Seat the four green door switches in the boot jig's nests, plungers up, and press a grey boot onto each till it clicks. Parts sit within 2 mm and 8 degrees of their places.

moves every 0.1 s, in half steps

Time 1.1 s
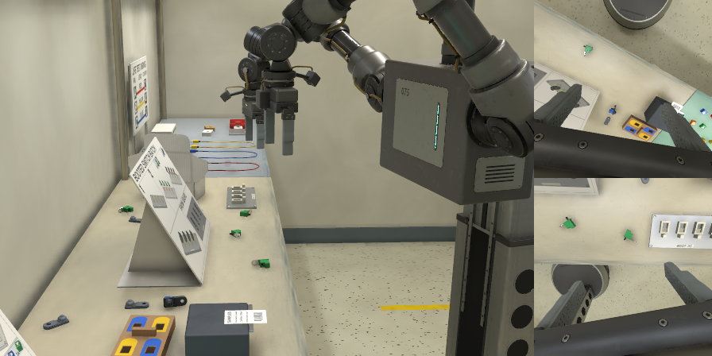C515 R488597696500600500471500596110e536509730 L503572568500600500529500404110e557476534

hold
B501500496
B505500486
R500500500 B511500473
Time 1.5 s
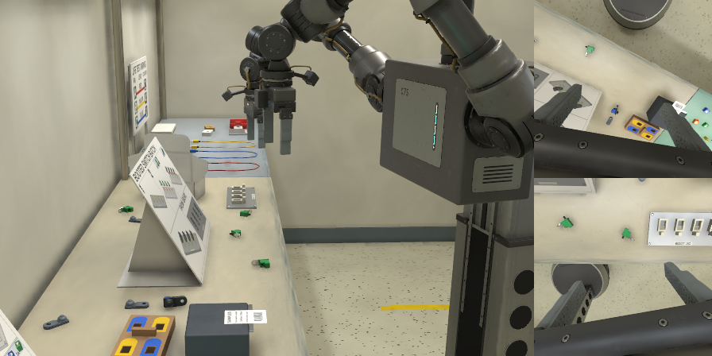C515 R490597699500600500473500596110e537509731 L501572571500600500527500404110e555476535

R499502502 B516499459
R498502504 B520499448
L498500504 B523499438
R501500503 B526498432
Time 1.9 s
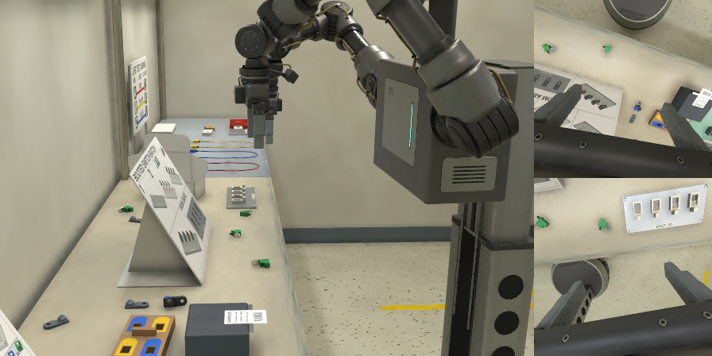C515 R497597713500600500486500599110e550509739 L490572585500600500513500401110e538476542

R502500501 L501500503 B528498426
B529498424
B529498425
B528498427
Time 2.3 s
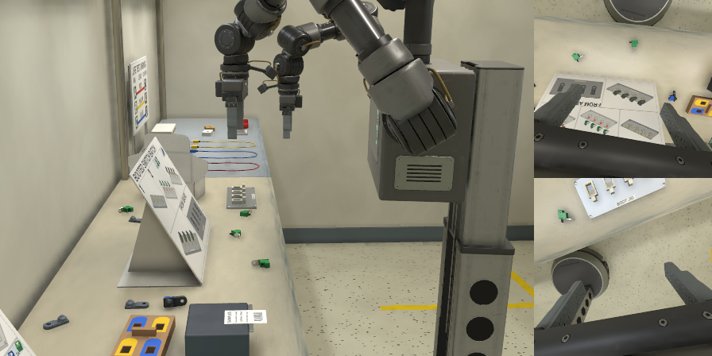C515 R516597736500600500512500599110e571509748 L477572614500600500488500401110e516477558

B525498433
L503498499 B522499442
B519499452
B514499463
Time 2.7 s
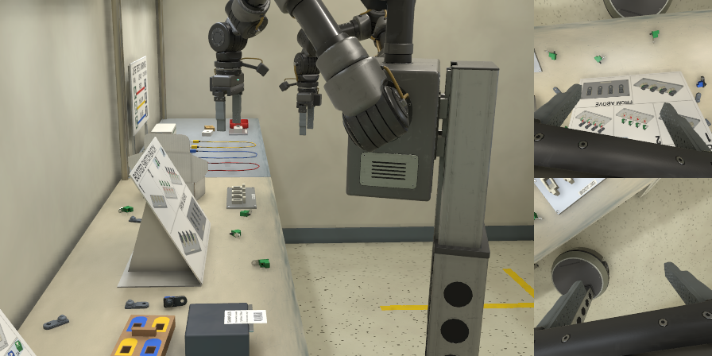C515 R531597749500600500528500596110e588509751 L473572634500600500472500404110e500477574

R499498497 L500500496 B509499475
R499498497 L500500496 B504500489
R499498497 L500498494
hold
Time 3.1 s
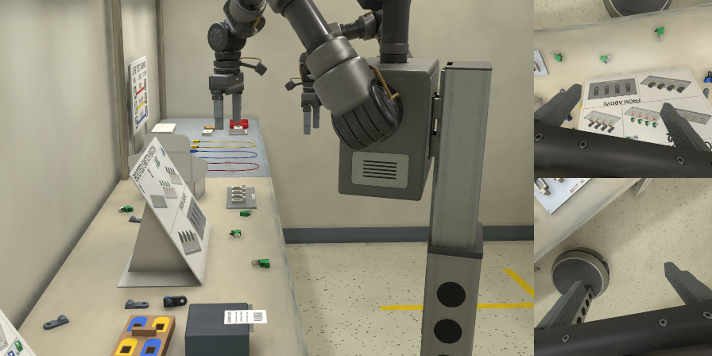C515 R534597751500600500531500595110e593509751 L472572638500600500469500405110e497476579

R499498497
hold
hold
hold
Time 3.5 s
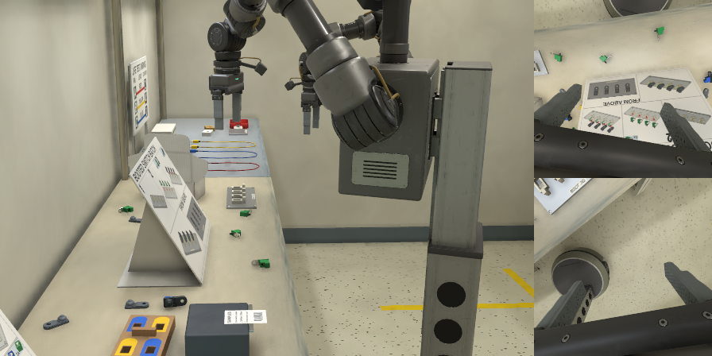C515 R534597751500600500531500595110e593509751 L472572638500600500469500405110e497476578

hold
hold
L506514491500494500460
L511530483500486500460
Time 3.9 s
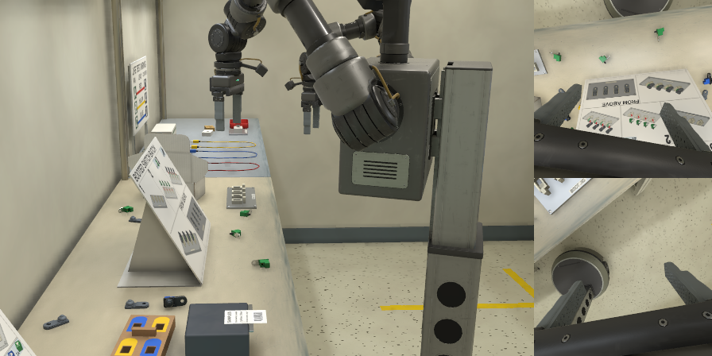C515 R534597750500600500531500595110e593509751 L473574637500600500471500404109e497477578

L519554469500464500460
L526572457500440500460
L533584451500424500460
L531584450500422500460
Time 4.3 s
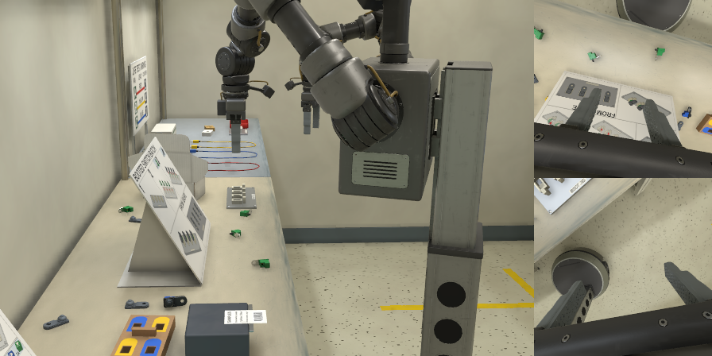C515 R534597750500600500531500595110e593509751 L478588628500600500512500401053e489480575

L532584453500422500500e457534495
L532582453500422500500e461536501
L532584453500422500500e461540506
L532584453500420500500
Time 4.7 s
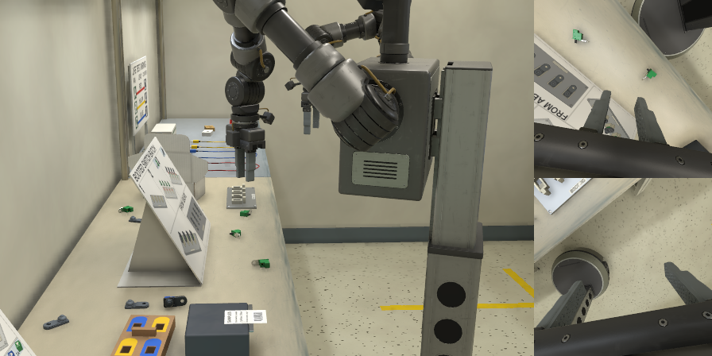C515 R534597750500600500531500595110e593509751 L484605619500600500561500421034e481488575

L531584450500420500500e448562507
L530584452500420500500e442574504
L530584452500422500500e445580508
L532584455500422500500e445592508
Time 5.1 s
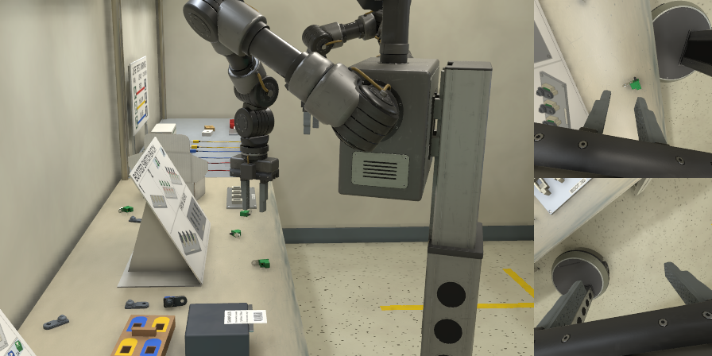C515 R534597750500600500531500595110e593509751 L490622609500600500593500464034e470502577

L531586456500422500500e449600509
L528588457502424501500e450614506
L523582464499436502500e455612503
L520574472500450500500e463610496
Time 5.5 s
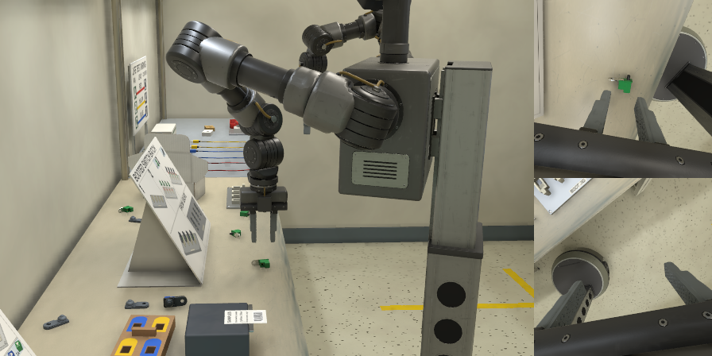C515 R534597750500600500531500595110e593509751 L496639601500600500599500512034e460523578

L511556483500472500500e477580497
L504536491e488548497
L501516498499498502500
hold
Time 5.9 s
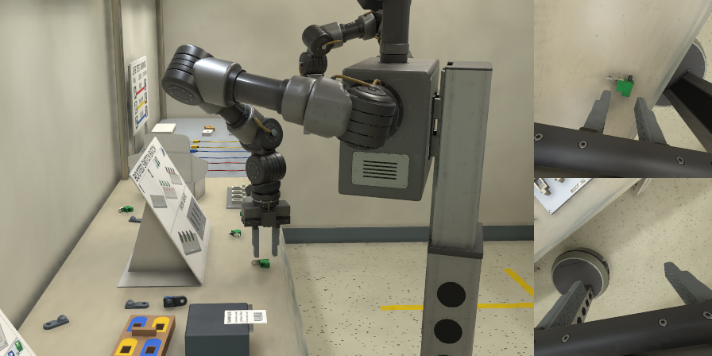C515 R534597750500600500531500595110e593509751 L496646600500600500598500520034e456535577

hold
hold
L500512500500502500500
L498526499e490540492
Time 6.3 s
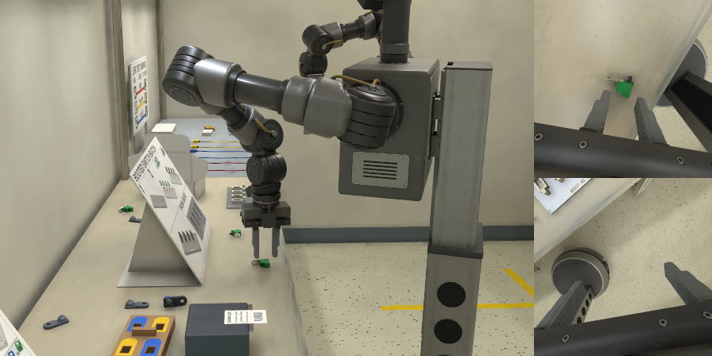C515 R534597750500600500531500595110e593509751 L497647600500600500598500520034e457535578

L498534499501502498500e486560481
L498532499503502499500e488550482
L501524498e496534494
L501514498
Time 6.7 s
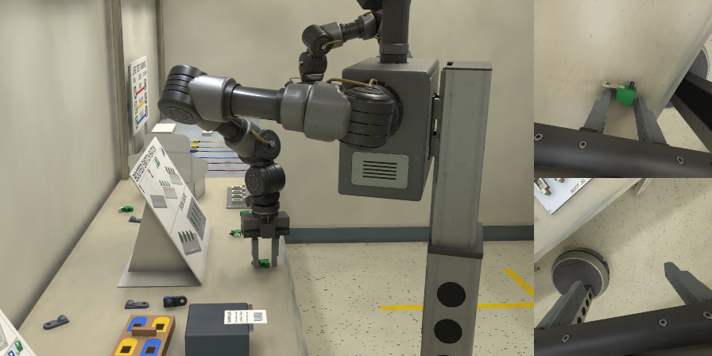C515 R534597750500600500531500595110e593509751 L496653600500600500598500519034e454545575

hold
L499500502
L500500500500500500466
hold
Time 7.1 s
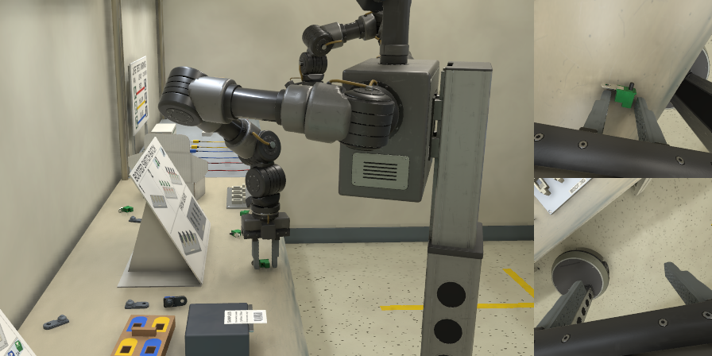C515 R534597750500600500531500595110e593509751 L496653600500600501598500519034e454546575

hold
L500500500
hold
hold
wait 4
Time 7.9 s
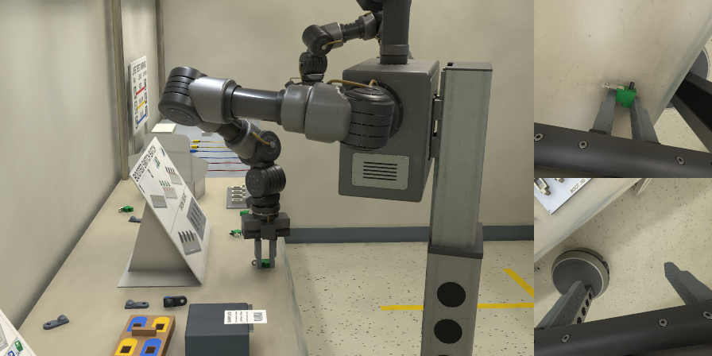C515 R534597750500600500531500595110e593509751 L496653600500600501598500519021e454546575

R502500501499500502500
R503502499497498503500
R504502500495498507500e520508504
R504504500494496509500
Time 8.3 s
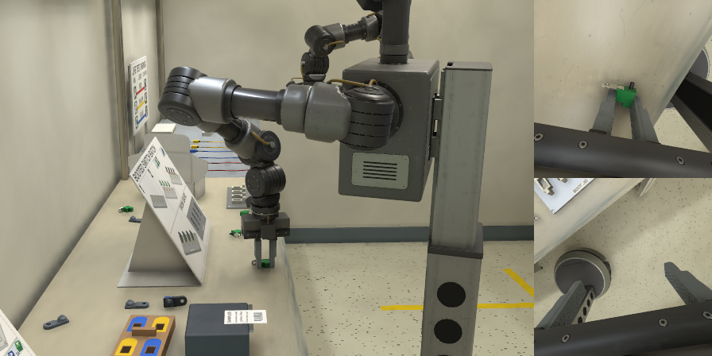C515 R534597750498600498530503595110e595510751 L496653600500600501598500519021e454546575

R505504498493496508500
R503508497492494510500e528522505
R502508496491494511500e533524505
R501510492490492513500e536530506
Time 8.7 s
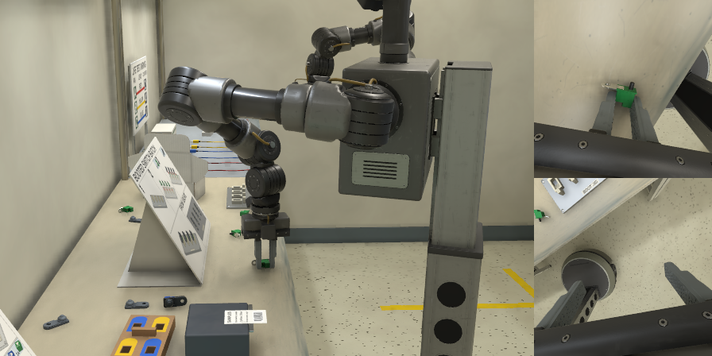C515 R535599750490599492526511596110e601514752 L496653600500600501598500519021e454546575

R498512488488490514500e536538508
R493514484487488516500e536544508 L500500500
R486514481485486520500e534546507
R482516475486484523500e529554508
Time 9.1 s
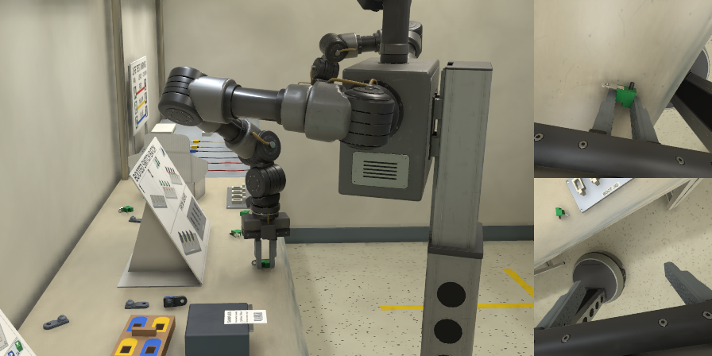C515 R533602747479596481515522596110e608523753 L496653600500600501598500519021e454546575

R475516470486480523500e523560512
R468516463486476524500e514566512
R460512460485474526500e506564511
R454510453487474527500e502564512
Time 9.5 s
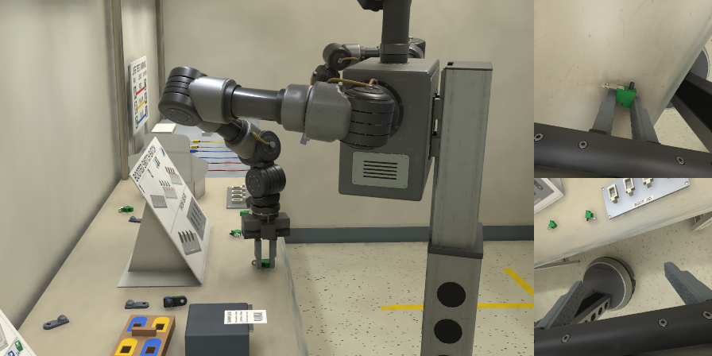C515 R526604740467589468494532595110e611535756 L496653600500600501598500519021e454546575

R448504447488470530500e489564511
R441500439490466530500e477564514
R436494435491464533500e466560514
R435488432493462534500e461556512
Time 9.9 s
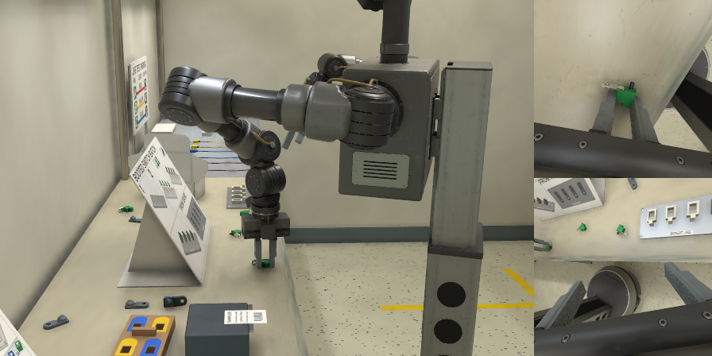C515 R516605729459580456470534589110e607548758 L496653600500600501598500519021e454546575

R433480427495460535500
R432474423497458533500e437546511
R434470419499458534500e433520511
R434462417503456536500e428506507
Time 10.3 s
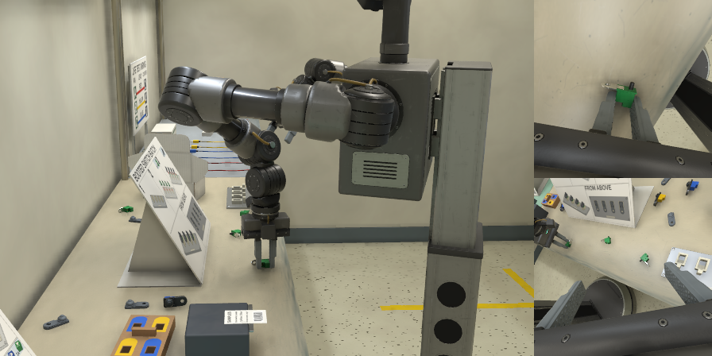C515 R501599713457568440435523573110e596557760 L496653600500600500598500519021e454546575

R439456417505454536500e422500507
R448456421508456533500e426492500
R453454425511458532500e425482498
R459452425512458533500e425474499
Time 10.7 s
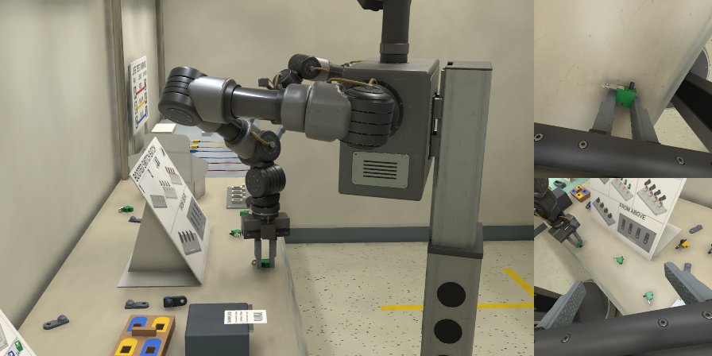C515 R490590697461562432413501550110e580555761 L496653600500600500598500519021e454546575

R466454430513460531500e433462494
R473456435515460528500e433454490
R477458441517462526500e437448490
R481460447517464526500e445446486
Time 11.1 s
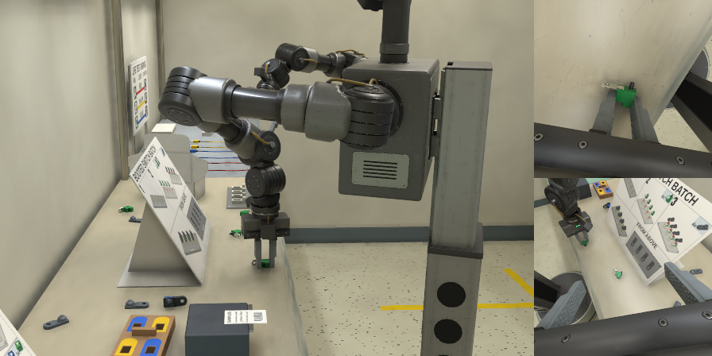C515 R485582685468563429405479524110e567547760 L496653600500600501598500519021e454546575

R485464453518466525500e451440482
R489466459519470523500e458438481
R490468466520472521500e464438481
R494472472518476518500e473440481
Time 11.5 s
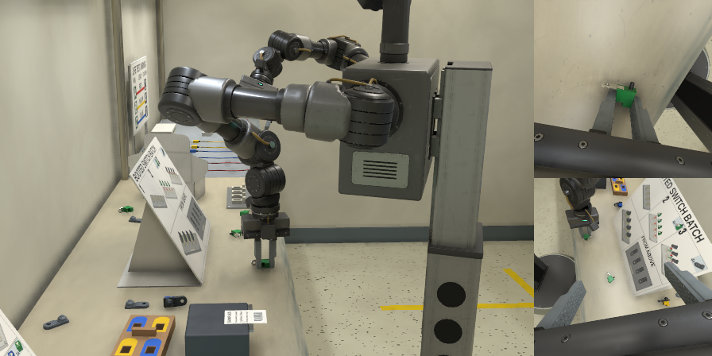C515 R482576678473567431406465503110e558535756 L496653600500600501598500519021e454546575

R495474476518478518500e478444480
R497478481517480516500e484446481
R497480486516482513500e486450481
R497482490514484512500e490454481
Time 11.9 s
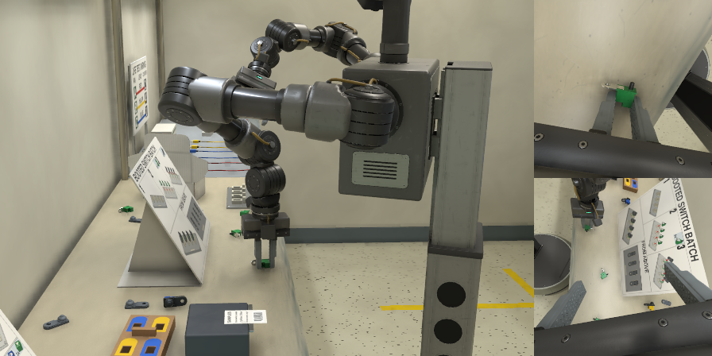C515 R482571674475573437412455483110e554524752 L496653600500600501598500519021e454546575

R499486493513488510500e493462484
R498488495510490508500e495468485
R500490496509492506500e499474491
R499494497505494504500e499480491
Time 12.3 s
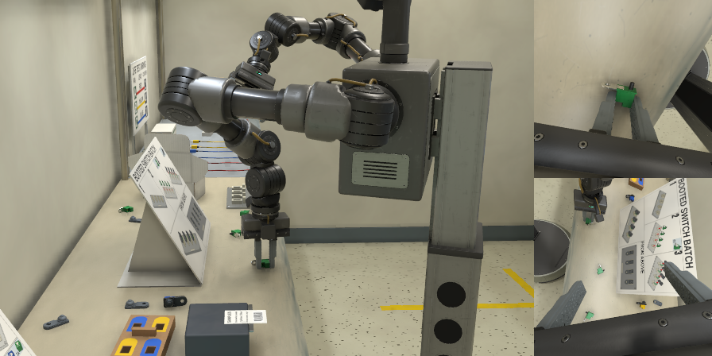C515 R481569673475576440416452474110e553517750 L496653600500600501598500519021e454546575

R501496498
R500498500502500501500
hold
hold
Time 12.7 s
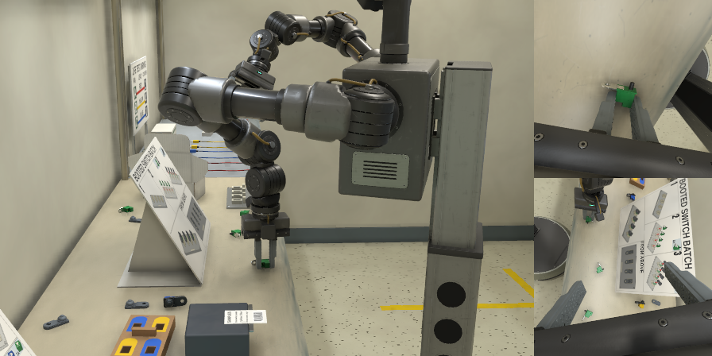C515 R481569673475577441417452473110e553516749 L496653600500600501598500519021e454546575

hold
R501506503500500500460 L500482500
R502516505500500500460 L500460504502504496500
R505534509500500500460 L495424522506516485500
R505548509500500500460 L493400543511528472500
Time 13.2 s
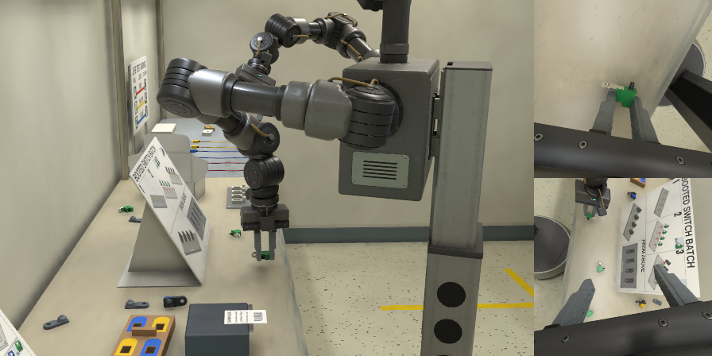C515 R482572674475577441417452473076e553517750 L496646601504600502599496515021e454539571

R501552503500500500460 L487392564518536462500
R497542492500500500471 L482400581521540459500e497452434
R496528490 L477408594526542459500e499472461
R497516492 L474414602529540460500e501486487
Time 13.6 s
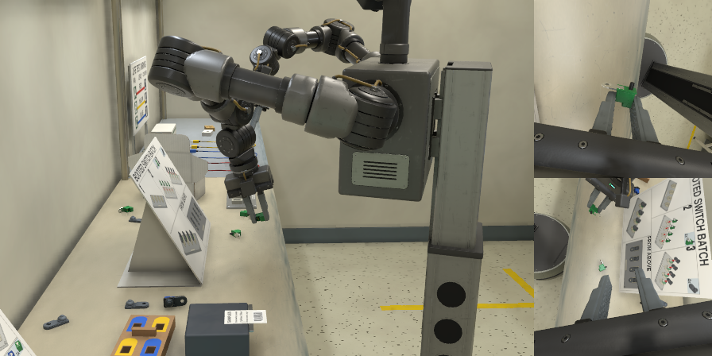C515 R481580673475577441417452473034e551522751 L493626616531595510595470486021e453528559

R499506497 L472420605534538460500e501502507
L471426607535536462500
L471426609537534463500
L468426610540532465500
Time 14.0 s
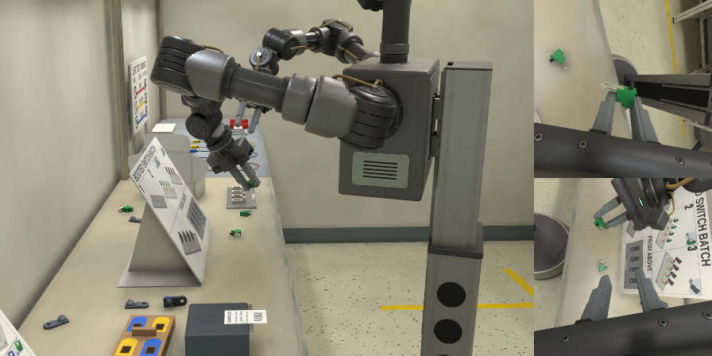C515 R481581672475577441417452473034e551522750 L489612634555582517580455459021e453529563

R500500500 L468424610543530464500
L469426608544528466500
L471434596540522471500
L477444583532514479500
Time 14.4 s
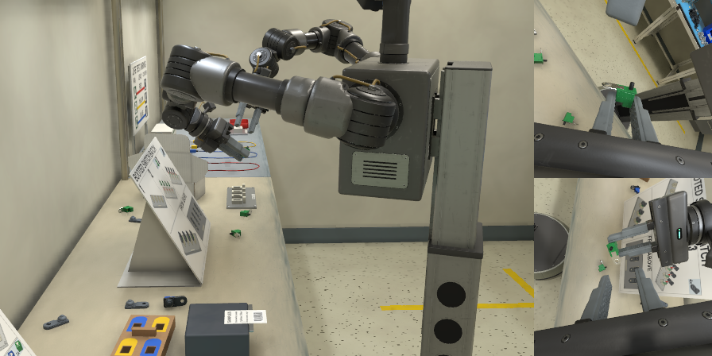C515 R481581672475577441417452473034e551522750 L482595658578558524555455430021e457534577

L483462558519508486500
L490478535
L497492514
hold
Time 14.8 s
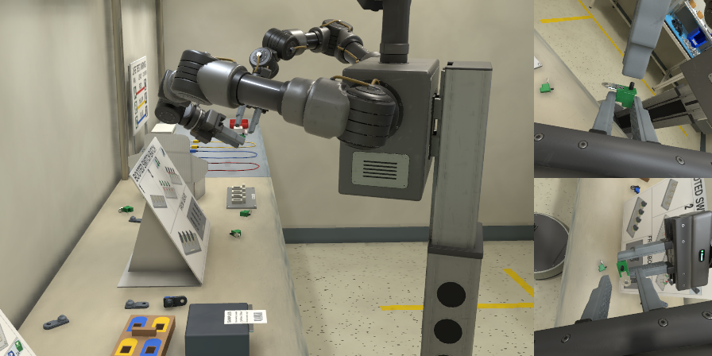C515 R481581673475577441417452473034e551522750 L479590666582551525549458424021e460537585

L500500500
L500500500
hold
R500504496
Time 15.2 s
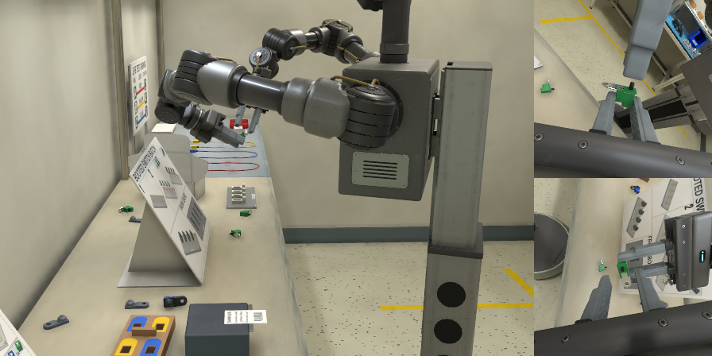C515 R481581672475577441417452473034e551522750 L479590666582551525550457424021e460537586

R496512488
R492520482
R491524479
R492522482499500502500
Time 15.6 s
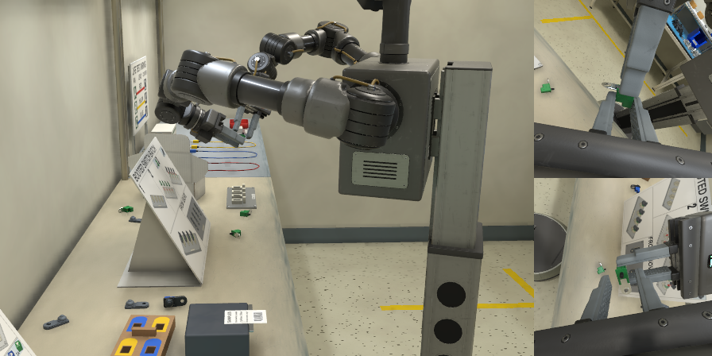C515 R480585669475577441417452473034e547523750 L479590666582551525550457424021e460537586

R496516488
hold
R501502498
R501500498
R501500498500500500466
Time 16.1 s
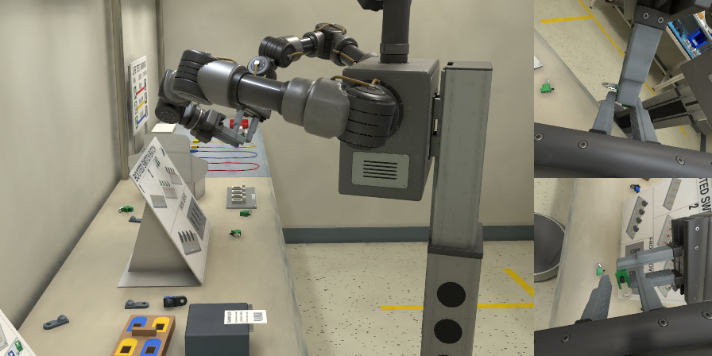C515 R479587668474576441417451473034e546525749 L479590666582551525550457424021e460537586

hold
hold
hold
hold
hold
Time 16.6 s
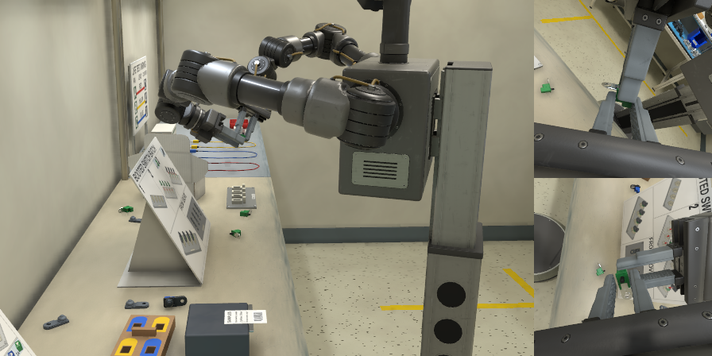C515 R479587668474576441417451473021e546525749 L479590666582551525550457424021e460537586

hold
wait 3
L500500500500500500513
hold
hold
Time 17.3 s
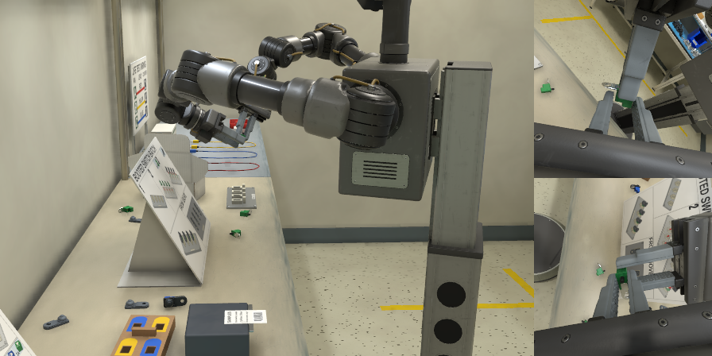C515 R479587668474576441417451473014e546525749 L479590666582551525550457424034e460537586

hold
R501498507501500498500 L496496498
R503494519501502498500 L487492495
R501508539501514487500 L480502490500500506500
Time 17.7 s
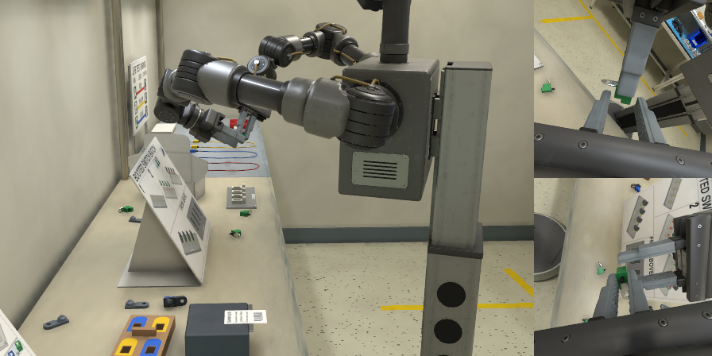C515 R479586669475577441417452473014e547524750 L478589666582551525550457424034e460536586

R497534561504534469500e507498503 L476526484498502516500
R491556574506552455500e494498498 L481550484495502528500
R489564575509560452500 L491566485494504536500
R489568573511564453500 L501574487492504542500
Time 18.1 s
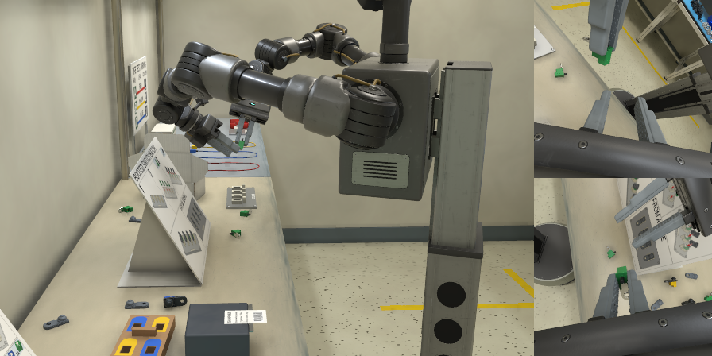C515 R478595683479584450403476500014e547525750 L475598663573564523555464424034e461532586

R492568572512566455500 L507578488492506542500
R492566572512568460500 L507576488492506542500
R491566570515568463500 L506574490492506542500
R491568570516570466500e466510484 L506574490489506543500
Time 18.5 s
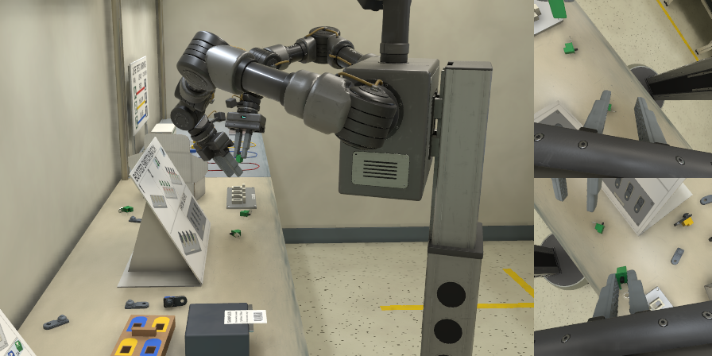C515 R477609697485593465410502544014e542528748 L476613661553583517560477424034e464528589

R489568569517572468500 L506574490489506543500e522496535
R491566570518572473500 L508572490490506541500e520510536
R491568570519572475500 L508572490490506541500e518520535
R490568567520572478500 L506570491490506541500e520530541
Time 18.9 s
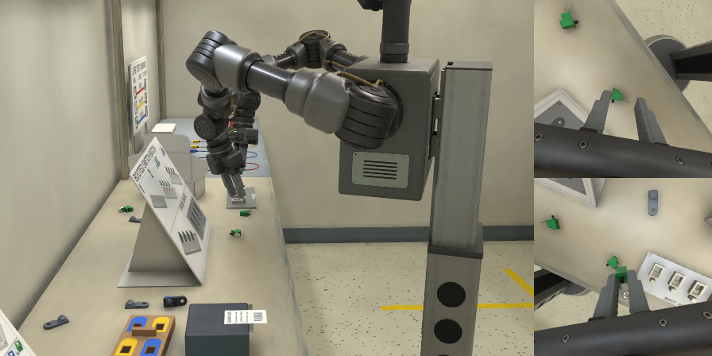C515 R475622711492598482443511582014e535531745 L477628659528596509562489422034e468529596

R490570567521574480500 L506572491487506542500e521542543
R493568560519568484500 L503568493489506537500e521550543
R494568552517556490500 L503560493491506529500e515550532
R496558535514538493500 L502548496495504517500e509546521
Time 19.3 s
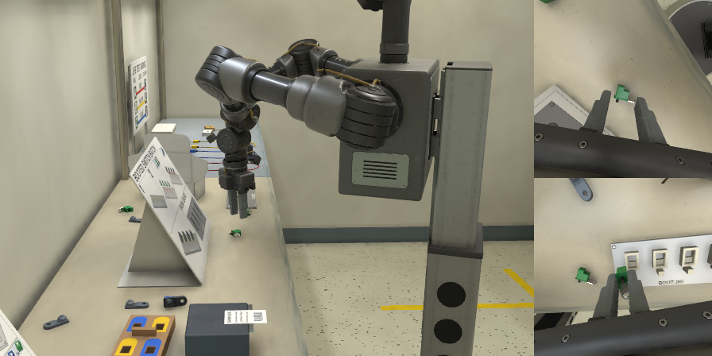C515 R474634722498600495483505598014e527539742 L478640658505600502561499420034e472538604

R497542518508520497500 L503532499e503536510
R498522506 L501516498e499520502
R500510500 Le498510499
L501500498
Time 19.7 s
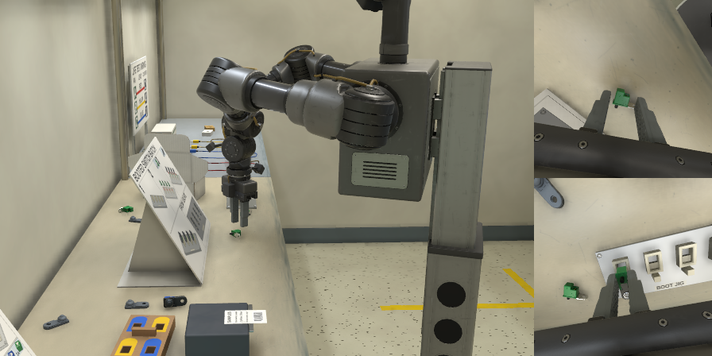C515 R473642726500600500496500600014e525542741 L478646657500600501560500420034e472543605

hold
hold
R499506497 L500512500498502499500e499516502
R499512497500498500500 L501526498497504501500e498532504
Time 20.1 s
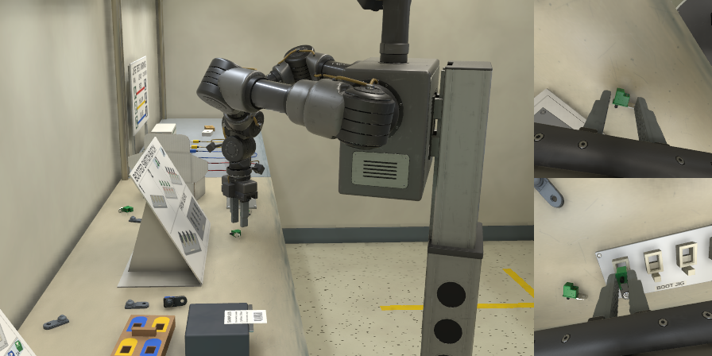C515 R474642726500600500496500600014e525543741 L478646657500600500559500419034e472544605

R499514497 L501534498e497540503
R498512499 L501532498e497538501
R498510499 L500524500e498532499
R498508499 L500514500e496526498
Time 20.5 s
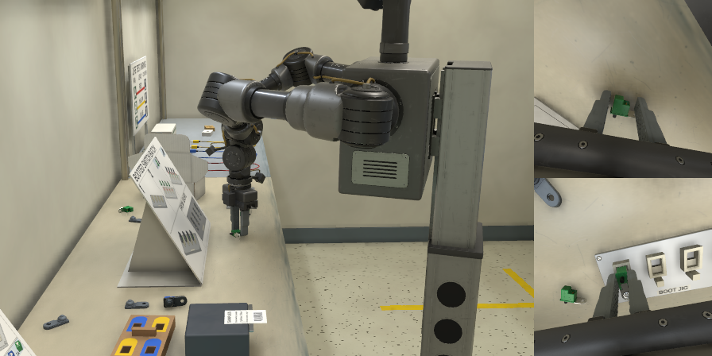C515 R473645725500600500495500600014e524544740 L478652657500600499558500419034e472551605

R498508499 L500506500
R498508499
R500508500
R500510500
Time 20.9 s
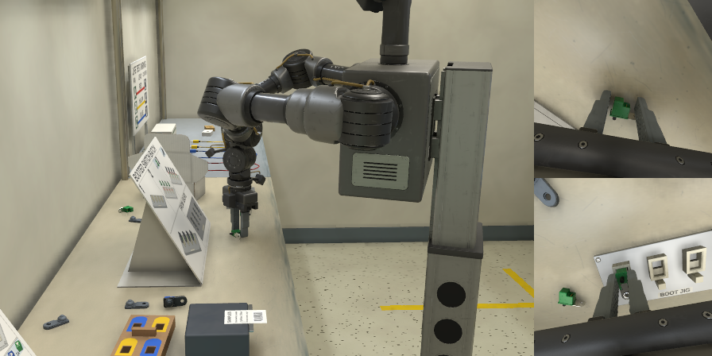C515 R473647725500600500495500600014e524546740 L478653657500600500558500419034e471553605

hold
hold
L500500500500502500466
hold
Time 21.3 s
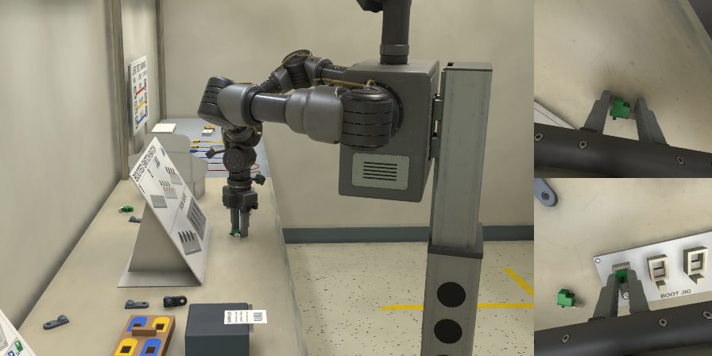C515 R473647725500600500495500600014e524546740 L478653657500600500557500418030e472553605

hold
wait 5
R500502500500500500520
hold
hold
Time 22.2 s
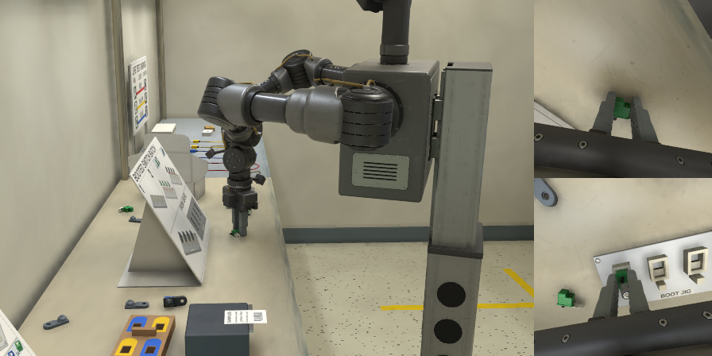C515 R473647725500600500495500600016e524546740 L478653657500600500557500418021e472553605

hold
hold
hold
R501490498 L500490500
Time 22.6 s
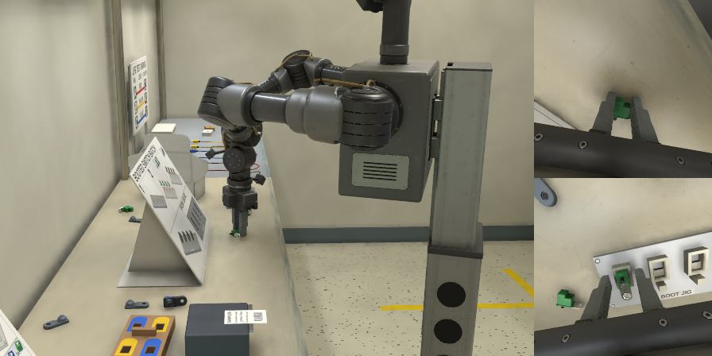C515 R473648725500600500495500600034e524546740 L478653657500600500557500418021e472553605

R501474498 L499474497
R509454478 L495446485
R526442441 L490416466
R537446414e504462500 L484412444
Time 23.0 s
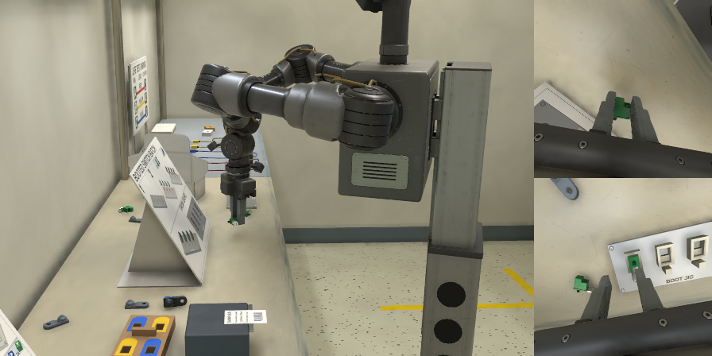C515 R476639719500600500495500600034e525542741 L477641653499600500557500418021e469545601

R540464406502500501500e493474491 L479438424
R532484420e487488488 L479470429501500498500
R521496448e490498492 L484490450
R510498476498500499500e497494497 L491498475
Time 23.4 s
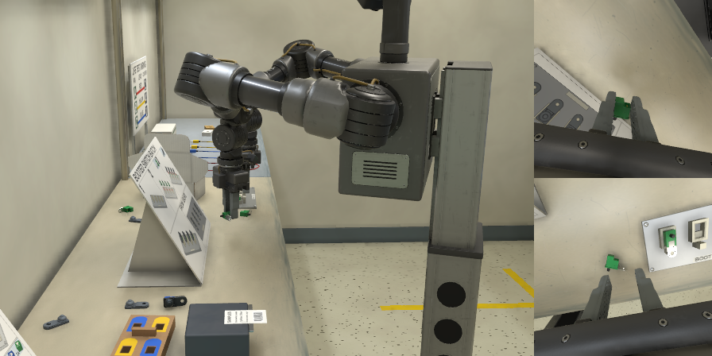C515 R481635705499600501495499600034e524538739 L473635641500600501557500418021e461538588

R505500493e500498500
L501498498
hold
hold
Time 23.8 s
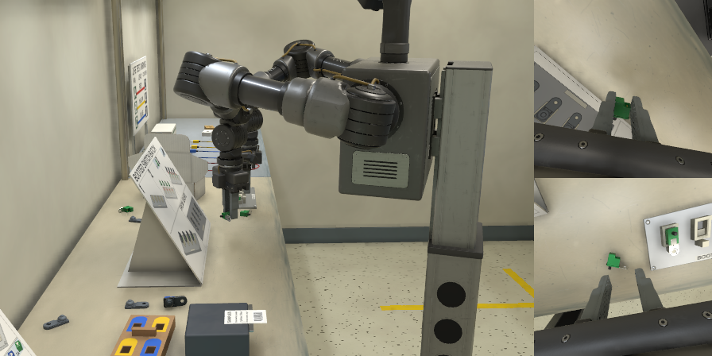C515 R482635704499600500495500600034e524538739 L473635641500600500557500418021e461538587

hold
hold
B500500498
B500500491
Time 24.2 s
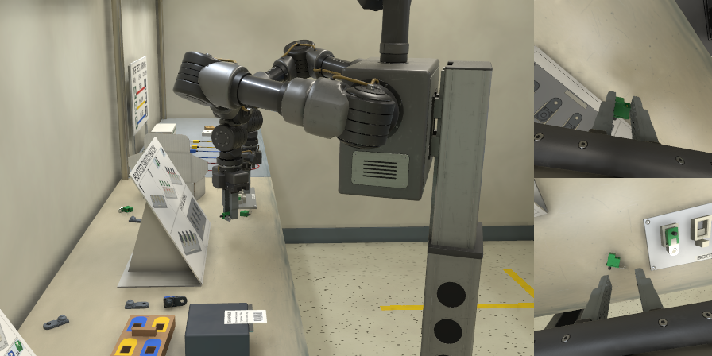C515 R482635704500600500495500600034e524538739 L473635641500600500557500418021e461538587

B500500481
B500500471
R503500503 B500500462
L503500503 B500500453
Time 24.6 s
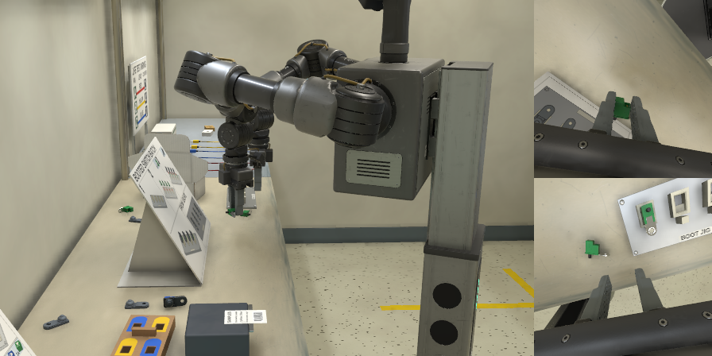C515 R493635713500600500505500600034e535538743 L477635651500600500549500413021e460538597

R504500502 B500500445
B500500439
B500500432
B500500426
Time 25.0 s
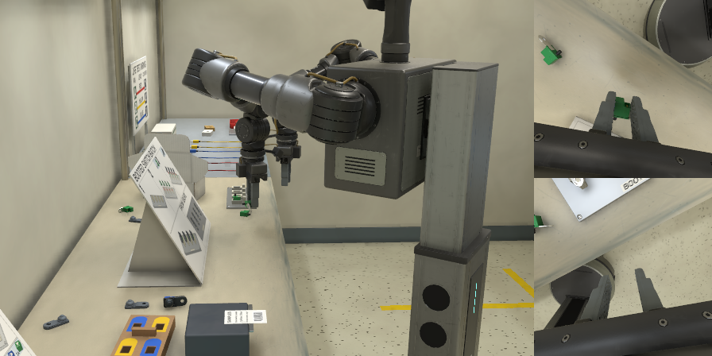C515 R513635726500600500521500598034e562538749 L487635667500600500534500406021e462538619

R502498501 B500500423
L502500501 B500500420
B500500419
R501500498 B500500417
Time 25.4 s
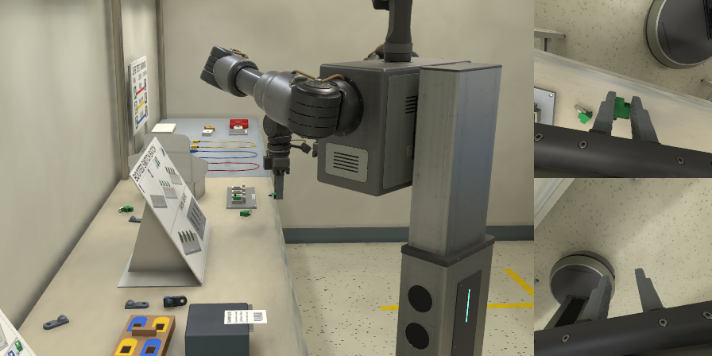C515 R549635739500600500546500589034e598538749 L509635689500600500508500400021e470538646

B500500418
B500500421
B500500424
B500500429
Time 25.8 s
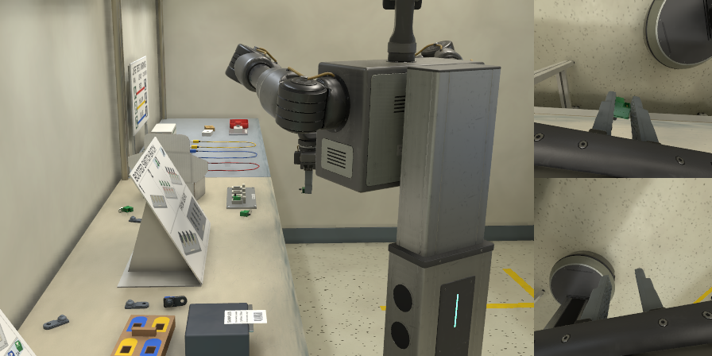C515 R582635743500600500565500576034e633538740 L532635703500600500485500401021e484538671

B500500434
L498498499 B500500441
B500500449
B500500457
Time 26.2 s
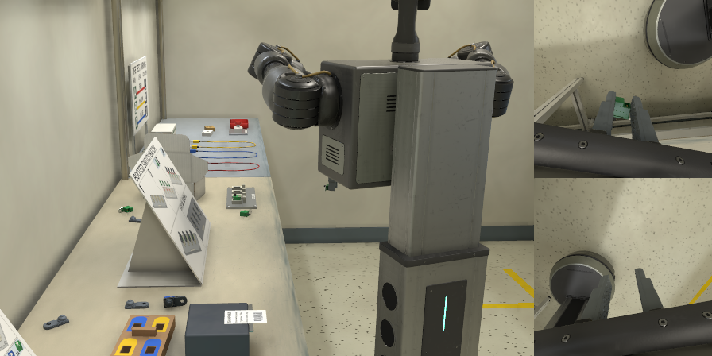C515 R607635740500600500577500564034e657538729 L550635710500600500468500405021e498538687

B500500466
R496498500 L498500499 B500500475
L496500498 B500500484
R496500500 B501500494
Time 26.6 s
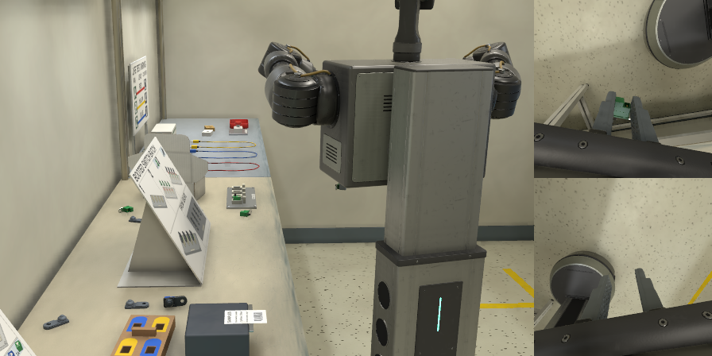C515 R616635738500600500581500558034e667538722 L557635712500600500462500407021e506538693

B507500499
B518500501
B530500501
B541500500
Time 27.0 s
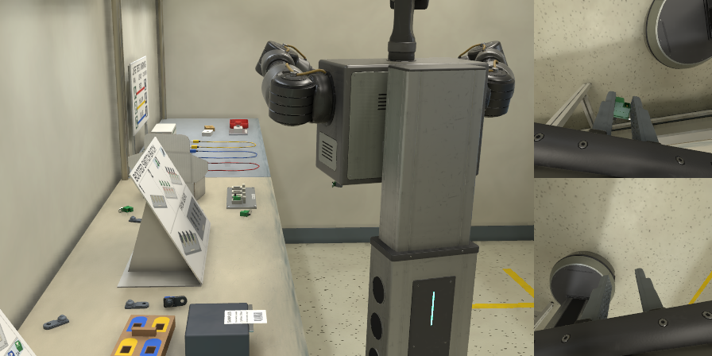C515 R613635747500600501581500559034e665538729 L555634720500600501462501407021e504538700

B551500500
B558500500
B563500500
B564500500
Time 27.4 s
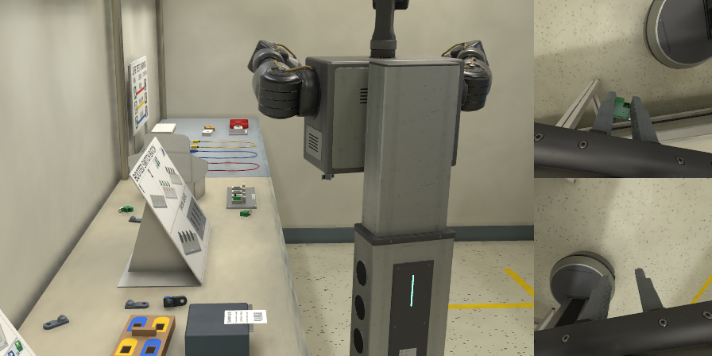C515 R607635768500600501581500558034e659538752 L549635741500600500462500407021e498538723

B566500500
B563500500
B559500500
B551500501
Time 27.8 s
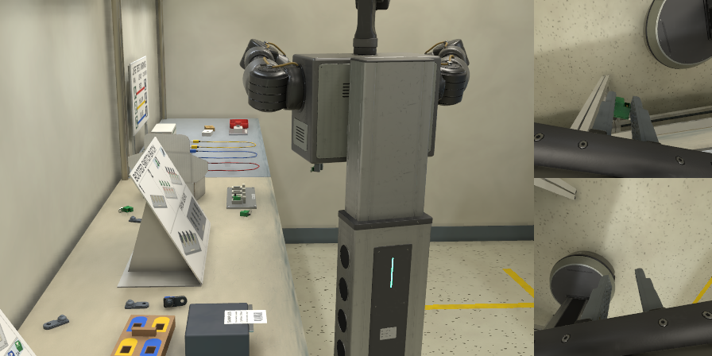C515 R600636798500600500581500559034e652538778 L541635771500600500462500407021e491538749

B542500501
B530500500
B519500500
hold
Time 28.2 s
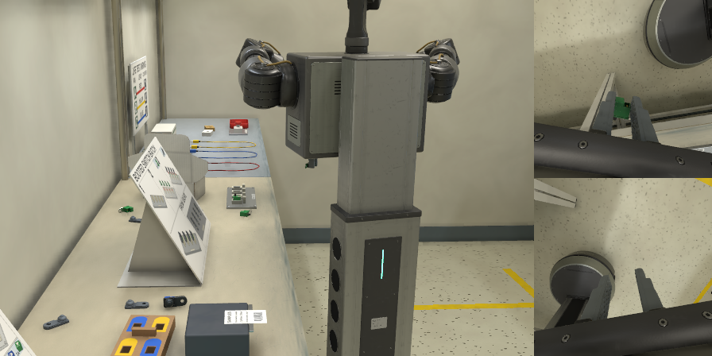C515 R596636809500600500581500559034e649538792 L538635782500600500462500407021e487538763

B501500507
B499500519
R498498499 L496498498 B500500533
R495500502 B500500544
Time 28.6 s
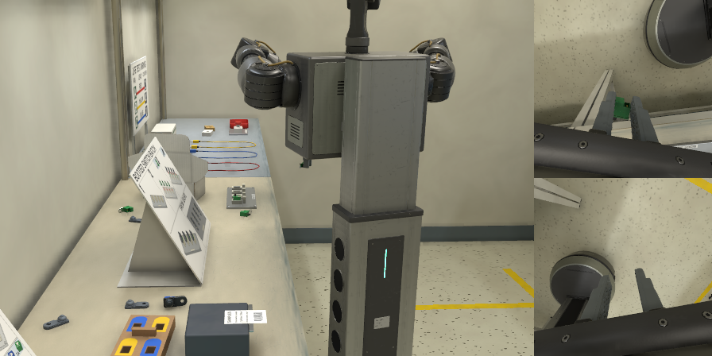C515 R588635810500600501577500564034e642538796 L531635780500600500469500405021e482538759

R493500501 B500500555
L498500499500498500500 B500500563
R499498497 B500500571
R498498499 L499500497 B500500575
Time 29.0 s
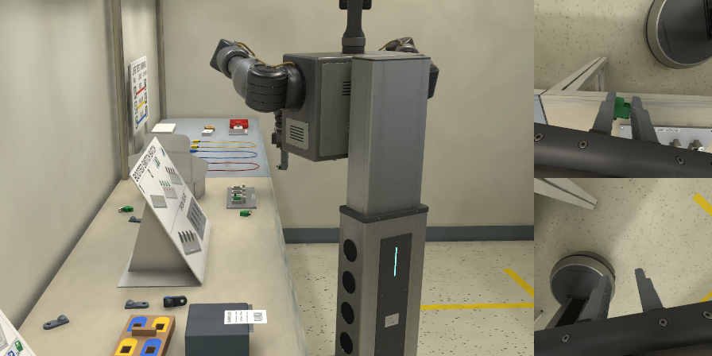C515 R563635813500600500565500576034e617538809 L513635773500600500486500401021e467538743

B500500577
L498500499 B500500578
B500500577
B500500572
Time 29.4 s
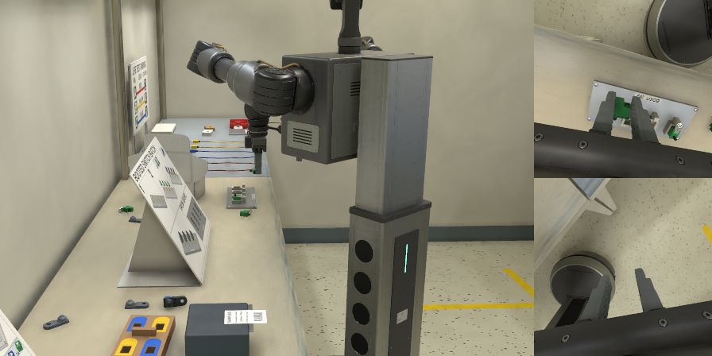C515 R530635810500600500546500589034e584538818 L490635759500600500509500400021e453538720

B500500567
B500500559
R502500501 L502500501 B500500549
B500500538
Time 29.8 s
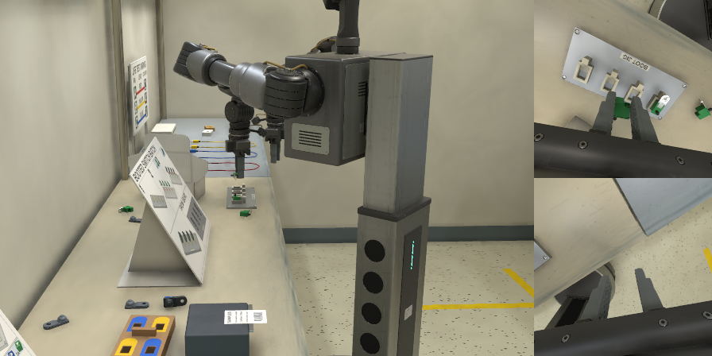C515 R503635801500600500528500596034e557538820 L474635744500600500528500404021e445538699

R504500502 B500500524
B500500512
R506500502 L503500503
L503500503
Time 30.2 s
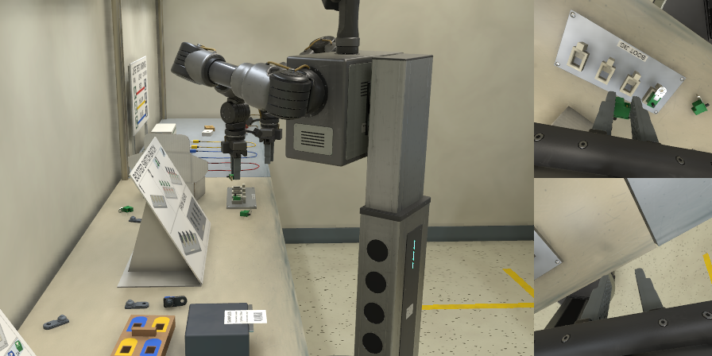C515 R500635799500600500525500597034e550538819 L472635741500600500531500405021e444538694

hold
hold
L498496506502490496500
L495490513502478490500
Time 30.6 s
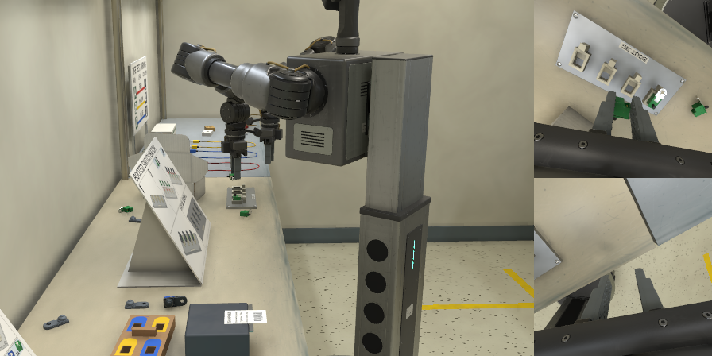C515 R500635799500600500525500597034e550538819 L472634742501600501535500406021e444538694

L494486519499456480500
R499498497 L493484523499436471500
R494492489502494501500 L494482526496426468500
R485482479505482504500 L492482525492424467500
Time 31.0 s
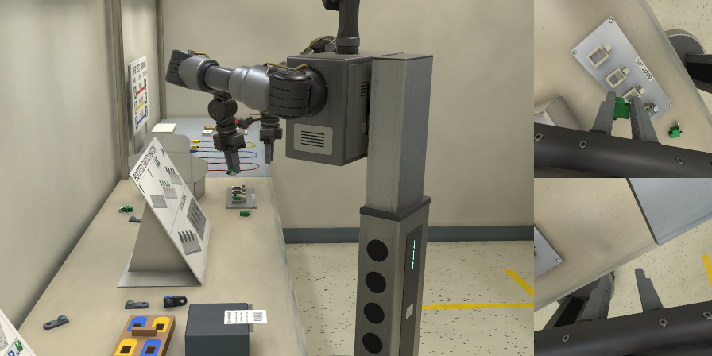C515 R499634798499600501523499597034e550538819 L471631747519598502570488429021e439542690

R476470464511460511500 L494482526488424465500
R469460455519438516500 L494480526483424463500
R465456449526426517500 L494478526478426463500
R463454448529424514500e455456467 L494480526475428462500
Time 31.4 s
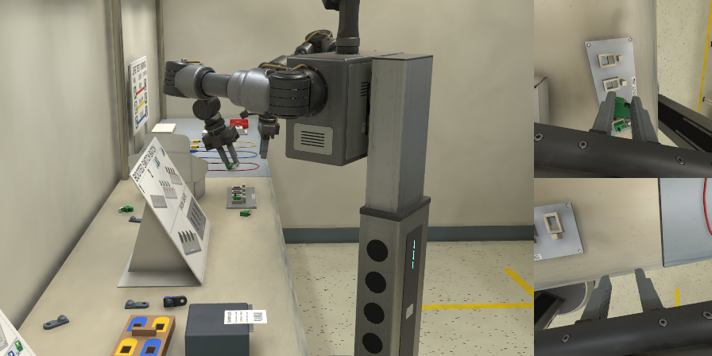C515 R493627789487598512482486597034e545532816 L470627752541591506589461476021e437549687

R462456446530424510500e449450460 L494480526472430463500
R461456447534424507500 L494480526468434461500e509514510
R463456448536428506500 L494478526464436461500e517504518
R465454449539430505500 L493476527459438462500e527502528
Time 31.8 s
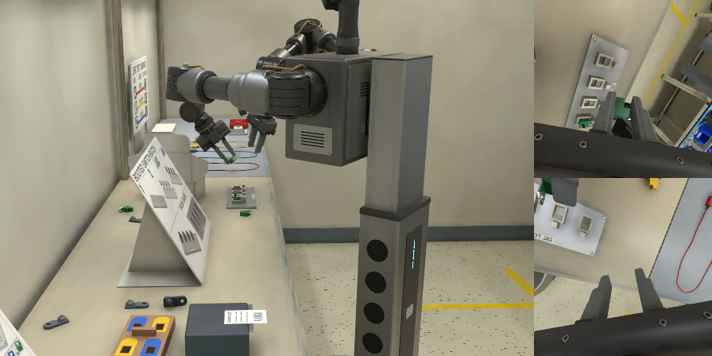C515 R486619780474594523443466575034e534523807 L468624757558581509578441520021e438552689

R463454448542430502500e434448423 L493476527456440460500e533504535
R463454448545430501500e433436404 L494478526454444460500e541506543
R461454447548432498500e435436394 L491478527450446458500e546508545
R459456447549438496500e441434379 L492478525450450458500e549516544
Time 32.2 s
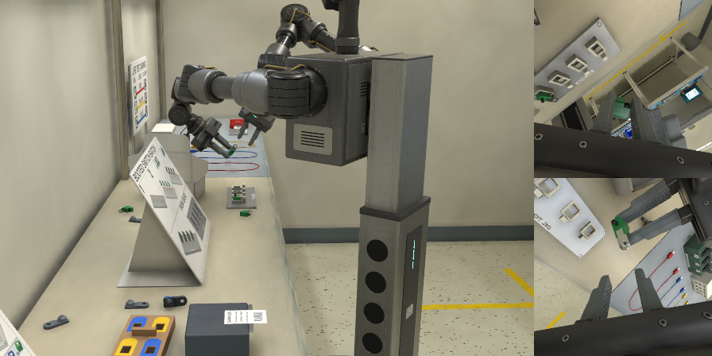C515 R477609769458584536416450520034e521511790 L467619763576563512538441571021e446553697

R458464450543448494500e448450384 L493478523452458463500e537524530
R459472462536458495500e461470406 L494480521459468468500e522526515
R468490478523474496500 L492484519470478477500e514522508
R478504495 L494490515484488487500e509516506
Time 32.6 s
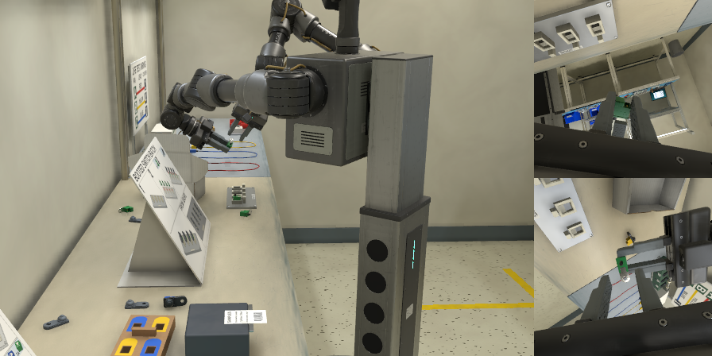C515 R470604762452577542413452487034e512505771 L465615766585551513513457589021e452558702

R490510504 L496494509493494495500e503506503
Le499500502
L502498501
hold
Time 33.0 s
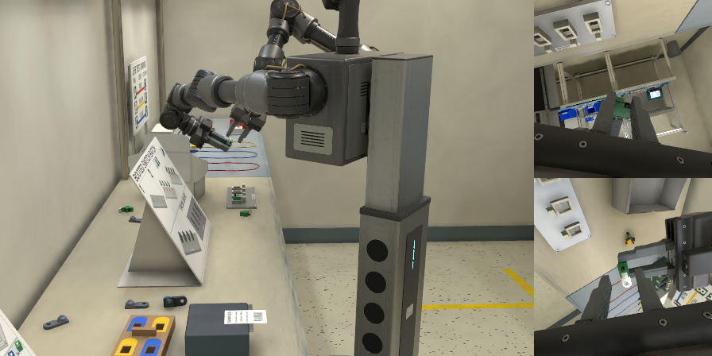C515 R469605763452577542413452488034e512506772 L465614767585551514511458590021e453558702

hold
R498500499
R499502502
R494508504 L500500500
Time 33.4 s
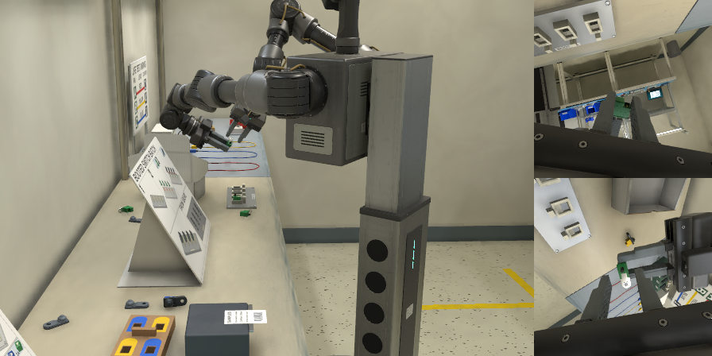C515 R469606763451577542413452488034e512506772 L465614767585551514511458590021e453558702

R488516508
R485522511499500502500
R484524513
R489520511
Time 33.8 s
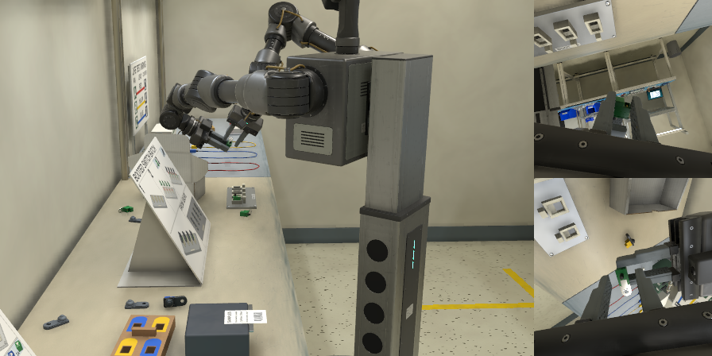C515 R466609765451577542414451488034e510510774 L465614767585551514511458590021e453559702

R493512506
hold
hold
R500500500
R500500500500500500466
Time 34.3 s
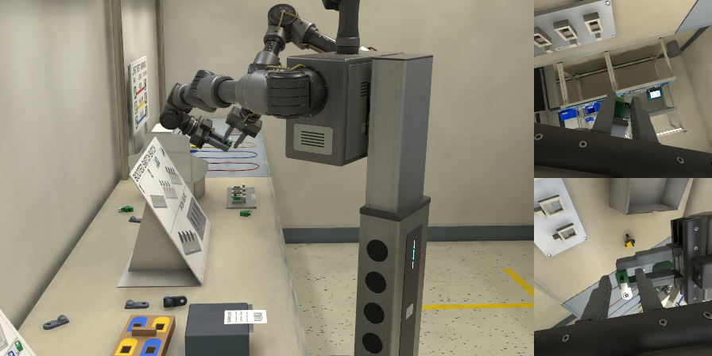C515 R465611766451576542414451488034e510512775 L465614767585551514511458590021e453559702

hold
hold
hold
hold
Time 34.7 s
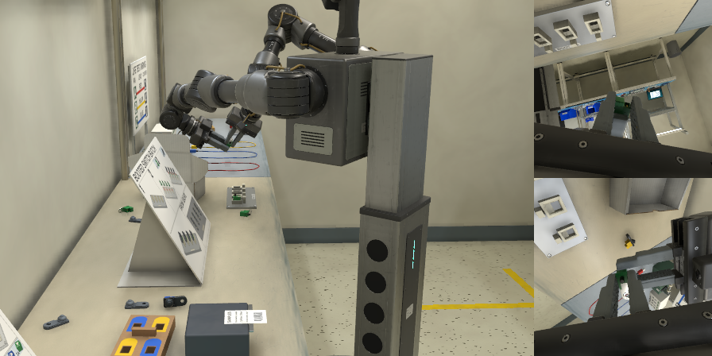C515 R465611766451577542414451488014e510512775 L465614767585551514511458590021e453559702

hold
hold
hold
L500500500500500500513
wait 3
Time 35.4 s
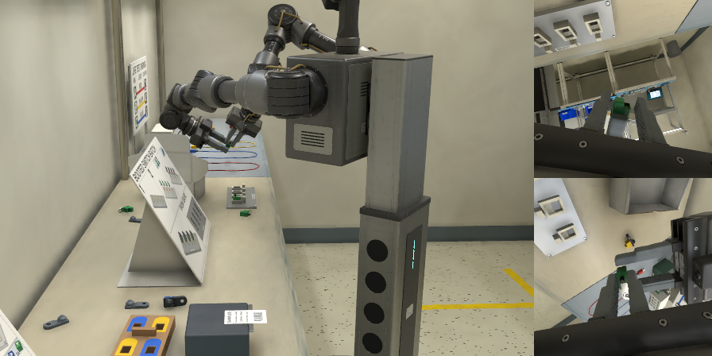C515 R465611766451577542414451488014e510512775 L465614767585551513511458590034e453559702

R505496498 L494496498
R512488492498500499500 L483488495499500502500e487488490
R525490480489510500500 L480474479490504513500e474450483
R543504470474528500500 L492456451476508531500e473396476
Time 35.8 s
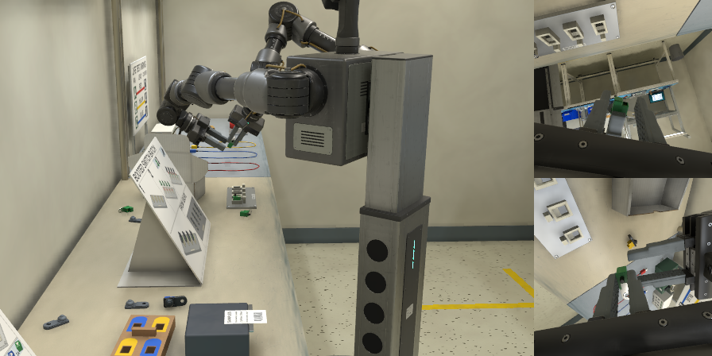C515 R467610764452578541413451491014e511510774 L462612766584553512513460591034e451555701

R554520464463542500500 L509448426472510543500e470372468
R558526463459546500500 L518454408476508544500
R555532466460550499500 L523468397482506540500
R548536468462550498500 L519480391489502537500e416458388
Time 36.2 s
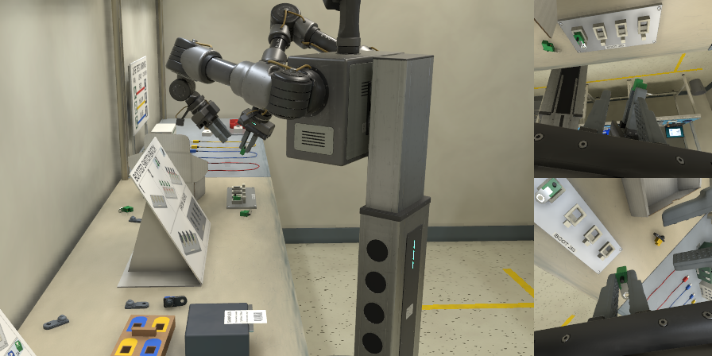C515 R480615756464588531419454535014e512511777 L466603747563578497526482595034e441535690

R537544472464552494500 L518498386495500535500e419474381
R525550482465552495500 L523516380497498533500e430490385
R506550500466554493500 L531536383498500532500e447508407
R487546516469554492500 L536556391497502529500e463520433
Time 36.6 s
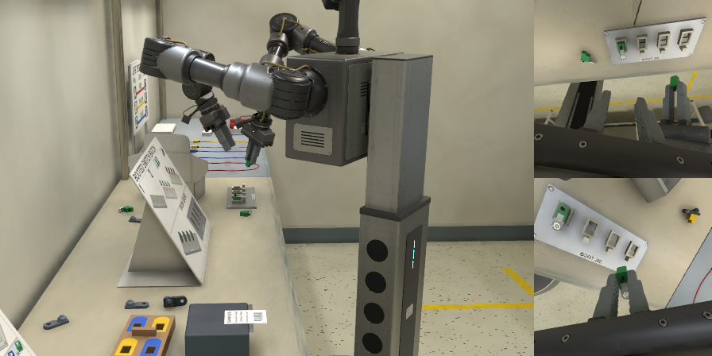C515 R483625754477595520437470572014e512519783 L470608724544590497529490595034e426533668

R472540527470556490500 L535574404499502530500e479526461
R464536531472556489500 L534588412500502532500
R462534530475556488500 L534598423503502536500
R463536526477556486500e501542518 L532606433504504538500
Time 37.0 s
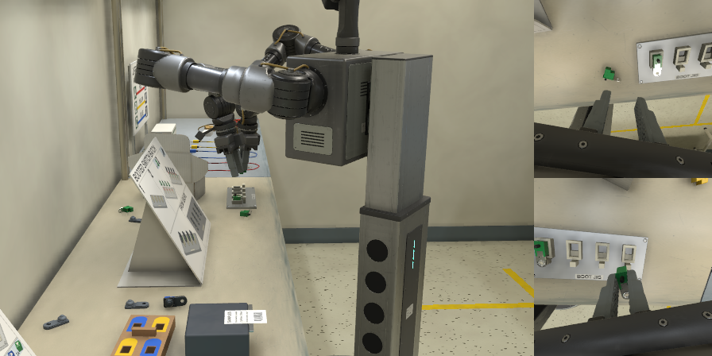C515 R477631759489599510464487592014e515528792 L475623709525597497531495595034e423539664

R469538522482552486500 L525604450505506536500
R475544518486544488500 L516598466503506534500e531544571
R484540513491530490500 L509576484503506525500e534524566
R493532506495514496500 L503550493503504514500e526516543
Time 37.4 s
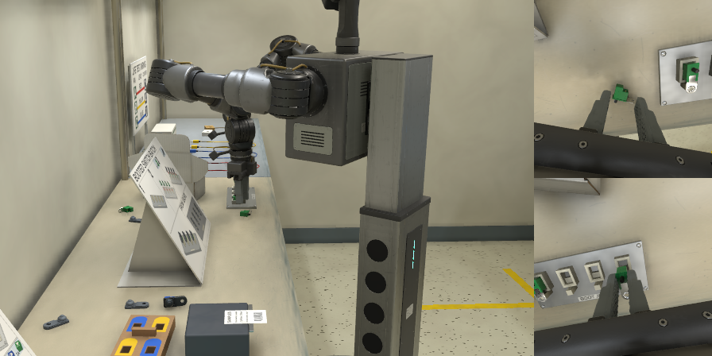C515 R472640763500600500494500600014e514537793 L479644701502600500536500593034e428548676

R499516502 L501524498501502507500e508512516
R501506498 L499510497e504508506
R499500497500500500500 Le501498503
R500500500
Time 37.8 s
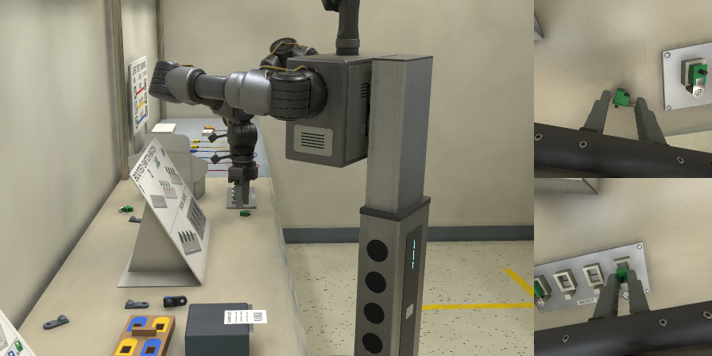C515 R472642763500600500495500600014e514539793 L479646701500600500536500593034e430549678

hold
L503504499
R500506500 L500512500
R499512502 L500524500500502500500
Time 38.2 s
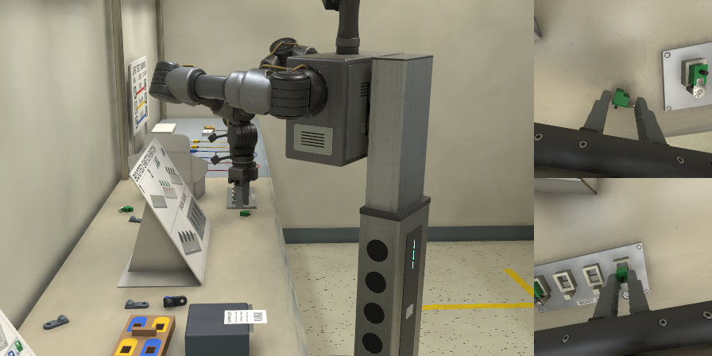C515 R472642763500600500495500600014e514539793 L479646701500600500536500593034e430550678

R499516502 L499530502
R499514502 L501532503500502500500
R500512500 L502524501
R500510500 L501516498
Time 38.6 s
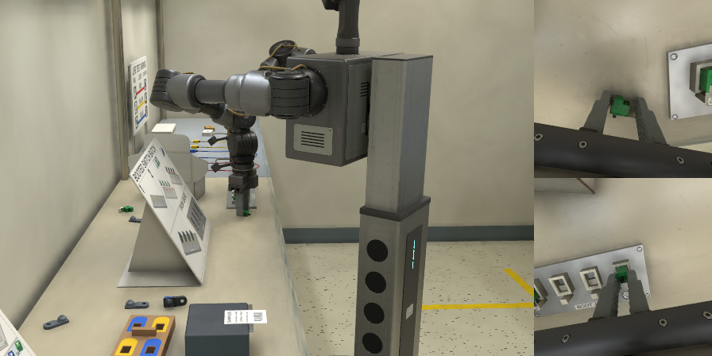C515 R472645763500600500495500600014e513541793 L479652701500600500537500593034e430555679

R499512502
R497510501
R500510500
R500508500
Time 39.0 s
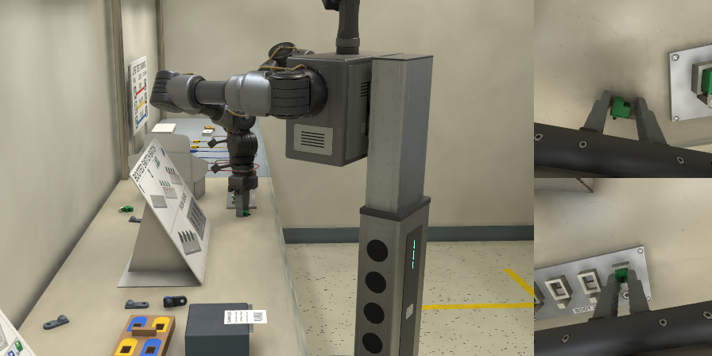C515 R471647763500600500495500600014e513543793 L479653701500600500537500593034e430556678

R502506501
hold
L500500500498500499466
hold
L501500503
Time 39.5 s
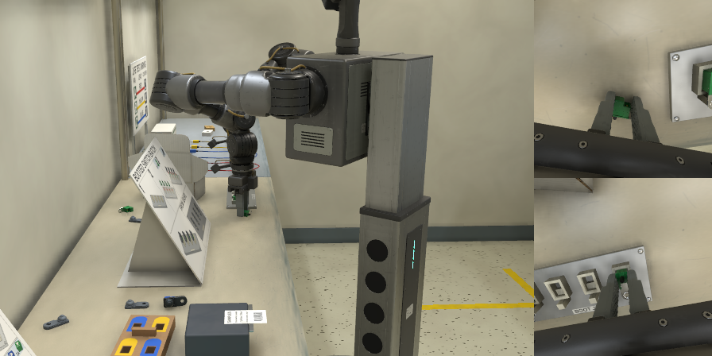C515 R471647763500600500495500600014e513543793 L479653701500600499537501593023e430556678

hold
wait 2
R500504500500502500520
hold
hold
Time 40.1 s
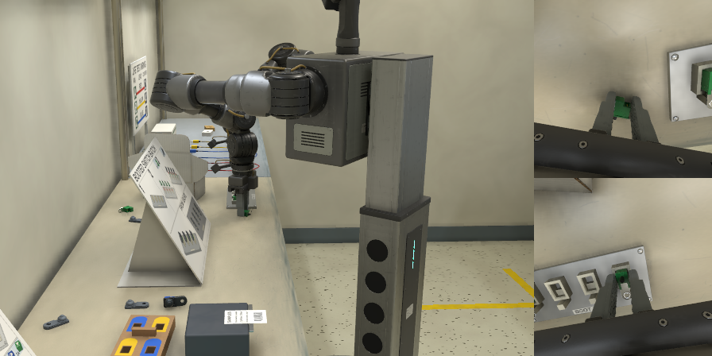C515 R471648763500600500496500600025e513544793 L479653701500600499537501593021e430556679

hold
hold
R502498501
R500490500 L500494500
R498474499500498500500 L499484497
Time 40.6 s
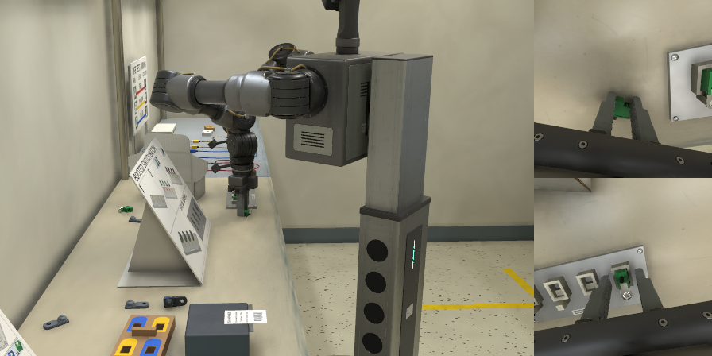C515 R472647763500600500496500600034e513543793 L479653701500600499537501593021e430556679

R498456484497484507500 L499468497499494493500
R495440459491462518500e520454515 L499454497498482480500
R494438435487444527500e529456525 L494448498495472470500
R491446421486436533500e526468521 L484450496490468466500
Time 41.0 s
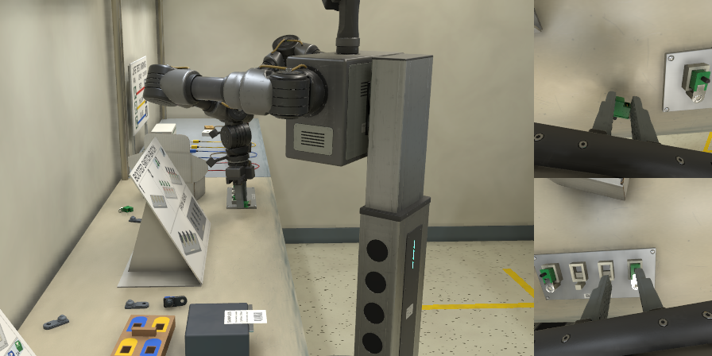C515 R471638758492600496479503598034e516536796 L479646701508600498530499595021e425551671

R490458414487432538500e522486520 L478456495487466462500
R490462414490432541500e518496518 L472460495485466463500
R491466410493434545500e512504513 L465464495484466465500
R492468408498436547500 L463470496482468465500
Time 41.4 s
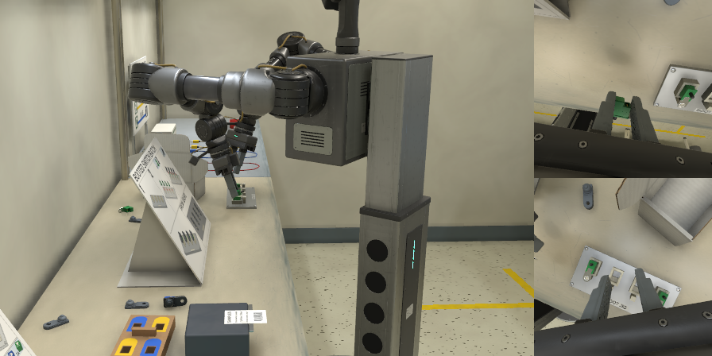C515 R468630741472594480437498578034e520534799 L474637700533594494507504600021e419548655

R490470407502438548500 L461476495479470466500
R488468407503440551500 L459478494478470465500
R489472411507444552500 L457480493475472466500
R489474411510446556500 L457480493473472465500
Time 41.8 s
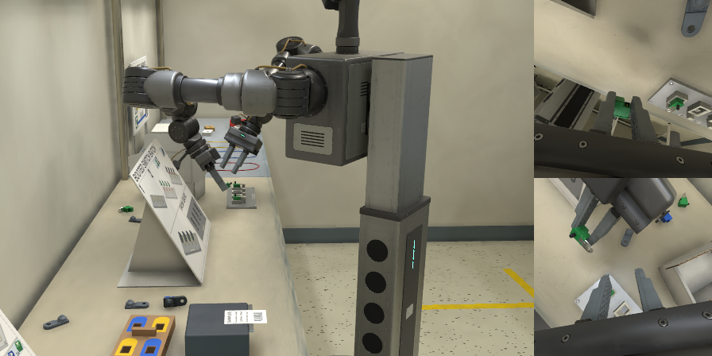C515 R466623721451580465415467541034e519539799 L465632699558581490487521597021e417550648

R485478414510452554500e483550489 L459484494473476470500
R483486420511462548500e480550481 L461486495476480473500
R483496437508474533500e478546480 L467490495482486482500
R484506459504486517500e485540485 L476492496489492489500
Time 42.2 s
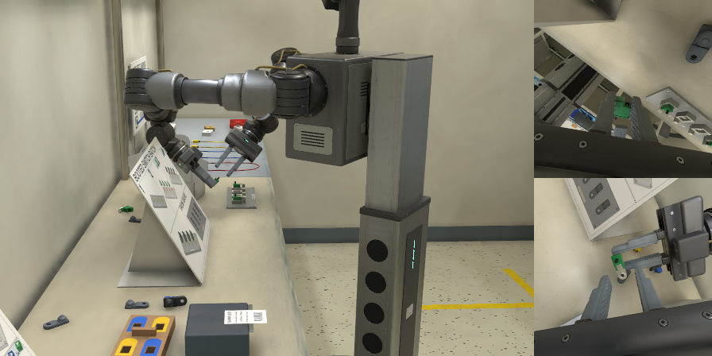C515 R462620705439566455423439515034e514548795 L457629698574567488479540589021e418551651

R488508482 L487496499
L496498500
hold
hold
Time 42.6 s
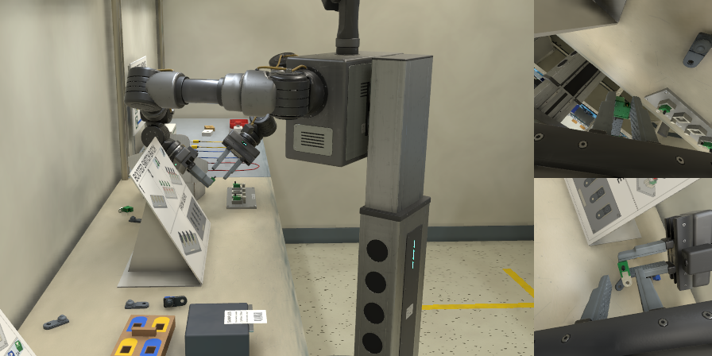C515 R461621703439565454424437513034e513551794 L455628698575565487479542588021e418551652

hold
R492508493502500501500
R482514486
R479518483
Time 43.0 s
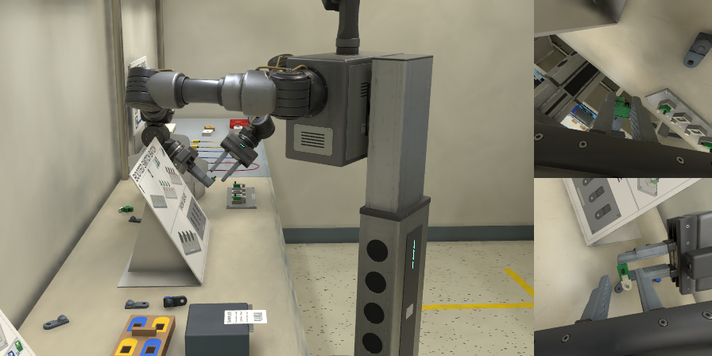C515 R459623701439565455424436512034e512552792 L455628698575565487479542588021e418551652

R479518483
R486514488
R492510493
R496504498
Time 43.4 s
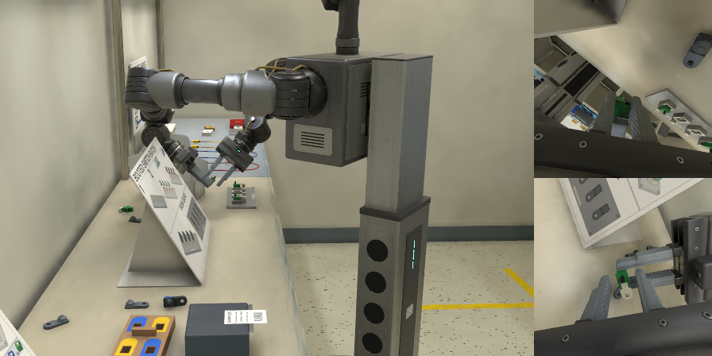C515 R456626699439565455424436512034e510555790 L455629698575565487479542588021e418551652

hold
hold
R500498500500500500466
hold
hold
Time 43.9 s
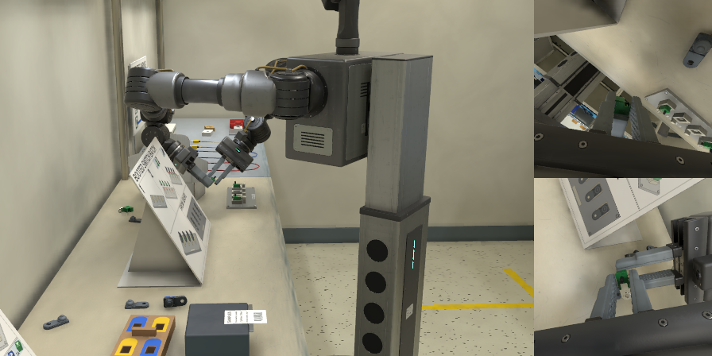C515 R456626699439565455424437512015e510556790 L455629698575565487479542588021e418551652

hold
R500500500
hold
hold
hold
L500500500500500500513
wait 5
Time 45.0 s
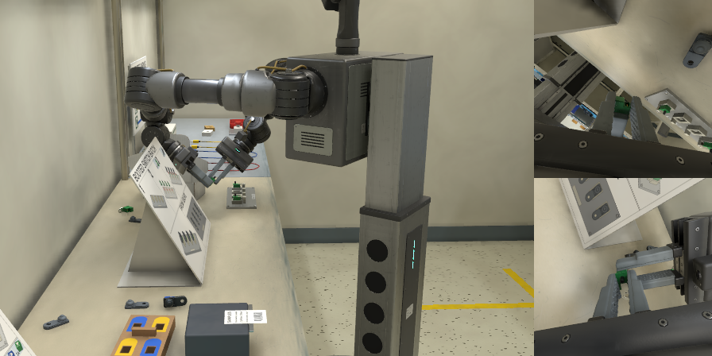C515 R456626699439565455424436512014e510556790 L455629698575565487479542588021e418551652

hold
hold
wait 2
R505496504 L494494500
R512490513501500498500 L481484503
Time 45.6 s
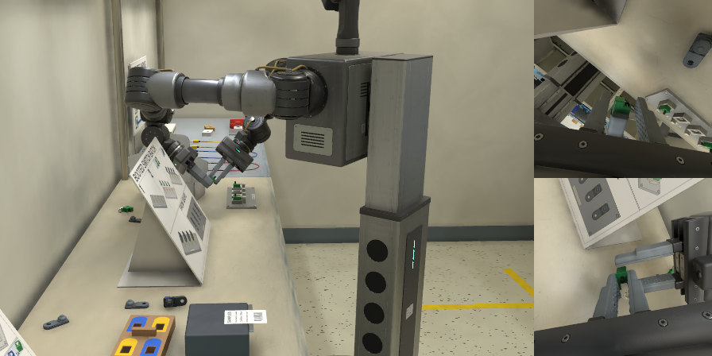C515 R456625699439565455424436512014e510555790 L455628698575565487479542588034e418551652

R518490531497510486500 L460480508488488508500e504462517
R521500550491524468500 L437488511470468525500e508454516
R523508561488536456500 L422500511455452536500e504464517
R520514567490544451500 L418510510452442539500e504472512
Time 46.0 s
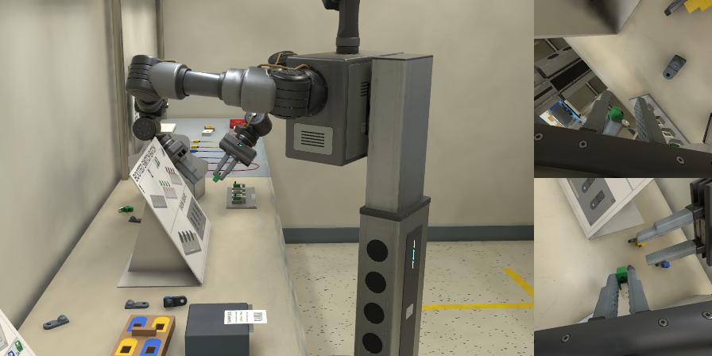C515 R460625708445573459417451526014e513549793 L444626700568573488458551575034e419544655

R517514565490546451500 L418514510454436539500e506480511
R517516565492548451500e502456496 L420516511458434539500
R518518566495550453500 L420518511462432541500
R518516566498552456500 L422520511464430539500e500496504
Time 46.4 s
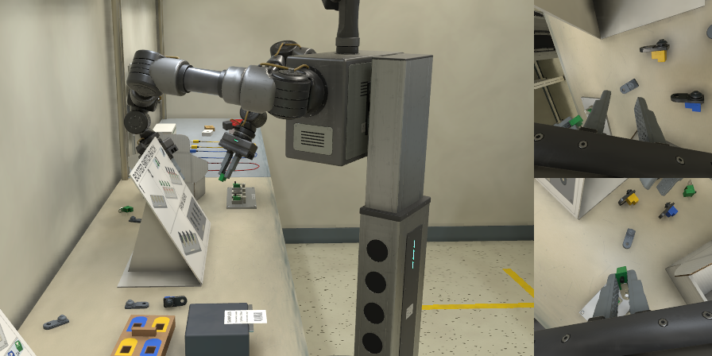C515 R464628721460586470419482556014e514540793 L428629702550586492419550530034e420541657

R517516563500554459500 L423522509470428537500e501498503
R517516565501556460500 L422520511474426537500
R517518565505556461500 L423522509479424537500
R517518565507556462500 L423524509483422536500
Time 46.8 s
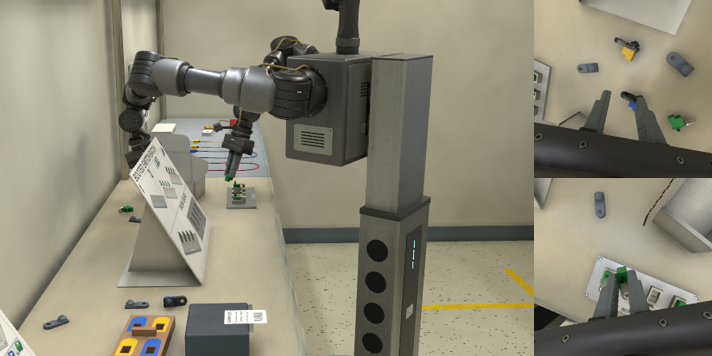C515 R467631732474595481440500580014e513537792 L414633704533594495406532484034e420543658

R517520563510558465500 L423526509486422535500
R517522563511560468500e486498481 L423528509490422535500
R515528558513554473500 L429532510495426533500
R513532548513544479500 L441538508499436528500
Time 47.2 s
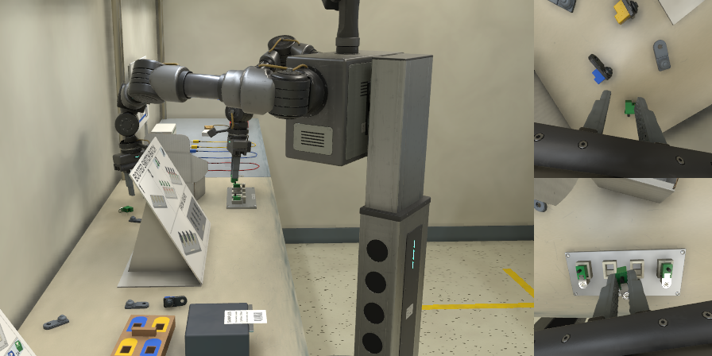C515 R471636746494600495481504598014e511537790 L397639707509600498428505430034e420548658

R511534532511530485500 L457538506501454520500
R506528517506516491500 L475532503
R501518507 L492522503501494503500
L499510502
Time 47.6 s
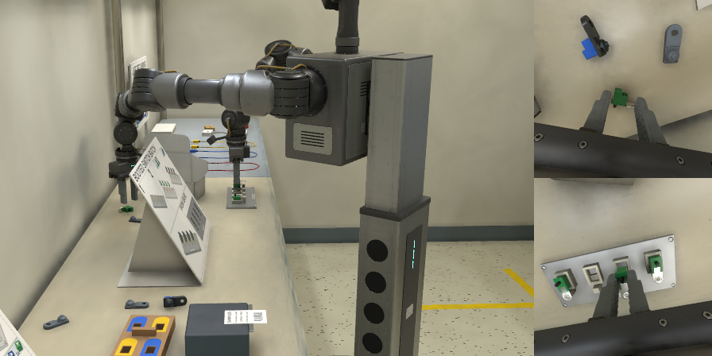C515 R472642751501600500495500600014e509541788 L391645707500600500444500417034e420553659

hold
hold
hold
R501508498501500503500 L500512500
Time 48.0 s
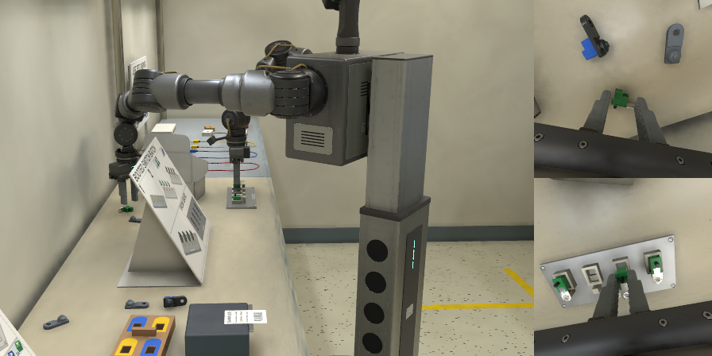C515 R472642751501600500495500600014e509541788 L391646707500600500444500417034e420553659

R501516498501502503500 L499524502499500502500
R501518498 L499532502
R501514498 L499530502
R500510500 L500524500
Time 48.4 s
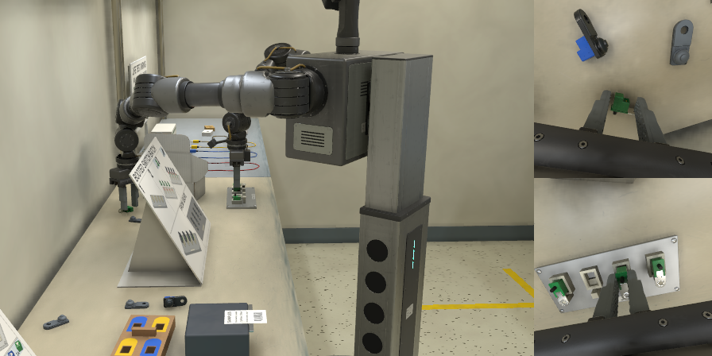C515 R472645750500600500496500600014e509543788 L391651708500600500444499417034e421557661

R498508499 L500514500
R498508499 L500504500
R500510500 L502502501
R500510500
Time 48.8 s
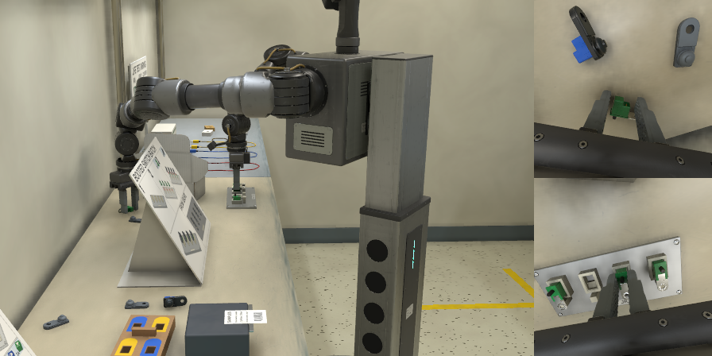C515 R472647750499600500496500600014e508545788 L391653708500600500444499417034e421558661

R500510500
hold
hold
L500500500500500500466
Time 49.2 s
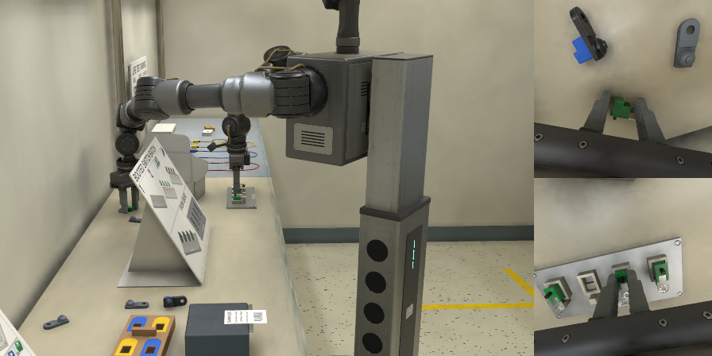C515 R472647751500600500496500600014e508546788 L391653708499600500444499417034e421558661

hold
hold
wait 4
R501504498500500500520
hold
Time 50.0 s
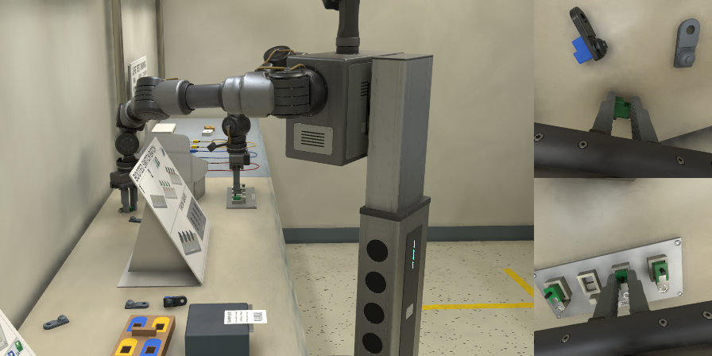C515 R472647751500600500496500600014e508546787 L391653708499600500444499417021e421558661

hold
hold
hold
hold
R502496501 L500496500
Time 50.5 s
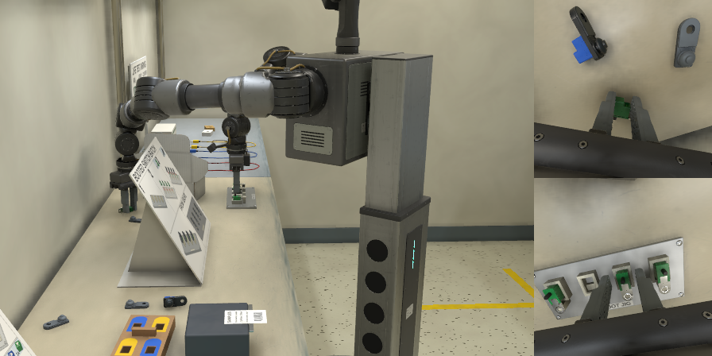C515 R472648750500600500496500600034e508546787 L391653708500600500444499417021e421558661

R502484501 L503482499501502498500
R499470497499496502500 L505464498502508496500e495468491
R496454483494478510500 L520444498499534487500e499452502
R495444470488458519500e524458525 L539434494499560476500
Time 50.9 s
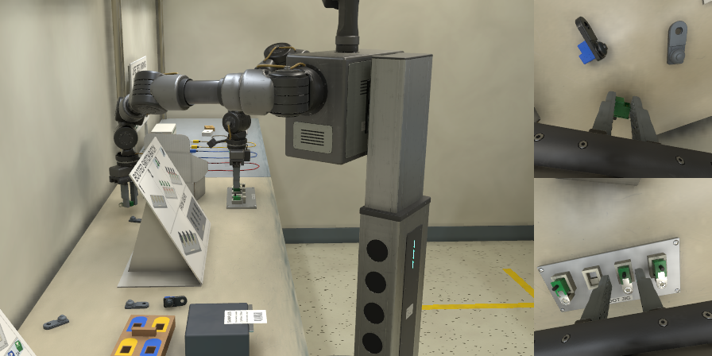C515 R471643749497600499490501600034e509542789 L392647708503600500437502423021e421553660

R496446457485446526500e529462529 L559438494502574468500
R491450449485442531500 L570446492507578466500
R492464441489442532500 L579464487510578465500
R489466437492440536500 L581470486515578463500
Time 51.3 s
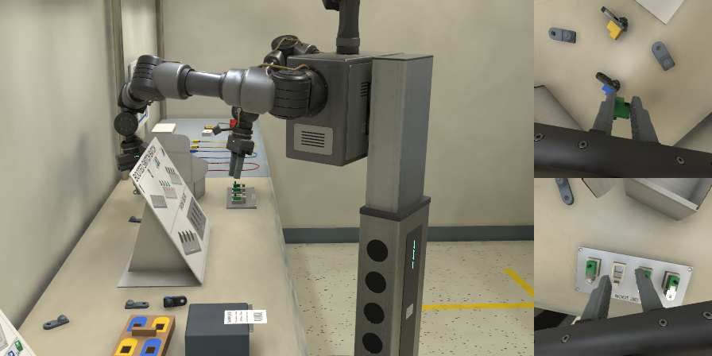C515 R470633740480597486453503588034e515536794 L405636706523597496409521465021e421544660

R491468438496442537500 L583478486520576463500
R491470438497444540500 L587482488522574462500
R491472438499446540500e508510512 L589486489527572461500
R490472435500446543500e505514509 L589488489531572461500
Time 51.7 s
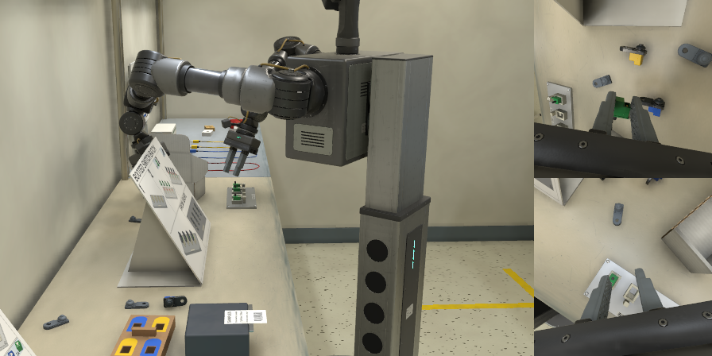C515 R468628729465590475426490567034e517538796 L420633703542590493410543510021e421542659

R490472435503448545500 L587488488537570461500
R490474435506450548500 L587490488540566460500
R490476435508452549500 L585490487542562461500
R487480436510456549500 L585490487544560460500
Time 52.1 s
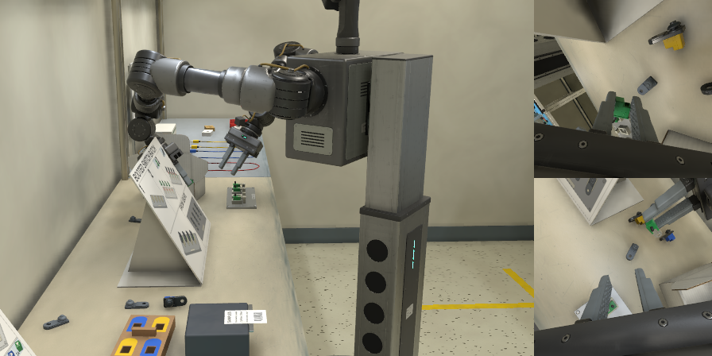C515 R465622714448576461415459533034e517543797 L439630700563577489446554564021e420542657

R484486439510464543500 L578490489543552464500
R481494447509472536500 L569490489536540469500e497502490
R483502463506484522500 L552494493523524481500e496504490
R488508478 L534496497510510491500e496506490
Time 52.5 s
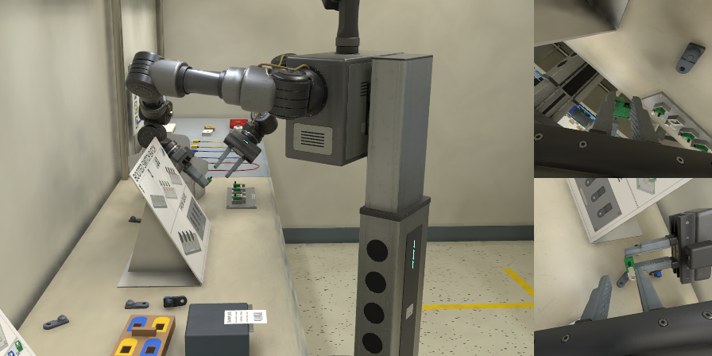C515 R462621704440566455423438513034e514552795 L453629698574565486478543587021e419543655

R493506491499498502500 L518498499503502497500e494506489
Le498500495
hold
hold
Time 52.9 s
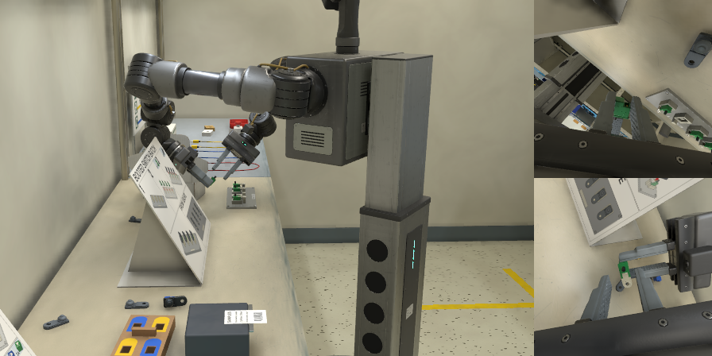C515 R461621703439565454423437512034e514554795 L455628698575565486480542588021e419543654

hold
R493506495
R485512489502502501500
R480518485
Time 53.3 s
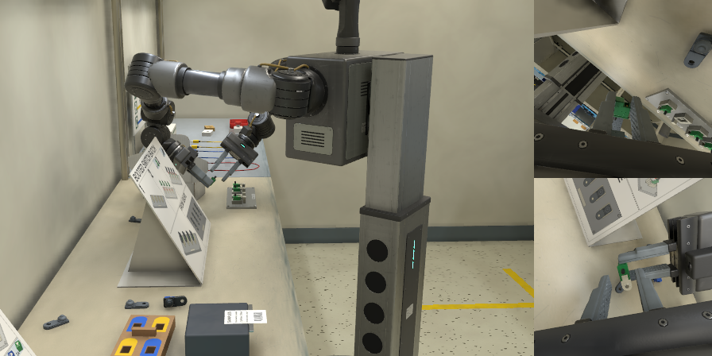C515 R459623702439565455424437512034e513555794 L455628698575565486480542588021e419544654

R480518485e486512477
R486514488e489508485
R492508493
R497504497
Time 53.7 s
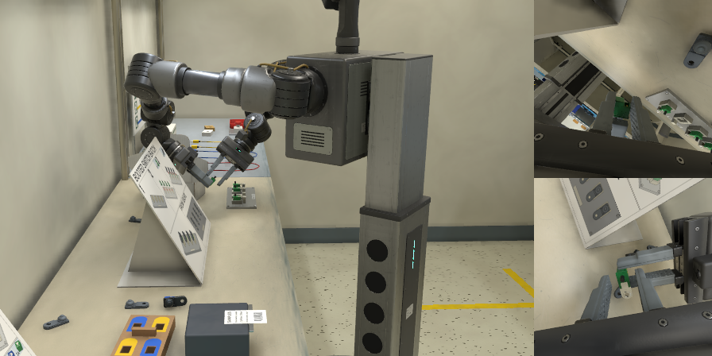C515 R456625699439565455424437512034e511557791 L455628698575565486480542588021e419543654

hold
hold
R500500500500500500466
hold
hold
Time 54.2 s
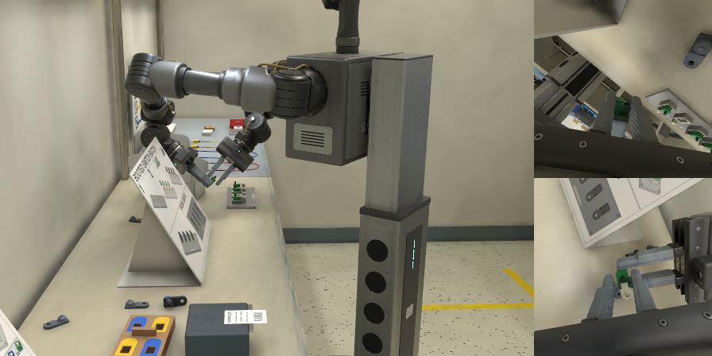C515 R456626699439565455424437512017e511557790 L455628698575565486480542588021e419543654

hold
hold
hold
L500500500500500500513
hold
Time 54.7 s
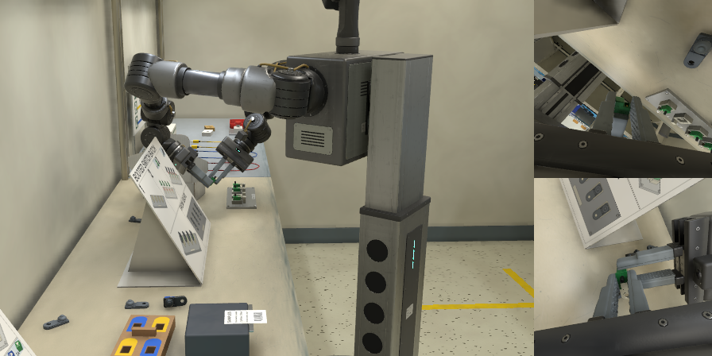C515 R456626699439565455424437512014e511557790 L455629698575565486480542588028e419543654

hold
hold
R504496506499502497500 L496494500499500502500
R513490516498506495500 L487488501497500503500
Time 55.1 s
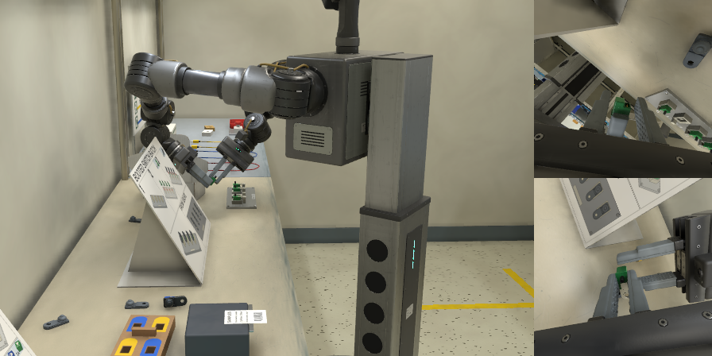C515 R457625700439566455423438513014e511557791 L454628698575565486479542588034e419543654

R521492532495516481500 L498478499481496516500
R527502550489534459500 L532468496456490534500
R526512563485550442500e494430493 L561454477443482544500
R527518567487560436500e493432486 L572442450445472540500
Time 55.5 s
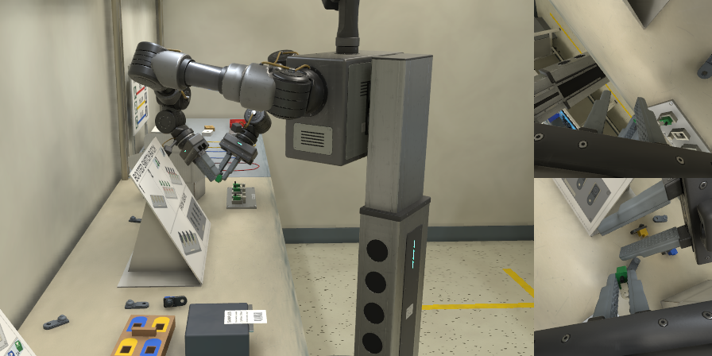C515 R461626708448576461415458533014e512548792 L459622696563573474465557574034e421536658

R524522568491566438500 L563442420455464525500e486470434
R524522564494568439500 L542452396469456511500e475486382
R522524563499570444500 L525464381482450501500
R522524563503572445500 L518472376489448495500
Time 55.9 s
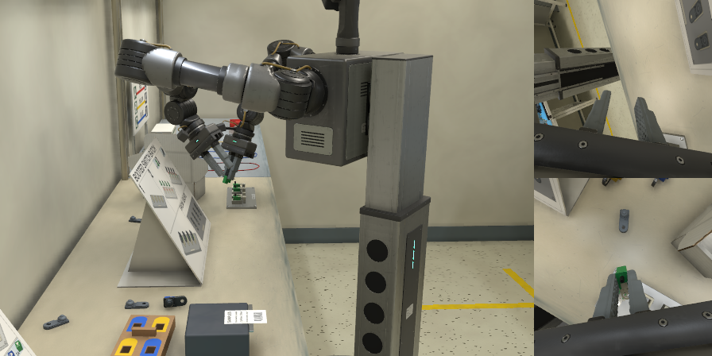C515 R467631723470593478434497575014e511540790 L469612675562575477437565543034e417533637

R524524564507574451500 L515478379494448493500
R526528564513578453500 L514484381495448491500
R524532557515572459500 L512486382497448492500
R520536547515564467500e477512467 L510490381496448494500
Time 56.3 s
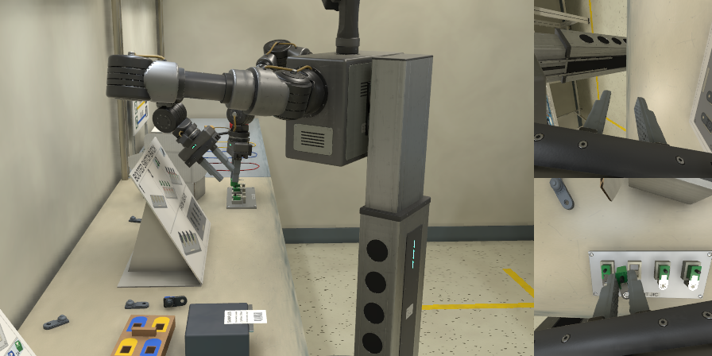C515 R471636735493600494480504598014e507540785 L471609651570572498429569517034e420538596

R514536534514546477500 L508496380494446498500
R508530516509524489500 L506500384492448499500
R504520506 L504506389491450501500
R501510503 L502510399490454503500
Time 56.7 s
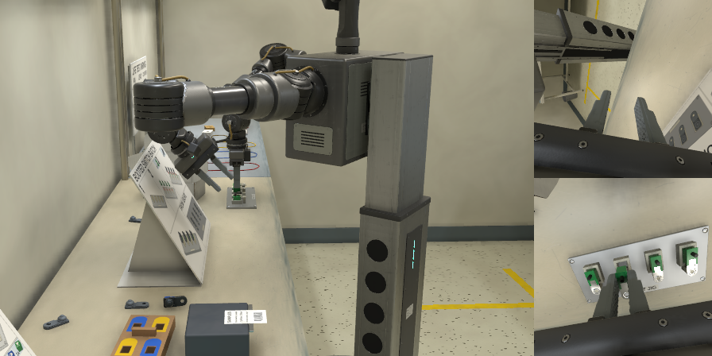C515 R473642738500600500496500600014e504543781 L471609628566572520429569487034e442548559

L501510418490462503500
Re502500501 L499508444493474501500e573514448
L497506460493484501500e545490469
L497506464493488501500e538478476
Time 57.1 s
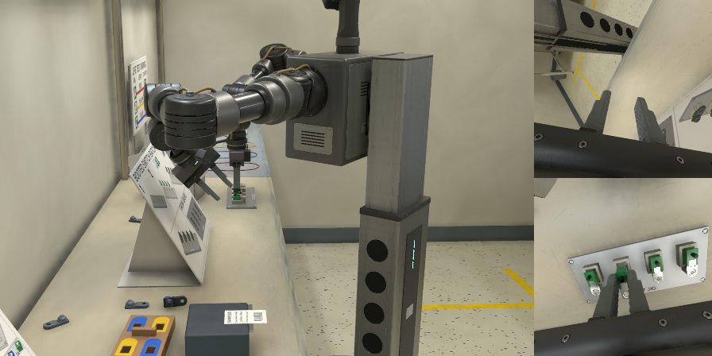C515 R473642738500600500495500600014e505543781 L471611617561574528431567471034e460553546

L497504466494488504500e538486476
L498504467496486505500e543484479
L497506460494484504500e546480478
L490512429489472506500e577460471
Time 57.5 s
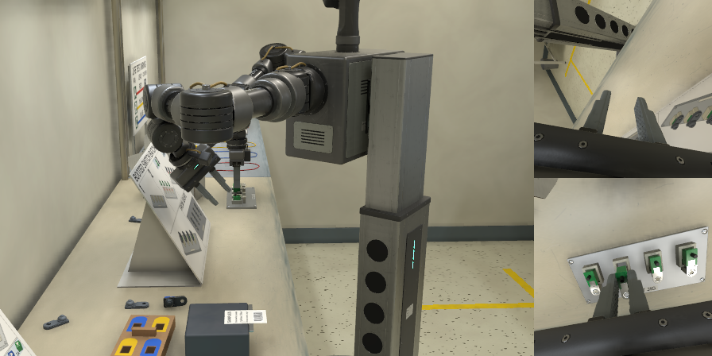C515 R473642738500600500495500600014e504543781 L470612609556577531433564462034e468550541

L484516396484462508500e603436464
L480516375478456512500e605408476
L477518372475456514500e582394495
L469524369473456513500e556388510
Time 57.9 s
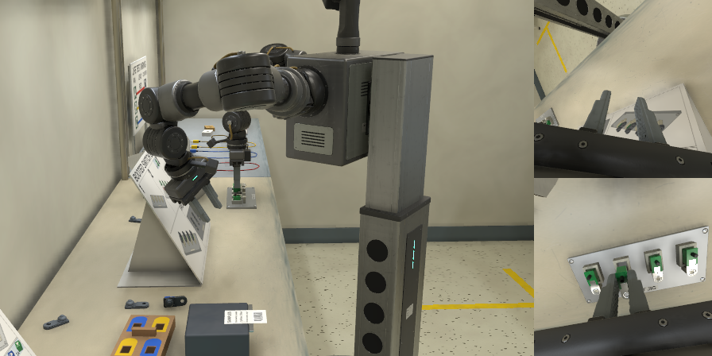C515 R473641738500600500495500600014e505543781 L465616585540585534444551435034e487534536

L460528371473456513500e532412517
L445536376473456513500e516458509
R500500500 L435544385473456513500e503500499
L420554398474456515500
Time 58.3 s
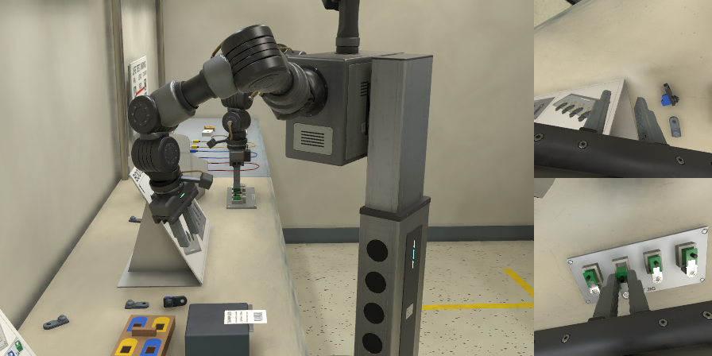C515 R473642738500600500495500600014e505543782 L454623562523593527464534413034e491523538

L408560413474456515500
L399570431472456517500
L399574450469456518500
L417576470467458517500
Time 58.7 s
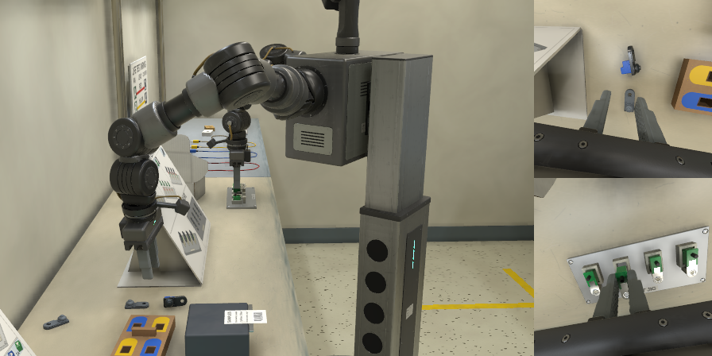C515 R473642738500600500495500600014e505543782 L434636549506599513489514402034e483531538

R500500500 L441568485469462513500
L467552497477474508500
L484532502489486506500
L496516505
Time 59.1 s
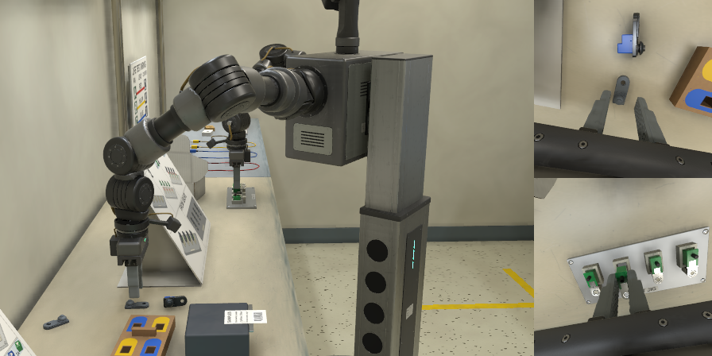C515 R473642738500600500495500600014e504543781 L428645547500600501504501400034e476537539

hold
L501502503
hold
hold
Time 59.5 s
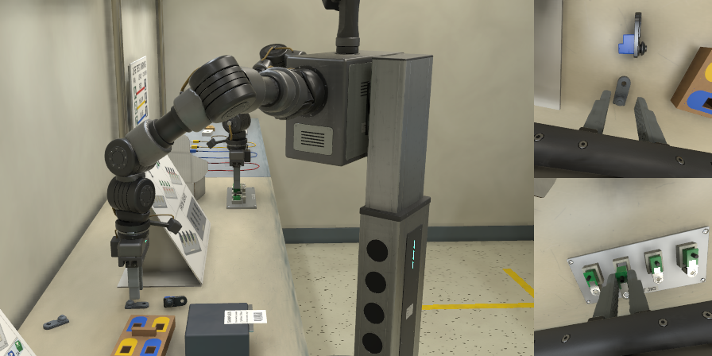C515 R473642738500600500495500600014e504543781 L428646547500600500505500400034e476537539

R502504501 L499506502
R502510501 L499518502498500499500
R502516501 L498530504
R500516500 L499534502
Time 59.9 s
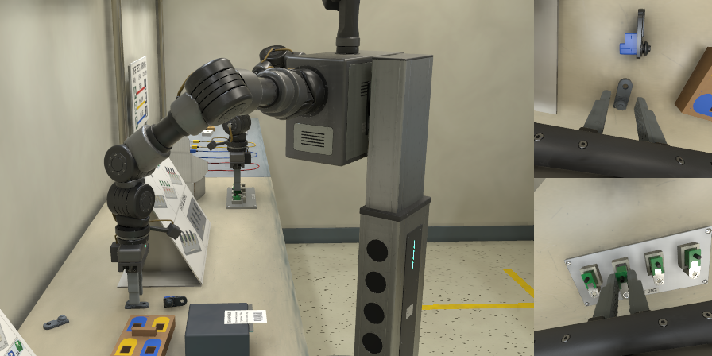C515 R473643738500600500495500600014e504545781 L428649548500600500505500400034e474539539

R498512499 L499528502
R498508499 L500516500
R500508500 L500508500500500500500
R500510500
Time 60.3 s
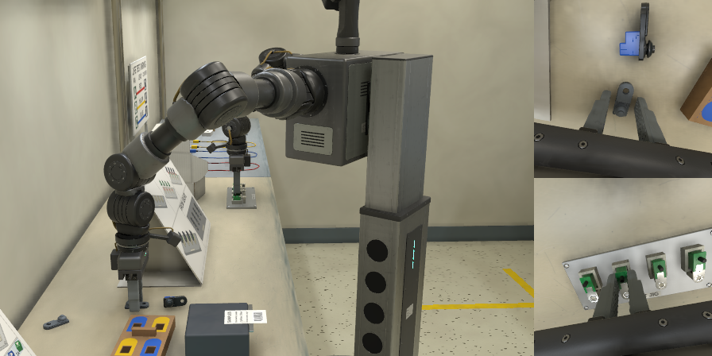C515 R473646738500600500495500600014e504547781 L428653548500600500505500400034e472540540

R500510500
R500510500
R502508501
hold
L502498501500500500466
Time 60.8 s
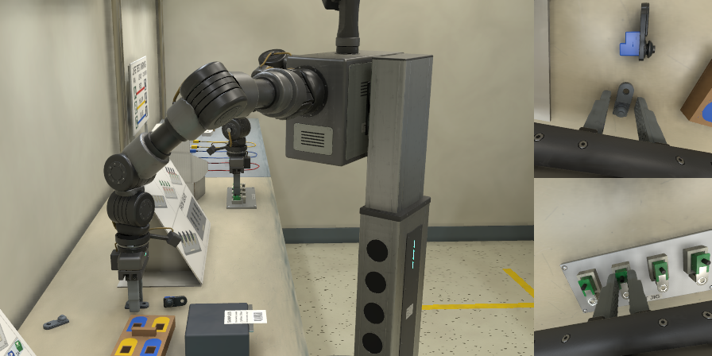C515 R473647738500600500495500600014e504548781 L428653548500600500505500400034e472540540

hold
hold
L500500500
hold
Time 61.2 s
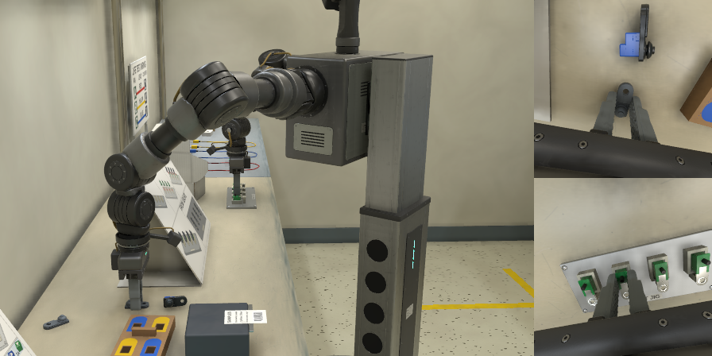C515 R473647738500600500495500600014e504548781 L428653548500600500505500400020e472540540

hold
hold
hold
R502502501500500500520
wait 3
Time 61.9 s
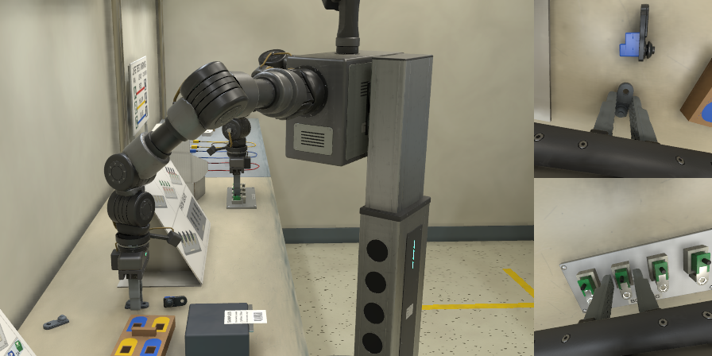C515 R473648738500600500495500600034e504548781 L428653548500600500505500400019e472540540

hold
R500500500
R500498500 L500496500
R500490500 L500482500503506499500
R502476505 L506462502507516499500
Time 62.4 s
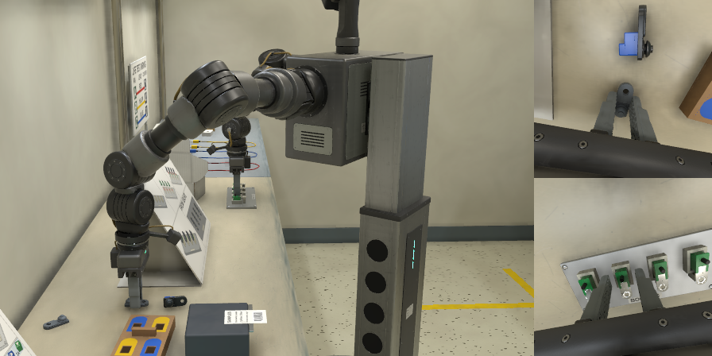C515 R473646738500600500495500600034e504548781 L428651548501600501502501400019e472540540

R512460518 L524436510521538496500e544470488
R523452533 L549416518533560494500
R534458549e535462547 L573408528535570493500
R542472560e543468554 L590410539535570493500
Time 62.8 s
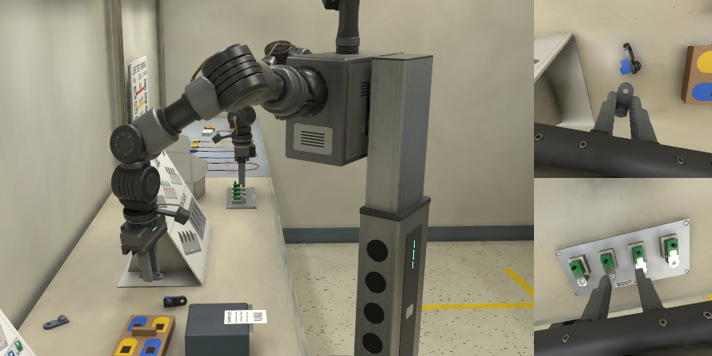C515 R478638745500600500495500600034e509541787 L438635552508598519464520409019e482532538

R545484564e548478558 L594420556535568493500
R544490566e550486557 L594426571535568495500
R544494566e553488556 L590436586535568495500
R544496566 L580444595535566495500
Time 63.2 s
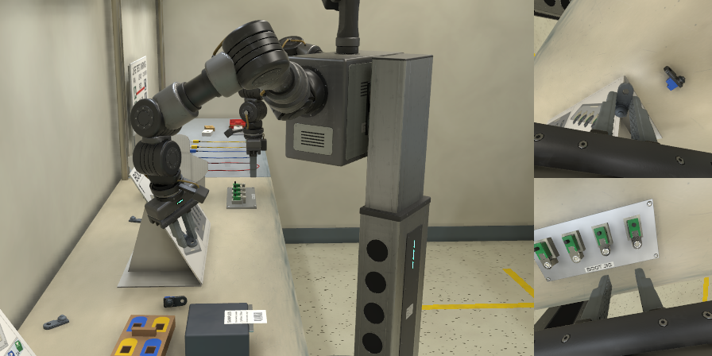C515 R487636758500600500495500600034e519538798 L457621566524591533430540441019e491521538

R546496566 L569452606537564494500
R544498566 L562458614539564494500
R543498565 L554464617540562492500e464516503
R545498564 L544466620538562492500e445532503
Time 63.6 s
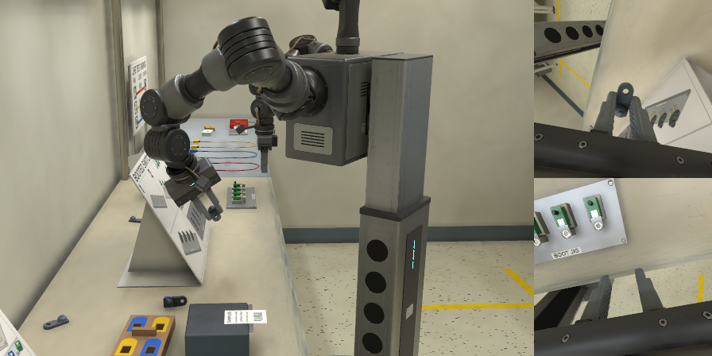C515 R496636771500600500495500600034e531537809 L469613587544581540416552487019e489520539

R545498564 L536470618538562492500
R544498566 L530472616538564492500
R544500566e567494536 L526474610536564491500
R546500566 L525476608534566490500
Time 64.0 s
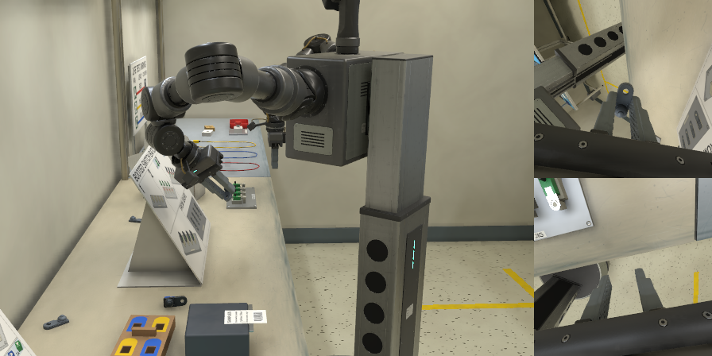C515 R506635784500600500495500600034e545536817 L475608610565568534424554536019e472530542

R546500566 L522478600532566491500
R544498566 L520480594531566493500
R539498557 L518482589530566495500
R532500548 L519484586530566495500e377610616
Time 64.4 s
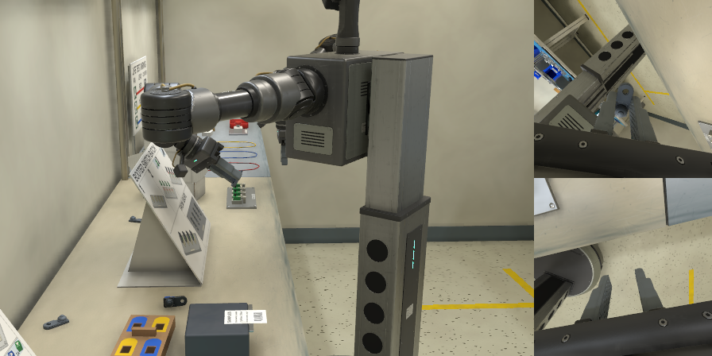C515 R514635795500600500495500600034e559536822 L479604628579560514453545576019e447552555

R523500533 L519488581528566494500e384578636
R513500521 L517490576528566496500e389540649
L515494573527566498500e403508657
R503500503 L514498571529566499500e416490662
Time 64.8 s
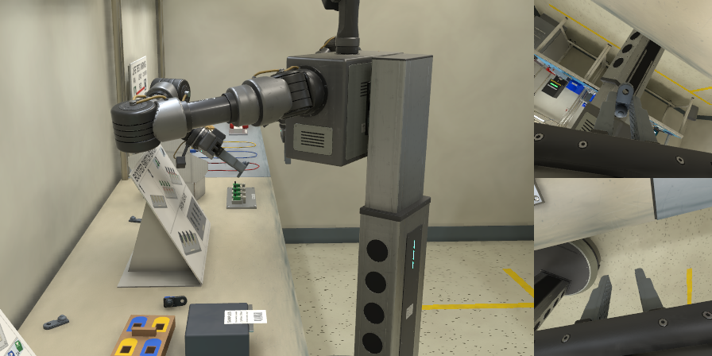C515 R516635799500600500495500600034e564537823 L483602643581557487494529595019e425563584

L513504570530566499500e436472662
L509512568530566499500e450458665
L507518568533566498500e466446663
L502524568536568497500e482436661
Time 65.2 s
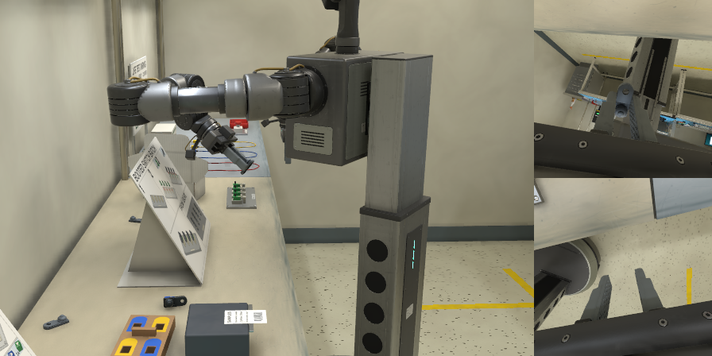C515 R517635799500600500495500600034e564536823 L484605657571561464539508592019e415556618

R498500499 L500530569538568498500e497430656
L495536569538568498500e515426653
L495538571538568496500e531420647
L491542574538570496500e545424644
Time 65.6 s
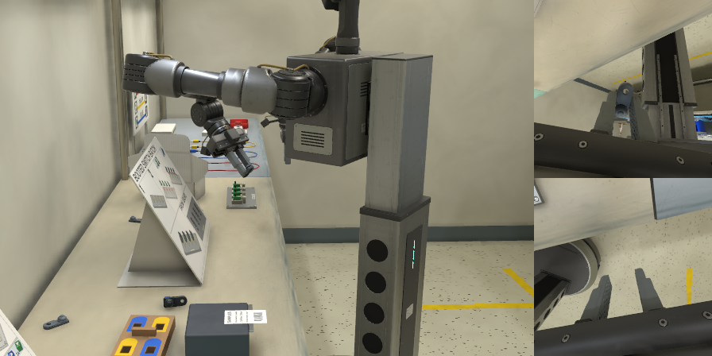C515 R516635799500600500495500600034e564536823 L484612671553570451577486563019e418541649

L490542578538572496500e554444637
L487542579538574496500
R503500499 L488542582537574494500
L486540583537576494500
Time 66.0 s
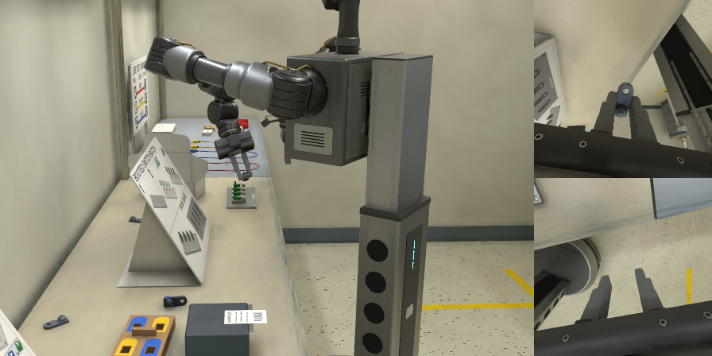C515 R517635799500600500495500600034e564536823 L482621687530581449595472513019e429533674

L486540583537576494500
R500500500 L484538586538578492500
L482536586538578492500
L482536586540580492500e541486543
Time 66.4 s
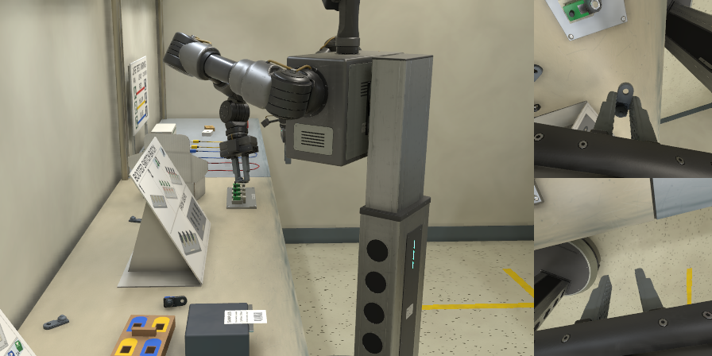C515 R517635799500600500495500600034e564536823 L479628704510591460584471455019e440531688

L482536586540582492500e532490533
L486534583540584492500e518504520
L487532575538584492500
L491530563536578491500
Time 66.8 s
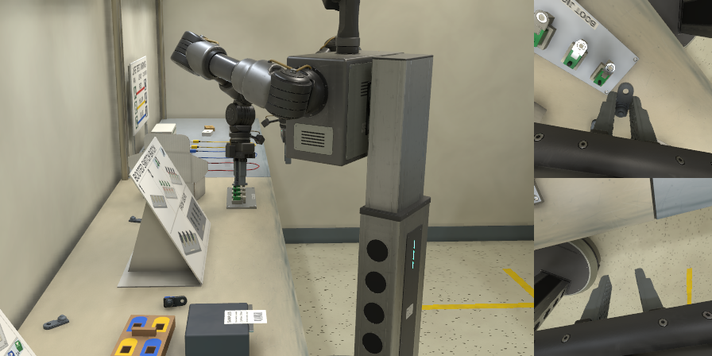C515 R517635799500600500495500600034e564536823 L476635720499598482543485411019e445531693

L495520539524550495500
hold
L500500500503502499500
hold
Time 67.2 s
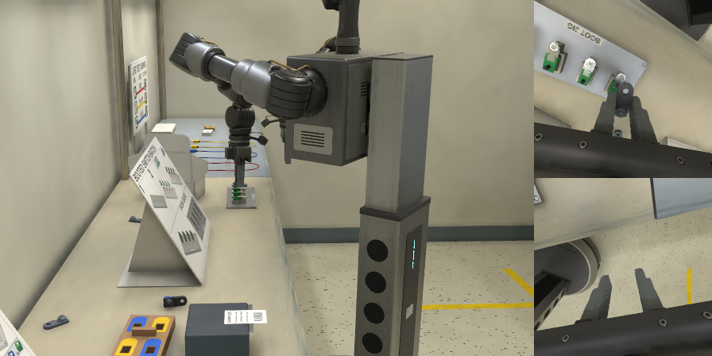C515 R517635799500600500495500600034e564536823 L476637723499599490529491405019e444532692

hold
L500500500
L499502502503506499500
L500510511510526497500
L498518514517544496500
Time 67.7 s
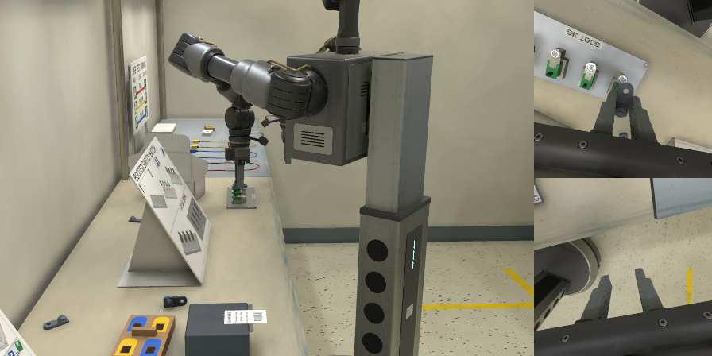C515 R517635799500600500495500600034e564536823 L476638725499600494518494402019e443532692

L497520512516536498500
L500516504510520497500
L502510501
hold
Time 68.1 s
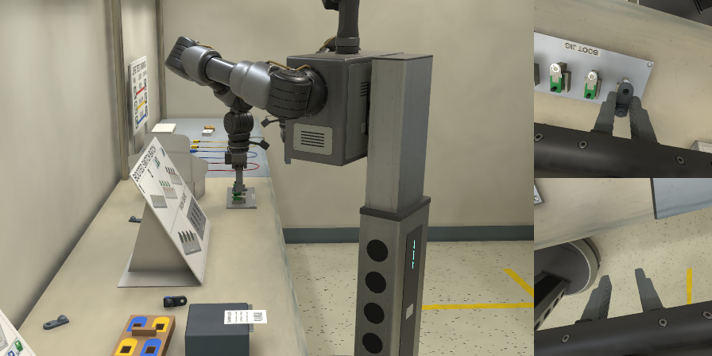C515 R517635799500600500495500600034e564536823 L475641726501600500505500400019e441534690

hold
hold
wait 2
L500508500501502503500
L501516498
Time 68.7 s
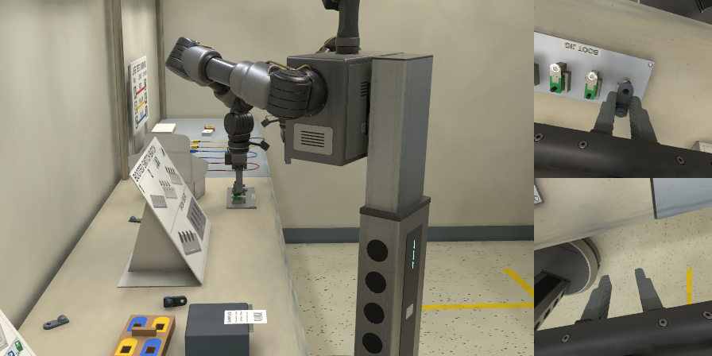C515 R517635799500600500495500600034e564536823 L475642726500600500505500400019e441535690

L501520498
L500518500500502500500
L500516500
L501514498
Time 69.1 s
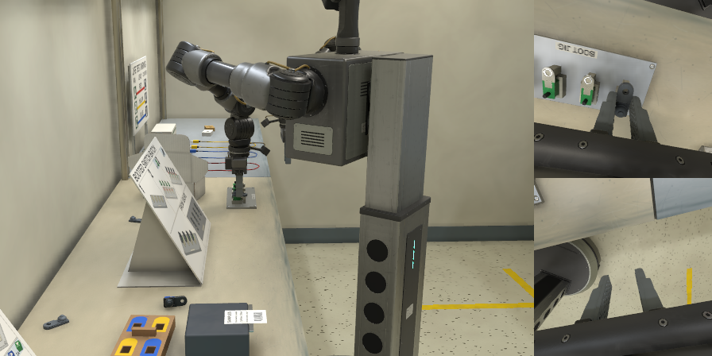C515 R517635799500600500495500600034e564536823 L475645726499600500504500400019e441538691

L500516500
L500520500
L500524500
L500528500
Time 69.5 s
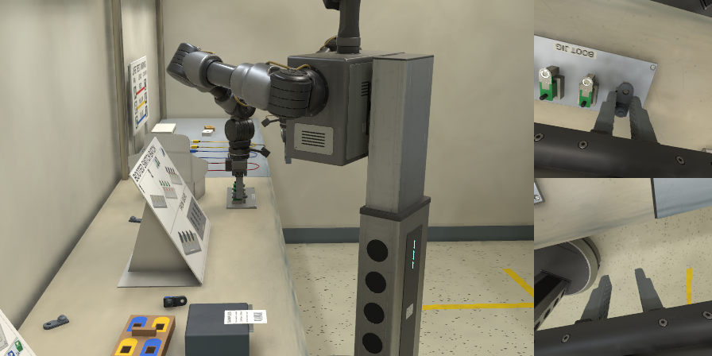C515 R517635799500600500495500600034e564536823 L475646726499600500504500400019e441539692

hold
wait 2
L500526500
L500514500
L500500500
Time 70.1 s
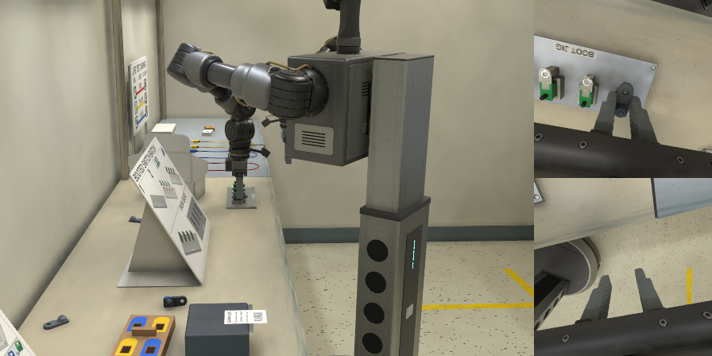C515 R517635799500600500495500600034e564537823 L475646726499600500504500400019e441539692

L500494500
L500488500
hold
R501498498 L501492498
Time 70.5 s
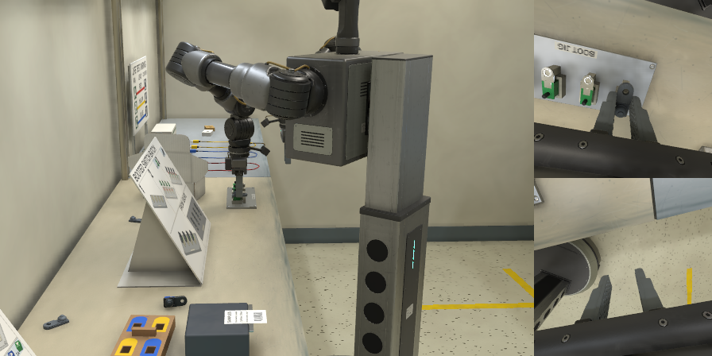C515 R517635799500600500495500600034e564536823 L475645726500600500504500400019e441538691

hold
L498500499
hold
hold
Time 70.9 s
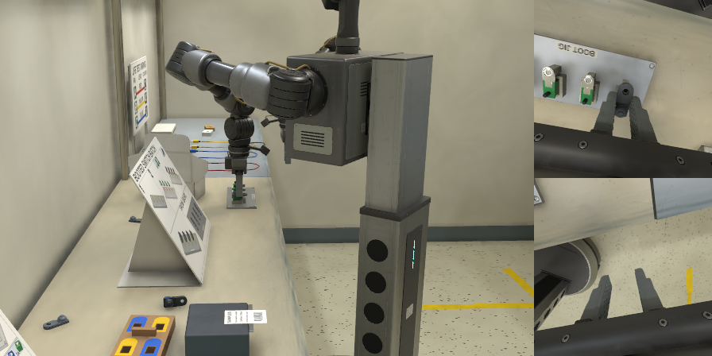C515 R516635799500600500495500600034e564536823 L475645726500600500504500400019e441538691

L501508498
L501514498500500500515
L502512501
L500506500
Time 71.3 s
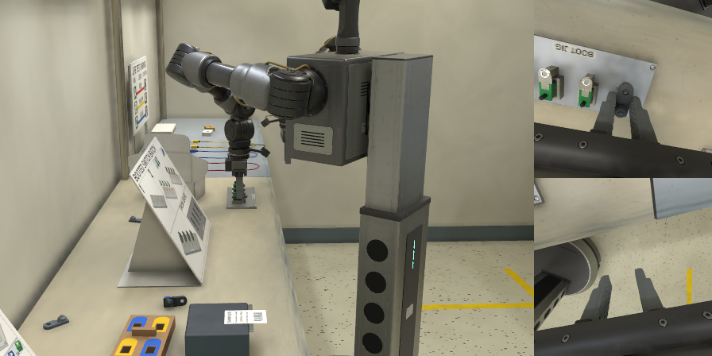C515 R516635799500600500495500600034e564536823 L476647725500600500504500400026e441539691

hold
L501498498
L500484500500498500500
L499470497502490501500
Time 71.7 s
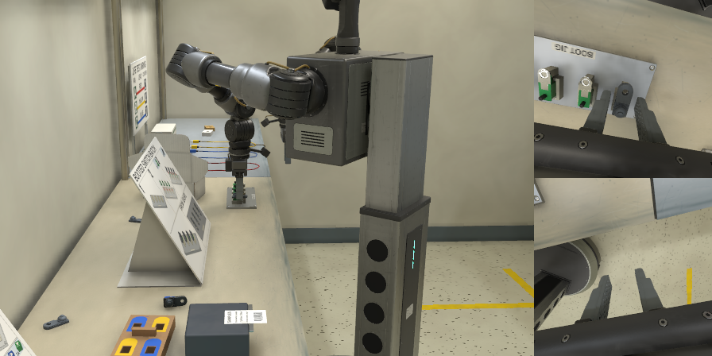C515 R516635799500600500495500600034e564536823 L476646725500600500504500400034e441539691

L487460484506462502500
L471456466507436503500e471464456
L452462448508420501500
L439468438508418501500
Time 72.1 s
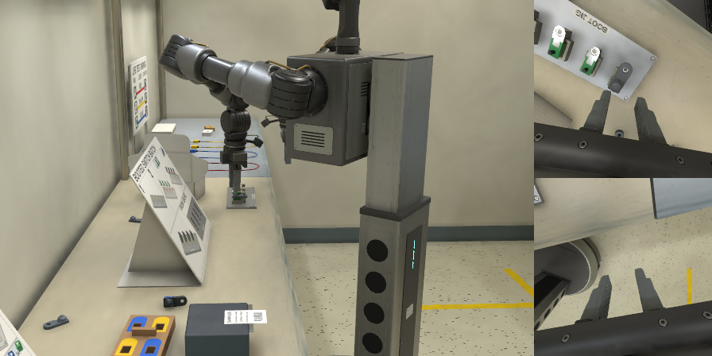C515 R517635799500600500495500600034e564536823 L470638720497600504539505408034e436532683

R500500500 L428480434506418502500
L418488436502420501500
L413496443501420498500
L410500446501418498500
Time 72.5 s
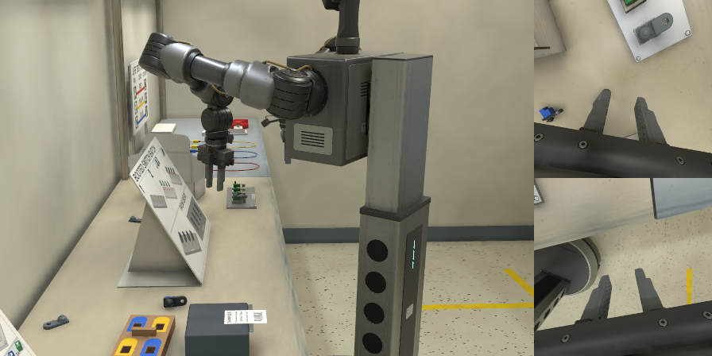C515 R517635799500600500495500600034e564536823 L455635708495600504582507444034e426531666

L410504450500420500500e470502425
L409504454498420499500e477502434
L407502462496420498500e483504446
R500500500 L408502467494420498500e486510455
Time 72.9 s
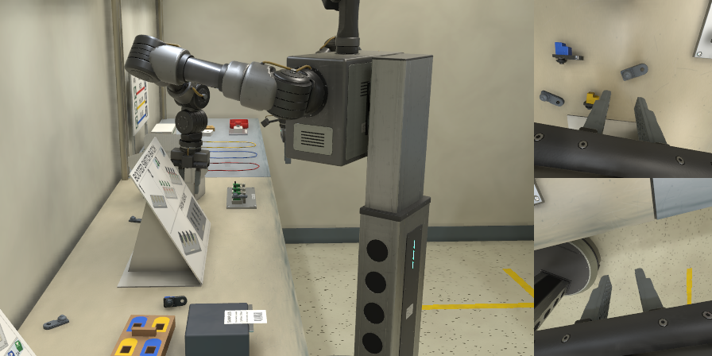C515 R517635799500600500495500600034e564536823 L436635699494600500600506496034e420532652

L407504473494420500500e489512468
R500500500 L407504473494420500500e491516475
L411506470494420498500e492516473
R500500500 L413508464498418499500e490520466
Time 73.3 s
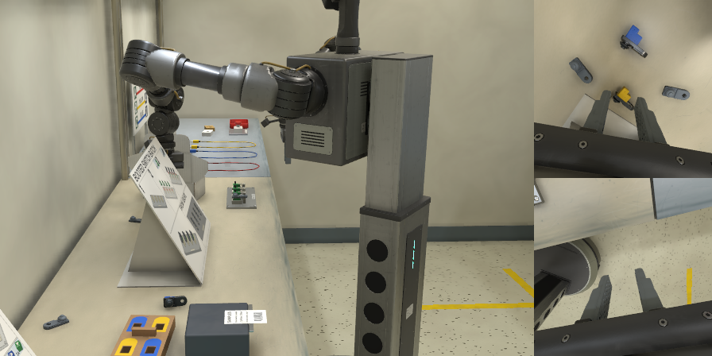C515 R517635799500600500495500600034e564536823 L418636694498600493586505550034e418535646

L419518460502418501500e489528459
L427528462506420502500e488534454
L446534467510428502500e490538455
L466536477510440502500
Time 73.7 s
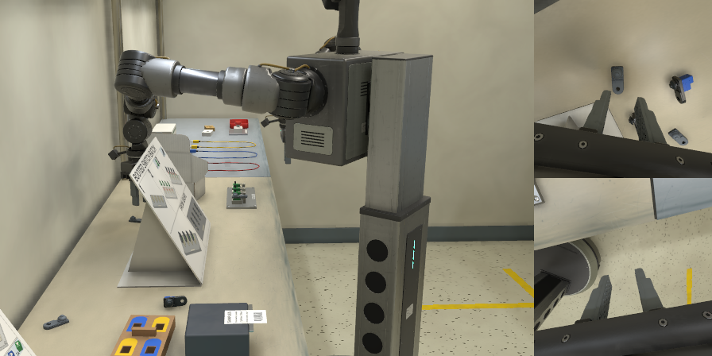C515 R516635799500600500495500600034e564536823 L404640687501600495553504585034e416541638

R502500501 L485528489507460503500
L495520496504480502500
L499510502
hold
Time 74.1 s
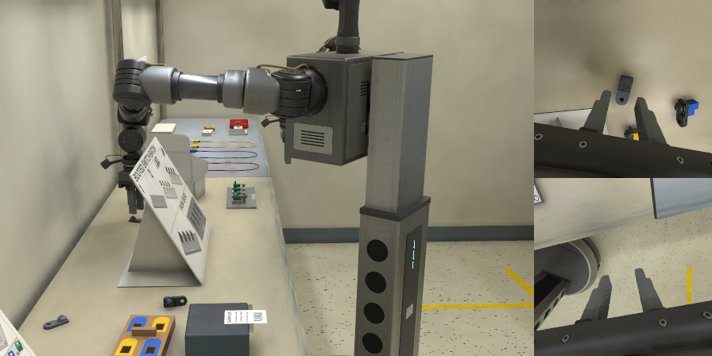C515 R517635799500600500495500600034e564536823 L401646685501600500530500595034e415546634

hold
hold
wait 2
L502512501499500502500
L500524500
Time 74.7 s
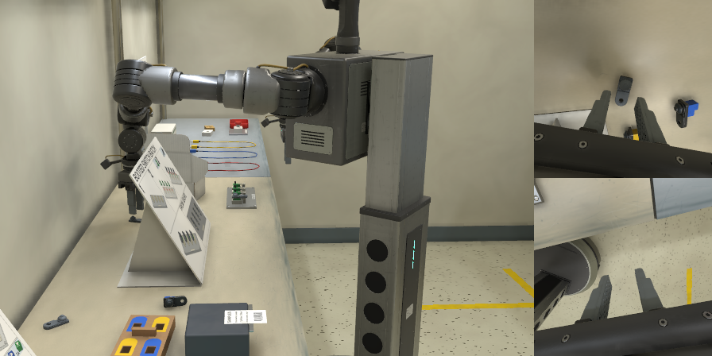C515 R517635799500600500495500600034e564536823 L401646685500600500531500595034e415546634

L500534500
L500532500
L502524501
L500514500
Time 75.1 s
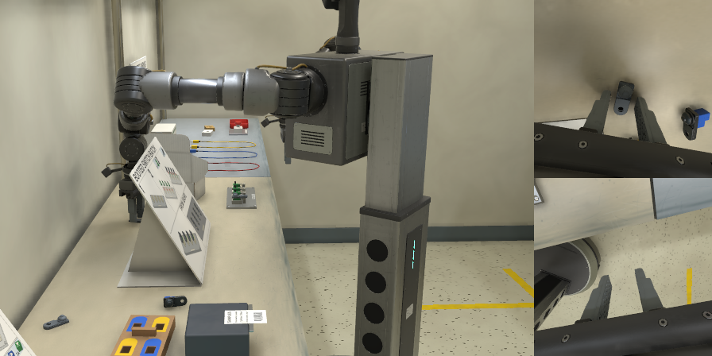C515 R517635799500600500495500600034e564536823 L401652685500600499531501595034e415550636

L500506500
L500502500
hold
L500498500502498501466
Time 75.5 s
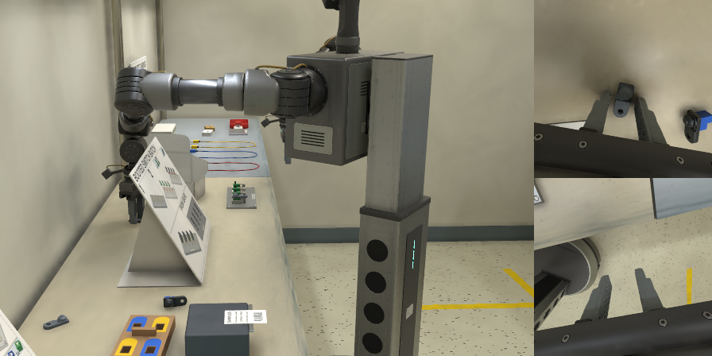C515 R517635799500600500495500600034e564536823 L401653685500600500531500595034e415551636

hold
L500500500500500500500
L500500500
hold
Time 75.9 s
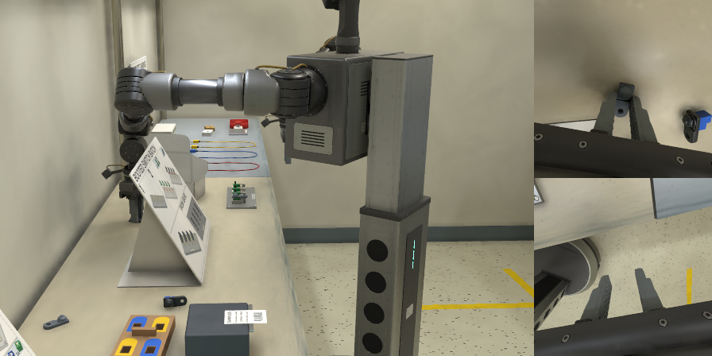C515 R517635799500600500495500600034e564536823 L401653686500600500530500595019e415551636

hold
L502482501498500499500
L507462505496498498500
L533432526493496497500
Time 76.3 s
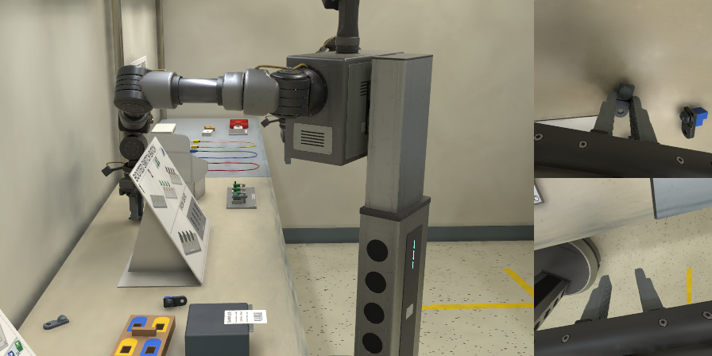C515 R517635799500600500495500600034e564536823 L401650686500600499530501595019e415549636

L564416545489494495500
L590418560490492498500e514444562
L607434565493494501500
L621456564497494503500e520460568
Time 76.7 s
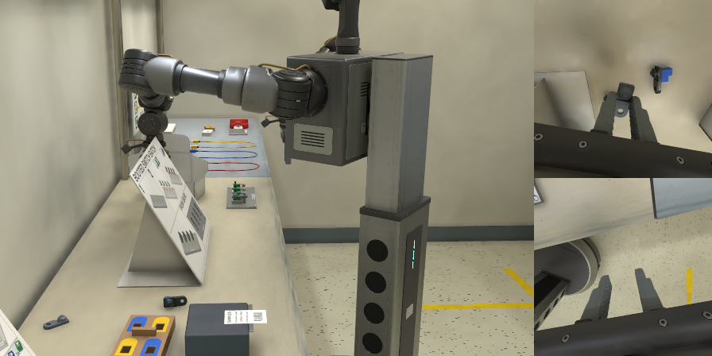C515 R517635799500600500495500600034e564537823 L417635696501600493525506597019e417539646

R499498497 L627470558501494503500e524462573
L631482554504494502500e526474573
L633486554506492502500e530486579
L629492566505490504500
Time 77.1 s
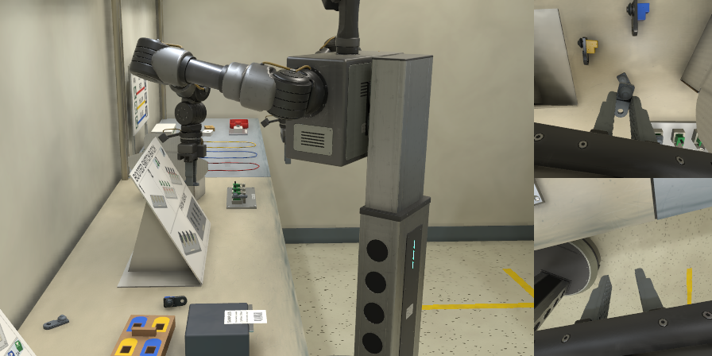C515 R516635799500600500495500600034e564536823 L443630707498600495521505598019e423533660

L619498579505488504500
L604504599505486504500
L588510614506484502500
L569516623506482500500
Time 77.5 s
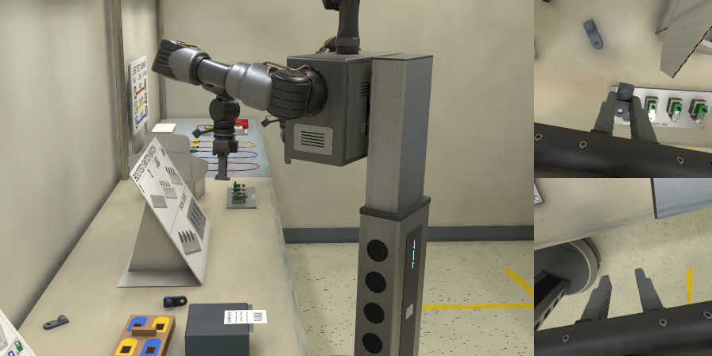C515 R517635799500600500495500600034e564536823 L464631725496600498511503599019e434536682

R500500500 L556524627505480498500
L540534614504482495500e566536577
L531540595504484495500e556538559
L515538558503488497500e537530537
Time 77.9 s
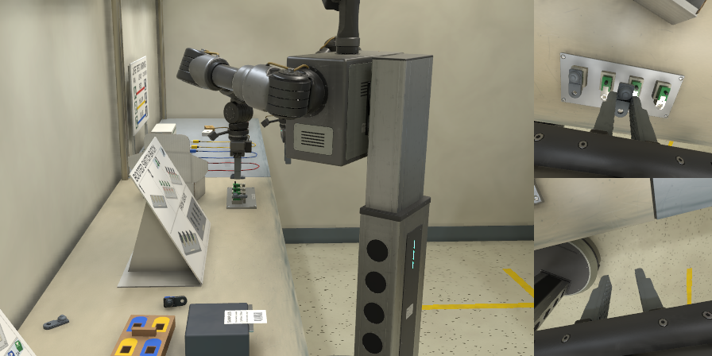C515 R517635799500600500495500600034e564536823 L474637747499600499499501600019e448543699

L505530524502492496500
L497518503
hold
hold
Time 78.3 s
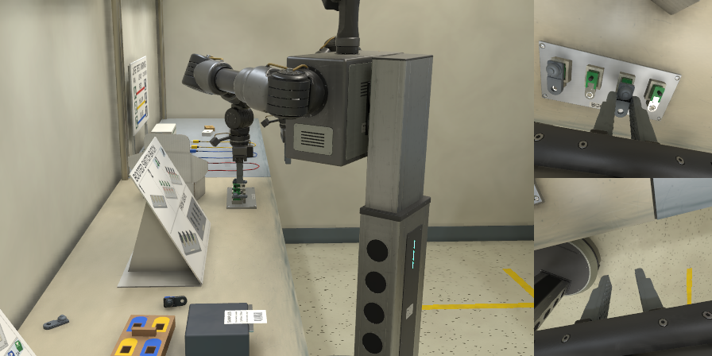C515 R516635799500600500495500600034e564536823 L475641750500600500495500600019e450546701

hold
hold
L500506500
L499514502501502503500
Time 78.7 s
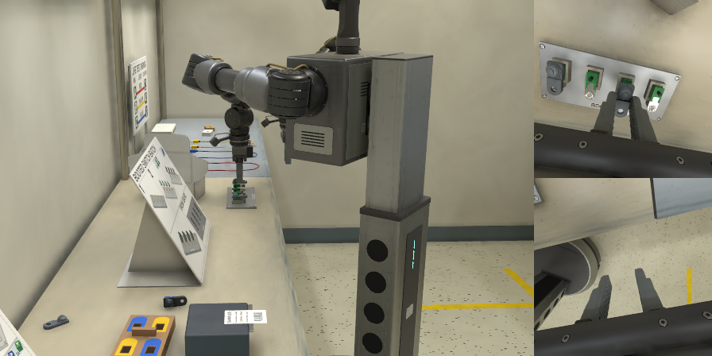C515 R517635799500600500495500600034e564537823 L475641750500600500495500600019e450546701

L499520502
L500518500
L501514498
L501514498
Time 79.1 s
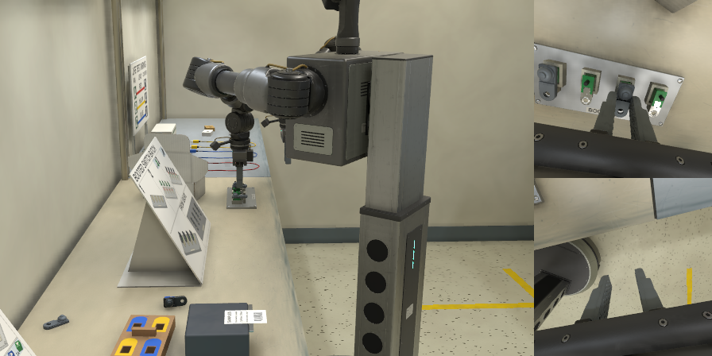C515 R517635799500600500495500600034e564537823 L475645751499600500496500600019e451549701

L500516500
L500520500
L500524500
L500528500
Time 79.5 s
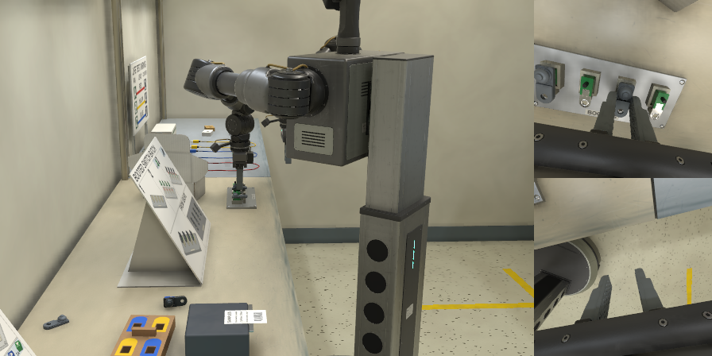C515 R517635799500600500495500600034e564536823 L475646750499600501496499600019e451550701

L500528500
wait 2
L500526500
L500514500
L500502500
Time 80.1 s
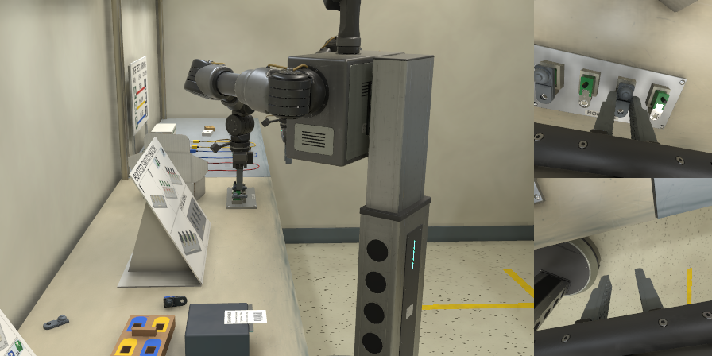C515 R517635799500600500495500600034e564537823 L475646751499600501496499600019e451550701

L500494500
L500488500
hold
R501498498
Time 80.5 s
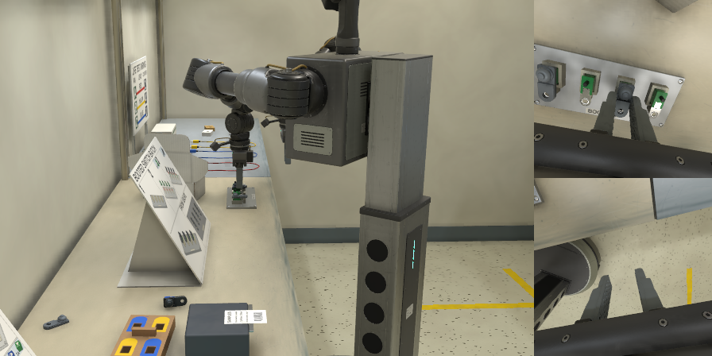C515 R517635799500600500495500600034e564537823 L475645751499600500496500600019e451549701

hold
L498500499
hold
L501504498
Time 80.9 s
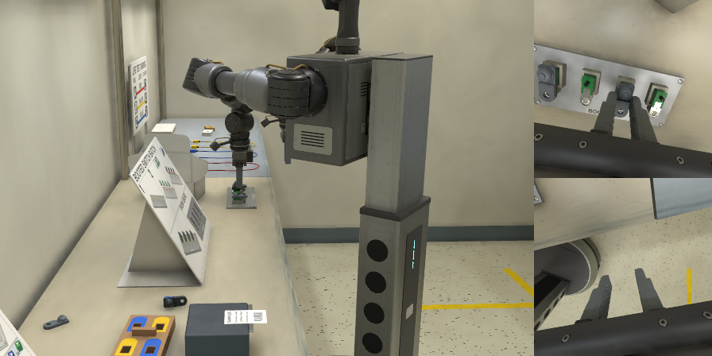C515 R516635799500600500495500600034e564536823 L474645751499600500496500600019e451549701

L501510498
L500512500500500500515
L498508499
hold
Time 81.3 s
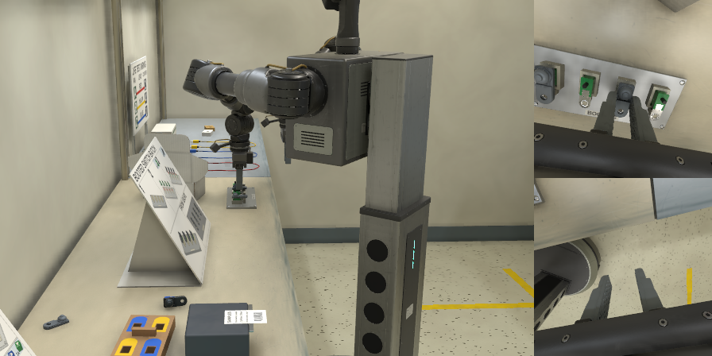C515 R517635799500600500495500600034e564536823 L474646750499600500496500600023e451550701

L500502500
hold
hold
L501490498
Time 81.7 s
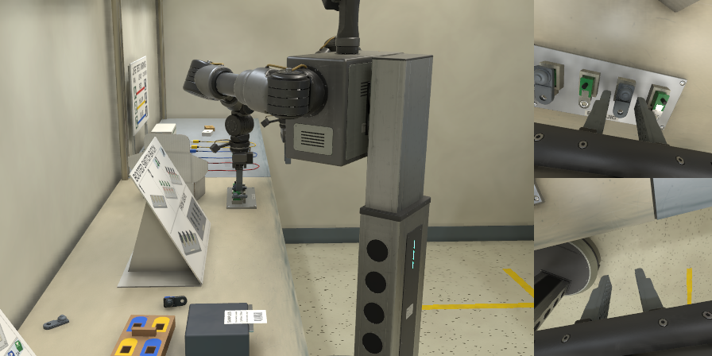C515 R517635799500600500495500600034e564536823 L474646751499600500496500600034e451550701

L501472498501500498500
L495442487508498497500
L486408466518496492500
L473392439523496490500e406432392
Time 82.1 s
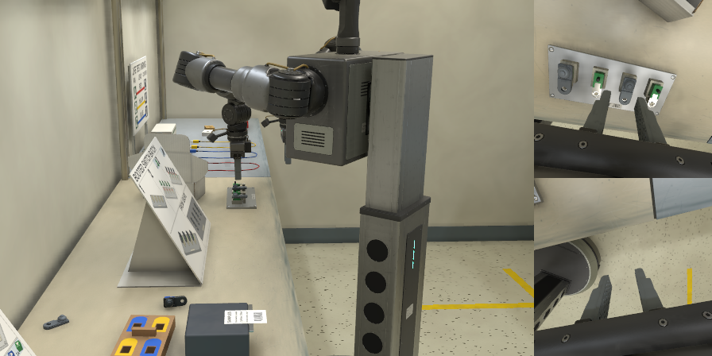C515 R517635799500600500495500600034e564536823 L473633747502600508494492600034e444544695

L462394418524496488500e403432367
L455406404522496489500
R502500501 L451412398519496490500
L447418396518496492500
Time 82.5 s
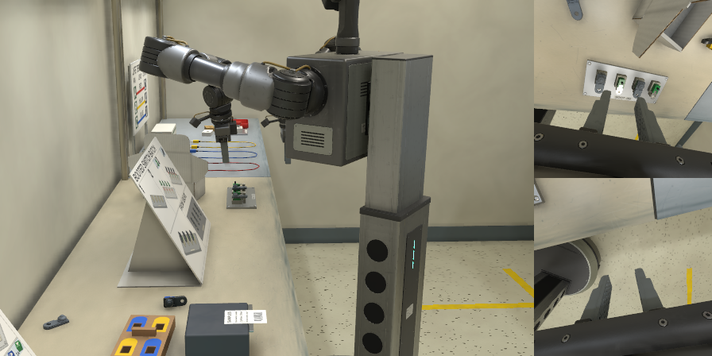C515 R517635799500600500495500600034e564537823 L463614728508597523491478597034e426532667

L444422395520494493500
L442424392520494493500
L441424392519492495500e482480311
R499498497 L441426392519492497500e502484311
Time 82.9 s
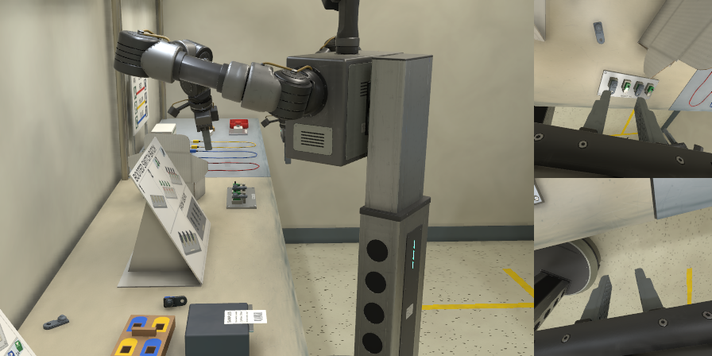C515 R517635799500600500495500600034e564537824 L453601710510593536486466593034e418527632

L441428392519490497500e518496308
R502500501 L441430392520490499500e534510311
L439432391520490499500e550520319
L438438386519488501500
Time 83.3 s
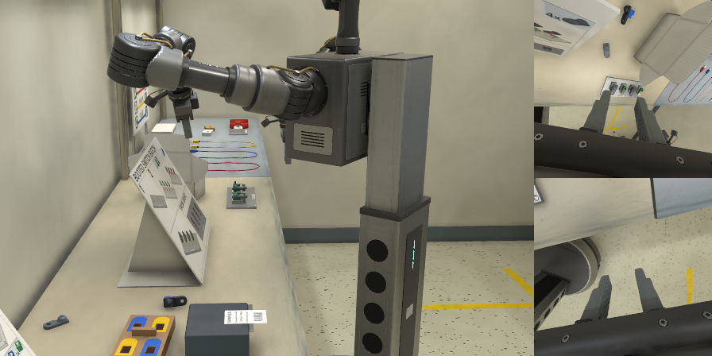C515 R517635799500600500495500600034e564537823 L440587688508587549479454586034e423528594

L437440386518486503500
L435450383517486505500
L434458380516484504500
L433472373514482503500
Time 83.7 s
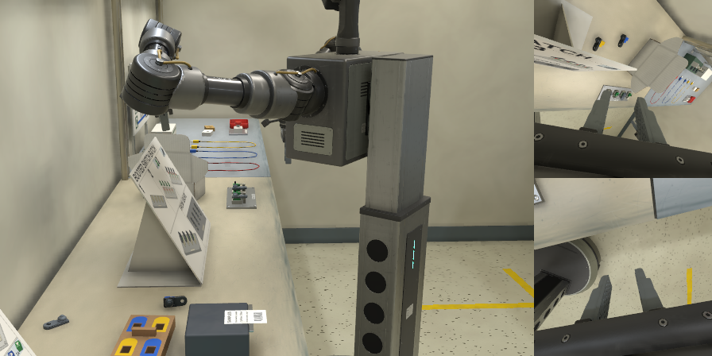C515 R517635799500600500495500600034e564537823 L427576666500580560473443577034e438538566

L433486369510482502500
L435504368506484502500
L437522368500484500500
L443540371494484498500
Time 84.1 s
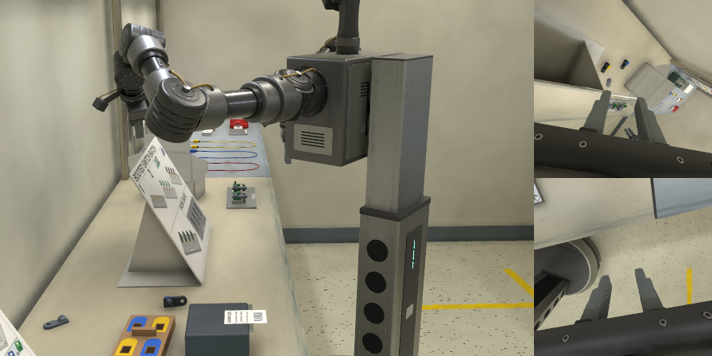C515 R517635799500600500495500600034e564537823 L413577637492577563464439570034e452549551

L447552375490484498500
L452562375488486497500e544512472
R498500499e496498498 L458568370486486497500e543498474
Re496496498 L462570370484486496500e540484477
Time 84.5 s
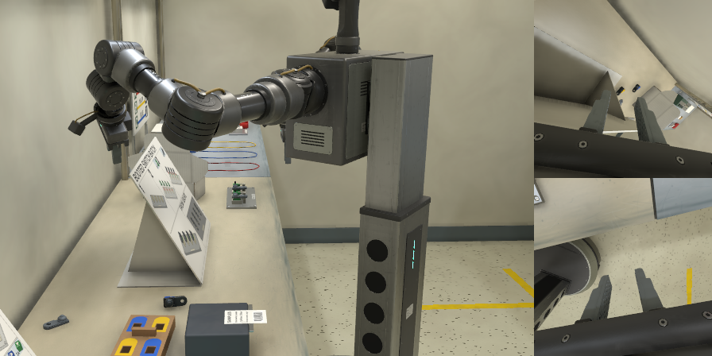C515 R517635799500600500495500600034e564536823 L403589612488582557456444570034e461552545

L467574370483486495500e534478481
L469574371481486494500e525466486
R502500501 L473576370481486494500e521458491
L476576369479486494500e508466497
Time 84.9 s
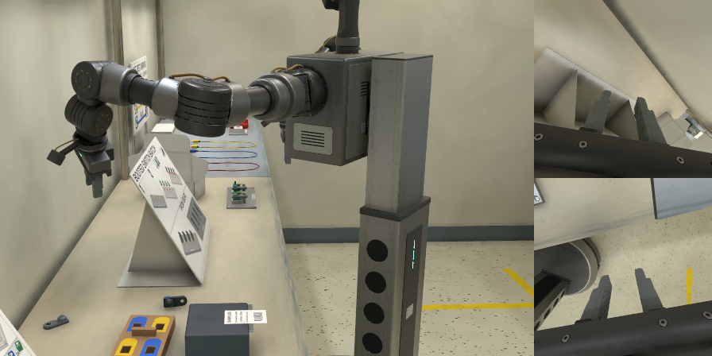C515 R517635799500600500495500600034e564536823 L397603587487588546447454572034e466546542

L479578366477486493500
L482576365477486493500
L487580367477486493500
L491580369475486492500
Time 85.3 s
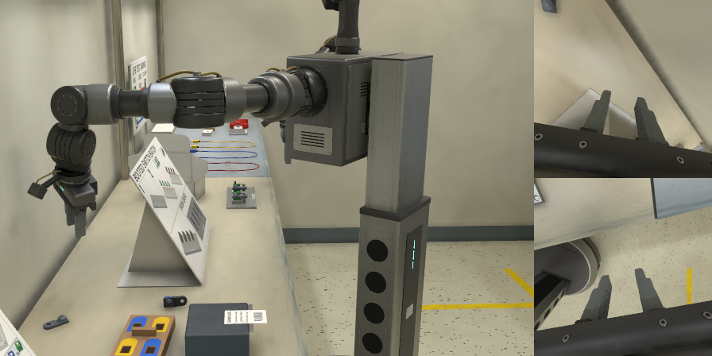C515 R517635799500600500495500600034e564536823 L394616564487593533440466572034e464544543

L493582368473486491500
L494582372472486489500
L496584377469486487500
L497584395469486485500
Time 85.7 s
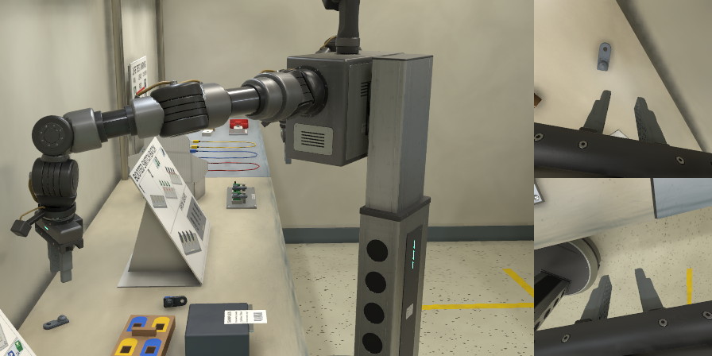C515 R517635799500600500495500600034e564536823 L392634537493599513431486571034e454549549

L501578425474488485500
L504564454480492485500
R499500502 L503542477487496490500e458534544
L500522494e482514518
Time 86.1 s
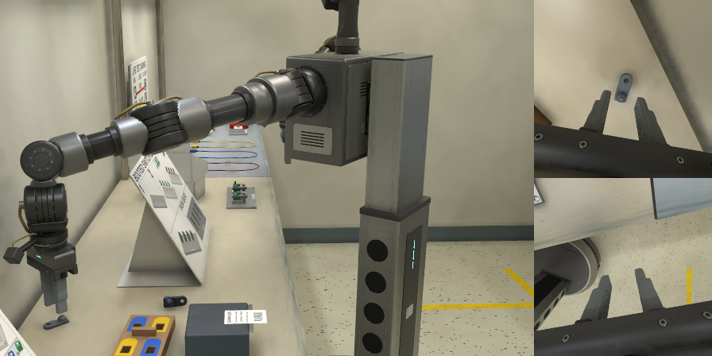C515 R516635799500600500495500600034e564536823 L393645528500600501427499568034e442560560

R502500501 L501510498496500498500
hold
hold
hold
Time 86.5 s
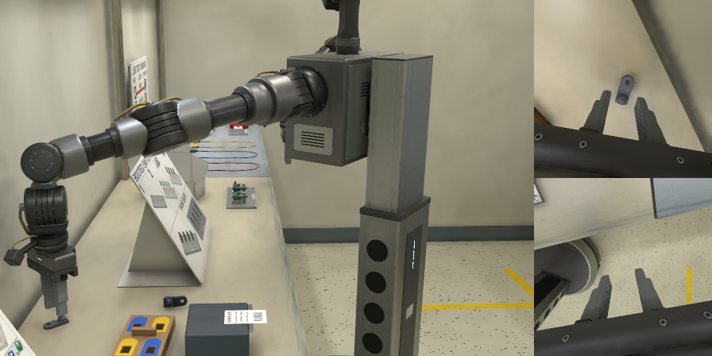C515 R517635799500600500495500600034e564536823 L393646528500600500427500568034e441560561

L497512501498504499500
L496524500498506499500
L496530500500506500500
L496530498499506502500
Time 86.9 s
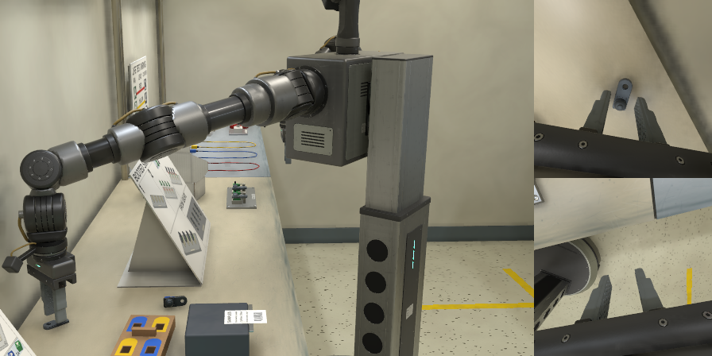C515 R517635799500600500495500600034e564536823 L392650528500600500429500570034e439563564

L498524499
R501500498 L503514499
L500506500
R500500500
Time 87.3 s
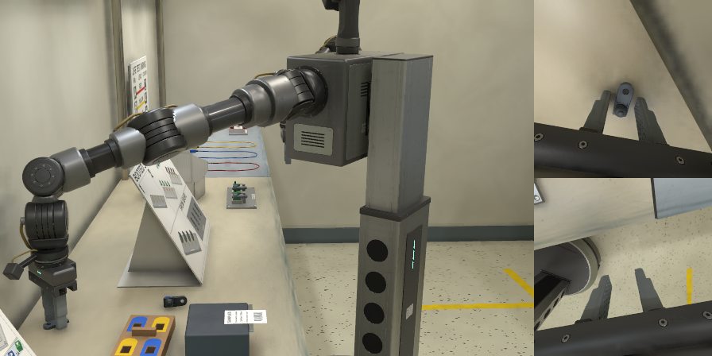C515 R517635799500600500495500600034e564536823 L392653528500600500430500571034e440565563

hold
L500498500500500500466
hold
hold
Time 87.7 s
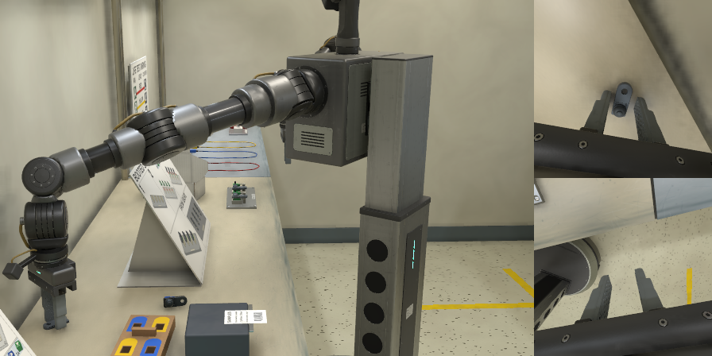C515 R517635799500600500495500600034e564536823 L392653528500600500430500571026e439565564

hold
hold
hold
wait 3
L500492500
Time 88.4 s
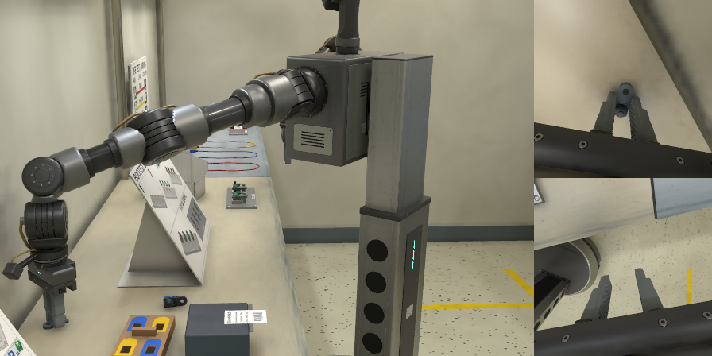C515 R517635799500600500495500600034e564536823 L392653528500600500430500571019e439565564

L501480503
L504462510505510504500
L506446522509524510500
L509438541512530513500
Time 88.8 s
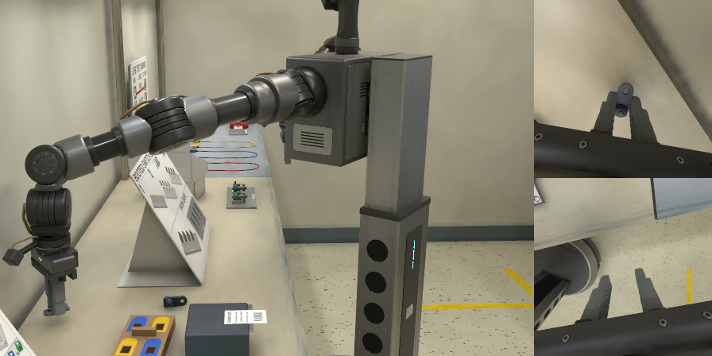C515 R516635799500600500495500600034e564536823 L392645531496600503437495578019e446558556

L513440559514532512500
L515446580513534510500
L516450593513536512500
L514454607513540512500
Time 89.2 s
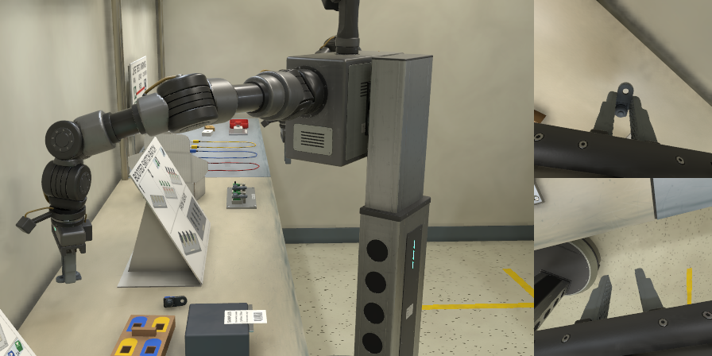C515 R516635799500600500495500600034e564536823 L395635547490599512458485589019e458545547

L514454618513542512500
R500500500 L512456628511544511500
L511460632511544509500
L507462637510546508500
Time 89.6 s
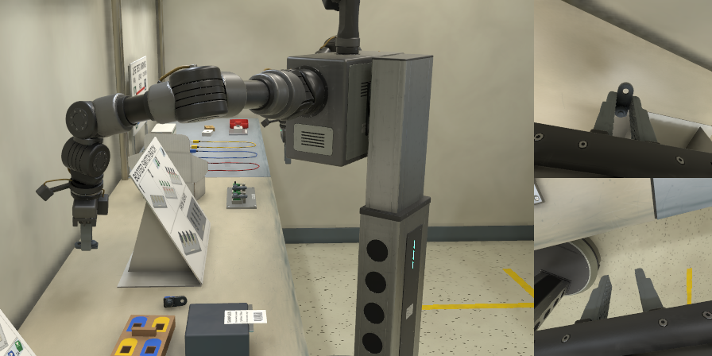C515 R517635799500600500495500600034e564536823 L398626572488597522487476596019e464541544

L502464639508546507500
L500466638508546507500
L500466638508548507500
L501468636506548507500
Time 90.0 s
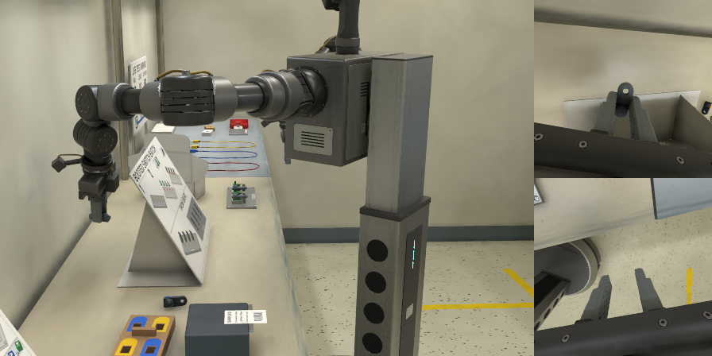C515 R516635799500600500495500600034e564536823 L399619599491595530520472594019e458544547

L500468638504546506500
L497470639504546506500
L495470634504546506500e419542566
Re502498501 L496474621505542504500e426524571
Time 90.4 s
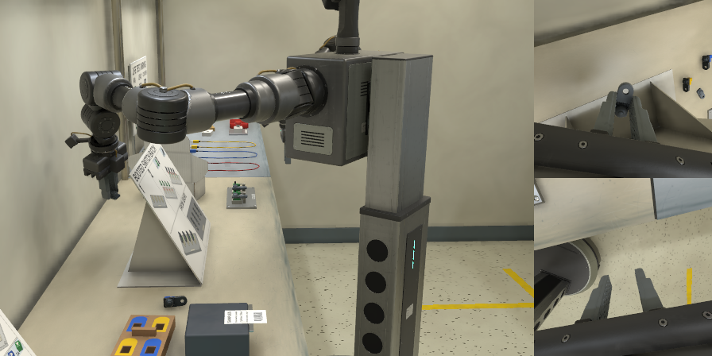C515 R516635799500600500495500600034e564536823 L399613626498594534549471582019e444553558

R502500501e501500498 L496476606503536503500e435500569
L495476602501534503500e439486570
L497472613501540503500e434476583
Re502498501 L499472625503544503500e435462596
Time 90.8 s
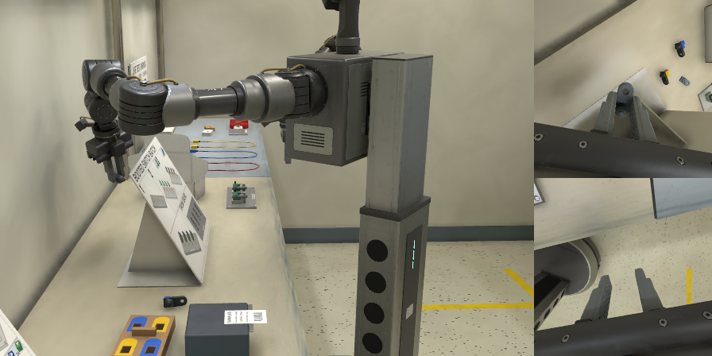C515 R517635799500600500495500600034e564536823 L398609647505593535569471566019e431551573

L504472633503548503500e441448603
L510472634500550504500e448432613
L522474632500552506500e458426614
R500498500 L534476624500552506500e470422615
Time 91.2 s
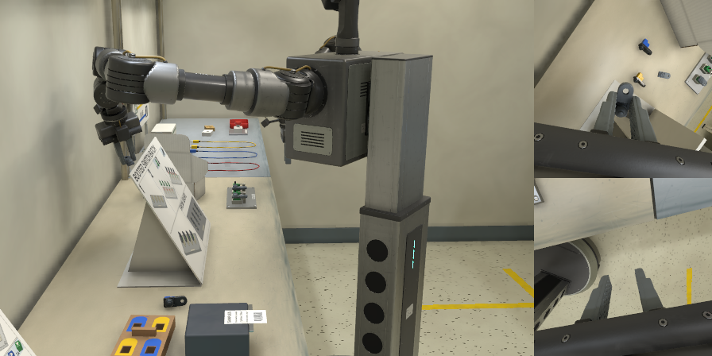C515 R517635799500600500495500600034e564536823 L401603674514594532589474538019e421539595

L547480617500554506500e479436610
L561486611500556506500e484454612
L574494604500558506500
L587500598500560506500
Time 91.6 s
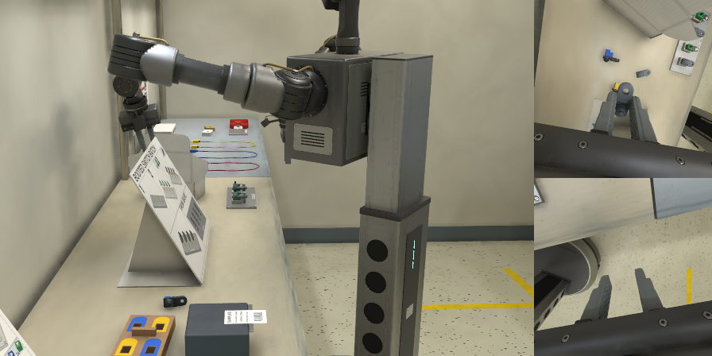C515 R517635799500600500495500600034e564536823 L414601695521595524598478501019e418528617

L598504588499560508500
L606506578499560508500
L610510569501560509500
L613516561503560508500
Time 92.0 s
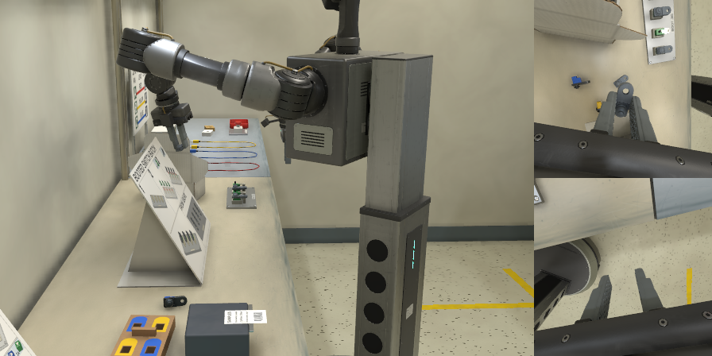C515 R517635799500600500495500600034e564536823 L436603710523596514591484461019e418526637

L615524558503560510500
L612530559502560512500
L607538561502562512500e535496616
L600546562501562513500
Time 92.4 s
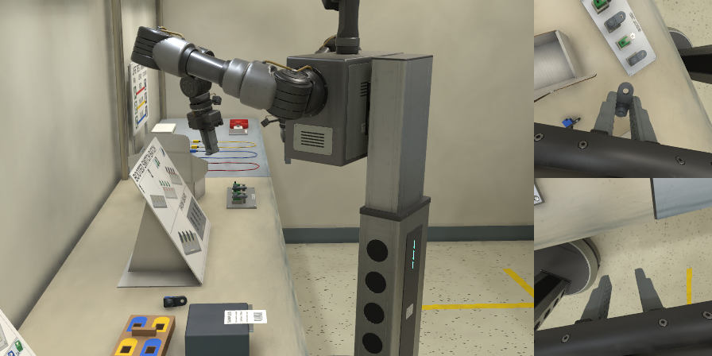C515 R517635799500600500495500600034e564536823 L457610722520598506568491427019e423526658

L588560564502562516500
L578574564502560516500
L560590559501560518500
L544598550502560520500
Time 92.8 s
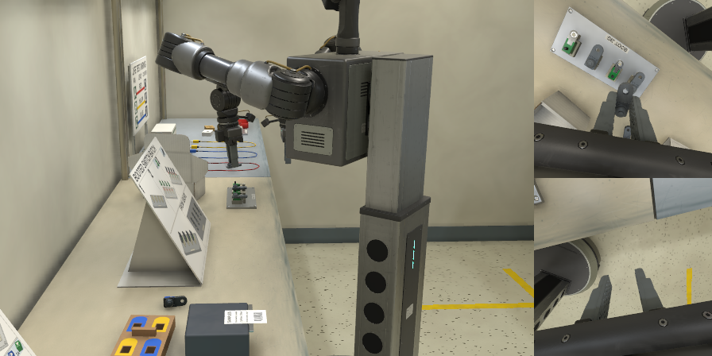C515 R517635799500600500495500600034e564536823 L472625734510600500532497405019e435530682

L529596535502556520500
L517580522502546516500e538550554
R501500498 L504556510502528512500e520540530
L499532502500514504500
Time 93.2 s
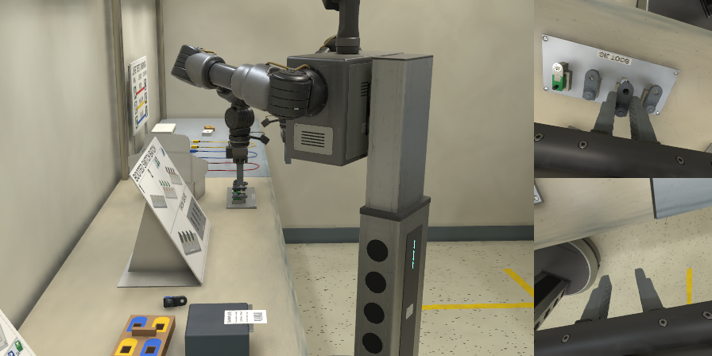C515 R517635799500600500495500600034e564536823 L475640738500600500506500400019e444540694

L498514499
hold
hold
L498508499
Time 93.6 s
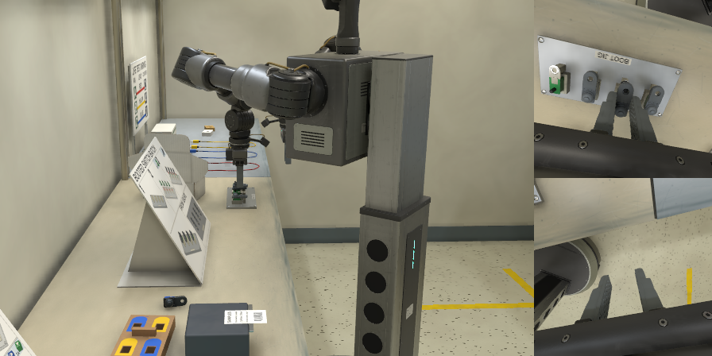C515 R517635799500600500495500600034e564536823 L475641738500600500504500400019e444541695

L496518500
L496522500
L497518501
L500514500
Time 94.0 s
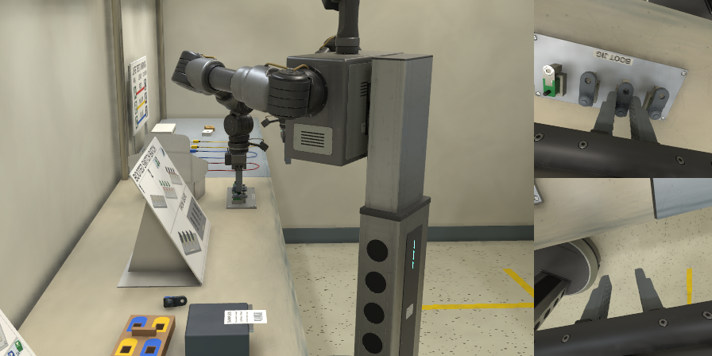C515 R517635799500600500495500600034e564536823 L475645738500600500504500400019e444544695

L502512501
L501516498
L501520498
L501524498
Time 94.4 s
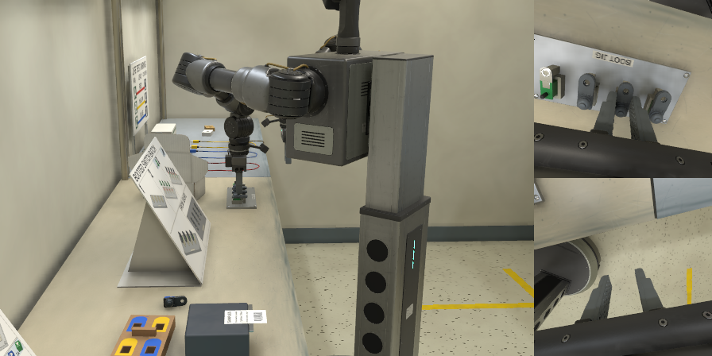C515 R517635799500600500495500600034e564536823 L475646738500600500504500400019e444545695

L501530498499500502500
hold
hold
hold
L501526498
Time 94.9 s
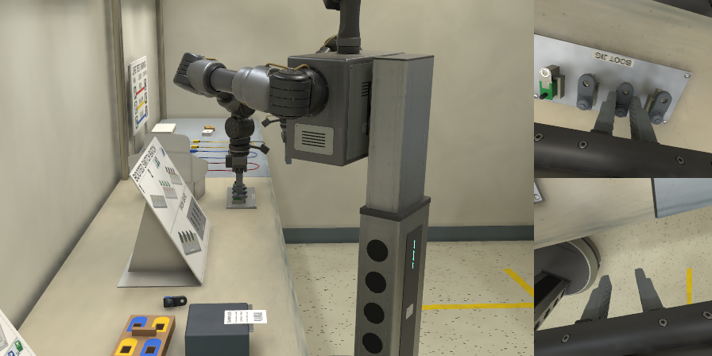C515 R517635799500600500495500600034e564536823 L475646738499600501505501400019e445546696

L501514498
L501500498
L501494498
L500488500
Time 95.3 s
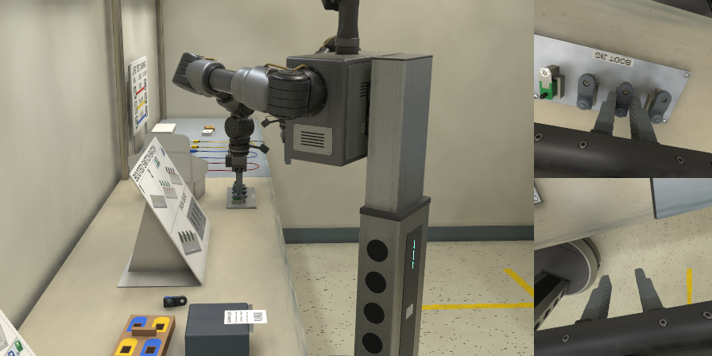C515 R517636799500600500495500600034e564536823 L475646738499600500504500400019e445545695

hold
R499498497 L499494497
R498500499
L498500499
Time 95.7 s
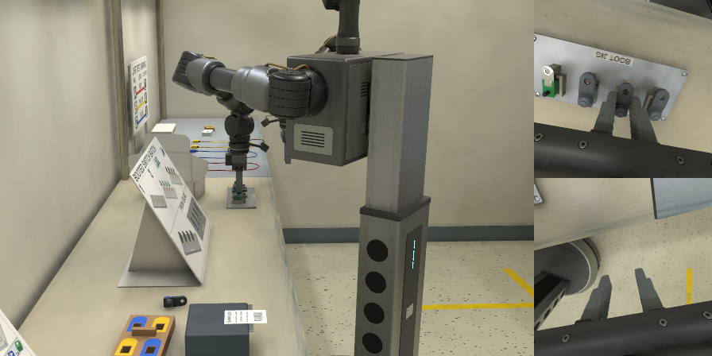C515 R517635799500600500495500600034e564536823 L475645738499600500504500400019e444544695

hold
L500504500
L500510500
L500514500500500500515
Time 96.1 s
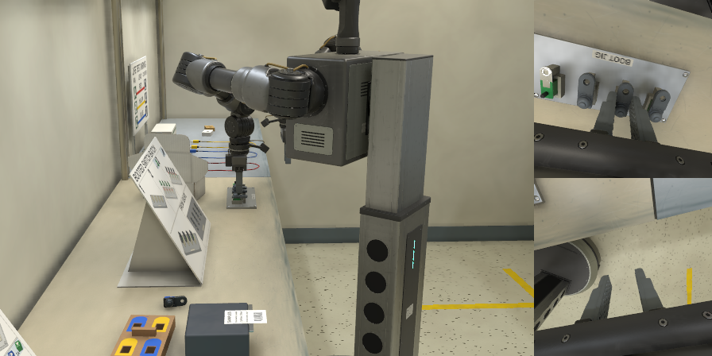C515 R517635799500600500495500600034e564536823 L475646738499600500504500400019e444545695

hold
hold
R502500501 L502498501
L503490499
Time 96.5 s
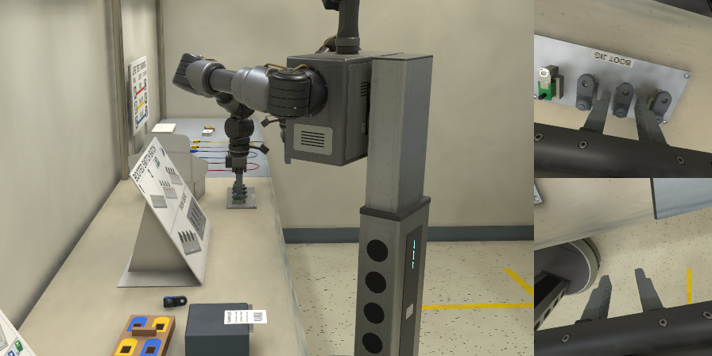C515 R517635799500600500495500600034e564536823 L475647738499600500504500400034e445546696

L503474499
L504456476500494500500
L509446435500484500500
L507456397500476500500
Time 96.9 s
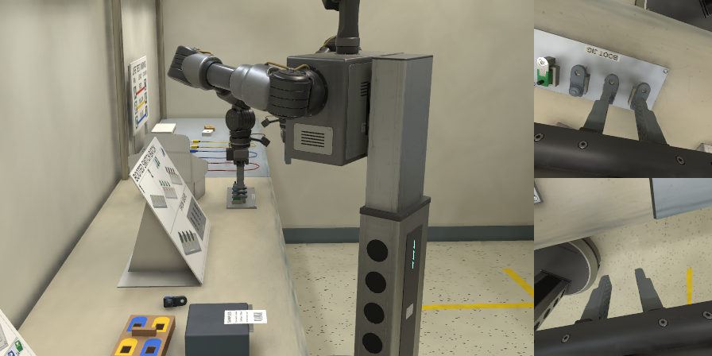C515 R517635799500600500495500600034e564536823 L476638730499600500511500401034e442540692

L501478375501472498500
L472496378499470497500
L430506402499470497500
L395510435498472499500e439500395
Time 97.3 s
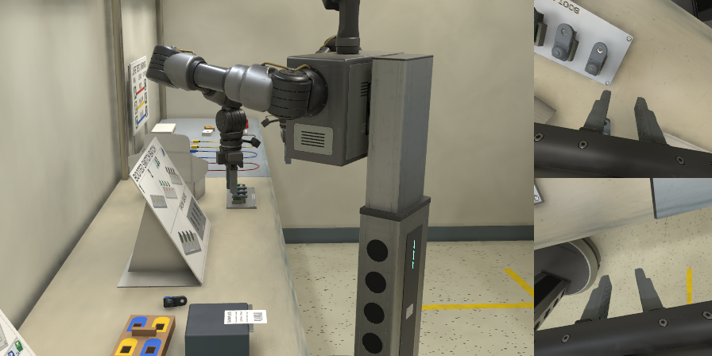C515 R517635799500600500495500600034e564536823 L467637709500600501531501405034e429539676

L372512463498472499500e451500402
L378520482498474499500e465508423
L393532491500478500500e478522448
L429538495500484500500
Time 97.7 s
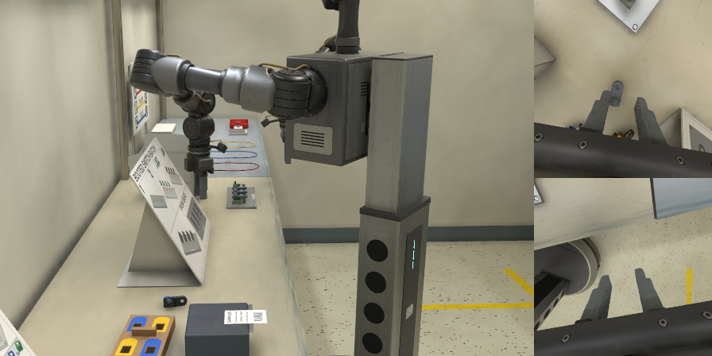C515 R517635799500600500495500600034e564536823 L445642706501600500546500411034e421541660

R500500500 L462536498
L489524500
hold
hold
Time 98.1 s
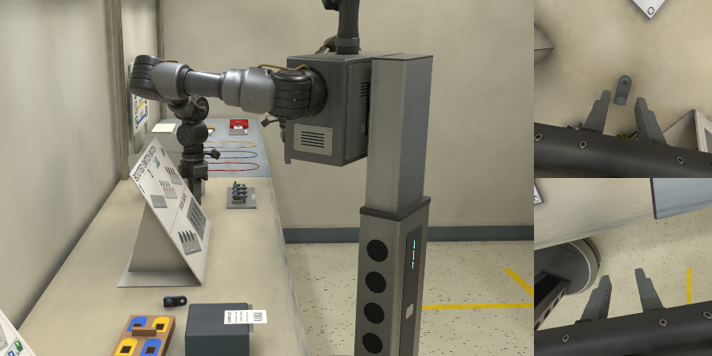C515 R517635799500600500495500600034e564536823 L442646706501600500548500412034e420545658

hold
L499512502
L499524502499502502500
L502532501
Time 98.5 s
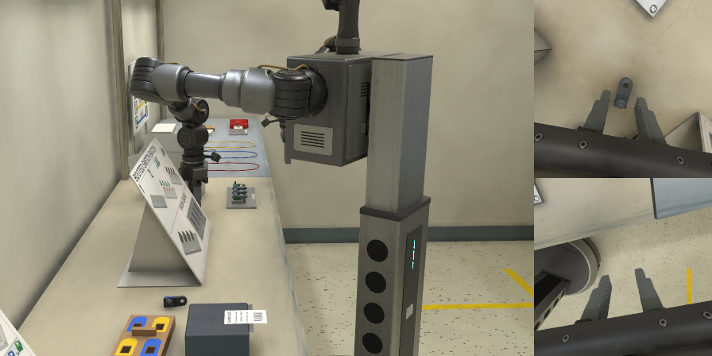C515 R517635799500600500495500600034e564536823 L442649706500600500547500412034e420546659

L502530501
L500524500
L500514500
L500506500
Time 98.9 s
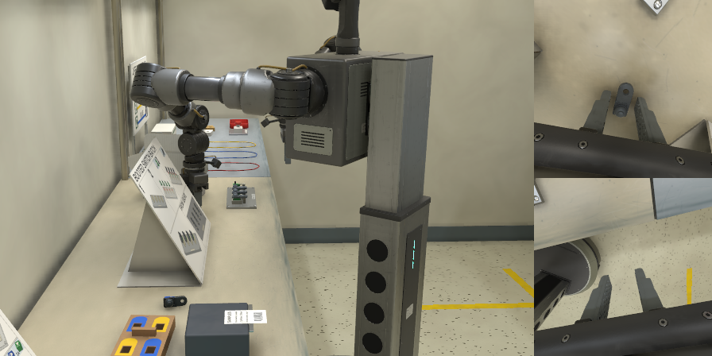C515 R517635799500600500495500600034e564536823 L442653706500600500547500412034e421550660

L500502500
L500500500500502500500
L500500500500502500466
hold
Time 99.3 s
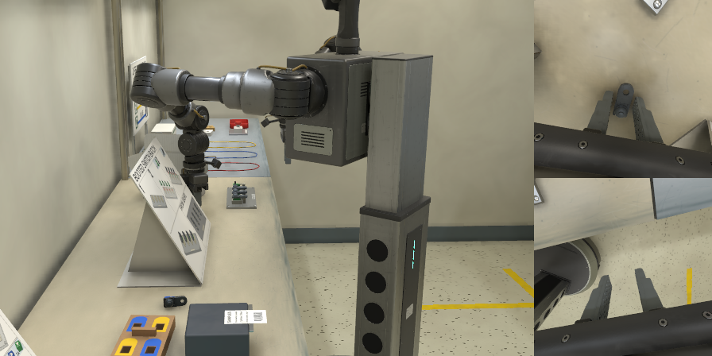C515 R517635799500600500495500600034e564536823 L442653706500600500546500411022e421550660

hold
hold
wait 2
L500484500
L504462502
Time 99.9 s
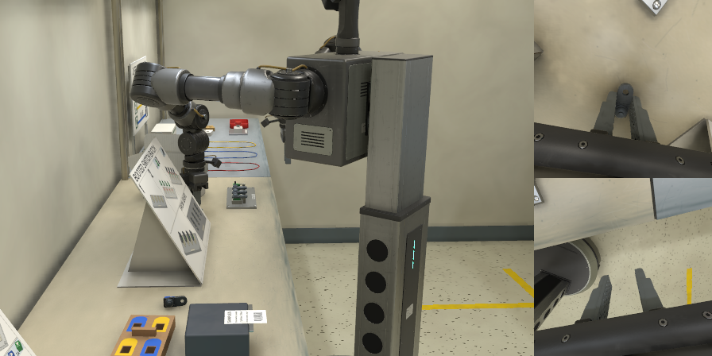C515 R517635799500600500495500600034e564536823 L442653706500600500546500411019e421549660

L519426508500506500500
L540402514500512500500
L566400525500518500500
L588418534500518500500
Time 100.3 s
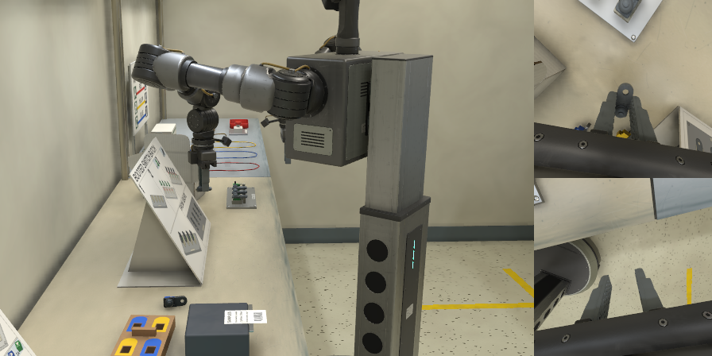C515 R517635799500600500495500600034e564536823 L451634710499600501539501408019e422537662

L604438547498520499500e544450576
L608454559498520499500e555460592
L599472581498520499500e566478603
L578488601501520498500e568494597
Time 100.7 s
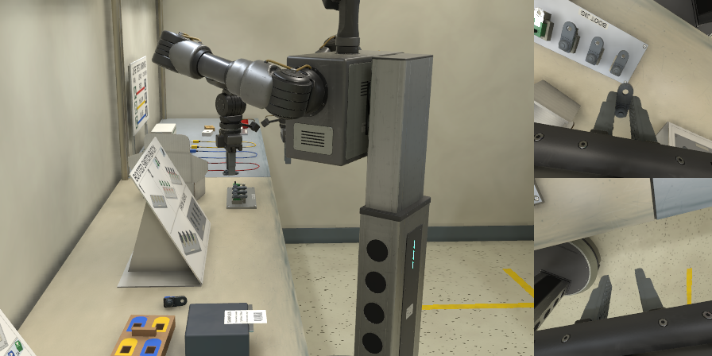C515 R517635799500600500495500600034e564536823 L469626720499600500527500404019e433529679

L549508619501520498500
L521520629503520499500
L499534634502520501500
L488542629502520501500
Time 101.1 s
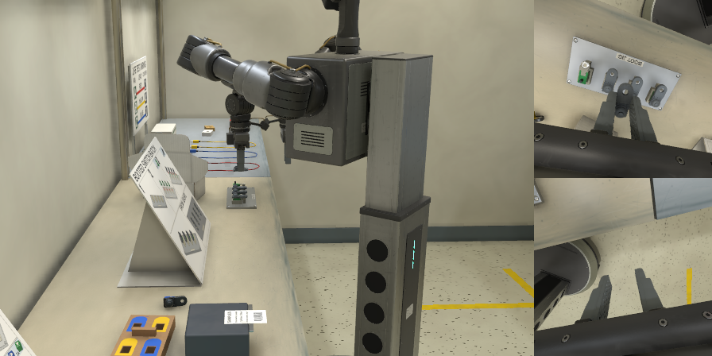C515 R516635799500600500495500600034e564536823 L476630748500600499512499401019e448533697

L488550609502516501500
L489552586502512501500
L490546550
L492534520
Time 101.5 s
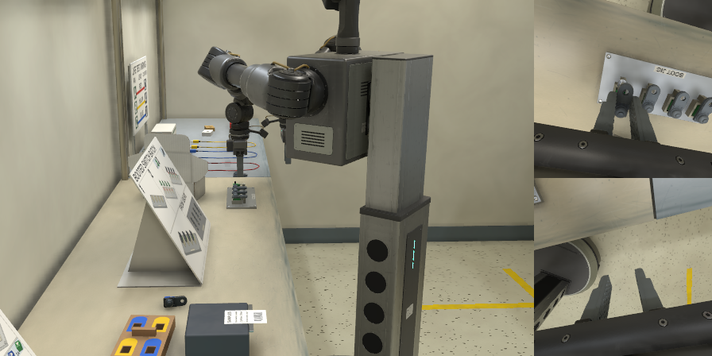C515 R517635799500600500495500600034e564536823 L474639763500600499505499400019e462542708

L495518502
hold
hold
hold
hold
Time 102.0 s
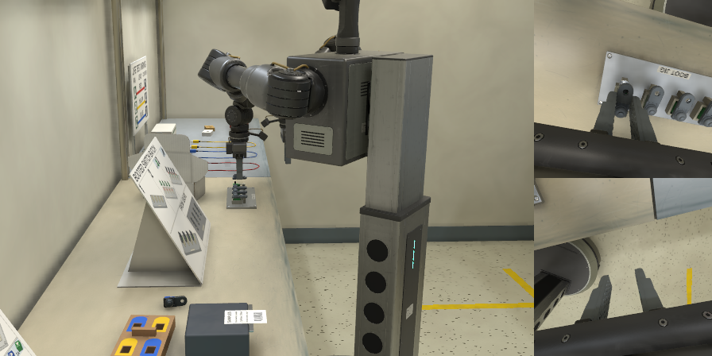C515 R517635799500600500495500600034e564536823 L474641763500600500505500400019e462544708

hold
hold
L498500499
L498500499
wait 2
L500508500502502501500
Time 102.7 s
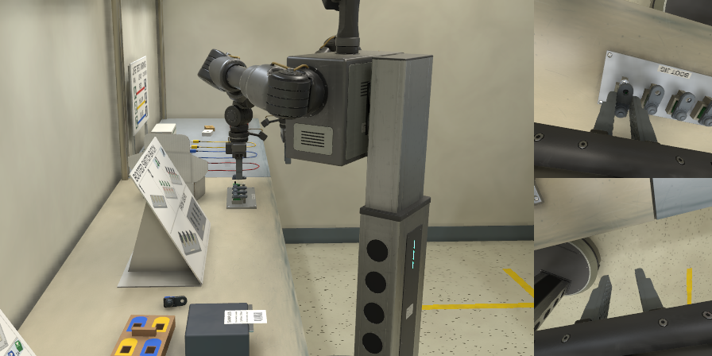C515 R517635799500600500495500600034e564536823 L474641763500600500505500400019e462544708

L500516500
L500520500500502500500
L500518500
L500514500
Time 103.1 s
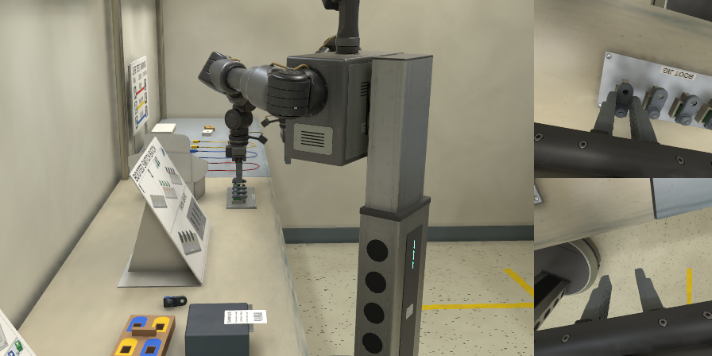C515 R517635799500600500495500600034e564536823 L474644763500600500504500400019e462546709

L500514500
L500516500
L500520500
L500524500
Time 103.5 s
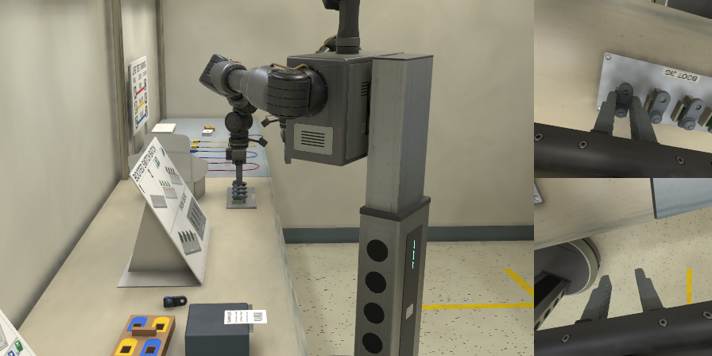C515 R517635799500600500495500600034e564536823 L474646763500600500504500400019e463548709

L500528500
L500528500
hold
hold
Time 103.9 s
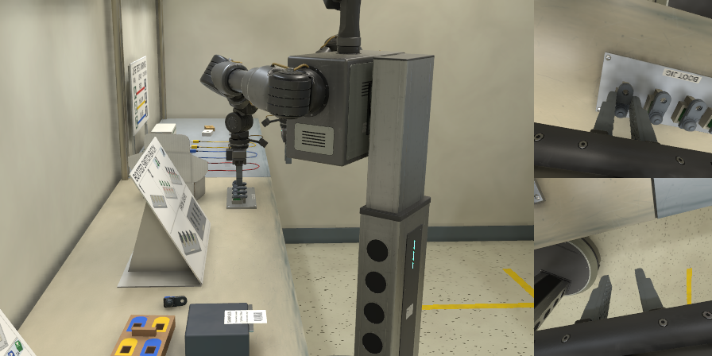C515 R517635799500600500495500600034e564536823 L474646763500600501504501400019e463548709

L501524498
L501514498
L501500498
L501492498
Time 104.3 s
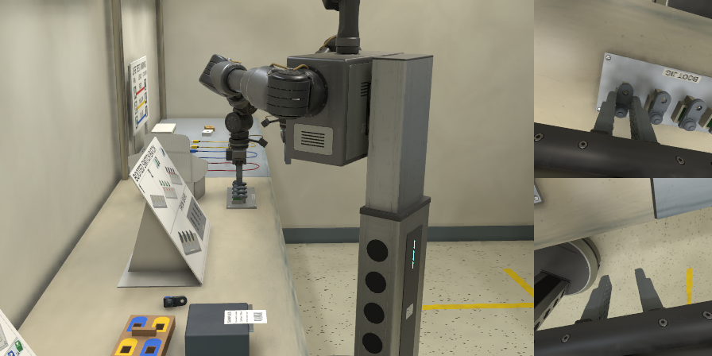C515 R517635799500600500495500600034e564536823 L474646763500600500504500400019e462548709

L501488498
L500488500
hold
L498498499
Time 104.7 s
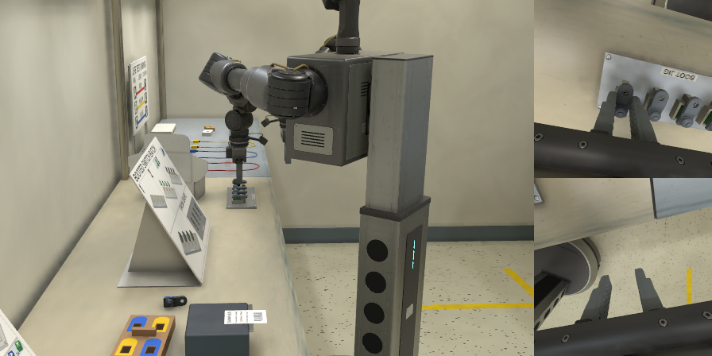C515 R517635799500600500495500600034e564536823 L474645763500600500504500400019e462547709

hold
hold
L501508498
L501514498500500500515
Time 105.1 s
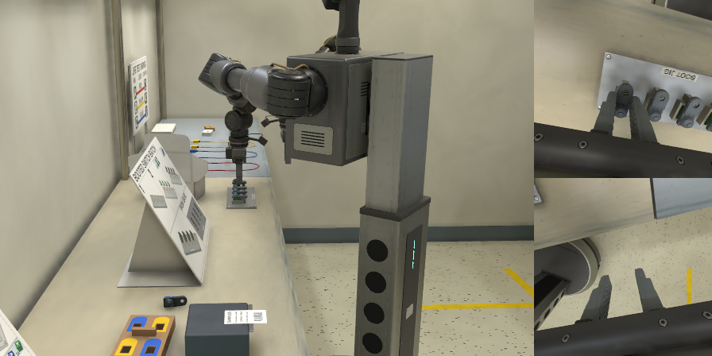C515 R517635799500600500495500600034e564536823 L474646763500600500504500400019e462547709

L501514498
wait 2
L500500500
hold
L502496501
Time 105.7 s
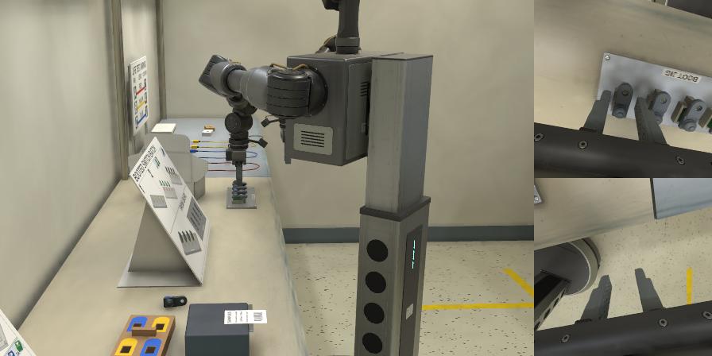C515 R517635799500600500495500600034e564536823 L474647763500600500504500400034e462548709

L502486501
L500468500
L500436500
L500410500
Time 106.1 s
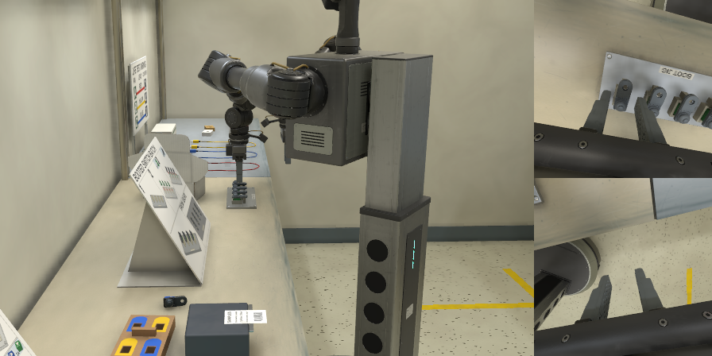C515 R517635799500600500495500600034e564536823 L474640763500600500504500400034e462543708

L501406498
L501420498
L500444500
L500466500
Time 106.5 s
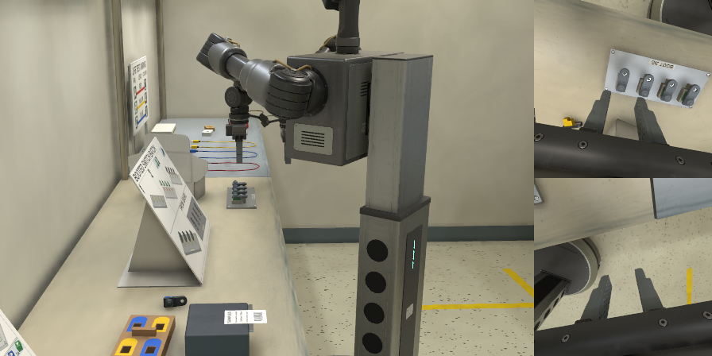C515 R517635799500600500495500600034e564536823 L474624763500600500504500400034e461532706

hold
hold
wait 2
L500498500
hold
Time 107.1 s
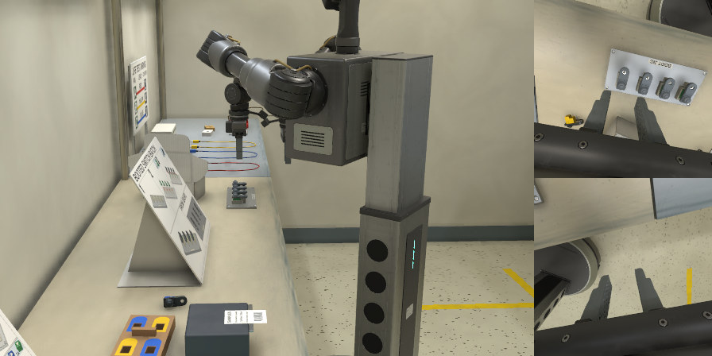C515 R517635799500600500495500600034e564536823 L474623763500600500504500400034e462531706

hold
hold
hold
hold
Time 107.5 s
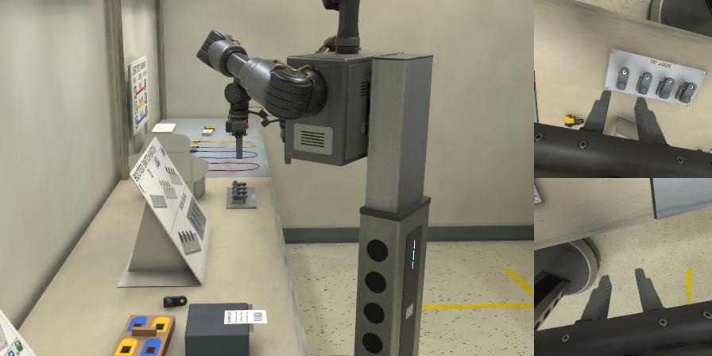C515 R517635799500600500495500600034e564536823 L474622763500600500504500400034e462531706

hold
hold
hold
hold
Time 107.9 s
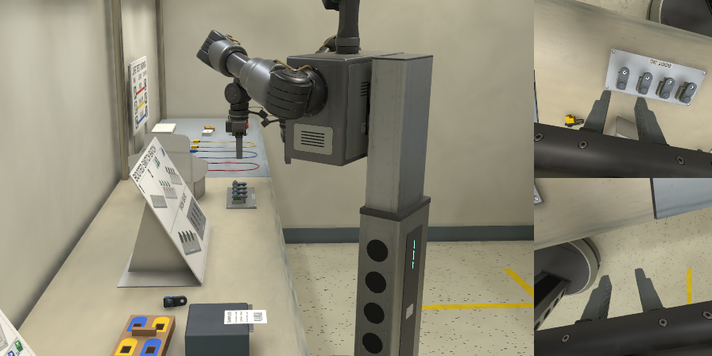C515 R517635799500600500495500600034e564536823 L474622763500600500504500400034e462531706

done
